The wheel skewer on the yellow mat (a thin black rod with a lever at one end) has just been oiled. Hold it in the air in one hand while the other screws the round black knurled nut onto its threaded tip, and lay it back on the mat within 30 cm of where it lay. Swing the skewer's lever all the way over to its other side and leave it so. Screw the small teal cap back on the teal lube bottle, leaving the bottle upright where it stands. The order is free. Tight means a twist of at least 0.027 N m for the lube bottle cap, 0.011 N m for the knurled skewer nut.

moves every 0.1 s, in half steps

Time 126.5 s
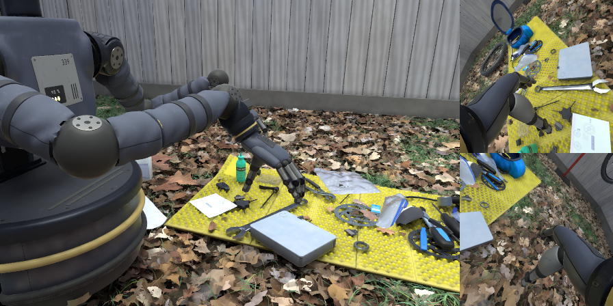C519 R521585434500600500595500469096t515488623i521606624m504606625r487607622l472604602e445542379 L511589545500600500405500531096t515512623i521394624m504394625r487393622l472396602e420573576

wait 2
Li501500500r500511501l500502501
Li502500500m501500500r500542494l502524507
Li502500500m502500500r502563467l506554496
Lr503551448l507561468
Ll504537454
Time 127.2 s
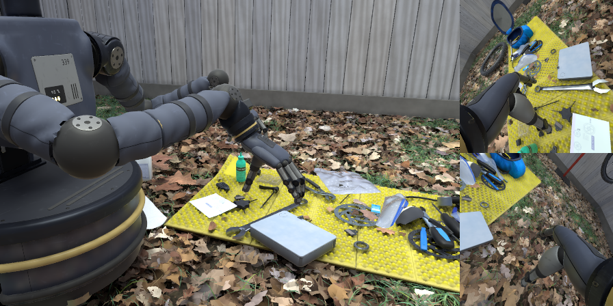C519 R521585434500600500595500469096t515488623i521606624m504606625r487607622l472604602e445542379 L511589545500600500405500531096t515512623i523395624m506394625r489457591l477451597e420573576

Ll502511463
Ll501500487
Lr500499495l501500495
hold
Ri501500500r500489501l500498501 Ll500500498
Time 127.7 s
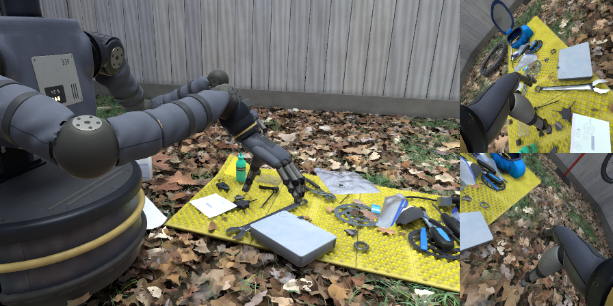C519 R521585434500600500595500469096t515488623i521606624m504606625r487607622l472604602e445542379 L511589545500600500405500531096t515512623i523394624m506394625r490460567l479461561e420573576

Ri502500500m501500500r500458494l502476507 Ll500500499
Ri502500500m502500500r502437467l506446496
Rm502500500r503450448l507439468
Rr502477457l505462455
Rl501489465
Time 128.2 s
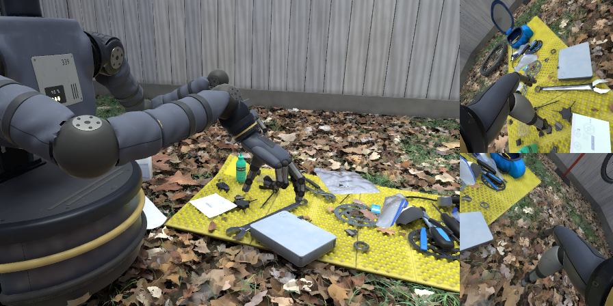C519 R521585434500600500595500469096t515488623i523606624m506606625r490540575l479538577e445542379 L511589545500600500405500531096t515512623i523394624m506394625r490460566l479461560e420573576

Rl500500486
Rr500500498l500501494
R500506500r500500498 L500506500
R500520500r500500498e500518500 L500520500e500518500
R500534500r500500498e500536500 L500534500e500536500
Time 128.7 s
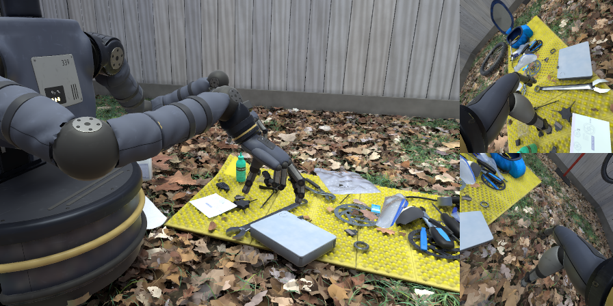C519 R521586434500600500595500469096t515488623i523606624m506606625r490539569l478539560e445544380 L511591545500600500405500531096t515512623i523394624m506394625r490460566l479461560e420574576

R500540500e500542500 L500540500e500542500
R500534500r500500498e500538500 L500532500e502538502
R500522500r500501499e500524500 L500522500e502526502
Rr500501499
hold
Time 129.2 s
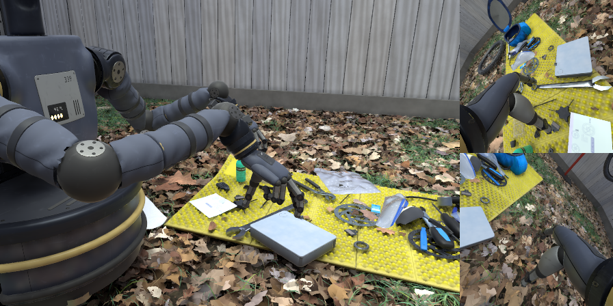C519 R521594434500600500595500469096t515488623i523606624m506606625r490540567l478539560e445551379 L511598545500600500405500531096t515512623i523394624m506394625r490460566l479461560e420582576

hold
hold
hold
L500502530500488500500t500492501i500511501m500508500
L499504563502474500500t500488501i500515501m500512500
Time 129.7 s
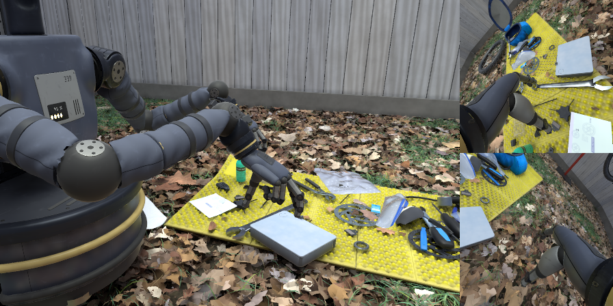C519 R521594434500600500595500469096t515488623i523606624m506606625r490540566l478539560e445551379 L511599547500600500404500528096t515510624i523398625m506396625r490460566l479461560e419582576

L498504583502464502500t500488501i501513500m500512500
L497506595502458502500t500488500i501511500m500512500
L498508599502456502500t500487500i500512500m500512500
L498510599502456502500t500487500i500512500m500512500
L498514599502458502500t500488500i500512500m500512500
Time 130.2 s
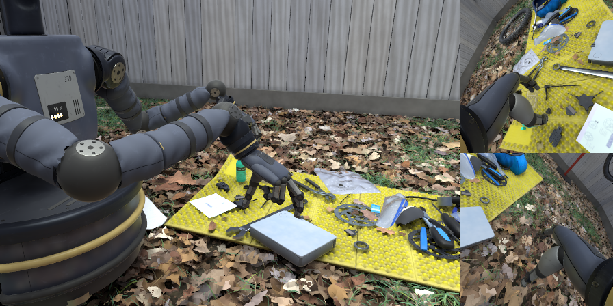C519 R521594434500600500595500469096t515488623i523606624m506606625r490540566l478539560e445551379 L511600573498600501401498489057t515490624i524420625m506416625r490460566l479461560e414583576

L498520599502458502500t500489500i500511500m500512500
L499528597504458502500t500491500i500505500m500511500
L499534595504460502500t500497500i500504500m500505500
L499538593502460500500t500497500m500503500
L499542591502460500500t500501500i500501500
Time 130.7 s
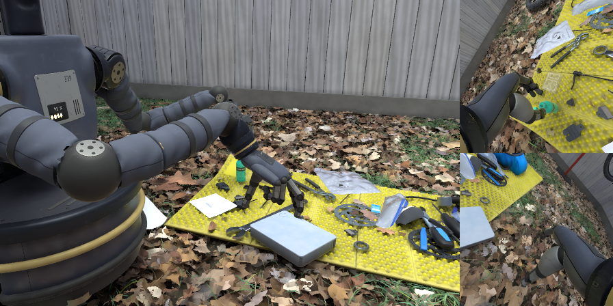C519 R521594434500600500595500469096t515488623i523606624m506606625r490540566l478539560e445551379 L510607597496600501410497456034t515479624i524430625m506429625r490460566l479461560e415584575

L498548589504462502500t500493499i499504499m500504499r500500499l500499499
L500548587504462502500t500498500i500501500m500501500r499500500l500499500
L500550585504464502500t500494499i500503499m500503499r500500499l500500499
L499554579504466500500t500501500i500498500m500499500r500500501l500500501
L499566557502476500500
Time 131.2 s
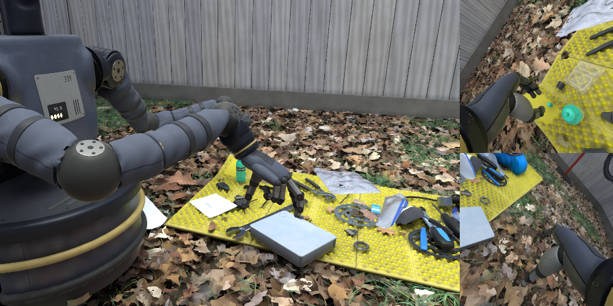C519 R521594434500600500595500469096t515488623i523606624m506606625r490540566l478539560e445551379 L510622623495600501434497425026t515474624i524433625m506433625r490460566l479461559e422584574

L498574530502486500500i500498501
L497568512
L498552502r500500499
L500528500
hold
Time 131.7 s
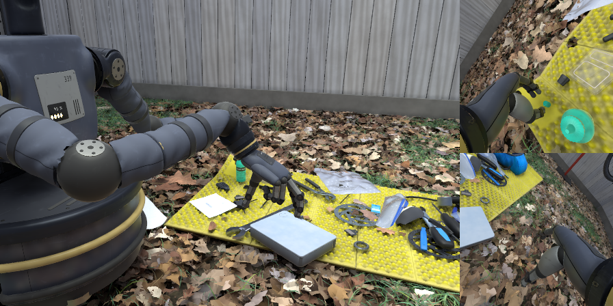C519 R521594434500600500595500469096t515488623i523606624m506606625r490540566l478539560e445551379 L509638627494600501439498421030t515476624i524431626m506431625r490460566l479461560e425586571

hold
hold
hold
L500522496508500501500
L497544492514500500500
L497546492510500501500
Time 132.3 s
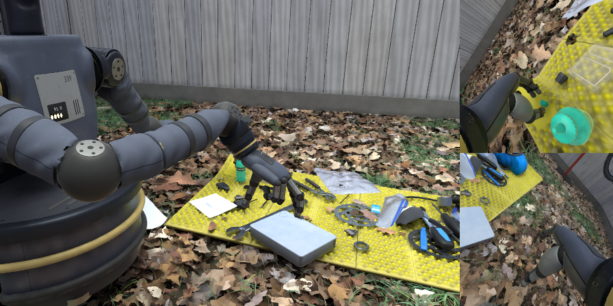C519 R521594434500600500595500469096t515488623i523606624m506606625r490540566l478539560e445551379 L509642626494600507438502421030t515476624i524431626m506431625r490460566l479461560e424588569

L498532500
L500518500
hold
hold
hold
Lt500497501i500505500m500503501
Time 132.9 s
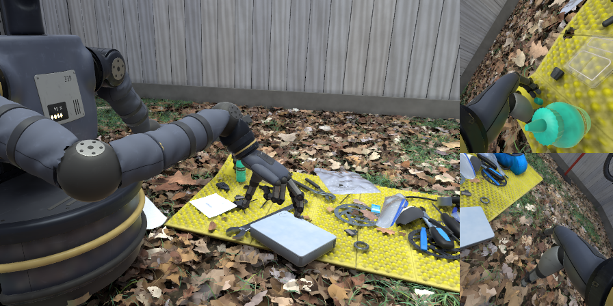C519 R521594434500600500595500469096t515488623i523606624m506606625r490540566l478539560e445551379 L509647626494599509439503421030t515476624i524431626m506431625r490460566l479461560e425589567

Lt500496501i500506500m500504501
Lt500495500i500506500m500505500
Lt500493500i500506500m500506500
Lt500493500i500506500m500506500
Lt500494500i500506500m500505500
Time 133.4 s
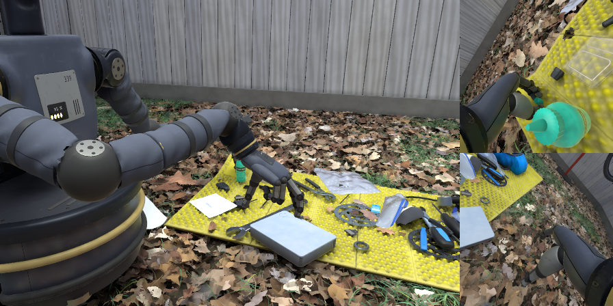C519 R521594434500600500595500469096t515488623i523606624m506606625r490540566l478539560e445551379 L509647626494599509439503421014t515469625i524441626m506440626r490460566l479461560e425589567

Lt500493499i500506499m500506499
Lt500492499i500506499m500506499
Lt500497499i500501500
Lt501493498i499502499m500501499l500500499
Lt501489496i499504498m500503498r500499498l500500498
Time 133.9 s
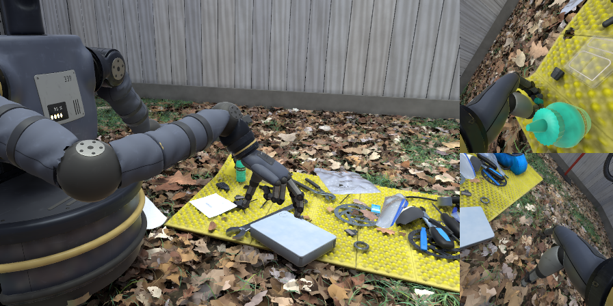C519 R521594434500600500595500469096t515488623i523606624m506606625r490540566l478539560e445551379 L509647626494599509439503421009t515467625i524444626m506443626r490460566l478461559e425589567

Lt501485495i499506497m500504497r500500497l501500497
L500496500m500505497r500500497
L500470500t501488496i498506498m500506497r500500497l501499497
L500438502r500500497
L500416502r500500497l500500498e483482524
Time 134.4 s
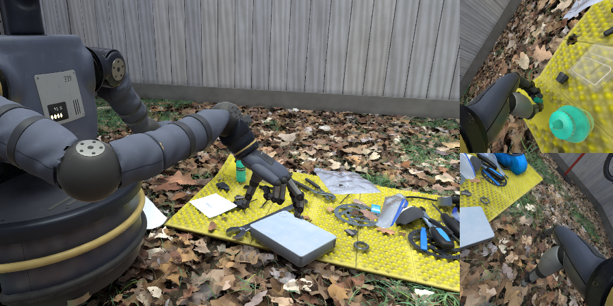C519 R521594434500600500595500469096t515488623i523606624m506606625r490540566l478539560e445551379 L509638626494599509439503421007t515465624i524444625m506442625r490460561l479460555e423588569

L500406498r500500497l500500498
L499402494500492500500
L500408486500482498500i499507498r500499497l500499498
L501426476500468496500
L500448470499456494500
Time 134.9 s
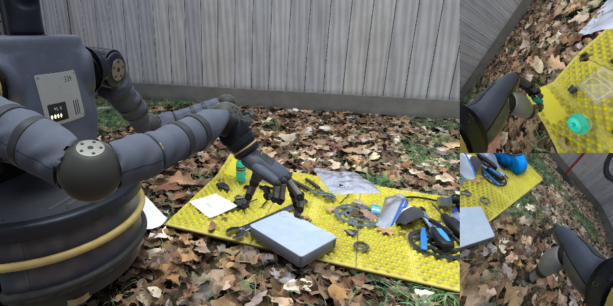C519 R521594434500600500595500469096t515488623i523606624m506606625r490540566l478539560e445551379 L509615622496600508453505412007t515465624i524444626m506442625r490459557l478459552e423585572

L500468464499450494500r499499499l500499498
L501478460499448494500
L501484458501444492500
L501488458501442492500t501488497r500498499
L501492458499444494500e549502468
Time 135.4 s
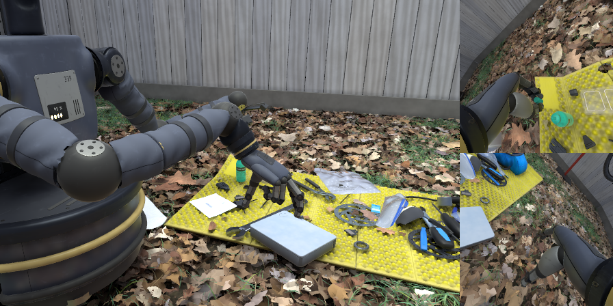C519 R521594434500600500595500469096t515488623i523606624m506606625r490540566l478539560e445551379 L509609611500600507503507400007t515466624i524445626m506442625r490457556l478458551e434588564

L501494458499444494500e549498468
L501494458499444494500e550500464
L501500462499448494500e546500464
L503516475500464496500
L503532490500482498500
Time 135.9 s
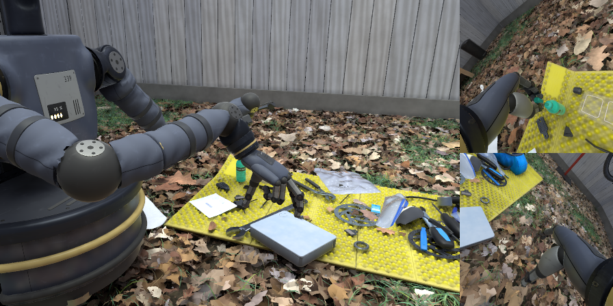C519 R521594434500600500595500469096t515488623i523606624m506606625r490540566l478539560e445551379 L509611602502600507545505411007t515466625i524445626m506442625r490457556l478458551e445588555

L500524496
L500508498
hold
hold
L500514502
L502526502502500498500
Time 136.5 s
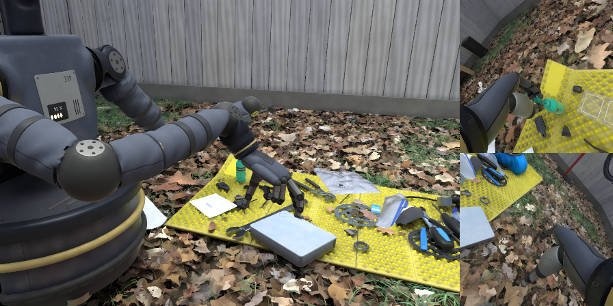C519 R521594434500600500595500469096t515488623i523606624m506606625r490540566l478539560e445551379 L509614602502600507546505411007t515466625i524445626m506442625r490457556l478458551e445589554

L502530500
L500524502
L500514500
L500504500
hold
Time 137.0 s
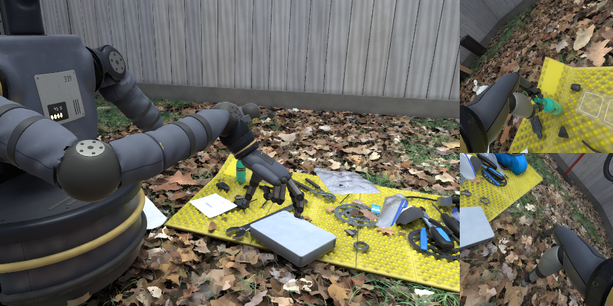C519 R521594434500600500595500469096t515488623i523606624m506606625r490540566l478539560e445551379 L509619603503600508546505411007t515466625i524445626m506443625r490457556l478458551e444591552

hold
L500504500t502486495i498507497
L500510500500504500500t502483494i498508497m499508497
L500510500500526502500t502482494
L500508500500552504500i498508497
L498508500503578506500m500507497
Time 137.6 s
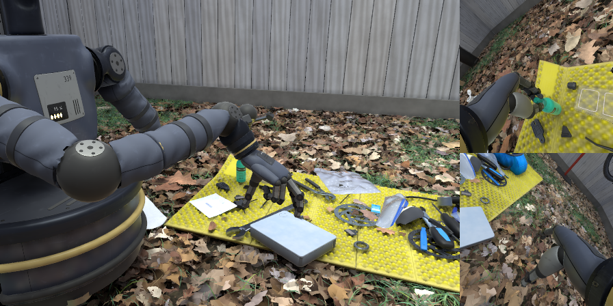C519 R521594434500600500595500469096t515488623i523606624m506606625r490540566l478539560e445551379 L510620603504600508528506404006t515465625i524445625m505443625r490457556l478458551e439592554

L498508500503596508500e401506550
L498508500503602508500e398492558
L498508498503604508500e404480560
L498508498503604508500e413468561
L498508500503604508500
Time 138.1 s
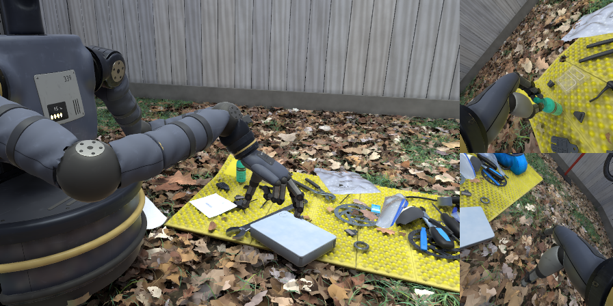C519 R521594434500600500595500469096t515488623i523606624m506606625r490540566l478539560e445551379 L510620603503600508447508416006t515465625i524445625m506443625r490457556l478458551e414589569

L496508500503604508500
L496508500503602508500
L496508502501596508500
L498506502501590506500
L498506502503586506500e523458527
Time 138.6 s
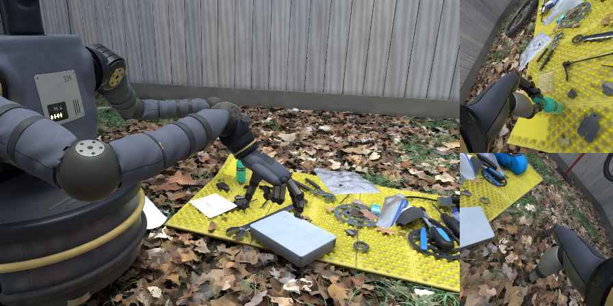C519 R521594434500600500595500469096t515488623i523606624m506606625r490540566l478539560e445551379 L510620602503600508400503493006t515465625i524445625m506443625r490457556l478458551e407571586

L498508502503588506500
L498508502501592508500
L498508502503598508500
L498508500503596508500
L498506500501584506500
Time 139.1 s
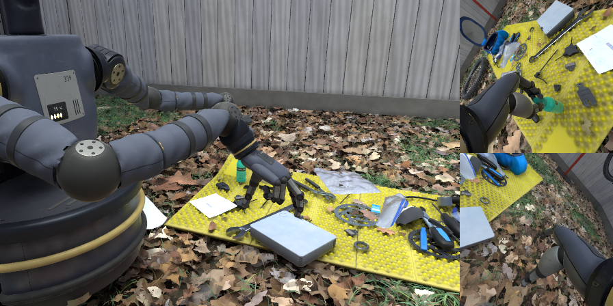C519 R521594434500600500595500469096t515488623i523606624m506606625r490540566l478539560e445551379 L510620602503600508436496577006t515465625i524445625m506443625r490457556l478458551e424562588

L496506502501572506500
L496506502503568506500
L498506500503566506500t500483494
L498506500503556506500
L498506500502530504500
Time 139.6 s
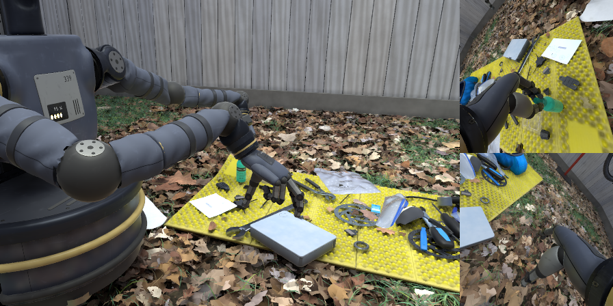C519 R521594434500600500595500469096t515488623i523606624m506606625r490540566l478539560e445551379 L510620603504600507488493599006t515465625i524445625m506443625r490457556l478458551e446557582

L498506500500510502500
hold
hold
L500500500t500489496i499505498m500505498
L500496500t500497500i500501500m500501500
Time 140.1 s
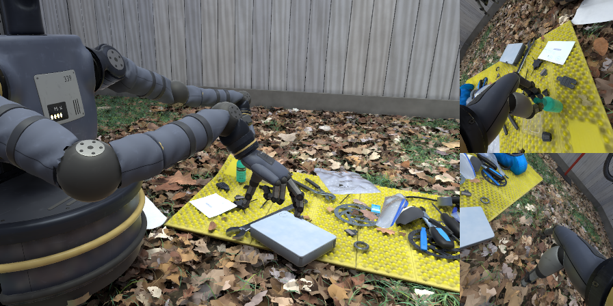C519 R521594434500600500595500469096t515488623i523606624m506606625r490540566l478539560e445551379 L510620603503600507496493600007t515466625i524445625m506443625r490457556l478458551e449556581

L498496500t500501500i500499500m500499500
L498496500500496500500t500502500i500497500m500498500
L500498500500474498500t500503499i500496499m500497499
L502500500500450496500t500505500i500493500m500495500r500501501l500500501
L500500500497438494500t500505500i500491500m500492500r500502504l500502504e419526528
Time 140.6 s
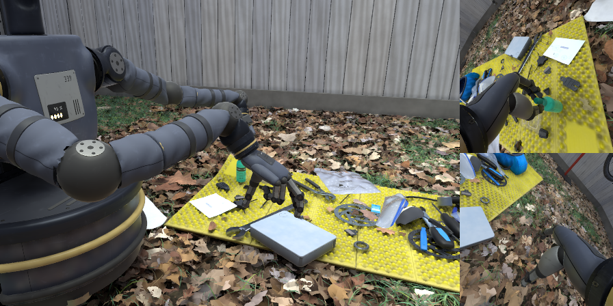C519 R521594434500600500595500469096t515488623i523606624m506606625r490540566l478539560e445551379 L509620603503600508477493597015t515470624i524440625m506439625r490457556l478458551e440558585

L500498500497434494500m500495501r500501503l501503504
L500500500497430494500i500497500r500502506l500501504
L500500500497418494500m501500500r500500504l501500502e410536503
L498500500497404492500r500500504l500500502
L498498500497402492500r500500502
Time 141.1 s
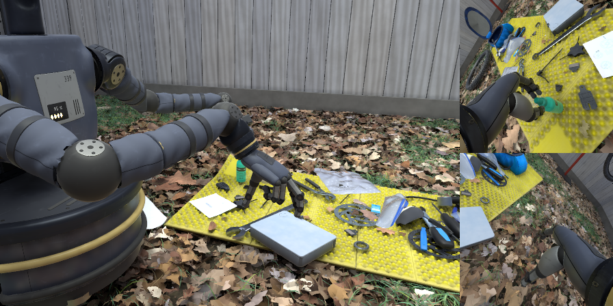C519 R521594434500600500595500469096t515488623i523606624m506606625r490540566l478539560e445551379 L510620602503600508417498556024t515473625i524434625m506434625r490459563l478460556e417567587

L500498500497406492500r500500502l500500502e436552473
L500500500497406492500t500499500r500500502
L500502498497406492500r500500502l501500502e475556459
L500502498497406492500r500501501
L502504498497402492500
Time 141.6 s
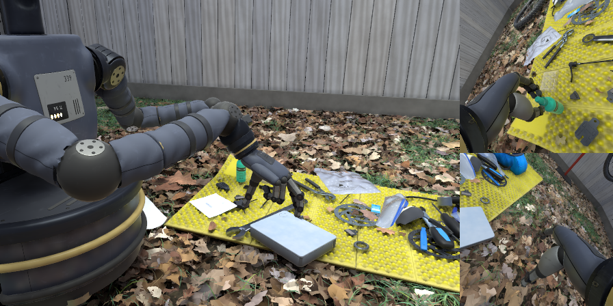C519 R521594434500600500595500469096t515488623i523606624m506606625r490540566l478539560e445551379 L509619603504600507404506471024t515472625i524434625m507434625r490459566l479461559e406581578

L502502498497398494500l500500501
L502500498497396494500
L502502498497396494500
L502502498497396494500
L502502498495396495500
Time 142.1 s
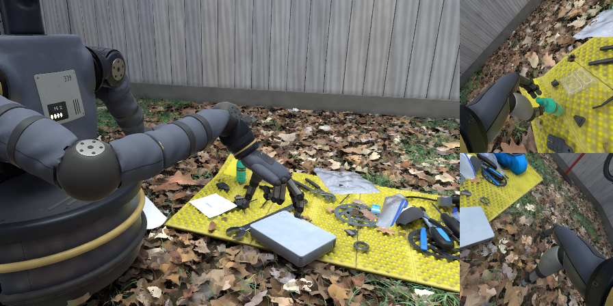C519 R521594434500600500595500469096t515488623i523606624m506606625r490540566l478539560e445551379 L509619603505600508470509405023t515472625i524434625m507434625r490460566l478461560e422594560

L504500496495398495500e605498449
L504500496496408496500
L502500496498424498500
L502500496498452500500
L502500496498480502500
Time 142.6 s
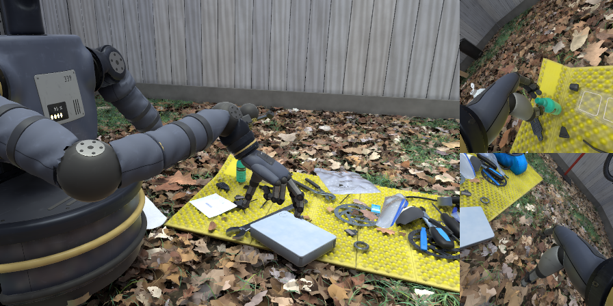C519 R521594434500600500595500469096t515488623i523606624m506606625r490540566l478539560e445551379 L509619603504600508544505410023t515472625i524434625m507434625r490460566l478461560e444592550

hold
L500500500500500500500
L500500500t500498500m500501500
Lt500494500i500504500m500505500
hold
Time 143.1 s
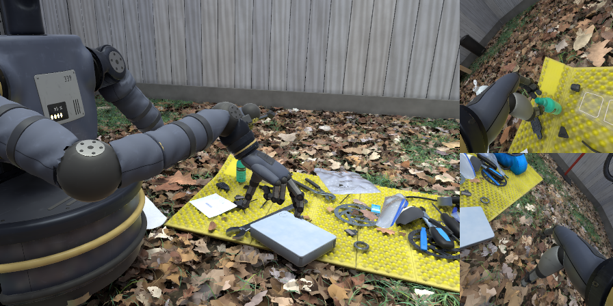C519 R521594434500600500595500469096t515488623i523606624m506606625r490540566l478539560e445551379 L509619603503600508546505411020t515470625i524435625m507436625r490460566l478461560e445591550

Lt500494500i500505500m500505500
Lt500495500i500505500m500505500
Lt500495500i500505500m500505500
Lt500500499i500505500m500501500
Lt501493498i499502499m499502499
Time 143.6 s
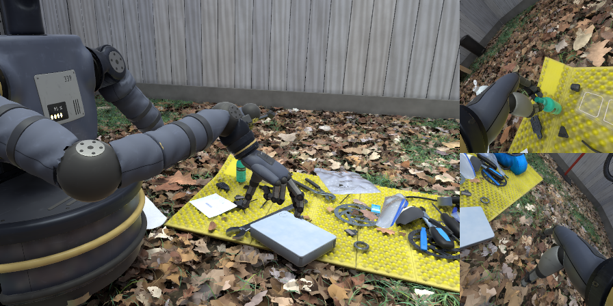C519 R521594434500600500595500469096t515488623i523606624m506606625r490540566l478539560e445551379 L509619602503600507546505411010t515466625i524441626m507441626r490460566l478461560e445591550

Lt502486495i498504498m499505497r500500498l501500498
Lt502481493i498505497m499507496r500500497
Lt501486495i499506498m500506497r500500497l501500497
L500502500r500500497
L500508500i499508498r500500497l500500498
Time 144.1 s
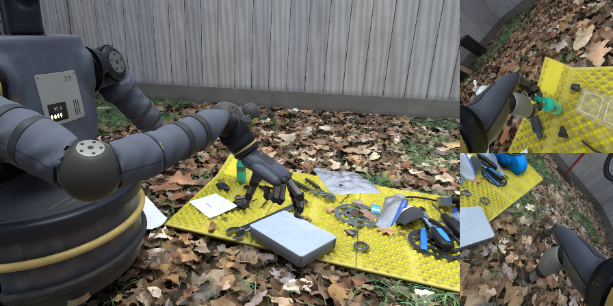C519 R521594434500600500595500469096t515488623i523606624m506606625r490540566l478539560e445551379 L509620603503600508546505411007t515463624i524440625m506442625r490460562l479461557e445591550

L500510500500516502500r500500497l500500498
L500508500500542504500t501486496m500506498r500500497l500500498
L498508500501568506500t501484494i498508497m500507497r500499497l500499498e427518531
L498508500503588508500t501482494i498509497l500499498e407514545
L498508500503600508500r500499498l500499498e399504552
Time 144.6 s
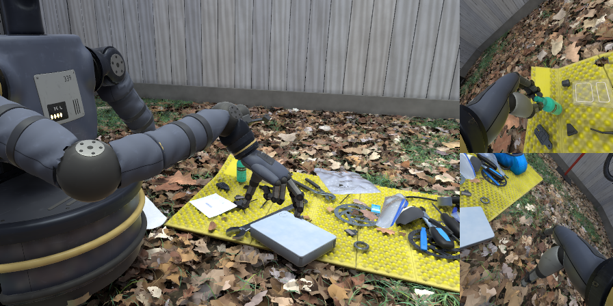C519 R521594434500600500595500469096t515488623i523606624m506606625r490540566l478539560e445551379 L510620603503600508501508400007t515463624i524441625m506442625r490459558l479460553e432594556

L498508500503604508500l500499498e400492556
L498508498503604508500m499508497r499499499e406478559
L498508498503604508500
L496508500503604508500
L496508500501604508500r500499499
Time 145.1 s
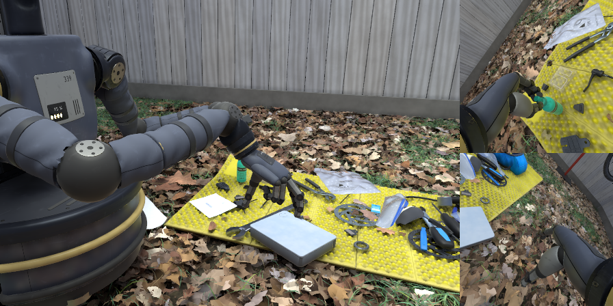C519 R521594434500600500595500469096t515488623i523606624m506606625r490540566l478539560e445551379 L510620602503600508418507444006t515463624i524441625m506442625r490458557l478459551e409586573

L496508502501600508500
L496508502503594508500
L498508500503592506500e517448538
L498508500501592506500e539462524
L498508500501594508500e558468515
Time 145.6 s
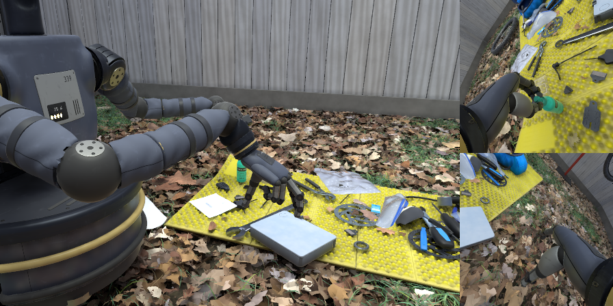C519 R521594434500600500595500469096t515488623i523606624m506606625r490540566l478539560e445551379 L510620603503600508404501529006t515463624i524441625m506442625r490458556l478459551e410570586

L498508500503598508500
L498508500503600508500
L498508500503588508500t499483494i498510496m500507497r500499500
L496508500503576508500
L496508500501570506500
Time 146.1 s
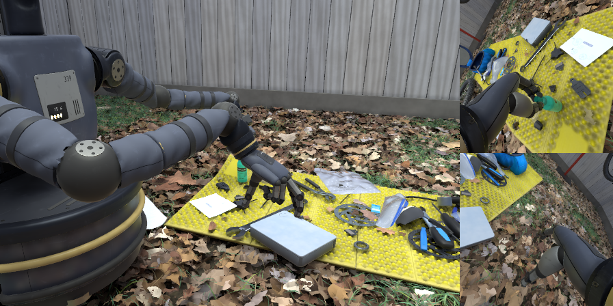C519 R521594434500600500595500469096t515488623i523606624m506606625r490540566l478539560e445551379 L510620602504600508451495587006t516463624i524441625m506443625r490457556l478459551e433561586

L496508502501566506500
L498506500503558506500
L498506498502536504500
hold
L498506500500502502500
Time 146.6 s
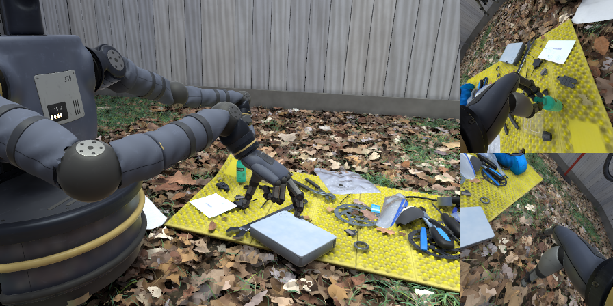C519 R521594434500600500595500469096t515488623i523606624m506606625r490540566l478539560e445551380 L510620603504600507496493600006t515464624i524441625m506443625r490457556l478459551e448557581

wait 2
Lt499487496i499506498m500504498
Lt500496499i500502500m500501500
Lt500501500i500499500m500499500
Lt500502500i500498500m500498500
Lt500503500i500497500m500496500
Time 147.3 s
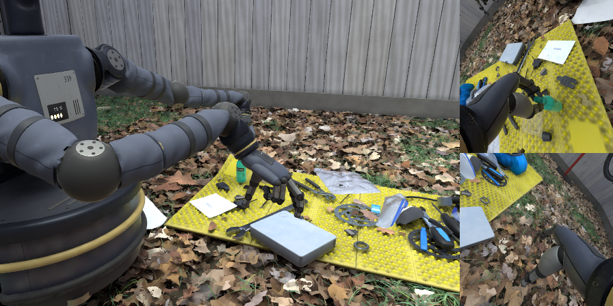C519 R521594434500600500595500469096t515488623i523606624m506606625r490540566l478539560e445551379 L510621603504600507496493600011t515466625i524439625m506442624r490457556l478459551e449557580

Lt500505500i500495500m500495500
Lt500513500i500487500m500485501r500502504l500501504
Lt500511500i500490500m500486500r500501504l500501503
Lm501492500r500503504l501502506
Lr500501505
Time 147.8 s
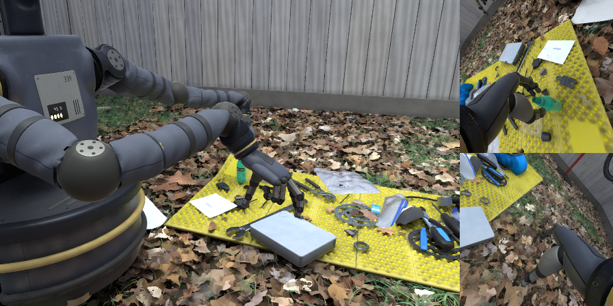C519 R521594434500600500595500469096t515488623i523606624m506606625r490540566l478539560e445551379 L510621603503600507496493600036t515478625i524427625m506427625r490460561l478461556e449557580

Lr500501505l501501504
Lr500499503
L500492500r500500502
L500466500500498500500l500500501
L500446502498492500500
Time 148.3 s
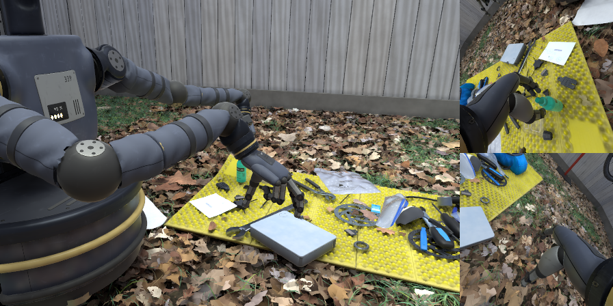C519 R521594434500600500595500469096t515488623i523606624m506606625r490540566l478539560e445551379 L510616603503600507495493600036t515479625i524427625m507427625r490460565l479461559e447556581

L505454509490474501500
L508476515484454500500
L510492517480444500500
L510500519480442500500
L510504519480442500500
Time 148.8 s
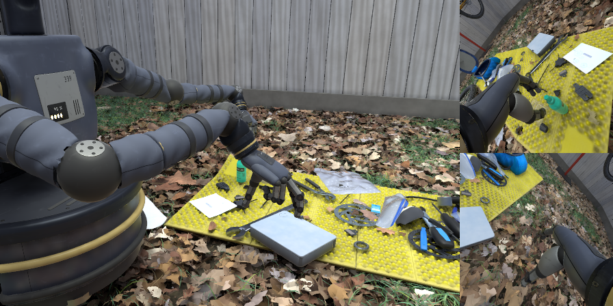C519 R521594434500600500595500469096t515488623i523606624m506606625r490540566l478539560e445551379 L512612606503600492451508587037t515479625i524427625m507427625r490460566l479461560e444555584

L508506519480442500500
L510506519480440500500
L508506519480442500500
L508508519480442500500
L508512517482440500500e446530506
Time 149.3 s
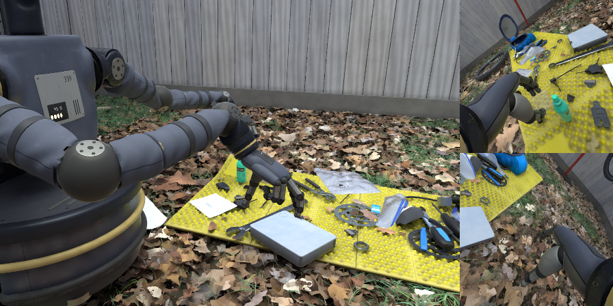C519 R521594434500600500595500469096t515488623i523606624m506606625r490540566l478539560e445551379 L515613611510597476413520545037t515479625i524427625m507427625r490460566l479461560e433562586

L508514517482440500500e442528505
L508516517480442500500e449532496
L508522517480442500500e455534491
L508524517480442500500
L508526515480442500500
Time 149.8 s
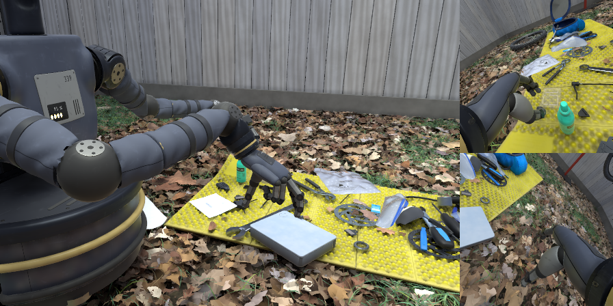C519 R521594434500600500595500469096t515488623i523606624m506606625r490540566l478539560e445551379 L517619616525591468403522488037t515479625i524427625m507427625r490460566l479461560e420570585

L508528515480440500500
L506530515480440500500
L506532515482442500500
L508534515482442502500
L508534513480442502500e494506497
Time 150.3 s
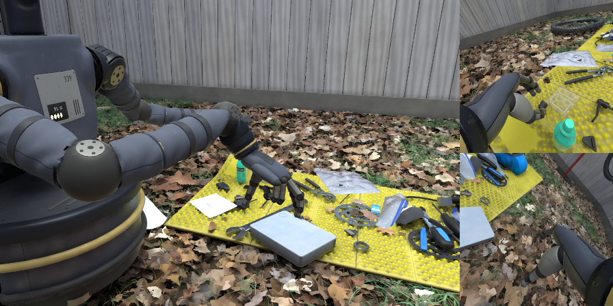C519 R521594434500600500595500469096t515488623i523606624m506606625r490540566l478539560e445551379 L520627620541586471425514435036t515479625i524427625m507427625r490460566l479461560e412573584

L508532513480444500500e502524482
L510532513482444498500e514544464
L509532511482446500500
L507530511484450502500
L503518508490468501500
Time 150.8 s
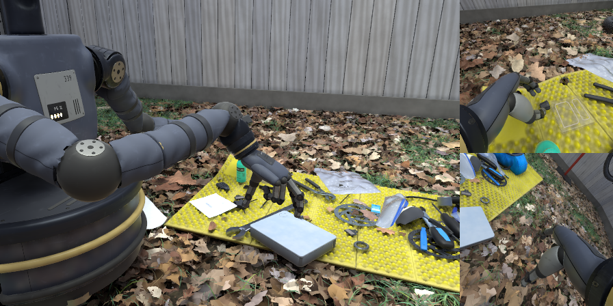C519 R521594434500600500595500469096t515488623i523606624m506606625r490540566l478539560e445551379 L523635623554582480464501407036t515479625i524427625m507427625r490460566l479461560e416584574

L500506502496488500500
hold
hold
L504518500501500490500
L508536497501502478500
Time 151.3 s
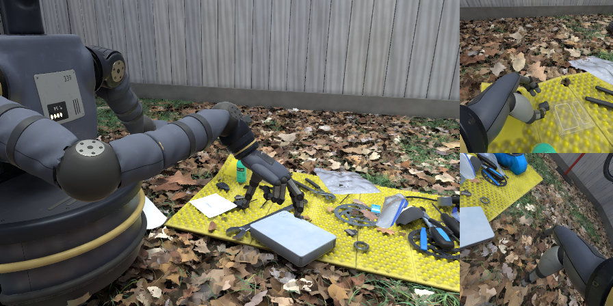C519 R521594434500600500595500469096t515488623i523606624m506606625r490540566l478539560e445551379 L523637623556580481466501406036t515479625i524427625m507427625r490460566l479461560e418586572

L507548495499502476500
L509542495501500478500
L512536497500500486500
L510528499
hold
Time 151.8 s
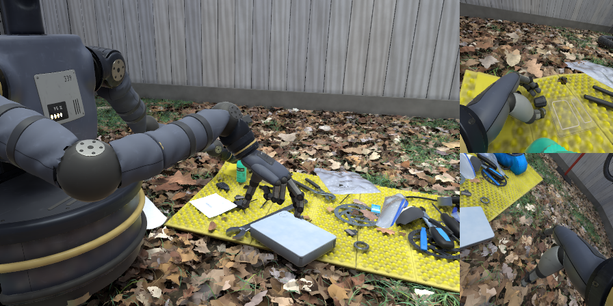C519 R521594434500600500595500469096t515488623i523606624m506606625r490540566l478539560e445551379 L527647622568570480465507406036t515479625i524427625m507427625r490460566l479461560e422586571

L500504500
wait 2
Lt500495500i499504500m500504500
Lt500494500i499505500
Lm500504500
Lt500495500i500504500m500504500
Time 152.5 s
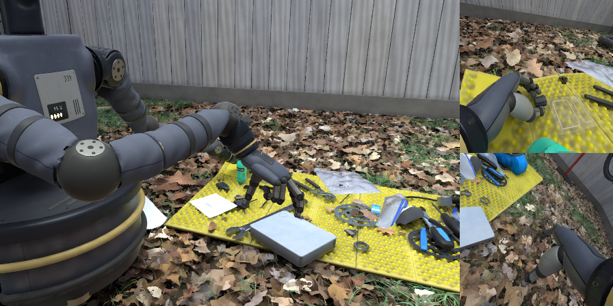C519 R521594434500600500595500469096t515488623i523606624m506606625r490540566l478539560e445551379 L526648622568571480465507406027t515474625i523432625m507431625r490460566l479461560e422586571

Lt500495500i500504500m500504500
Lt500495500i500504500m500505500
Lt500500499i500505500m500505500
Lt500493498i500502499m499502499
Lt501482494i499506498m499506497r500500498l500499498
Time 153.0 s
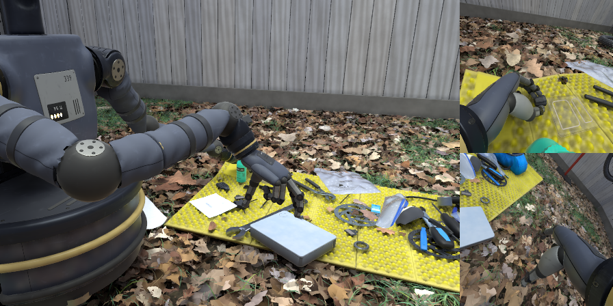C519 R521594434500600500595500469096t515488623i523606624m506606625r490540566l478539560e445551379 L526647622568571480465507406022t515472625i524436626m507435626r490460566l479461560e422586571

Lt503471490i498510496m499510495r500500497l501500497
L500496500t503472489i498513496m499513495l501500497
L504468504r500500497l501499497
L509434507502500500500t503477491i499512496m500512495r500500497l501500497
L506410503506504497500t502482494i499510497m500509496l500500498
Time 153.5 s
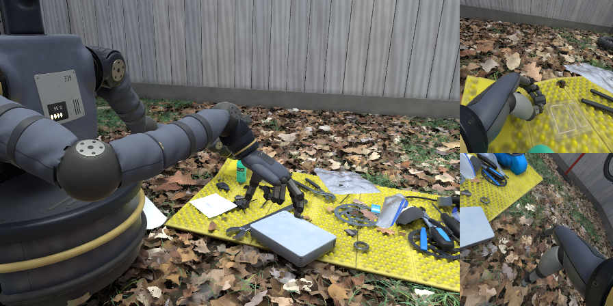C519 R521594434500600500595500469096t515488623i523606624m506606625r490540566l478539560e445551379 L527641623568571480465507407018t515468624i523435625m506434625r490460561l479460555e420587570

L499402490512510497500r500500497l500500498
L486406467522520497500t502479493i498511497m499510496l500500498
L473414445530530494500t502480493i498510497r500499497l500499498
L466422434534536494500t502477492i498512496m500511496l500499498
L465426430536538494500t503475490i499513495m500512495
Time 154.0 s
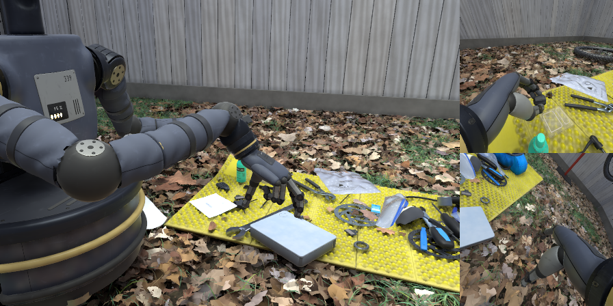C519 R521594434500600500595500469096t515488623i523606624m506606625r490540566l478539560e445551379 L522616613566573482448528420019t515469624i523435625m506435625r490459557l479460552e402585574

L465434424537540492500t503474490i499514496m500513495r499499499l500499499
L462444418539542491500
L460462416541544491500r500498499
L458480416543544491500
L458498414543544493500
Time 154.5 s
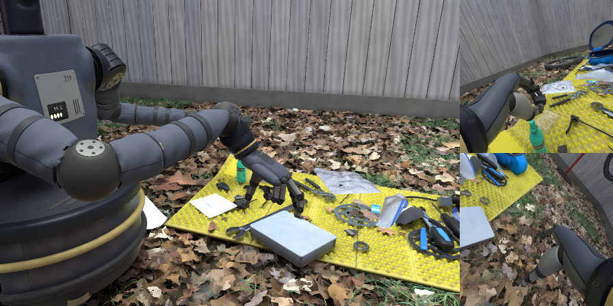C519 R521594434500600500595500469096t515488623i523606624m506606625r490540566l478539560e445551379 L511603592565574486427557461018t515469624i524436625m506435625r490458556l478459551e384571581

L458512414541544493500
L458524416541544493500
L458532416543544493500
L458534416543544491500
L458536416541546493500
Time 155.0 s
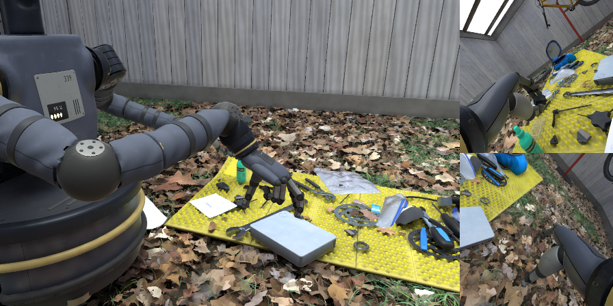C519 R521594434500600500595500469096t515488623i523606624m506606625r490540566l478539560e445551379 L500609569566575491427566517018t515469624i524436625m506435625r490457556l478459551e377561585

L458536416541546493500
L456536417543544493500
L456536417543544493500
L458534416541544493500
L456536417541544493500
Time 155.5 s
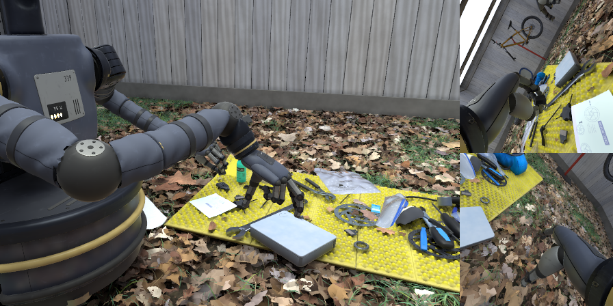C519 R521594434500600500595500469096t515488623i523606624m506606625r490540566l478539560e445551379 L488618546568573494449553568018t515469624i524436625m506435625r490457556l478459551e379556588

L456536417543544493500
L456534419544542495500
L458532418542542495500
L458532418541544493500
L458536420541542493500
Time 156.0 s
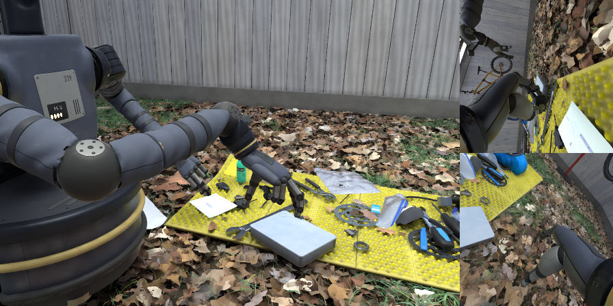C519 R521594434500600500595500469096t515488623i523606624m506606625r490540566l478539560e445551379 L478626526570571496482524595018t515469624i524436625m506435625r490457556l478459551e389554592

L464544434536536496500
L474552451526528497500t504473490i497514495
L487552473514514498500
L495546491504504502500
L498528498
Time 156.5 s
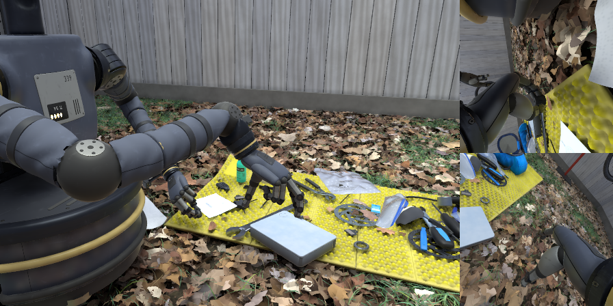C519 R521594434500600500595500469096t515488623i523606624m506606625r490540566l478539560e445551380 L471640513572569496506499600018t515469624i523436625m506435625r490457556l478459551e399561591

Lt504477492i498512496m500511496
Lt503481494i499510497m500508497
hold
hold
L500510500
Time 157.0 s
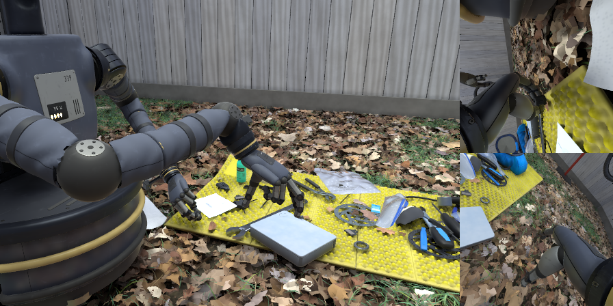C519 R521594434500600500595500469096t515488623i523606624m506606625r490540566l478539560e445551379 L471641513572569496507499600019t516469624i524436625m507435625r490457556l478459551e399561590

L500522500498500502500
L500526500498500504500
L500524500498500504500
L500516500
hold
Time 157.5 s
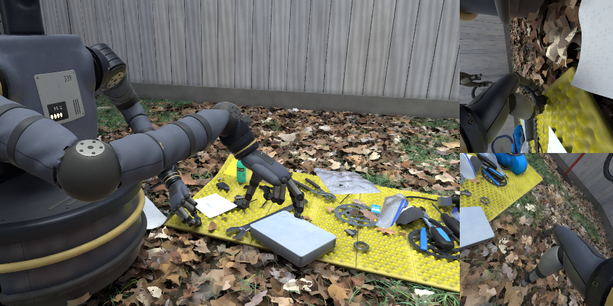C519 R521594434500600500595500469096t515488623i523606624m506606625r490540566l478539560e445551379 L471647513570571495507501600019t515470624i524436625m507435625r490457556l478459551e400564589

Lt503479493
Lt503476491i498512496m499510496
Rt500504501i500493501m500496500 Lt502481494i498509497m499508497
Rt500512501i500485501m500488500 Lt501494498i500503499m500503499
Ri501486501m500488500 Lt500501500i500499500m501499500
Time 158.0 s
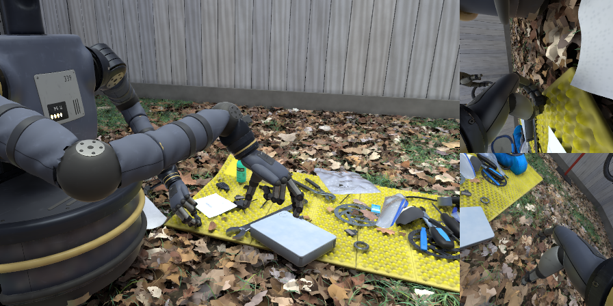C519 R521594434500600500595500469091t515493624i523597626m506601625r490540566l478539560e445551379 L471647513570571495507501600019t515470624i523436625m506435625r490457556l478459551e401564589

Rt500513500i501489500m500488500 Lt501502500i501498500m501498500
Rt500512500i500489500m500488500 Lt501503500i500497500m500497500
Rt500513500i500489500m500488500 Lt501504500i500496500m500496500
Rt500513500i500489500m500488500 Lt500509500i500490500m500493500r500500503l500501501
Rt500511500i500495500m500488500 Lt500507500i500489500m500495500r500501504l500502505
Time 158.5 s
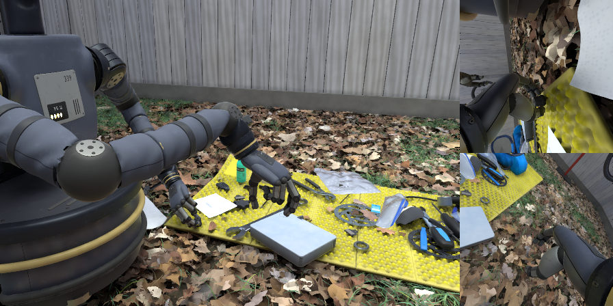C519 R521594434500600500595500469052t515513624i524579626m506582625r490540566l478539560e445551379 L471647513570571495507501600031t515476625i523431625m507429625r490457557l478459551e400564589

Rt500503500i500495500m500495500 Lt500504500i501490500r500502507l500501504
Rt500502500m500496500 Li500498500r499501504l500501503
Rt500499500i500499500m500499500 Li500503500r499499503l500500502
Rt500507499i500496499m500495499r500500499l501500499 Lr500500502
Rt500502500i500499500m500499500 Lr500500502l501500502
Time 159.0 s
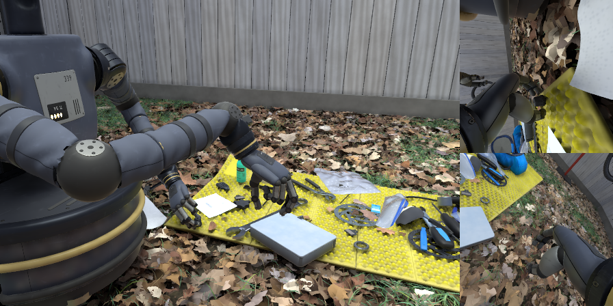C519 R521594434500600500595500469040t515518624i524574625m506574625r490540566l479539560e445551379 L471647513570571495507501600039t515480625i523426625m507426625r490458563l478460557e400564589

Rt500506499i500496499m500497499
R496502504500498500500t500499500i500501500m500501500 L498494500r500501501l501500502
R483510526500486500500 L492470501r500501501
R466522552500474498500t500498501 L488446503
R454530572500464498500 L498434514498494504500r500500501
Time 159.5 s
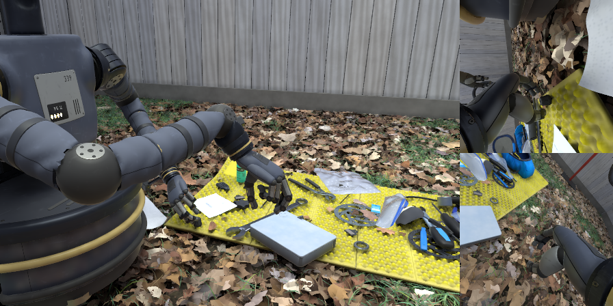C519 R518596440501600500598499479037t515520624i524573625m506573625r490540566l479539559e444553380 L469641513570571495507501600039t515480625i523426625m507426625r490460565l479461559e400560591

R447536583502458498500 L515436526497488508500
R446536585502456498500e497518510 L545460541492478515500
R446536585500456498500 L571486554488470520500
R446534585500456498500 L582498563488466522500
R444536587502456498500 L584498567488466522500
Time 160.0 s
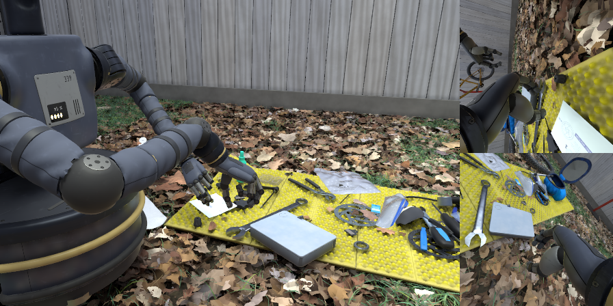C519 R503606463502600500598498520038t515520625i524573625m506573625r490540566l479539559e444559384 L482633525559581503484508598039t515480625i523426625m507426625r490459566l479461559e409547596

R446536587502456498500 L584500567488464522500
R446536585502456498500 L584500565488464522500
R446536585502456498500e504512536 L584500565488466522500
R449534581502458498500 L580500561490468519500
R464522555500472498500 L555500542493478513500
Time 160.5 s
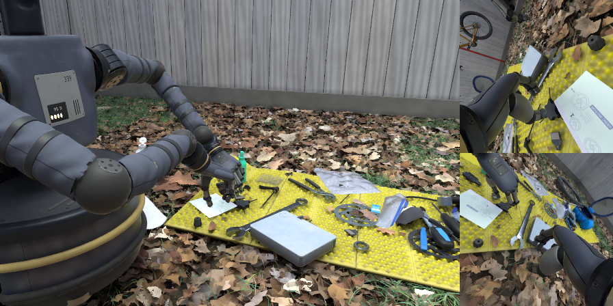C519 R490615484504600502584495555038t515520625i524573625m506573625r490540566l479539559e444564393 L502633542540591508455512588039t515480625i523426625m507426625r490459566l479461559e428538595

R481512526500486500500e496514515 L527500521497490506500
R490506515502492500500e493514509 L514500512498494504500
R491506513502494500500e493514507 L513500511498494502500
R491504513500494500500e495512509 L513500509498494502500
R491506513500494500500e495512509 L513502511498494504500
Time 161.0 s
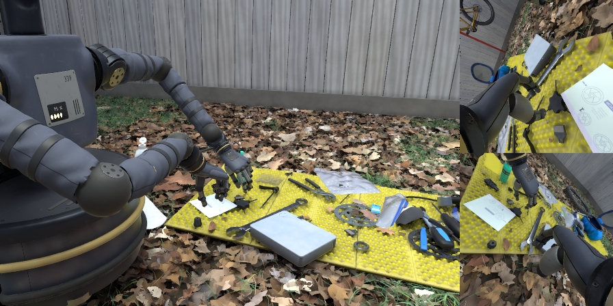C519 R485618492504600503576495565038t515520625i524573625m506573625r490540566l479539559e443567396 L509633547534594509445512583039t515480625i523426625m507426625r490459566l479461559e433535594

R492504515500492500500e497508508 L515498510498496504500
R492506515500492500500 L513498509498496502500
R491506513500494500500 L513500511498494502500
R491506513500494500500 L514502512498494504500
R491506513502492500500 L515500510498496504500
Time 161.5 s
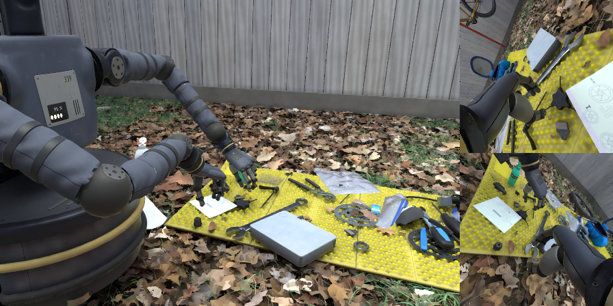C519 R483620496504600503571495570038t515520625i524573625m506573625r490540566l479539559e442569399 L513633551530595509440512579039t515480625i523426625m507426625r490459566l479461559e436534593

R490506515502492498500e493512509 L516498512499494506500
R486508522500490498500e488522516 L522500518497492508500
R481510530500484500500e491518523 L533498526495488509500
R478514535500482500500 L536500530495484511500
R476516535500482498500 L536500528495484511500
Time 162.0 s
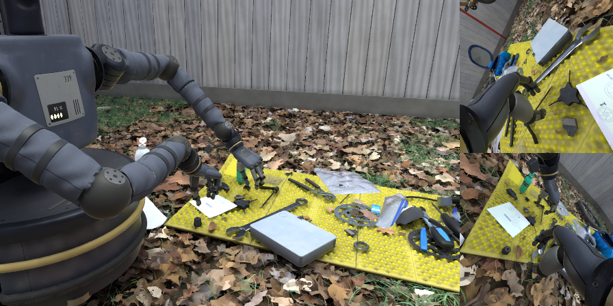C519 R478622503504600504562494578038t515520625i524573625m506573625r490540566l479539559e441572404 L520633556523597508432510573039t515480625i523426625m507426625r490459566l479461559e440534591

R476520537500482498500e489518527 L538500532495484511500
R475536541500478498500e476534535 L556500546492478515500e528520485
R473554543502478500500e465546540 L576500560488470520500
R483558526502486500500e467538530 L580506567488466522500
R493550509 L580506561490468519500
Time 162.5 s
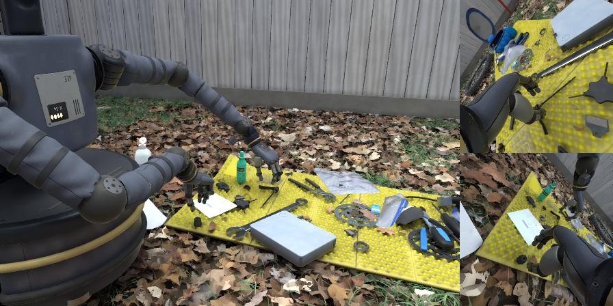C519 R472634513504600505547493588038t515520625i524573625m506573625r490540566l479539559e435580413 L536634569506600503416504555039t515480625i523426625m507426625r490459566l479461559e450540585

R498530500 L551522540493478513500
L522536518496490504500
L507528505
hold
hold
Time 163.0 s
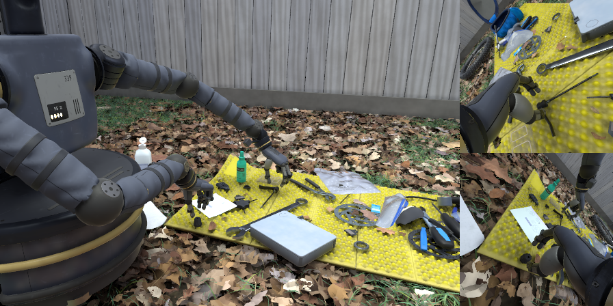C519 R472638513505600505547493588038t515520625i524573625m506573625r490540566l479539559e433582413 L543640574500600500411500546039t515480625i523426625m507426625r490459566l479461559e458548577

hold
R500522498e502498502 L498520500
R500544496e500500504 L500538500
R500546498e503498506 L500542500
R500532500e507494507 L500530500
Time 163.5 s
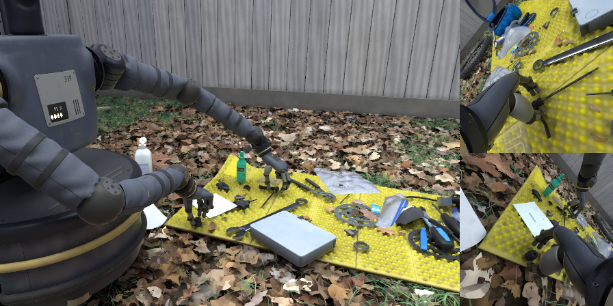C519 R472645513505600505547493588038t515520625i524573625m506573625r490540566l479539559e433581414 L542647575500600500411500546039t515480625i523426625m507426625r490459566l479461559e459553574

R500516500e506494503 L498516500
L500504500
hold
hold
Rt500505499i500497500m500497500 L500500500t500496500i500503500m500504500
Rt500513499i500489500m500489500 Lt500495500i500504500
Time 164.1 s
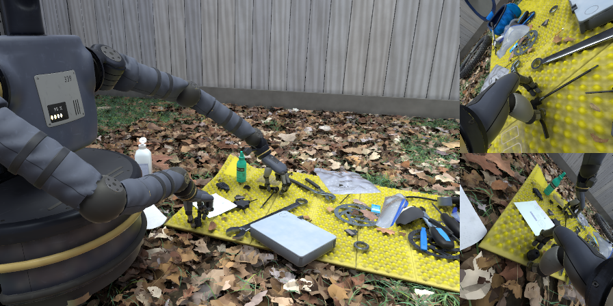C519 R472647512505600505547493588033t515523624i524571625m506571625r490540566l479539559e434581415 L542648575500600500411500546035t515478625i523428625m507428625r490459566l479461559e460555572

Rt500512500i500489500m500489500 Lt500495500m500505500
Rt500501500i499500500m501500500 Lt500495500i500504500m500505500
Rt500505498i499500499m500499498r500500499l500500499 Lt500496500m500505500
Rt501512496i499497498m500496497r500500497l500500497 Lt500496500i500503500m500505500
Rt501517495i499491498m499491497 Lt500495500i500503500m500505500
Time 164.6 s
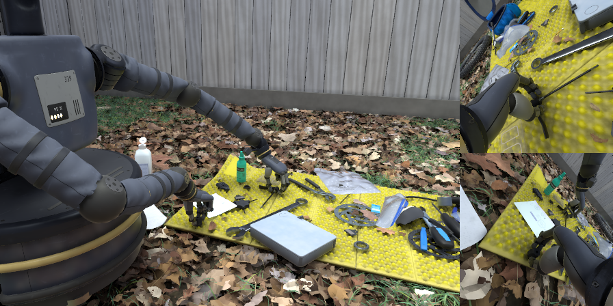C519 R472647512505600505547493588019t516531623i523566625m506566624r490540564l479539557e434581415 L542648575500600500411500546022t516471625i523433625m507436625r490459566l479461559e460555572

Rt501514496r500500497l501500497 Li500503500m500505500
Rm500492498r500500497l501501498 Lt499495499i500503500m500505500
Rl501501498 Lt499500500i500504501m499500500
Rr500500497l500500498 Lm500499500
Rl500500498 Li500505500
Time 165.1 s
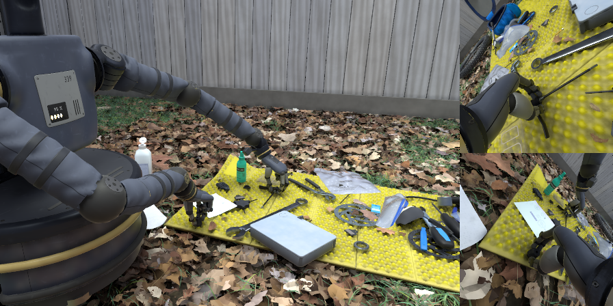C519 R472647512505600505547493588018t516531623i523565625m506565625r490540560l479540554e434581415 L542648575500600500411500546017t515470625i524438626m506438626r490459566l479461559e460555572

Rr500501497l500500498 Li500507500
hold
Lt500494499i500502499m500503499
Rr500501499l500501499 Lt501487496i499504497m499506497r500500498l500500498
Lt502481494i499506497m499509496r500500497
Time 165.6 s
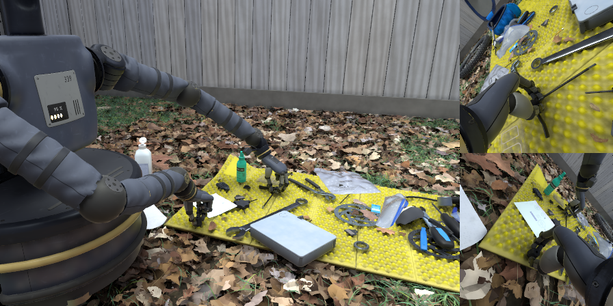C519 R472647512505600505547493588018t516531623i523565625m506565625r490541557l478541552e434581415 L542648575500600500411500546012t515467624i524443625m506438625r490459565l479460558e460555572

Lt501485495i499505498m499508497l501500497
R500494500r499501499l500501499 L500494500t501490497i499504499m500506498r500500497
R502470498e495506493 L498468500r500500497l501499498
R501444494e492510485 L492438503t500490497l500500498
R502420484e503496473 L475414511i499505498m500507497r500500497l500500498
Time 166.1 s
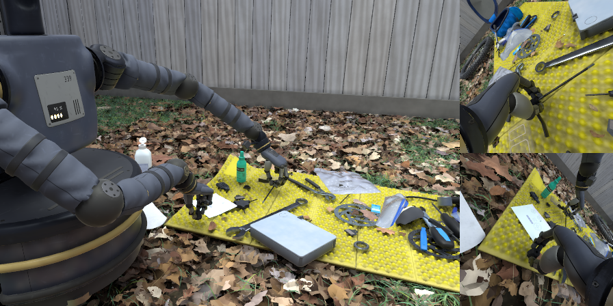C519 R472638512505600506547493588018t516531623i523565625m506565625r490542556l478542551e433582413 L541639575500600500411500546011t515467624i524443625m506438625r490460561l479460555e458549577

R505410475e518480466 L457412513l500500498
R505422475e523476469 L457422513t500489497r500499497l500499498
R502444484 L469446510t501486496i499505498m499508497l500499498
R501470492 L485472506t501485495i499506498m499509497r500499498
L494490501r500499498l500499499
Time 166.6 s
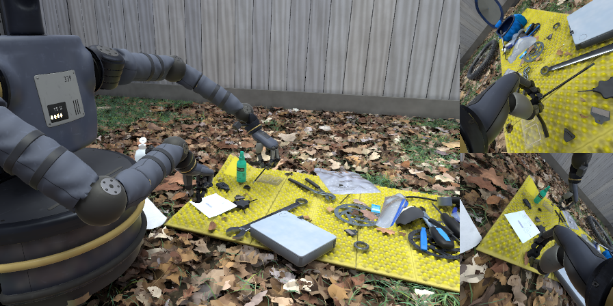C519 R473623507505600505547493588018t516531623i523565625m506565625r490542556l478542551e437577406 L533625578500600500411500546011t515467624i523443625m506439625r490459557l478459552e446535588

Lt501484495i499507498m500510496l500499499
L500498500r499499499
hold
hold
R499482478491480493500 L496494468492504501500
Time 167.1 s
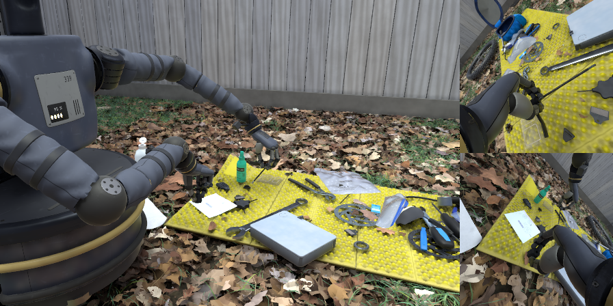C519 R473623507505600505547493588018t516531623i523565625m506565625r490542556l478542551e437577406 L533625578500600500411500546010t515467624i524444625m506439625r490458556l478458551e446535588

R497466454484460486500 L489490437484508504500
R497458442480450484500 L484488417480510504500
R495456442478446484500 L483488405478510503500
R495454442478446482500 L482486399476512503500
R495456440480446482500 L482486399474512503500
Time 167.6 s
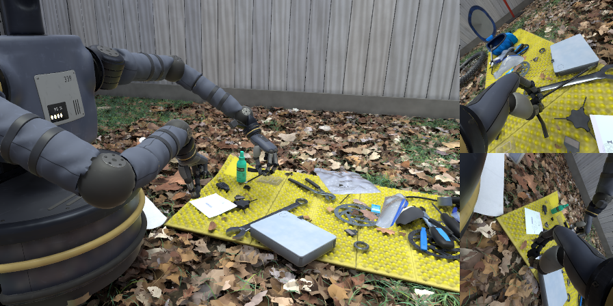C519 R472611491523597492499508600018t516531623i523565625m506565625r490542556l478542551e445562394 L528621551496598479416508554010t515467624i524444625m506439625r490458556l478458551e445535588

R495456438478446484500 L482488399474512503500
R495456438478446484500 L482488399476512503500
R495456438478446482500t500513496r500501500 L482486399476512503500
R495456438478446482500 L482486399474512503500
R495456438478446482500 L482488399474512503500
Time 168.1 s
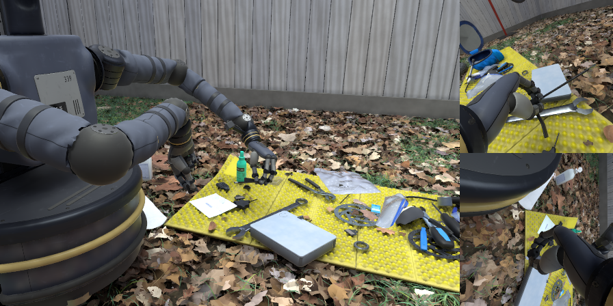C519 R471599474544589490455531584018t515531623i523565625m506565625r490543556l478542551e448546384 L523618523490590458423519560010t515467624i524444625m506439625r490458556l478458551e449538586

R496456436478446482500 L482488399476512503500
R496456436478446484500 L482488399476510503500
R495456438478446484500e494442464 L484488399474510503500
R494456436478446482500 L482488399474512505500
R496456436476446483500 L482488399476512505500
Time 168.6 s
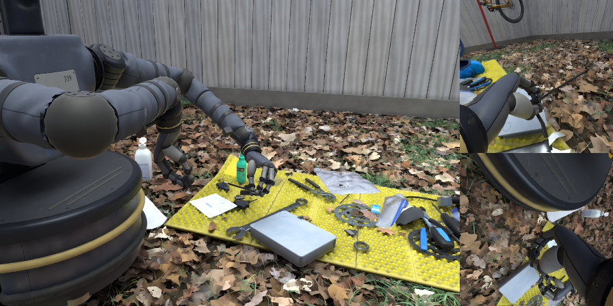C519 R471586457561579500429555544018t515531623i523564625m506565625r490543556l478542551e447532374 L518614495481578440428531563010t515467624i524444625m506439625r490458556l478458551e455545580

R496458436476446483500 L482488399476512503500e528534466
R498456436478446482500 L482490399476512503500e528538462
R498456434478446482500 L484488399476510503500t500484495i498506498r500499500e527544457
R501458437478448482500 L482490399474510503500e523548453
R508470445480454484500 L482490399474512503500
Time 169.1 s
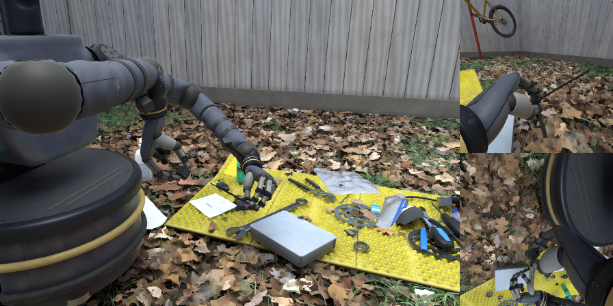C519 R471575440569570518430571494018t515531623i523564625m506565625r490543556l478542551e440520362 L512611466472562427434543562011t514467624i523444625m506439625r490457556l478458551e462557569

R517486458484460488500 L485490403476510503500
R526508481489476493500 L486492419482508502500
R528522501 L489494441486506502500
R519518506 L494496470
L499498490
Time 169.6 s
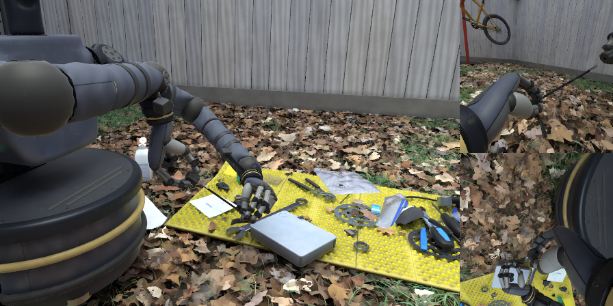C519 R476577437569568523435573479018t515531623i523564625m506565625r490543556l478542551e438520360 L509609450466551421437550560011t514467624i523444625m506439625r490457556l478458551e466566558

hold
hold
hold
R505508509498502500500
R512518517496504500500
R514518514496504500500
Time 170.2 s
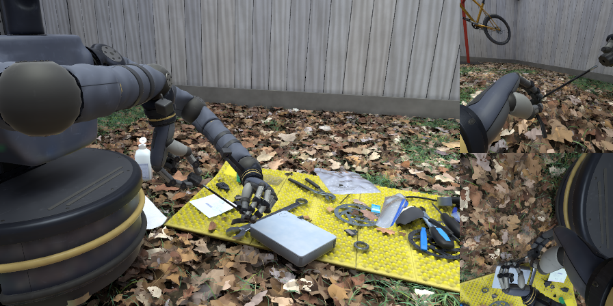C519 R477579439569569521434573479018t515531623i523564625m506565625r490543556l478542551e440521363 L509608450466551421437550559011t514467624i523444625m506439625r490457556l478458551e466566557

R509510507
R506506501
R504504502
R504504502
R504504502 Li500505498m500511495
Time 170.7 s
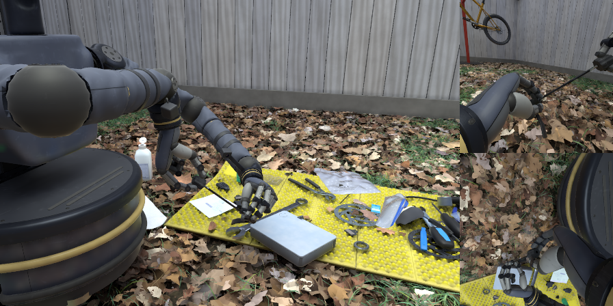C519 R479581440569569520434572479018t515531623i523564625m506565625r490543556l478542551e442522364 L509608450466551421437550559011t514467624i523444625m506439625r490457556l478458551e466566557

hold
hold
hold
R498498500
R496494498
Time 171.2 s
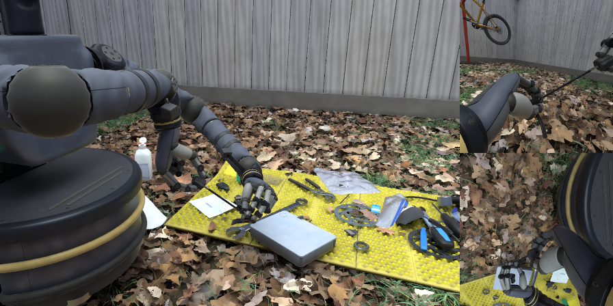C519 R479581440569569520434572479018t515531623i523564625m506565625r490543556l478542551e442522364 L509608450466551421437550559010t514467624i524444625m507439625r490457556l478458551e466566557

hold
R500498498
hold
R502500500
R502502502 Lt502484495i499504499
R502504502
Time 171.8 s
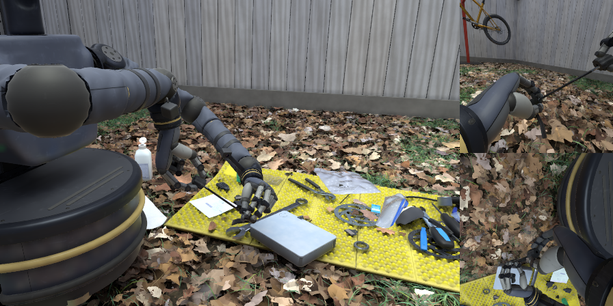C519 R479581440569569520434572479018t515531623i523564625m506565625r490543556l478542551e441522364 L509608450466551421437550559010t514467624i524444625m507439625r490457556l478458551e466566557

hold
hold
hold
R492490497
R483484494
R487488495
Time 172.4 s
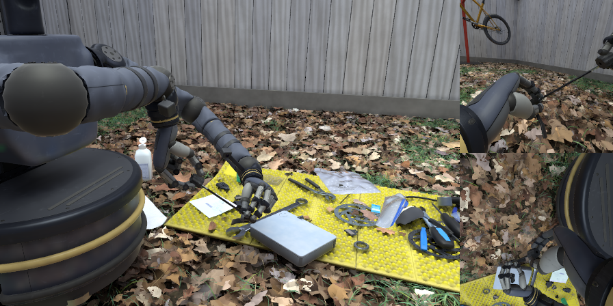C519 R478579439569569520434572479018t515531623i523564625m506565625r490543556l478542551e441521363 L509608450466551421437550559011t514467624i524444625m507439625r490457556l478458551e466566557

R496496498
hold
hold
hold
R504508502502500498500
R509516505502500496500
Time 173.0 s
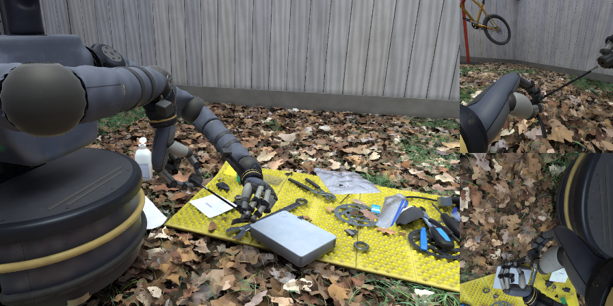C519 R478580439570568521435573480018t515531623i523564625m506565625r490543556l478542551e441521363 L509608450466551421437550559011t514467624i524444625m507439625r490457556l478458551e466566557

R508516503 Lt503483494
R506508503
R504504502
R504502502
hold
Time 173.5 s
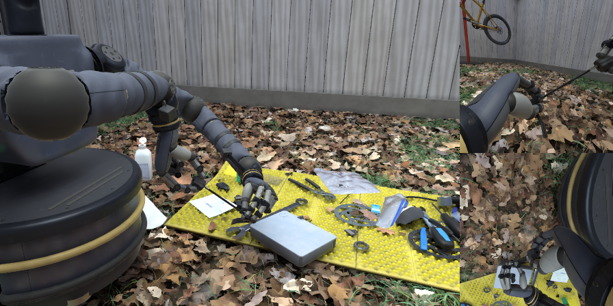C519 R479581440571568521436574480018t515531623i523564625m506565625r490543556l478542551e441522364 L510609450467552421437550559010t515467624i524444625m507439625r490457556l478458551e466566558

hold
hold
R498498498
R494494499
R498494496
R502496496
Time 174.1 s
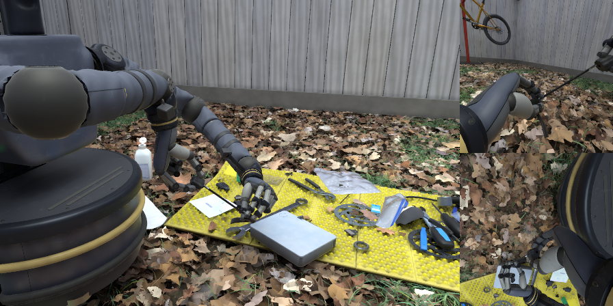C519 R478581440571568521436574480018t515531623i523564625m506565625r490543556l478542551e441522363 L509608450466551421437550559010t516466624i524444625m507439625r490457556l478458551e466566557

hold
R502498500
R504502502 Lt501484495m499512494
hold
R502502502
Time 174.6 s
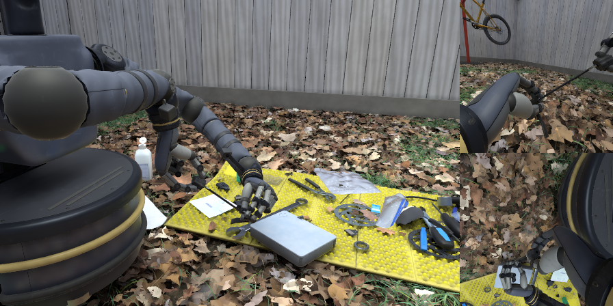C519 R479581440571568521435574480018t515531623i523564625m506565625r490543556l478542551e441522363 L509609450466551421437550559010t515467624i524444625m507439625r490457556l478458551e466566557

hold
hold
hold
R495496495
R491490491
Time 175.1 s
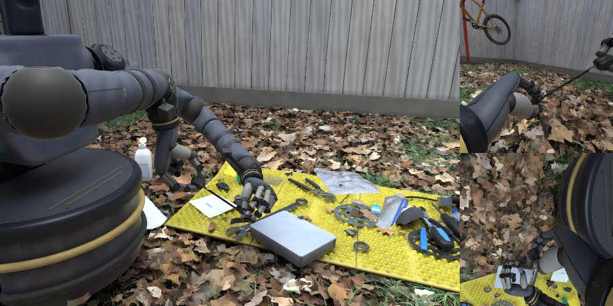C519 R479580439571568521436574480018t515531623i523564625m506565625r490543556l478542551e441522363 L509608450466551421437550559010t515467624i524444625m507439625r490457556l478458551e466566557

hold
R498496498
hold
R500500500
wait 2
R502502498
R502502496
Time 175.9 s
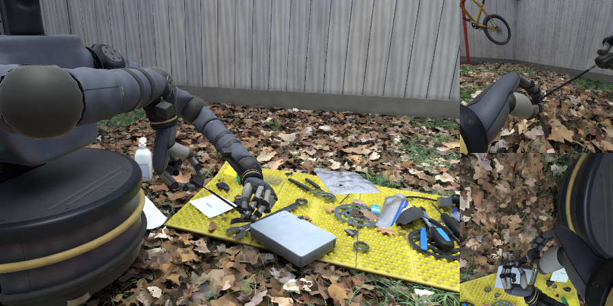C519 R478579438571568521436574480018t515531623i523564625m506565625r490543556l478542551e440522362 L509608450466551421437550559010t515467624i524444625m507439625r490457556l478458551e466566557

R504504496
R504504500
R504504502
hold
hold
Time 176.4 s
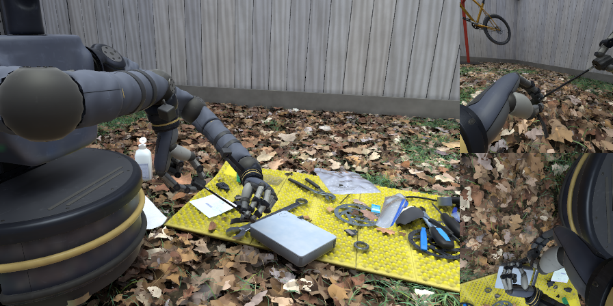C519 R479580438571568521436574480018t515531623i523564625m506565625r490543556l478542551e440522362 L509608450466551421437550559010t515467624i524444625m507439625r490457556l478458551e466566557

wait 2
R502500500
R504502502
R504504502
R502502502
R502500502
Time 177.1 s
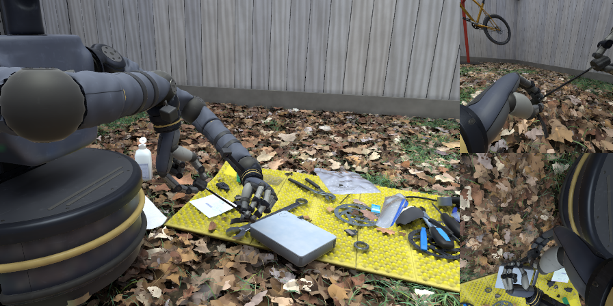C519 R480581438571568521436574480018t515531623i523564625m506565625r490543556l478542551e440522362 L509608450466551421437550559010t515467624i524444625m507439625r490457556l478458551e466566557

Lt500483494i499503498m499511495
R500500500i499492497
hold
hold
R504504500502498498500
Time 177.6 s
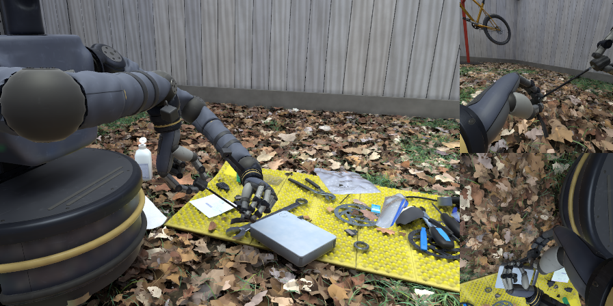C519 R480581438571567521436574480018t515531623i523564624m506565625r490543556l478542551e440523363 L509608450466551421437550559010t515466624i524443625m507439625r490457556l478458551e466566557

R508508501500494498500
R508508503487482493500
R506506503470468487500e518472532
R506506501452454484500
R506506503441442481500
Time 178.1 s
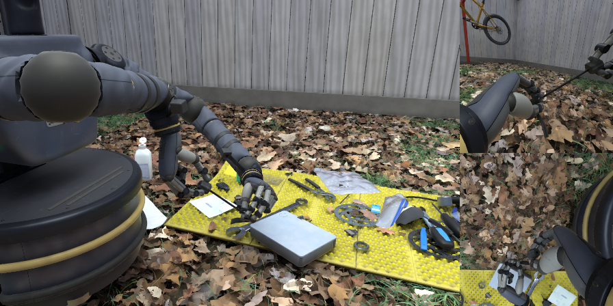C519 R483583439571566524454569444018t515531624i523564624m506565625r490543556l478542551e444518369 L509608450466551421437550559010t515466624i524443625m507439625r490457556l478458551e466566557

R506508503439438477500
R506508503441440477500
R504504502453454481500
R504502502468470488500
R506504501483486494500
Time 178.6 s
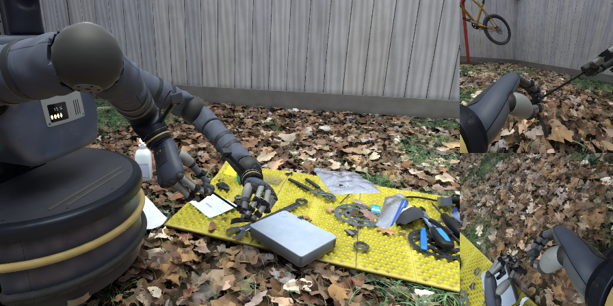C519 R484585440571566527497540409018t515531624i523564624m506565625r490543556l478542551e448510382 L509608450466551421437550559010t515466624i524443625m507439625r490457556l478458551e466566558

R506508503
R506508503
R504506502
hold
R502500500
hold
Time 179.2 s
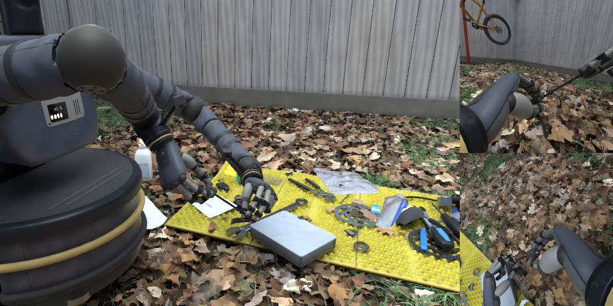C519 R485586440571566526497540408018t515531624i523564624m506564624r490543556l478542551e449511383 L510609450466552421437550559010t515466624i524443625m507439625r490457556l478458551e466566558

hold
hold
R500500502519516506500
R500500502538534514500
R502502500555550522500
R502502500567560524500
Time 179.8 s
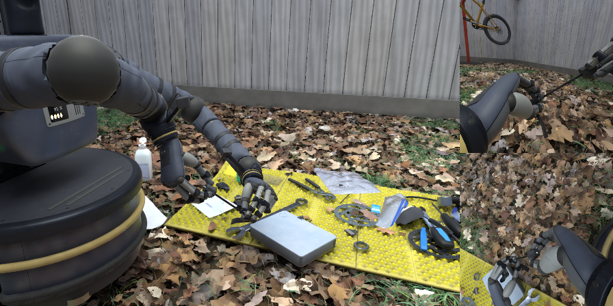C519 R485586440571566526473559424018t515531624i523564624m506564624r490543556l478542551e447515377 L509609450466551421437550559010t515466624i524443625m507439625r490457556l478458551e466566558

R502500500572566526500
R502500500572566528500
R500502500574566528500
R500502500574566526500
R502500500574566526500e449558440
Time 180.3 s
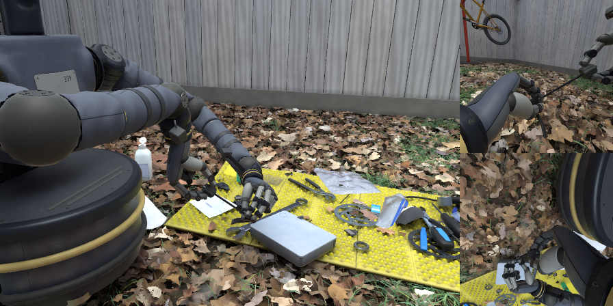C519 R485586440571566526431572504018t515531624i523564624m506564624r490543556l478542551e438531359 L509609450466552421437550559010t515466624i524443625m507439625r490457556l478458551e466566557

R502500500574566528500
R502500500574566528500
R502502498572568526500 L498500500
R502502498572568526500
R500500500574566526500
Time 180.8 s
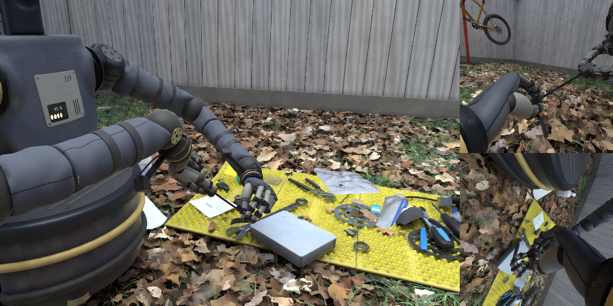C519 R485586440571566526443531576018t515531624i523564624m506564624r490543556l478542551e421548346 L509609450466552421437550559010t515466624i524443625m507439625r490457556l478458551e466566558

R500500500574566526500
R502502500572566526500
R500502500565560524500
R498502502559554521500
R500500502559554519500e424614541
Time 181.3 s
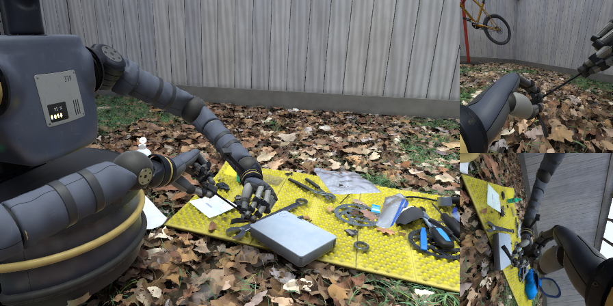C519 R485586440570566526503460592018t515531624i523564624m506564624r490543556l478542551e403567344 L509609450466551421437550559010t515466624i524443625m507439625r490457556l478458551e466566558

R500500502561556521500e415626566
R500500500559556521500e412626591
R502502498553552520500
R502502498542542515500t502514496i499494498
R500502498523524507500
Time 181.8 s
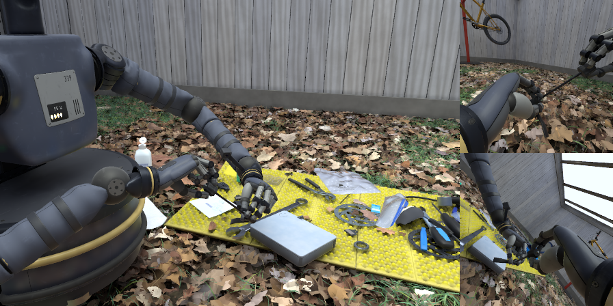C519 R485586441570566527548428550018t515531624i523564624m506564624r490543556l478542551e382597368 L509609450466551421437550559010t515466624i524443625m507439625r490457556l478458551e466566558

R502502498508510501500
hold
hold
R500502500t500510497i499495499m500495498
Rt500503500i500499500m500499500
Rt500499500i500501500m500501500 Lm499512494
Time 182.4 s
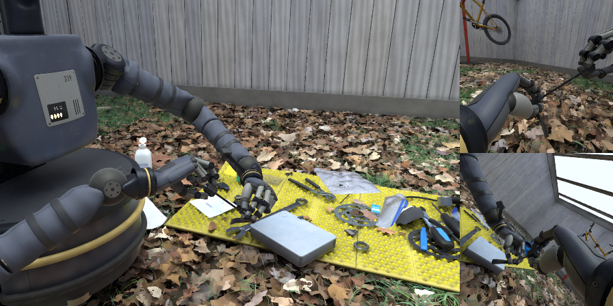C519 R485586440571565527550427546020t515530624i523564624m506565624r490543556l478542551e379600371 L509609450466551421437550559010t515466624i524443625m507439625r490457556l478458551e466566557

Rt500498500i500502500m500502500
Rt500497500i500504500m500504500
Rt500497500i500504500m500504500
Ri500502500
Rt500497500r500499502l500499501
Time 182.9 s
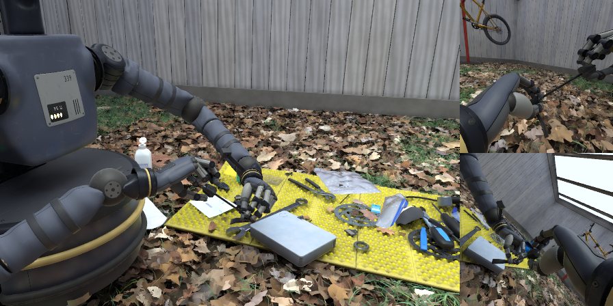C519 R485586440571565527551427546028t515526624i523569624m506569624r490543556l478542551e379600371 L509608450466551421437550559010t515466624i524443625m506439625r490457556l478458551e466566558

R496496498t500497500i500501500m500501500r500499504l501497503
R485484496t500497500i500502501m500501501l500499504
R477478493496496498500m500501501r500499506l501499503
R483484494479480492500m500501501l500501504
R494494499462464486500r500499504l501499504
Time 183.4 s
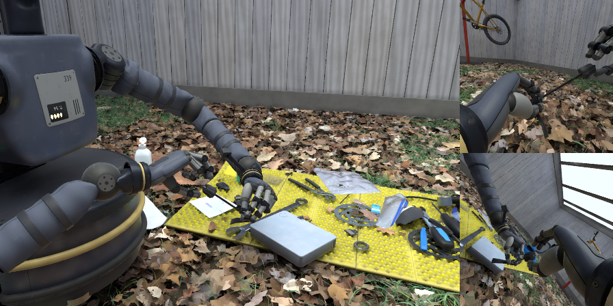C519 R482583439571565526542431558033t515523624i523571625m506571625r490541564l478540556e380595364 L509609450466551421437550559010t515466624i524443625m506439625r490457556l478458551e466566558

R500500500450452482500r500500502l501499504e577392388
R500500498441444479500r500500502e582382408
R502500496439442477500l500500501e579384432
R502498498439444477500e575388451
R502498498437442477500e575400473
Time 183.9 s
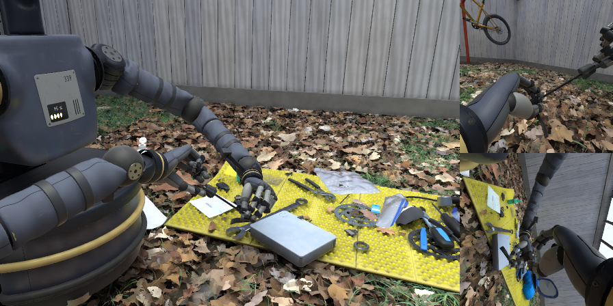C519 R482583439571565526491472596033t515523624i523571625m506571626r490541566l479539559e401566342 L509609450466551421437550559010t515466624i524443625m506439625r490457556l478458551e466566558

R502498498433436476500
R500498502428432474500
R498498502428432474500
R500500500428432474500
R500500500426432474500
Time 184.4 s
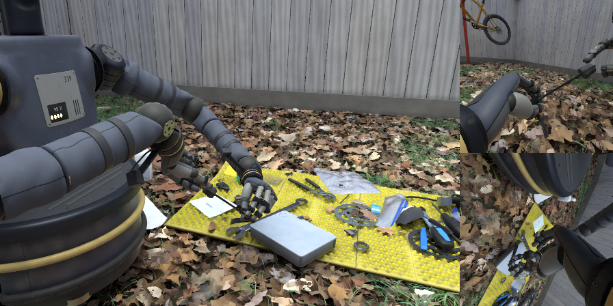C519 R482583439571565527437541566033t515523624i523571625m506571626r490541566l478539559e421547345 L509609450466551421437550559010t515466624i524443625m506439625r490457556l478458551e466566558

R500498502426434474500
R500498502426434472500
R502500500428434472500
R502500500428434474500
R500498500426434474500e550432563
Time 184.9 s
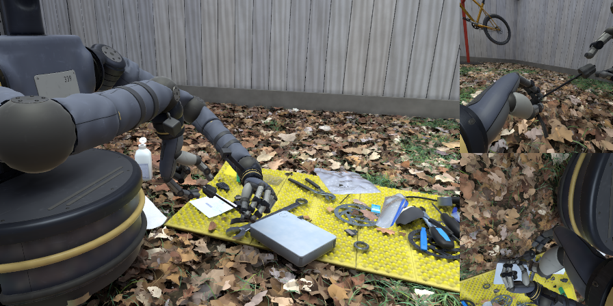C519 R482583439570566527435575489033t515523624i523571625m506571626r490541566l478539559e438531359 L509609450466551421437550559010t515466624i524443625m506439625r490457556l478458551e466566558

R500498502426434472500
R500500502428434472500
R500500502428434472500
R498500502428434472500 Lt499483494
R498500502428434472500
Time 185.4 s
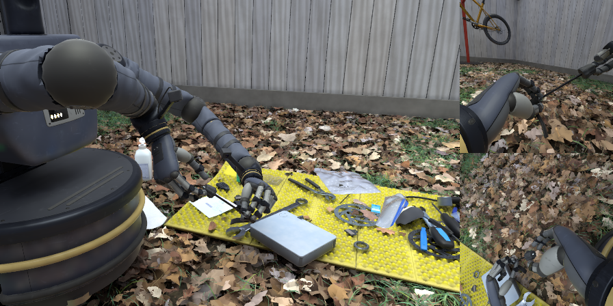C519 R482583439571566527493544410033t515523624i523571625m506571626r490541566l478539559e447515376 L509609450466551421437550559010t514466624i524443625m506439625r490457556l478458551e466566557

R500500500428434472500
R500500500430434474500
R500500500430434474500e508484547
R498500500428434472500e508516517
R498500500434440474500e505522505
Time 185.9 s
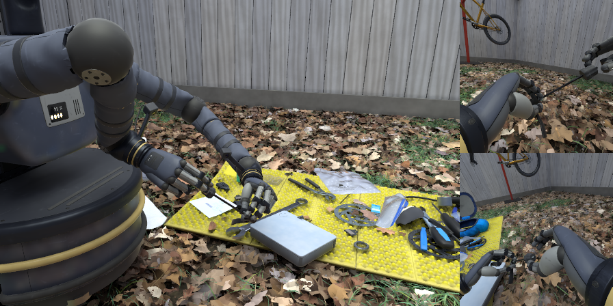C519 R482583439570566527554475420033t515523624i523571625m506571626r490541566l478539559e450508389 L509609450466551421437550559010t514466624i524443625m506439625r490457556l478458551e466566558

R498500502447450478500
R498500502462466486500e501466542
R500500500483484494500
R500500500496496498500
Lt501483494m499513494
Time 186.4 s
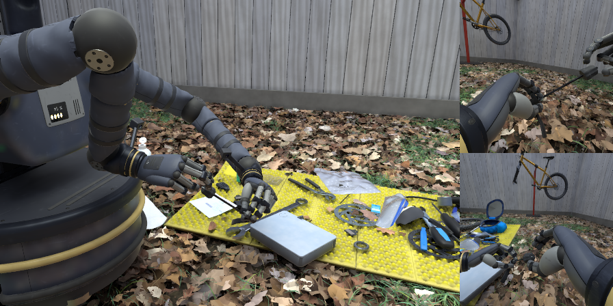C519 R482583439570566527566453441033t515523624i523571625m506571626r490541566l478539559e451505395 L509609450466551421437550559010t514466624i524443625m506439625r490457556l478458551e466566558

hold
hold
R502510502502502496500
R503522506501504492500e512540513
R509524509499504494500e511538509
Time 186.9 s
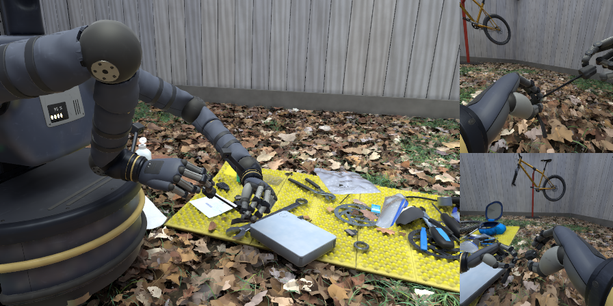C519 R482586440573563525563451440033t515523624i523571625m506571626r490541566l478539559e452509397 L509609450466551421437550559010t514466624i524443625m505439625r490457556l478458551e466566558

R515518506e505522509
R511508505
hold
hold
hold
Rt500507501i501492500m500491500
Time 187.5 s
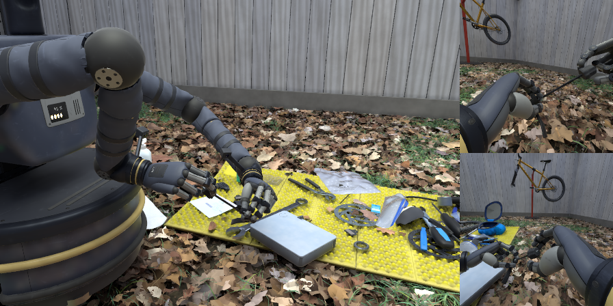C519 R484587441574563525563451440033t515523624i523571625m506571626r490541566l478539559e452511398 L509609450466551421437550559010t514466624i524443625m505439625r490457556l478458551e466566558

Rt500511501i501488500m500488500
Rt500506500i500495500m500498499
Rt500505498i499498499m500497498r500500499
Rt501510496i499497498m500495497r500500497l501500498
Rt501511497i499494498m500493498
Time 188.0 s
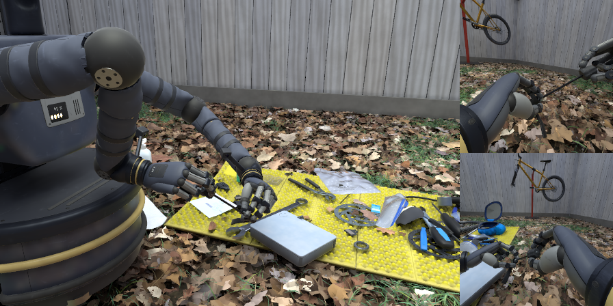C519 R484587441574563525563451440019t515529624i524564625m506564625r490541565l479539559e452511398 L509609450466551421437550559010t514466624i524443625m505439625r490457556l478458551e466566558

R500500500510508503500r500500497l501501497e500516482
R498500500529524511500r500500497e498542448
R500500498548540516500l501500498 Lt502483494i499504499
R502500498563554521500r500500497l500500498e495542454
R500500500571562524500e495526472
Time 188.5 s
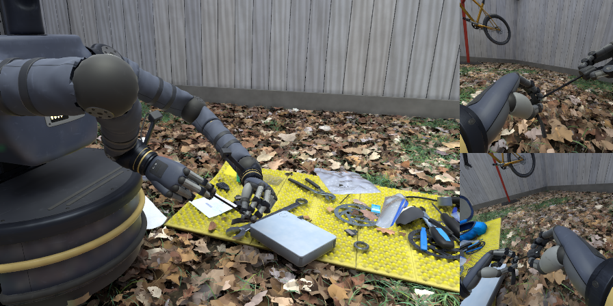C519 R484588440574563525540490409019t515530624i524563625m507563625r490541560l479540555e452521388 L509609450466551421437550559010t514466624i523443625m505439625r490457556l478458551e466566558

R498500500574564526500r500501497l500500498e492522467
R500500500574564528500
R500498500575564525500r500501497l500501498
R500498500575562525500
R500500500574562526500
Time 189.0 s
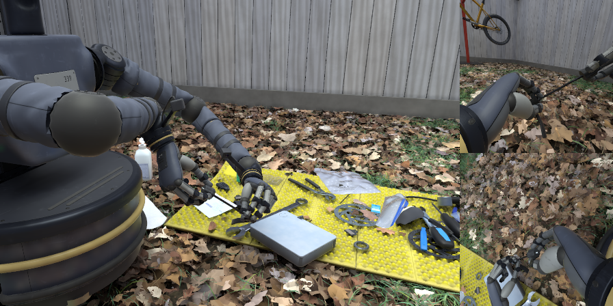C519 R484587441573563525477558422019t515530624i524563625m507563625r490542557l478541552e447532376 L509608450466551421437550560010t514466624i523443625m505439625r490457556l478458551e466566558

R500500500574562526500r500501499l500501499
R500500500574562526500
R500500498574562526500
R500500498573564524500
R500500500573564524500
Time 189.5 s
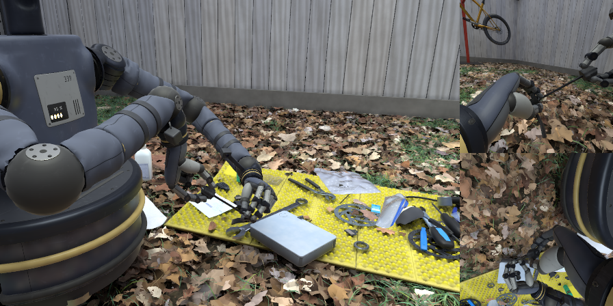C519 R484588441574563524434575502019t515530624i524563625m507563625r490542556l478541551e437548362 L509609450466551421437550560010t514466624i523443625m505439625r490457556l478458551e466566558

R500500500575562525500
R500500500575562525500
R498500500573562524500
R498500500573564524500
R498500500575564523500
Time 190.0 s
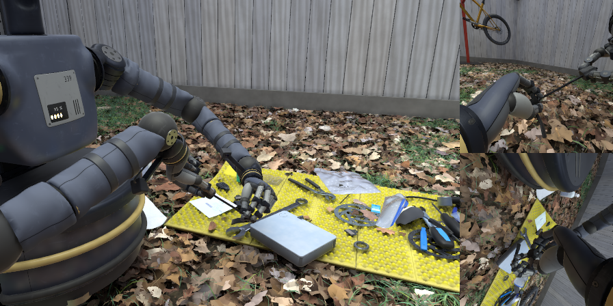C519 R484587440573564524448528581019t515530624i524563625m507563625r490542556l478541551e418566353 L509608450466551421437550560010t514466624i523443625m505439625r490457556l478458551e466566558

R500500500575562523500
R498500500575562523500
R498500502573564524500
R498500502573564524500
R498500502567558520500e409590563
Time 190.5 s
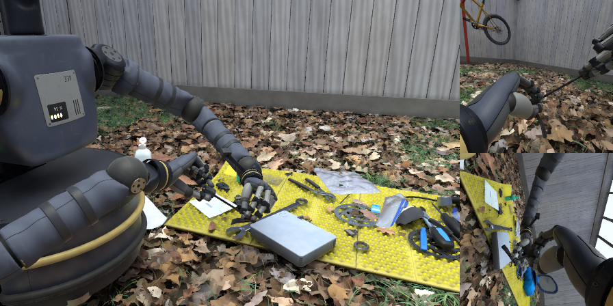C519 R485588440573564525506458590019t515529624i524563625m507563625r490542556l478541551e395584354 L509609450466551421437550559010t514466624i523443625m505439625r490457556l478458551e466566558

R496500504556548515500
R498500504537534510500
R498498502515516504500
R498498502
hold
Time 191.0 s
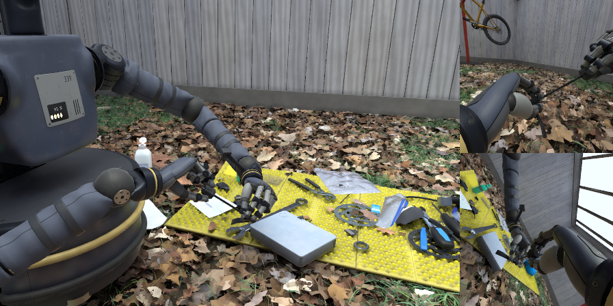C519 R484588440573563525527440575019t515529624i524563625m507563625r490542556l478541551e382597368 L509608450466551421437550560010t514466624i523443625m505439625r490457556l478458551e466566558

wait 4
R498498502
hold
hold
hold
Rt500505499i500498500m500498500
Rt500501500i500499500m500499500
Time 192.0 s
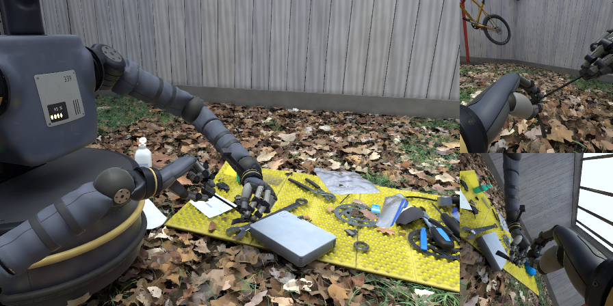C519 R484587441573563525526440576019t515529624i524564625m507564625r490542556l478541551e382598368 L509608450466551421437550560010t514466624i523443625m505439625r490457556l478458551e466566558

Rt500498500i500501500m500501500
Rt500497500i500503500m500503500
Rt500497500i500504500m500504500
Rt500495500i500506500m500506500r500499502l500499501
Rr500497503l500499504
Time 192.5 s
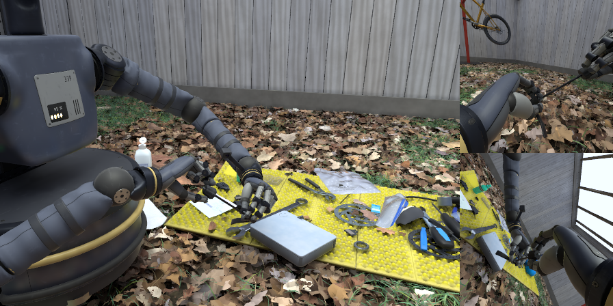C519 R484587441573563525526440576028t515525625i524568625m507568626r490542556l478541551e382598368 L509609450466551421437550559010t514466624i523443625m505439625r490457556l478458551e466566558

Rr500498506l500499503
Rt500499500l501499505
Ri500501500r500500503l500500503
R492494497r500500502l500500503
R479482492r500500502l500500502
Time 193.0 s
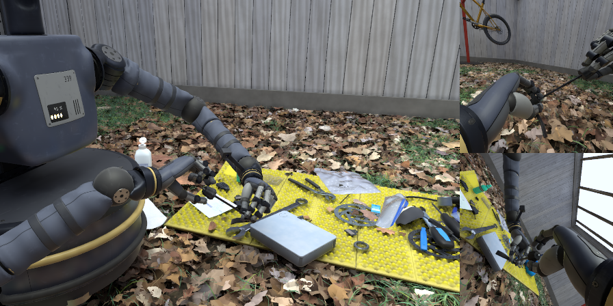C519 R484587441573563525526440576034t515522625i524571625m507571626r490540563l478540557e382598368 L509609450466551421437550559010t514466624i523443625m505439625r490457556l478458551e466566558

R477480493491490495500r500500502
R487490495473476489500r500500502
R498496498452460484500r500500502l501500501e567426422
R502500500437446479500
R500500500429438476500l501499501e596408446
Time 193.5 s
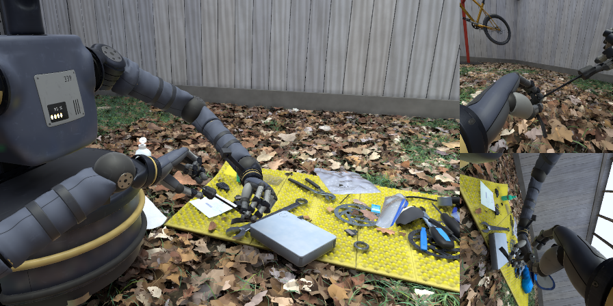C519 R481584440574563525497467594034t515522625i524571625m507571626r490540566l479540559e393583352 L509609450466551421437550559010t514466624i523443625m505439625r490457556l478458551e466566558

R500500498425434477500
R500498500425434477500
R500498500425434475500
R500500500425436475500
R500498500425436477500
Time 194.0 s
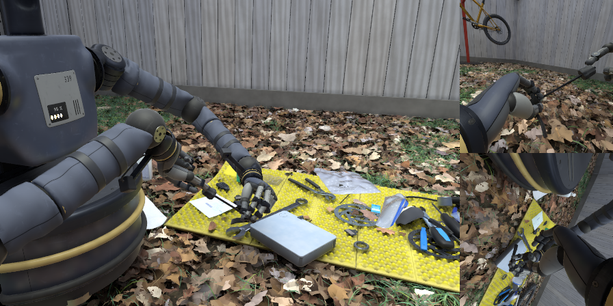C519 R480584439574562525442540571034t515522625i524571625m507571626r490540566l479539560e418563350 L509609450466551421437550559010t514466624i523443625m505439625r490457556l478458551e466566558

R500498502425436477500
R502500500425436475500
R500500500426438474500
R500498502427438476500
R500498502425438477500
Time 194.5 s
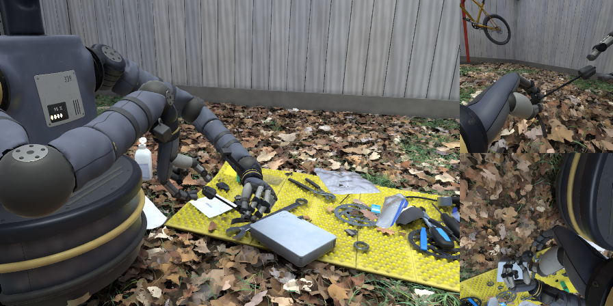C519 R481584439574563526438578487034t515522625i524571625m507571626r490540566l479539560e437545361 L509609450466551421437550559010t514466624i523443625m505439625r490457556l478458551e466566558

R500500500425438475500
R498500500426436474500
R498500502426436474500
R498498502426438474500e533424559
R500498502425438475500e530412565 Li499505499m500512495
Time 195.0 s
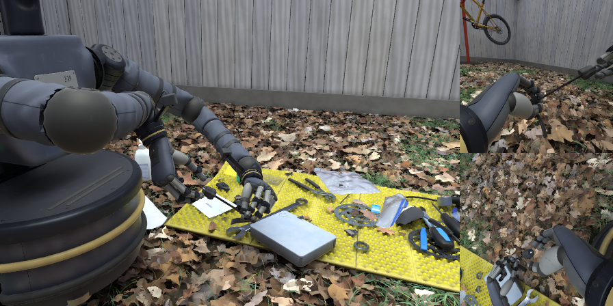C519 R480584440573563526488549414034t515522625i524571625m507571626r490540566l479539560e448527375 L509609450466551421437550559010t514466624i523443625m505439625r490457556l478458551e466566558

R500500500425438475500
R500502500426438474500
R500500500427438476500e510466551
R500500498427438476500e504502520
R498500500433442478500e502502514
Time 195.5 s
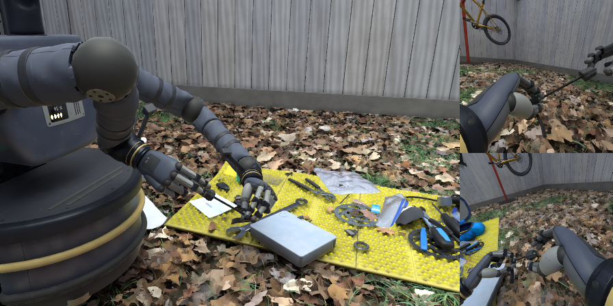C519 R481584439573563525548478415034t515522625i524571625m507571626r490540566l479539560e451515389 L509609450466551421437550559010t514466624i523443626m506439625r490457556l478458551e466566558

R498500500445452480500e503468540
R500500500464468486500
R500500500483488494500e502478530
R500500500
hold
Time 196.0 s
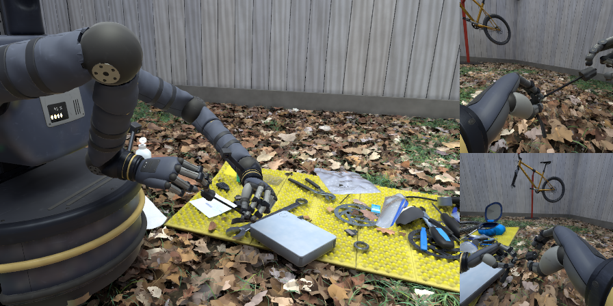C519 R481584439574563524563450440034t515522625i524571625m507571626r490540566l479539560e452509397 L509609450466551421437550559010t514466624i523443626m506439625r490457556l478458551e466566558

R500500498502500500500
R500500500
hold
R508500497 L510500497
R523502489 L525500493
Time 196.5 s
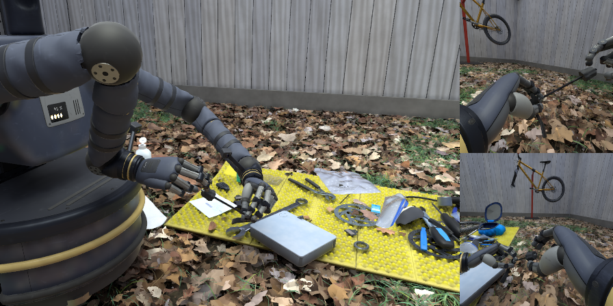C519 R481584439574563525563451440034t515522625i524571625m507571626r490540566l479539560e452509396 L510609450466551421437550559010t514466624i523443626m506439625r490457556l478458551e467566557

R536502484502498500500 L537498490
R540502481504498498500 L539498487
R536502484502498498500e495496476 L539498487
R534502484502498500500 L537500488
R525500489 L527500491
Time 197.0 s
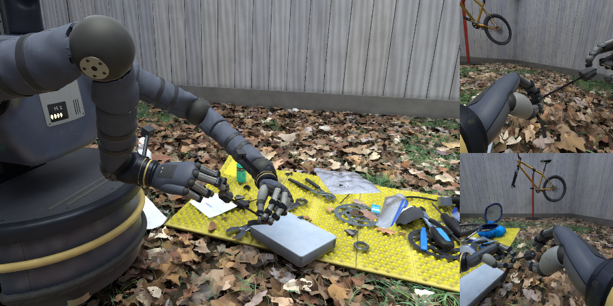C519 R491585435574562528563451440034t515522625i524571625m507571626r490540566l479539560e450507391 L520608446466551421437550560010t514466624i523443626m506439625r490457556l478458551e471566549

R511500495
hold
hold
R508506503
R517514504500498500500
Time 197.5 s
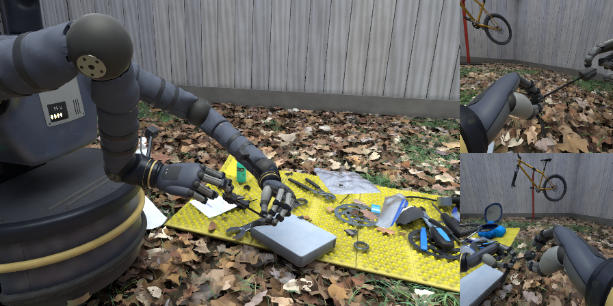C519 R493586434574562528563452440034t515522625i524571625m507571626r490540566l479539560e450507390 L522609446466551421437550560010t514466624i523443626m506439625r490457556l478458551e472566547

R519516506
R515512504
R508506501502500500500
hold
hold
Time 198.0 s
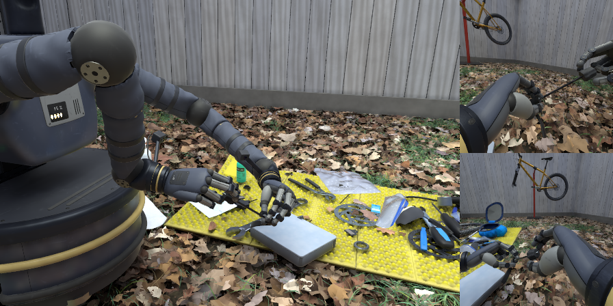C519 R497588435573561529564452440034t515522625i524571625m507571626r490540566l479539560e451509391 L522609446466551421437550559010t514466624i523443626m506439625r490457556l478458551e472566547

hold
hold
hold
R502500500
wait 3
Rt500509500i500492500m500491500
Rt500503500i500497500m500499500
Rt500507499i499497500m499497499r500501499l500500499
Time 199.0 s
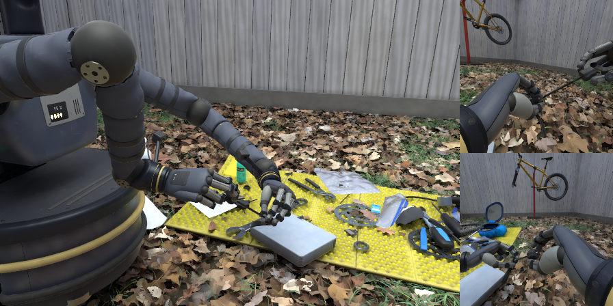C519 R497588435573561529564452440024t515527625i524567625m507566626r490540566l479539560e451509391 L522609446466551421437550559010t514466624i523443626m506439625r490457556l478458551e472566547

Rt500505500i500495500m500494500r500501500l499500500
Rt500504500i500495500m500495500l499500500
Rt500498500i500494500m500498500r500500501l500500501
Rt500504499i500499499m500499499l501500500
Rt501509498i499498499m500497499r500500498l501500498
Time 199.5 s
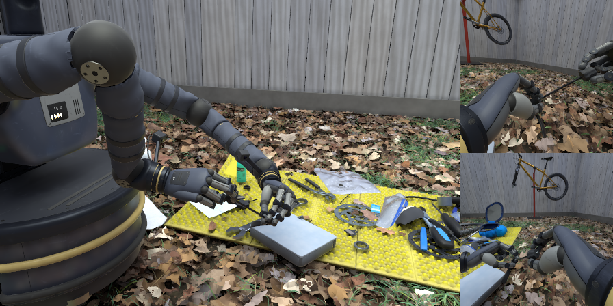C519 R497588435573561529564452440021t515527625i524563626m506564625r490540566l479539560e451509391 L522609446466551421437550559010t514466624i523443626m506439625r490457556l478458551e472566547

Rt501513497i499498499m500496498r500500497
Rt501509497l501500497
R500500500508508503500t501508498i500496499m499495498r500500497e498514486
R500500500527524511500i500495499l501500497
R500500498549540518500r500500497 Li499506497
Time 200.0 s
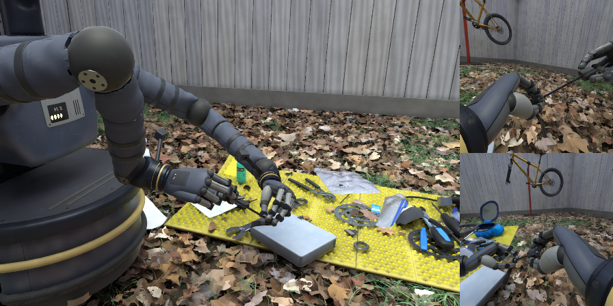C519 R497589435574561529562457434019t515530624i524564626m506564625r491540563l479539557e450512388 L522609446466551421437550559010t514466624i523443626m506439625r490457556l478458551e472566548

R500498500563552525500t501510498r499500497l500500498
R500500500572558528500t501511497m500495498l500500498
R500500500574562530500t501512497i499495498m500494498r500501497l500500498
R500500500574562530500l500501498
R500500500574560530500i499494498r500501498
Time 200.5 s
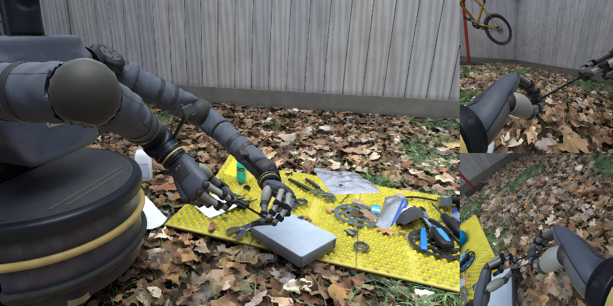C519 R497588435574561529513529405018t515530624i524564625m506563625r490541558l479539553e448523376 L522609446466551421437550559010t514466624i523443625m506439625r490457556l478458551e472566548

R500500498574560530500r499501498
R500498498574560530500
R500498500574560530500r500501499l500501499
R500500500574562530500
R500500500574562530500e463570460
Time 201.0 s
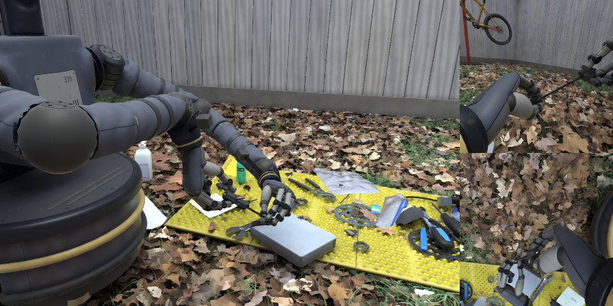C519 R497588435574561529458575449018t515530624i524563625m506563625r490542556l478541551e441535364 L522609446466551421437550559010t514466624i523443625m506439625r490457556l478458551e472566548

R500500500574560530500
R500502498574560530500
R500500498574560528500
R498500500574560528500
R498500500574560528500
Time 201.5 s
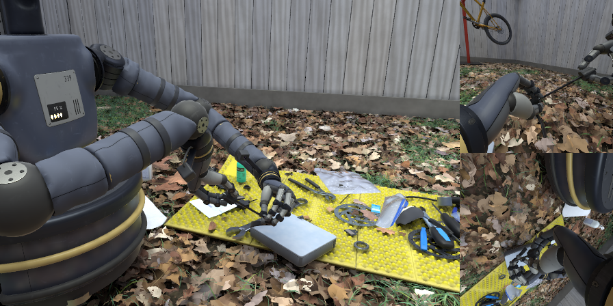C519 R497588435573562529432564537018t515530624i524563625m506563625r490542556l478541551e428553355 L522609446466551421437550560010t514466624i523443625m506439625r490457556l478458551e472566547

R500500500574562528500
R498502500574562528500
R498502502574560528500
R498500502574560528500
R498500502574562528500e429554494
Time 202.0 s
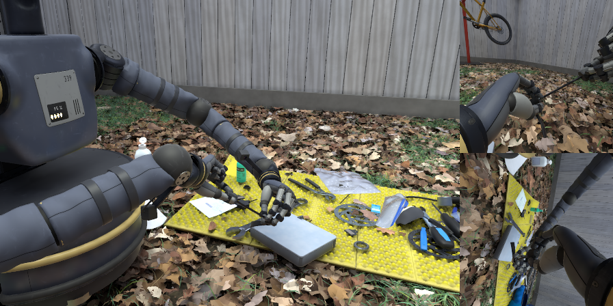C519 R497588435573562529471491595018t515530624i524563625m506563625r490542556l478541551e410571351 L522609446466551421437550559010t514466624i523443625m506439625r490457556l478458551e472566547

R498500502574562528500
R498500502574560526500
R496500504569558524500e424592555
R497498506565554523500
R498498504555546520500
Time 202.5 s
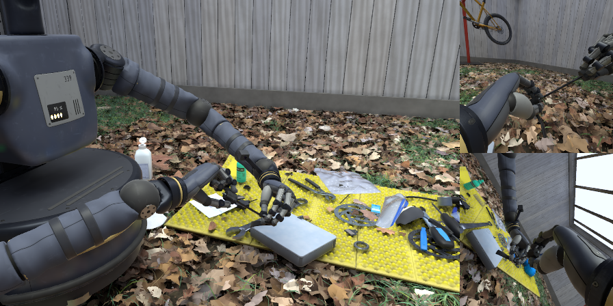C519 R497588435573562530530432567018t515530624i524563625m506563625r490542556l478541551e391592362 L522609446466551421437550559010t514466624i523443625m506439625r490457556l478458551e472566547

R498500500540536515500
R498500502519520508500
hold
hold
R498498502500500498500
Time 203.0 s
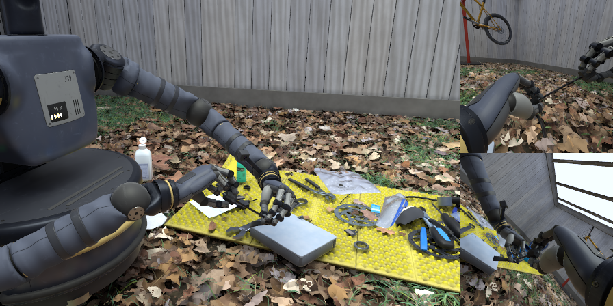C519 R497589435573562529545425548018t515530624i524563625m506563625r490542556l478541551e383602378 L522609446466551421437550559010t514466624i523443625m506439625r490457556l478458551e472566547

hold
hold
hold
L500498500504498496500
L500498500507496493500
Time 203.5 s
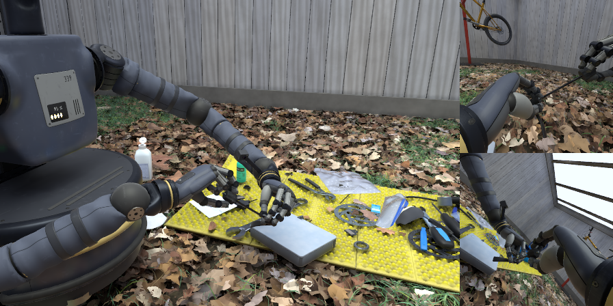C519 R497588435574561529544424548018t515530624i524563625m506563625r490542556l478541551e383602378 L522608446468554422438550560010t514466624i523443625m506439625r490457556l478458551e472566548

L500498500507494493500
L498498500507494493500t500483494i499505499
L498498500507494493500
L500498500505496495500
L500500500502498498500
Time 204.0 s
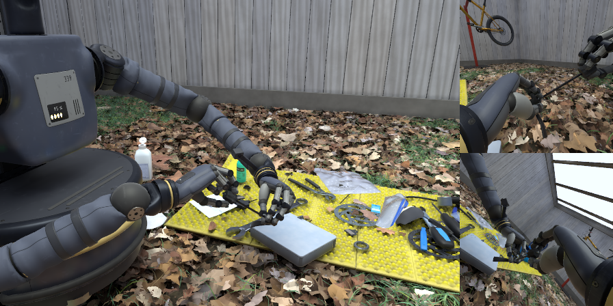C519 R497588435574561529544424548018t515530624i524563625m506563625r490542556l478541551e383602378 L522608446475560424437550560010t514466624i523444625m506439625r490457556l478458551e471564551

hold
Rt500512497r499501499l500501500
hold
hold
Rt500506498i499497499m500497499
Rt501500500i500501500m500499500r501499500l500499500
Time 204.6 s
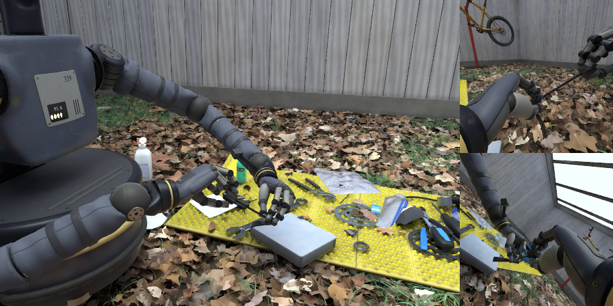C519 R497588435574561529544424548019t515530624i524563625m506563625r489543556l478542551e383602378 L522608446475559424437550559010t514466624i523444625m506439625r490457556l478458551e471564551

Rt500499500i500502500m500502500
Rt500498500i500503500m500503500
Rt500497500i500504500m500504500
Rt500494500i500505500m500506500r500499502l501500501
Ri500504500r500499503l501499505
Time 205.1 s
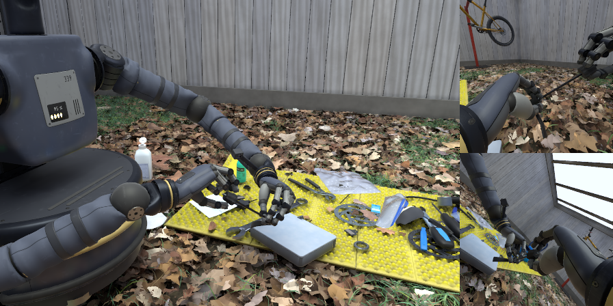C519 R497588435574561529544424548026t515526625i524567625m506567625r490542556l478541551e383602378 L522608446475559424437550559010t514466624i523444625m506439625r490457556l478458551e471564551

Rt500497500i500503500r500499507l500499504
Rl500499503
Rr500499504l501498503
R494494497
R479482490r499500502l501499502
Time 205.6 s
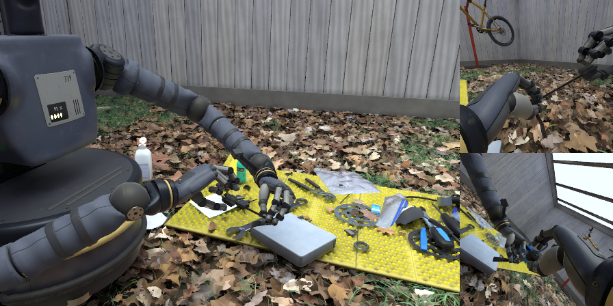C519 R496588435574561529544424548034t515522625i524571625m506571625r491540564l479538557e383602378 L522608446475559424437550560010t514466624i523444625m506439625r490457556l478458551e471564551

R477480491489492495500l500500501
R488490497473476489500r500500502
R498496502454460483500l500501501e563408372
R500500500441450477500r500500501e581376370
R500502496434444474500l500501501e581376398
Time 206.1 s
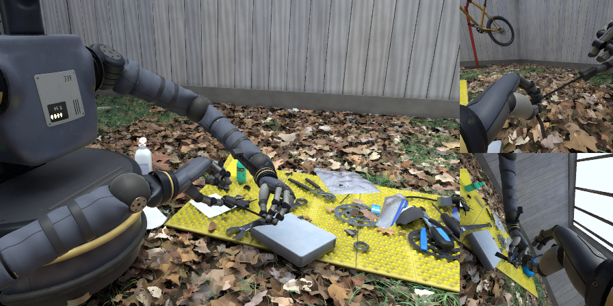C519 R493585435574561529519441578034t515522625i524571625m506571625r490540566l479539559e393585354 L522608446475559424437550560010t514466624i523443625m506439625r490457556l478458551e471564551

R501502494428442472500
R502498498426438470500
R500498500426436472500
R500498500426436472500
R500498500424436473500
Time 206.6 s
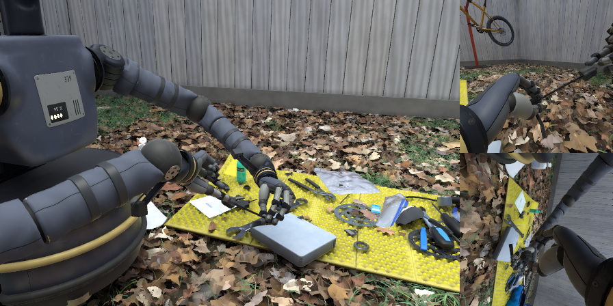C519 R493585434574561529464499593034t515522625i524571625m506571625r490540566l478539559e412564347 L522608446475559424437550560010t514466624i523443625m506439625r490457556l478458551e471564551

R500498502424438473500
R500500500426438470500
R500500500426438470500
R500498500426440472500
R500498500424440473500
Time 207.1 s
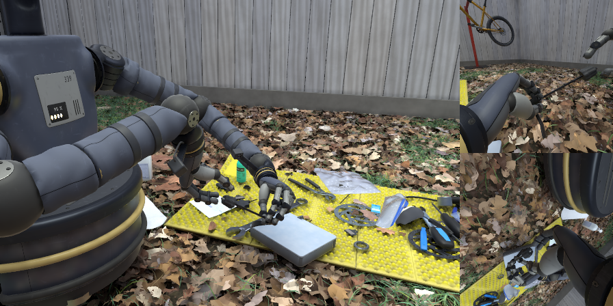C519 R493585434574561529432569527034t515522625i524571625m506571625r490540566l478539559e430548354 L522608446475559424437550560010t514466624i523443625m506439625r490457556l478458551e471564551

R500500500424440471500
R500500502426438470500
R500500502426438472500
R500500502426440470500e535444538
R500500502426440470500
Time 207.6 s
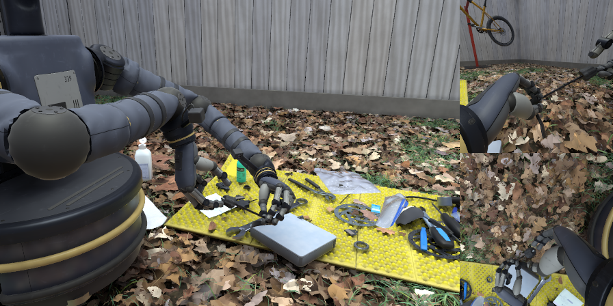C519 R493585434574561529465571439034t515522625i524571625m506571625r490540566l478539559e441533364 L522608446475559424437550560010t514466624i523443625m506439625r490457556l478458551e471564551

R500498500426440470500
R498500500426440470500
R498500500426440470500
R500500502426440472500
R500500500428440472500
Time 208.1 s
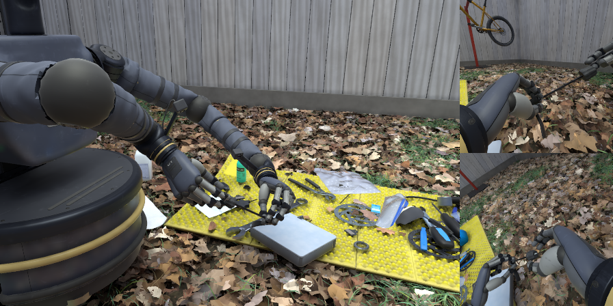C519 R493585434573561529527512405034t515522625i524571625m506571625r490540566l478539559e447520375 L522608446475559424437550560010t514466624i523443625m506439625r490457556l478458551e471564551

R500500500428438470500
R498500500432442472500
R498500500443454477500e510454551
R500500500460468485500
R500498500479484492500
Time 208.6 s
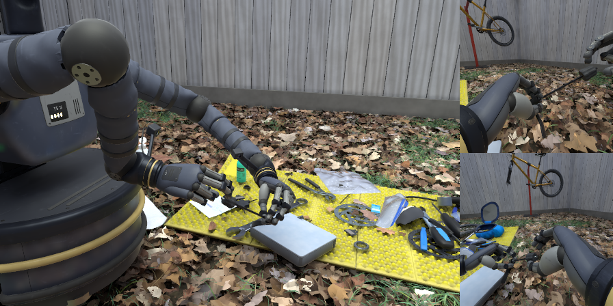C519 R493585434574561529562457435034t515522625i524571625m506571625r490540566l478539559e450508387 L522608446475559424437550560010t514466624i523443625m506439625r490457556l478458551e471564551

R500500500
hold
hold
hold
R499512494507496493500
R501524490512494486500e504544483
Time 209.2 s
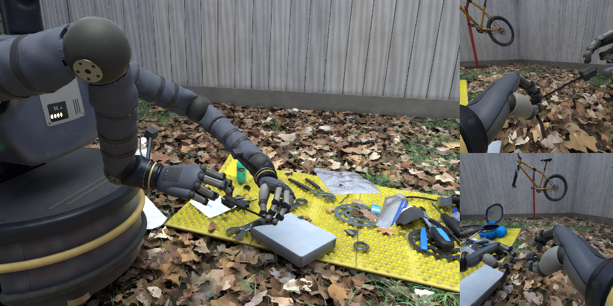C519 R493586433574559531564452440034t515522625i524571625m506571625r490540566l478539559e450509387 L522608446475559424437550559010t514466624i523443625m506439625r490457556l478458551e471564551

R508526497509496489500e505544487
R515518506
R513508507
Lt502483494i499506497m500512494
hold
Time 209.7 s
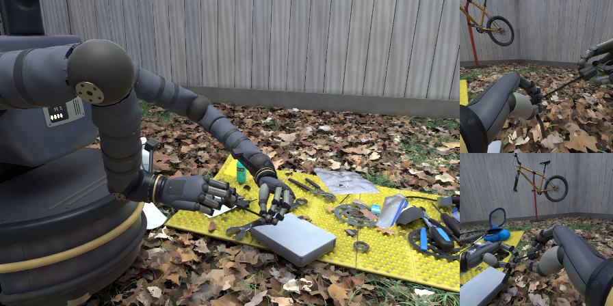C519 R496590434577554534562451439034t515522625i524571625m506571625r490540566l478539559e451515387 L522608446475559424437550560010t514466624i523444625m506439625r490457556l478458551e471564551

hold
Rt500509500i500492500m500491500
Rt500513500i500488500m500488500
Rt500504499i500496500m500498499
Rt501506498i499498499m500499499r500500499
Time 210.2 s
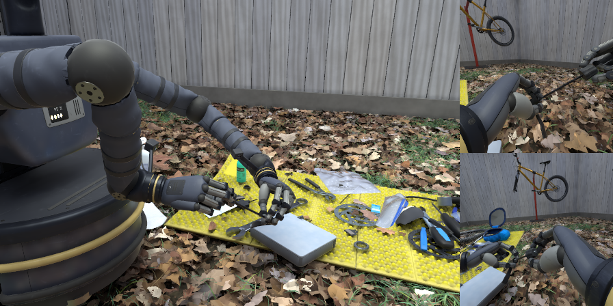C519 R496590434576555534562451439019t514529625i524565626m506562626r490540566l478539559e451515387 L522608446475559424437550560010t514466624i523444625m506439625r490457556l478458551e471564551

Rt502510497i499497498m500499498r500500497l501500497
Rt502512497i499495498m500495498
R500500500511508505500t502509498i499494498m500497499r500500497
R500500500530522513500i499492498m500497499r500500497l501500498
R500500500549536522500l501501498
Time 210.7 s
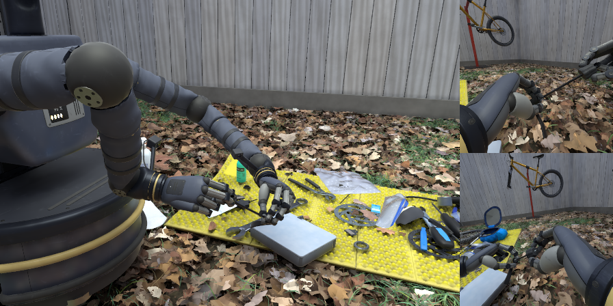C519 R496590434577554534559461430018t515531624i524566625m506562624r490540562l479539556e450517384 L522608446475559424437550560010t514466624i523444625m506439625r490457556l478458551e471564551

R500500498566546530500i499493499m500498500r500500497l500500498 Li499505499
R500500498576552533500t501509498r500500497l500500498
R500498500579556535500l500500498
R500498500579556537500t502510498i498492498m500496499r500501498l500501498
R500500500579554535500r500501498
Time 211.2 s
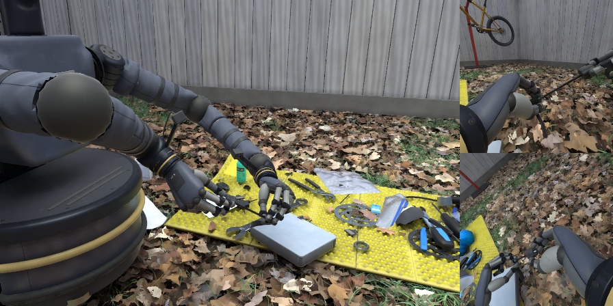C519 R496590434577555534516535408018t514531624i524566626m506562625r490540558l479540553e445527371 L522608446475559424437550559010t515466624i523444625m506439625r490457556l478458551e471564551

R500500500577554535500
R500500500577554535500t502511497i499492498r500501499l500501499
R500500500579556535500
R500500500579556535500
R500500500579554535500r499501499
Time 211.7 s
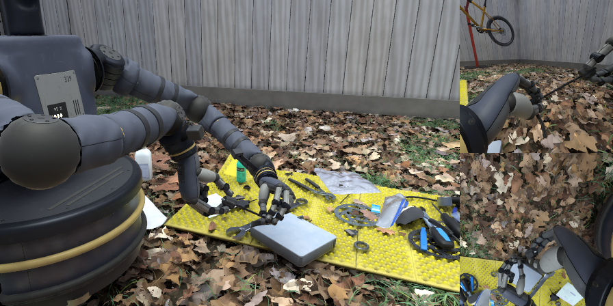C519 R496590434577555533458583463017t515531624i524565626m506561625r490541557l478541551e437538359 L522608446475559424437550560010t515466624i523444625m506439625r490457556l478458551e471564551

R500500500579554535500
R500502498579554535500
R500502498579554535500
R500502500579554535500
R500500500578554533500
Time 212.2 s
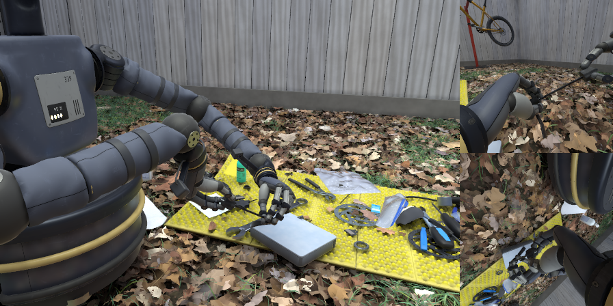C519 R496590434576555534436558551017t515531624i524565626m506561625r490542556l478541551e423554350 L522608446475559424437550560010t514466624i523444625m506439625r490457556l478458551e471564551

R500502500578556533500
R500502500579556535500
R498502500579554535500
R498502500578554533500
R498502502576556533500e434554506
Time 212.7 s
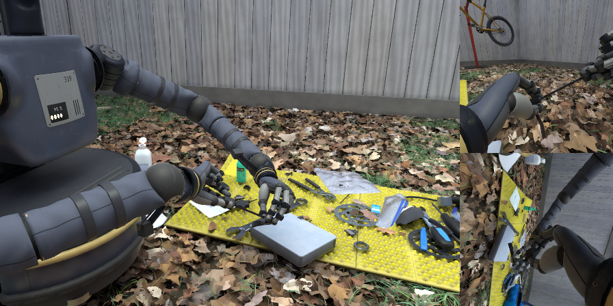C519 R496590433576555534471482594017t515531624i524565626m506561625r490542556l478541551e405571348 L522608446475559424437550560010t514466624i523444625m506439625r490457556l478458551e471564551

R498502502576556533500
R498502502572550530500
R496502504559542525500
R496500504538528516500
R498498502517512506500
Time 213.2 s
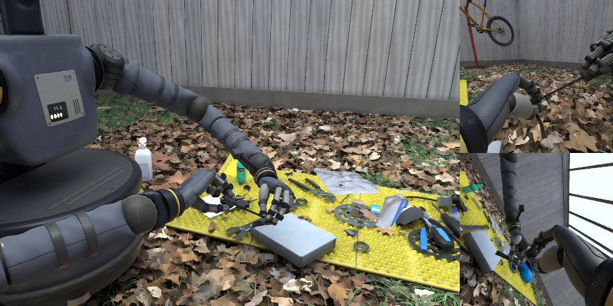C519 R496590433576555534519430569017t514531624i524565626m506561625r490542556l478541551e394579349 L522608446475559424437550560010t514466624i523444625m506439625r490457556l478458551e471564551

Rt502509498i499493498r500501499
Rt502507498i499494498m500498499
Rr500501500
hold
R498500502502502500500
R500500502510508503500 L500500500502500496500
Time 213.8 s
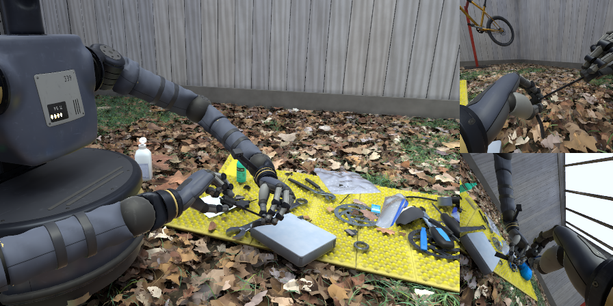C519 R496590434577554534521428566018t515530624i524565625m506561624r490543556l478541551e394578349 L522608446475560424438551560010t514466624i523444625m506439625r490457556l478458551e471564551

R500498500519514508500 L500500500503500492500
R500498500522516512500 L500498500503502490500
R500500500519514510500 L500498500501502490500
R500502498513508505500
hold
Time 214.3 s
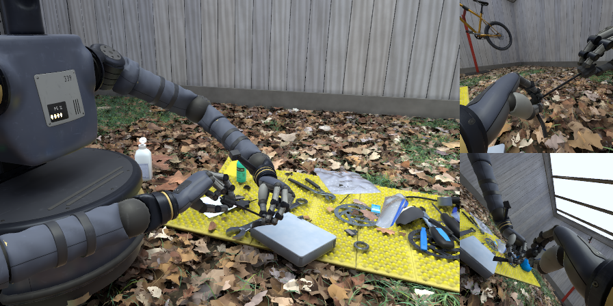C519 R496590434576554535533421551018t515530624i524565625m506561624r490543556l478541551e396575347 L522608446479562425442554561010t515466624i523444625m506439625r490457556l478458551e471564552

hold
R500498500 L500500500
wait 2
R500500500515512506500
R500500500526520513500
R498500500519514510500
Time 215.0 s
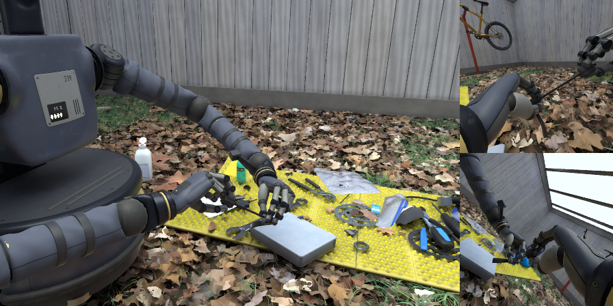C519 R496590433576555534540418541018t515530624i524565625m506561624r490543556l478541551e396576347 L522608446479562425442554561010t515466624i523444625m506439625r490457556l478458551e471564552

hold
hold
R500500502513510507500
R500500500525518511500
R498500500519512508500
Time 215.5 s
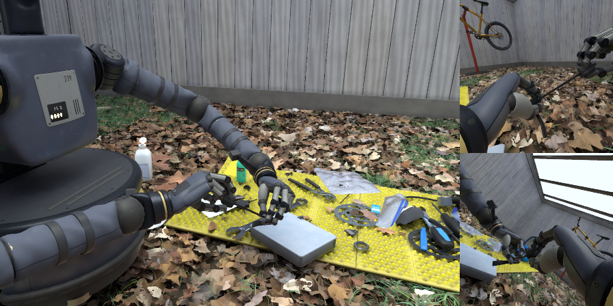C519 R496590434576555534548416526018t514530624i524565625m506561624r490543556l478541551e396578349 L522608446479562425442554561010t515466624i523444625m506439625r490457556l478458551e471564552

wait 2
R500500500t504509498m500496498
Rt504510498i499494499
Rt504511497
R500500500502502502500i499493498
R500500500511508505500t505511497m499496498
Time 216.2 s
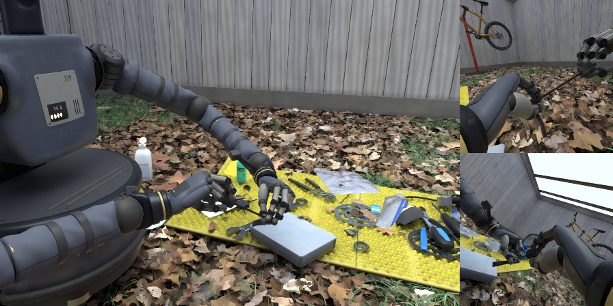C519 R496590433576555534550416521017t513531624i524564625m506561624r490543556l478541551e395579350 L522608446479562425442554561010t515466624i523444625m506439625r490457556l478458551e471564552

R500498500517514508500
R498500500513510507500
hold
R500500500
hold
hold
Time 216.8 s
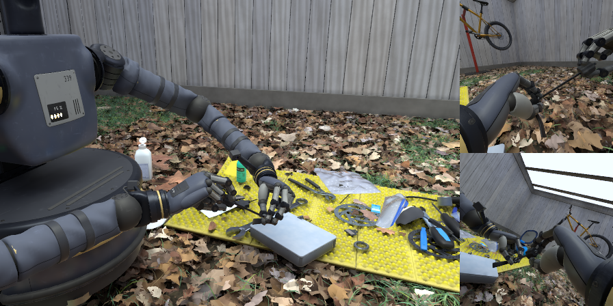C519 R496590434576555534554417512016t513531624i524565625m505560623r490543556l478541551e395581351 L522608446479562425442554561009t515465624i523444625m506439625r490457556l478458551e471564552

R500498500508506503500
R500498500515510506500
R498500500511508505500
hold
hold
hold
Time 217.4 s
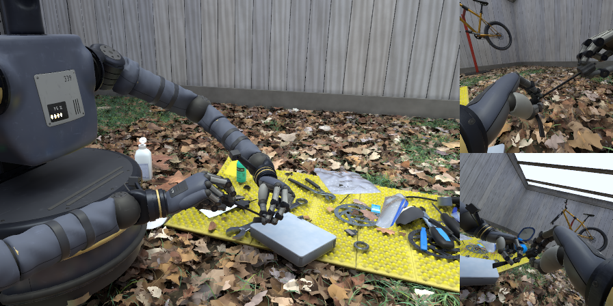C519 R496590434576555534557418504016t513531624i524565625m505560623r490543556l478541551e395583353 L522608446479562425442554561009t515465624i523443625m506438625r490457556l478458551e471564552

Rt503505499i499496499m500499500
Rt499500500i500499500m500499500
Rt500498500i500502500m500502500 Lt500485495
Rt501497500i500503500m500503500
Rt501497500i500504500m500505500
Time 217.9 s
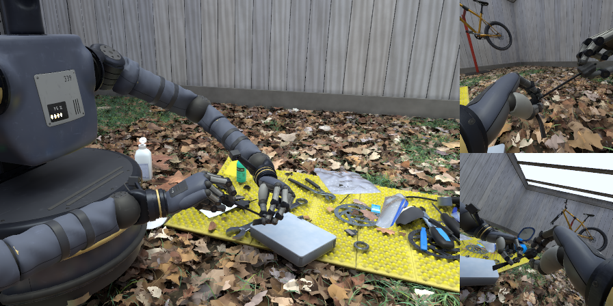C519 R496590434576555534557418504022t513528624i524567625m505562624r490543556l478541551e395583353 L522608446479562425442554561009t514466624i523444625m506439625r490457556l478458551e471564552

Rt501495500i500505500m500506501r500499502l500499501
Rt502496500i500503500m500506501r500498504l500499504
Rt502497500m501505501r500499503l500499503
Ri499500500r500499506l501499505
Rl501499504
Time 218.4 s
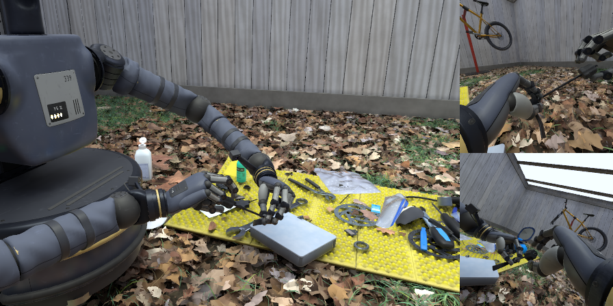C519 R495590434576555534557418504032t514523624i524571625m506570625r490541561l478540555e395583353 L522608446479562425442554561009t514466624i523444625m506439625r490457556l478458551e471564552

R489492495r500499505l501499504
R468476486r500500502
R457466473503498494500r500500502
R460464465506494481500l500500501
R471472463509490471500
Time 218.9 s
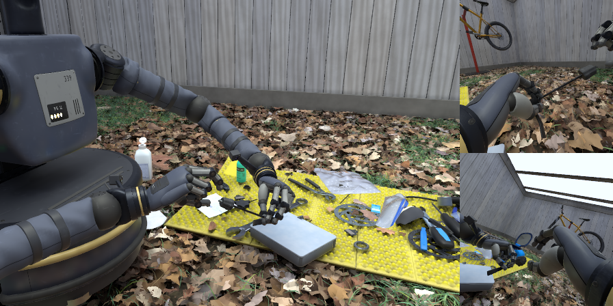C519 R487582427580546538549413503032t515523624i524571625m506570625r490540566l479539559e386580348 L522608446479562425442554561009t514466624i523444625m506439624r490457556l478458551e471564552

R486484467508488467500e457506495
R496494470508488469500e487494491
R502494470510488465500e511484487 L499492492501502508500
R502490466511484456500e529478489 L495474474503506526500
R501488462512482450500 L489458457503508544500
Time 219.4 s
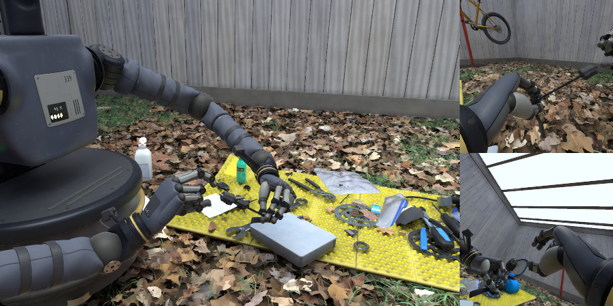C519 R487578418585512551515401499032t515523624i524570625m506570625r490540566l478539560e383577345 L520605442469560426437545563009t514466624i523444625m506439624r490457556l478458551e473561550

R506486463514480450500 L488450449504510552500
R514488478513482458500 L487450445505512556500
R524490501507490475500 L487448443505512558500
R528492515 L485448445505510558500
R518496512500500498500 L485450445505510558500t501488496i500502498m499509496
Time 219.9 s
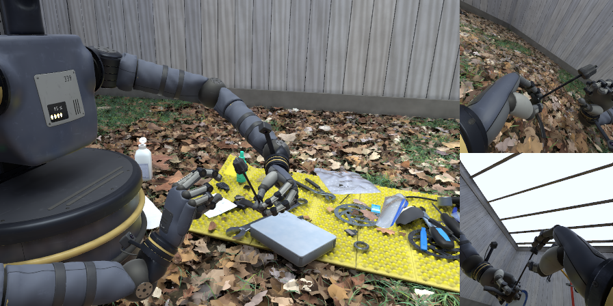C519 R491575417580487559490401492032t515523624i524570625m506570625r490540566l478539560e395579349 L515590427435536433430506571009t514466624i523444625m506439624r490457556l478458551e484548536

L485450445505510558500t501489497i500502499
L483450444505510558500
L484454448504510554500m500509497
L486462453503510546500
L490470467502506534500t500487495i499504498m500509496e507482455
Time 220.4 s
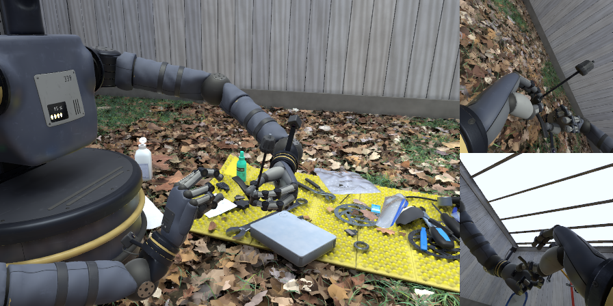C519 R491575417580487559490401492032t515523624i524570625m506570625r490540566l478539560e395579350 L511577414419502441443471577010t515466624i524443625m506439625r490457556l478458551e488542519

L494484485500502516500t500485495i499505498m500510495
Lt500484494m500511495
hold
L500500500500500500500
hold
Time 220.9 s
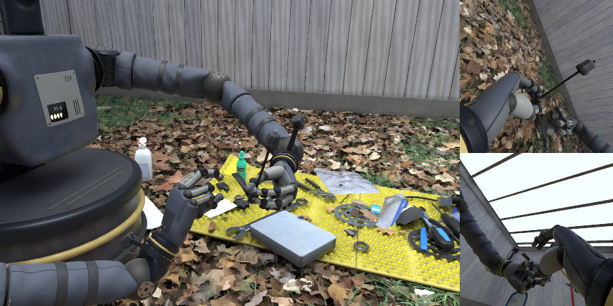C519 R491575417580487559490401492032t515523624i524570625m506570625r490540566l478539560e395579350 L510576413419499441444469577009t515466624i524444625m507439625r490457556l478458551e488540517

hold
R515494508495502509500t500505500i500495500m500496500
R528488519490506515500
R533486524488506518500m500496500
R535490524488506516500t501508498i500496499m500497499r500500499l500500499
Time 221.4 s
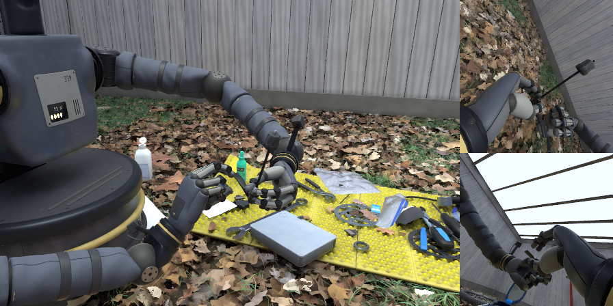C519 R497573421582500557500400499023t515528624i524566625m506566625r490540566l478539560e396578349 L510576413419499441444469577009t515466624i524444625m507439625r490457556l478458551e488540517

R533494522493504509500t500501500i500499500m500499500r500499500l501500500
R524500519496500502500t501506498i500497499m500498499r500500499l501500499
R512510513487500493500t500496501i500502501m500502501r500500501l501500500
R499518508476500483500t500497501i500501501m500501501e518486496
R495532505460498472500m500501501
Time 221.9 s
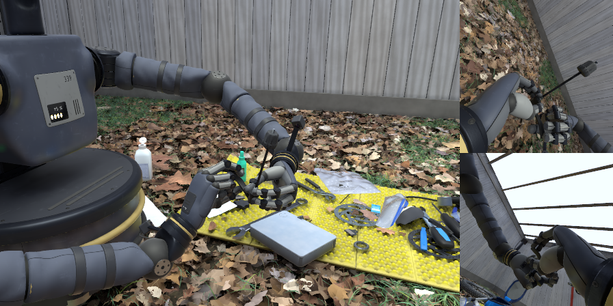C519 R501576425583503556494401514022t515529624i524566626m506566625r490540566l479539559e401577351 L510576413419499441444469577009t514466624i524444625m507439625r490457556l478458551e488541517

R496542500450498466500
R500548496445498464500i500500499
R503546490443498464500i500499499
R508542483443496462500
R513538476443496462500
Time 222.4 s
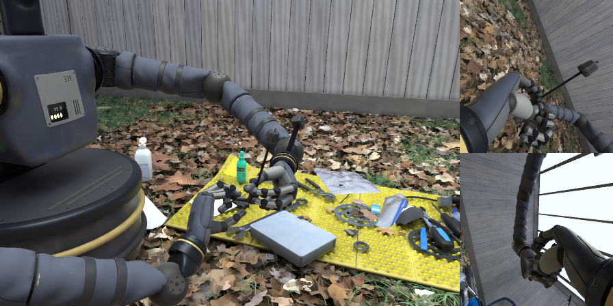C519 R502587423583503556465425556023t515528624i524566625m506566625r490540566l479539559e407571349 L510576413419499441444469577009t514466624i524444624m507439625r490457556l478458551e488541517

R517532470445498464500
R520526465445498464500
R524518463443498462500e525454487
R524510461443498462500
R525500459443498464500m500499500
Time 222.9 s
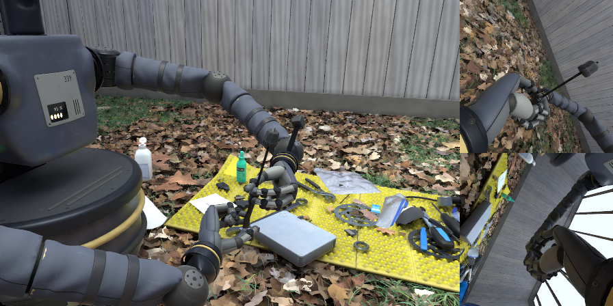C519 R508594412583503556445486583023t515528624i524565625m506566625r490540566l479539559e413561346 L510576413419499441444469577009t514466623i524444624m507439625r490457556l478458551e488541517

R526494461443498464500
R524484463445498464500
R522478465445498464500 Li499503499m499512494
R521472471450498466500m500498499
R516470478454498471500
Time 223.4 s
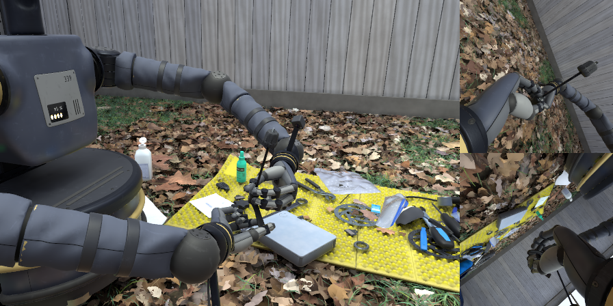C519 R514589403583503556449545573022t515528624i524565625m507566625r490540566l479539559e415548341 L510576413419499441444469577009t514465623i523444625m507439625r490457556l478458551e488541517

R510474485463498476500
R509478489472498481500
R505484495480500488500
R504486498489500491500m499497499
R500492500496500496500m499496499 Lt503484495m499513494
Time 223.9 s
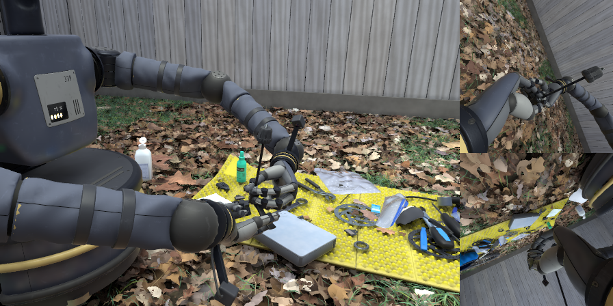C519 R516584401583503556456566561023t515528624i524565625m507568626r490540566l479539559e414540339 L510575413419499441444470577009t512466623i523445624m507438625r490457556l478458551e488540517

Rm499495499
R498504502509500507500
R494512503518500512500m499494498
R479512492515500510500
R463504480509500505500 Lt504484495
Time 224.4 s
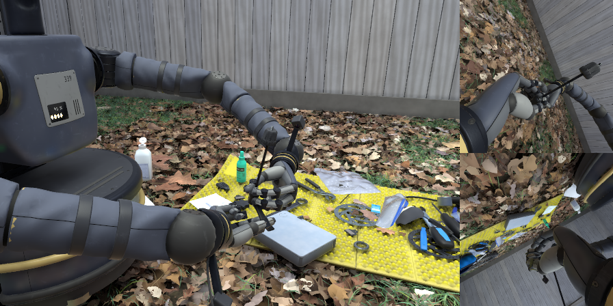C519 R512586400583503556453557567021t515528624i524565625m505564625r490540566l479539559e413542339 L510576413419499441444469577009t514465624i523444625m507438625r490457556l478458551e488541517

R454498469e457490475
R452500469m501501500
R469498479500500500500m501503501
hold
R500500500 Lt499484494i499505498
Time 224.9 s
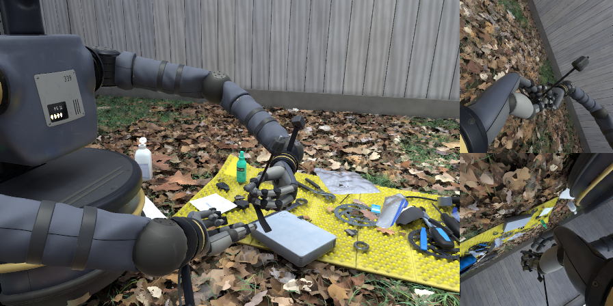C519 R505586395583503556452556568022t515528624i524565625m506565625r490540566l479539559e404541334 L510576413419499441444469577009t517465624i523443625m506440624r490457556l478458551e488540517

R500500500
hold
hold
R483500476 L506508532505500493500
R464498450 L512516565511498487500
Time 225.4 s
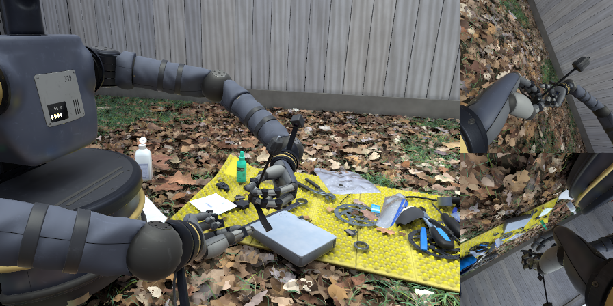C519 R502586391583503556452556568022t515528624i524565625m506565625r490540566l479539559e403541333 L511577418419503441443469576009t517465624i523443625m506439624r490457556l478458551e488540519

R450498435 L518520586514496480500t498485495
R448498432 L519524596516498478500
R455498439 L520526600516498478500
R467498456 L518526601515498476500
R483500478 L518526601515498476500
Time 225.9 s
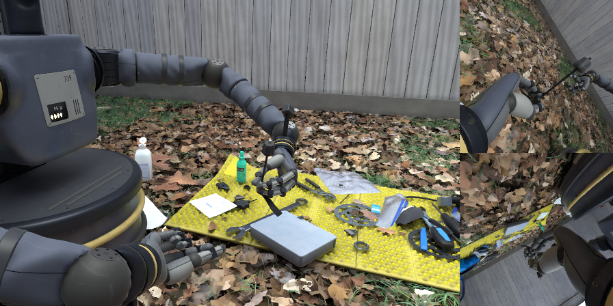C519 R490586376583503556452556568022t515528624i524565625m506565625r490540566l479539559e389539329 L516585444425528441434471570009t516465624i523444625m506439624r490457556l478458551e486533538

L518524601516498478500
L518526601516498478500
L520526600516498478500t498484494i499504499m499511495
L518528601516498478500
L518526599517498476500
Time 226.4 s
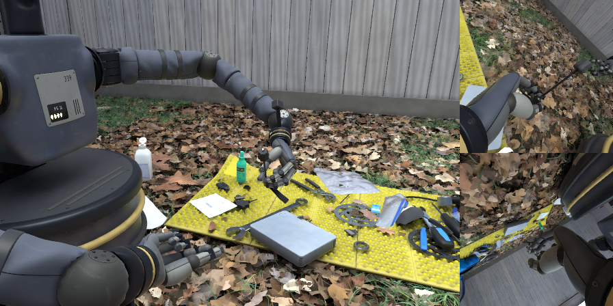C519 R490586376583503556452556568022t515528624i524565625m506565625r490540566l479539559e389539329 L522594472435552445427476564009t515465624i523443625m506439624r490457556l478458551e480528554

L518526599517498476500
L518526601516498478500
L516528601516498478500
L518526599516498478500
L517526597516498478500
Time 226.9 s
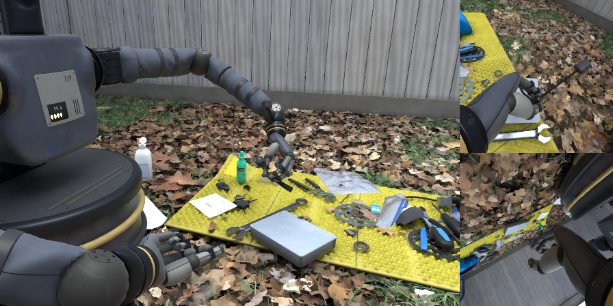C519 R490586376583503556452556567022t515528624i524565625m506565625r490540566l479539559e389539329 L527602499449572453421483559009t515465624i523443625m506439624r490457556l478458551e472526567

L516528599516496478500
L516528599515496476500
L516528599518498478500
L518528599518498478500
L518528599516498478500t497485494
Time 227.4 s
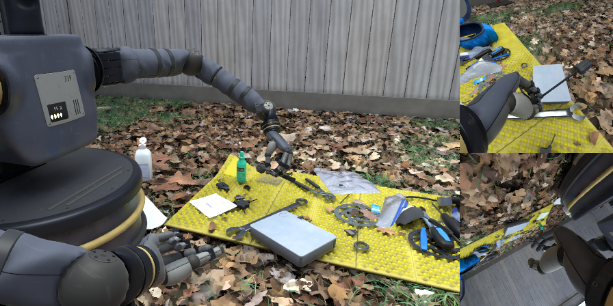C519 R490586376583503556452556567022t515528624i524565625m506565625r490540566l479539559e389539329 L533610527468588464417492555009t515465624i523443625m506439624r490457556l478458551e464528576

L516528599515496476500
L516528599515496476500
L516528599516498478500
L517528597516498478500
L515530597516496478500
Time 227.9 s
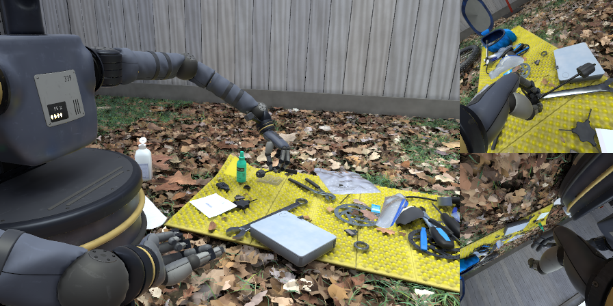C519 R490586376583503556452556567022t515528624i524565625m506565625r490540566l479539559e389539329 L538619555489597477415503552009t513466623i523444625m506439624r490457556l478458551e458532581

L515532597516496478500
L515540591516496478500
L513550577514498480500
L508566547509498489500
L504574520504500496500
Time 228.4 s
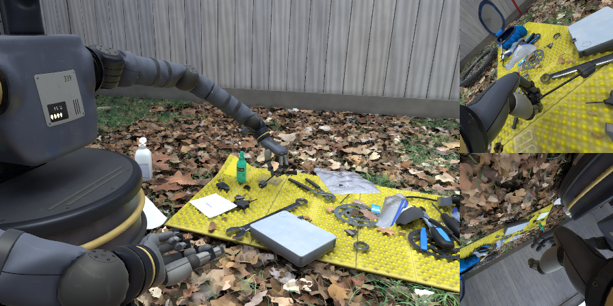C519 R490586376583503556452556567022t515528624i524565625m506565625r490540566l479539559e389539329 L542633574504599487414510551009t513466623i523444625m506439624r490457556l478458551e458542579

L501568506502500498500t500484495i500503499
L500554502
L500530500
R500500498 L500510498
hold
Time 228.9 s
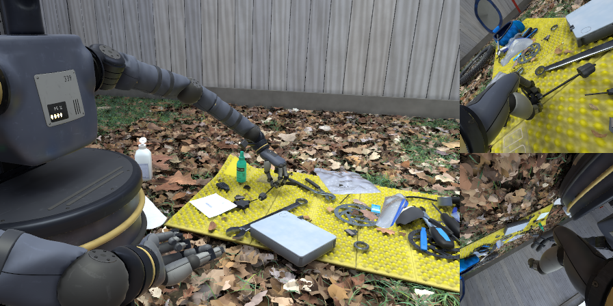C519 R490586376583503556452556567022t515528624i524565625m506565625r490540566l479539559e389539329 L542643575505599488415511551009t514466624i524444625m506439624r490457556l478458551e461552572

hold
hold
L500512500
L500524500
L500532498
L500526500
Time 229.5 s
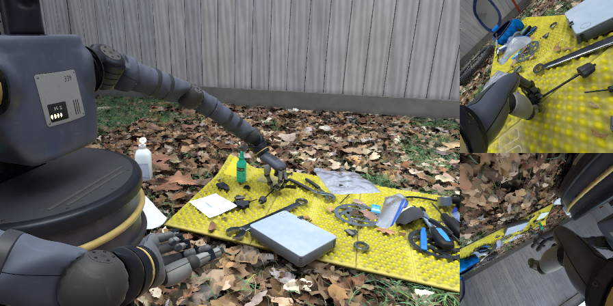C519 R490586376583503556452556567022t515528624i524565625m506565625r490540566l479539559e389539329 L542647575505599488415511551009t514466624i524444625m506439624r490457556l478458551e462557568

L500516498
L500506500
hold
hold
Lt499488496m500509497
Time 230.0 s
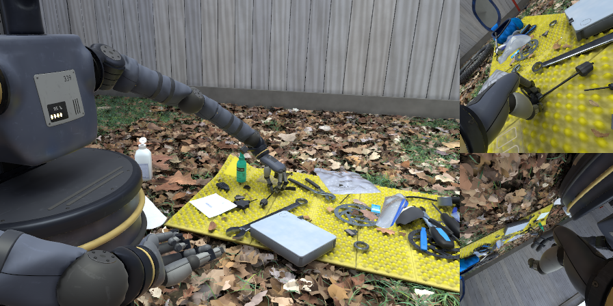C519 R490586376583503556452556568022t515528624i524565625m506565625r490540566l479539559e389539329 L542648575505599488414510551009t515465624i524444625m506439624r490457556l478458551e463560566

Lt500496499i500501500m500503499
Lt500501500i500499500m500499500
Lt500502500i500498500m500498500
L498506496t500504500i500497499m500498499
Lt500505500i500496499m500497499
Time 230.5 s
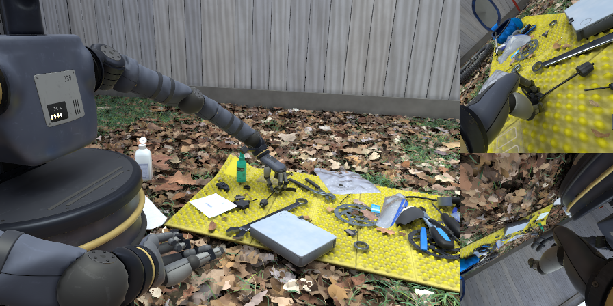C519 R490586376583503556452556568022t515528624i524565625m506565625r490540566l479539559e389539329 L542648575505599488414510551013t515466623i524441625m506436625r490457556l478458551e463560566

Lt500509501i500491500m500494500r500502503l501502502
Lt500511502i500491501m500493501r500503504l500501503
Lt501512502i500495501r500502506l501502506
Lt501512502m500501500l500501504
L498502500t501513502m500503500l500500502
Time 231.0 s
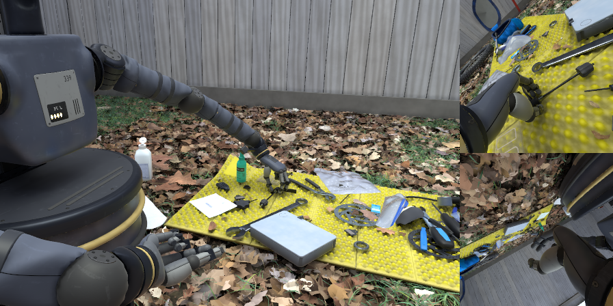C519 R490586376583503556452556568022t515528624i524565625m506565625r490540566l479539559e389539329 L542648575505599488414511551025t515470623i524432626m506429625r490460562l479460556e463560566

L498478500t501512502r500500502l500500502
L496450500t501511502r500500502
L490422501t500500501r500500502
L482410498t499494499r500500502l501500501
L471406495t499493499l501500501
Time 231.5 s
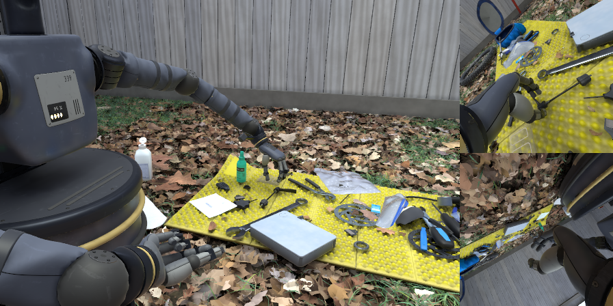C519 R490586376583503556452556567022t515528624i524565625m506565625r490540566l479539559e389539329 L540633575505599488414510551032t515479625i524432626m506432625r490460565l478461558e457543580

L467412494
L471430495t500498500
L479450496
L490472497
L496490498
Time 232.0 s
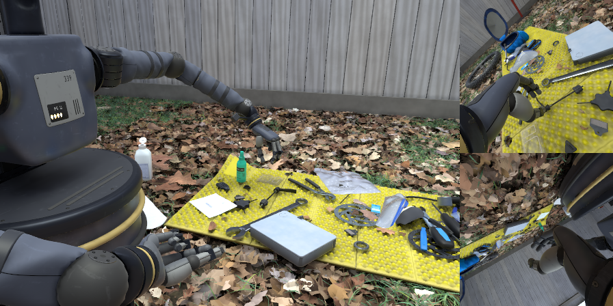C519 R490586376583503556452556568022t515528624i524565625m506565625r490540566l479539559e389539329 L534617574505599488414511551028t515475625i524432626m506432625r490460566l479461559e445531589

hold
hold
hold
hold
hold
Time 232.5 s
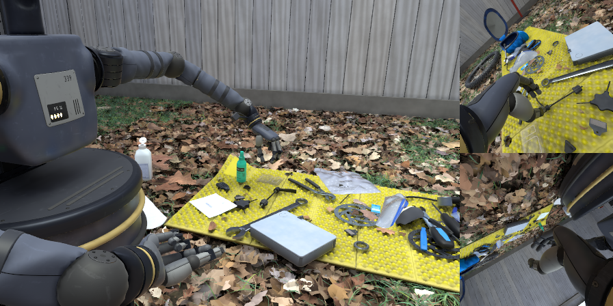C519 R490586376583503556452556567022t515528624i524565625m506565625r490540566l479539559e389539329 L534617573505599488415511551028t515475625i524432626m506432625r490460566l479461559e445531589

hold
hold
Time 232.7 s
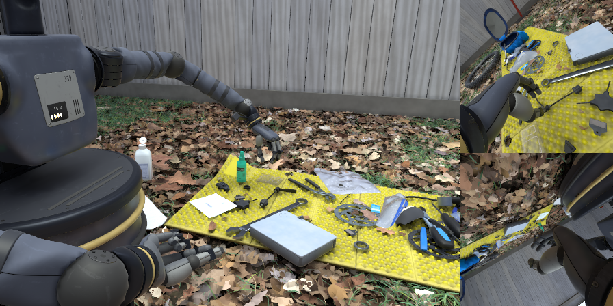C519 R490586376583503556452556567022t515528624i524565625m506565625r490540566l479539559e389539329 L534617573505599488415511551028t515475625i524432626m506432625r490460566l479461559e445531589

hold
hold
hold
hold
hold
hold
L500500500
done
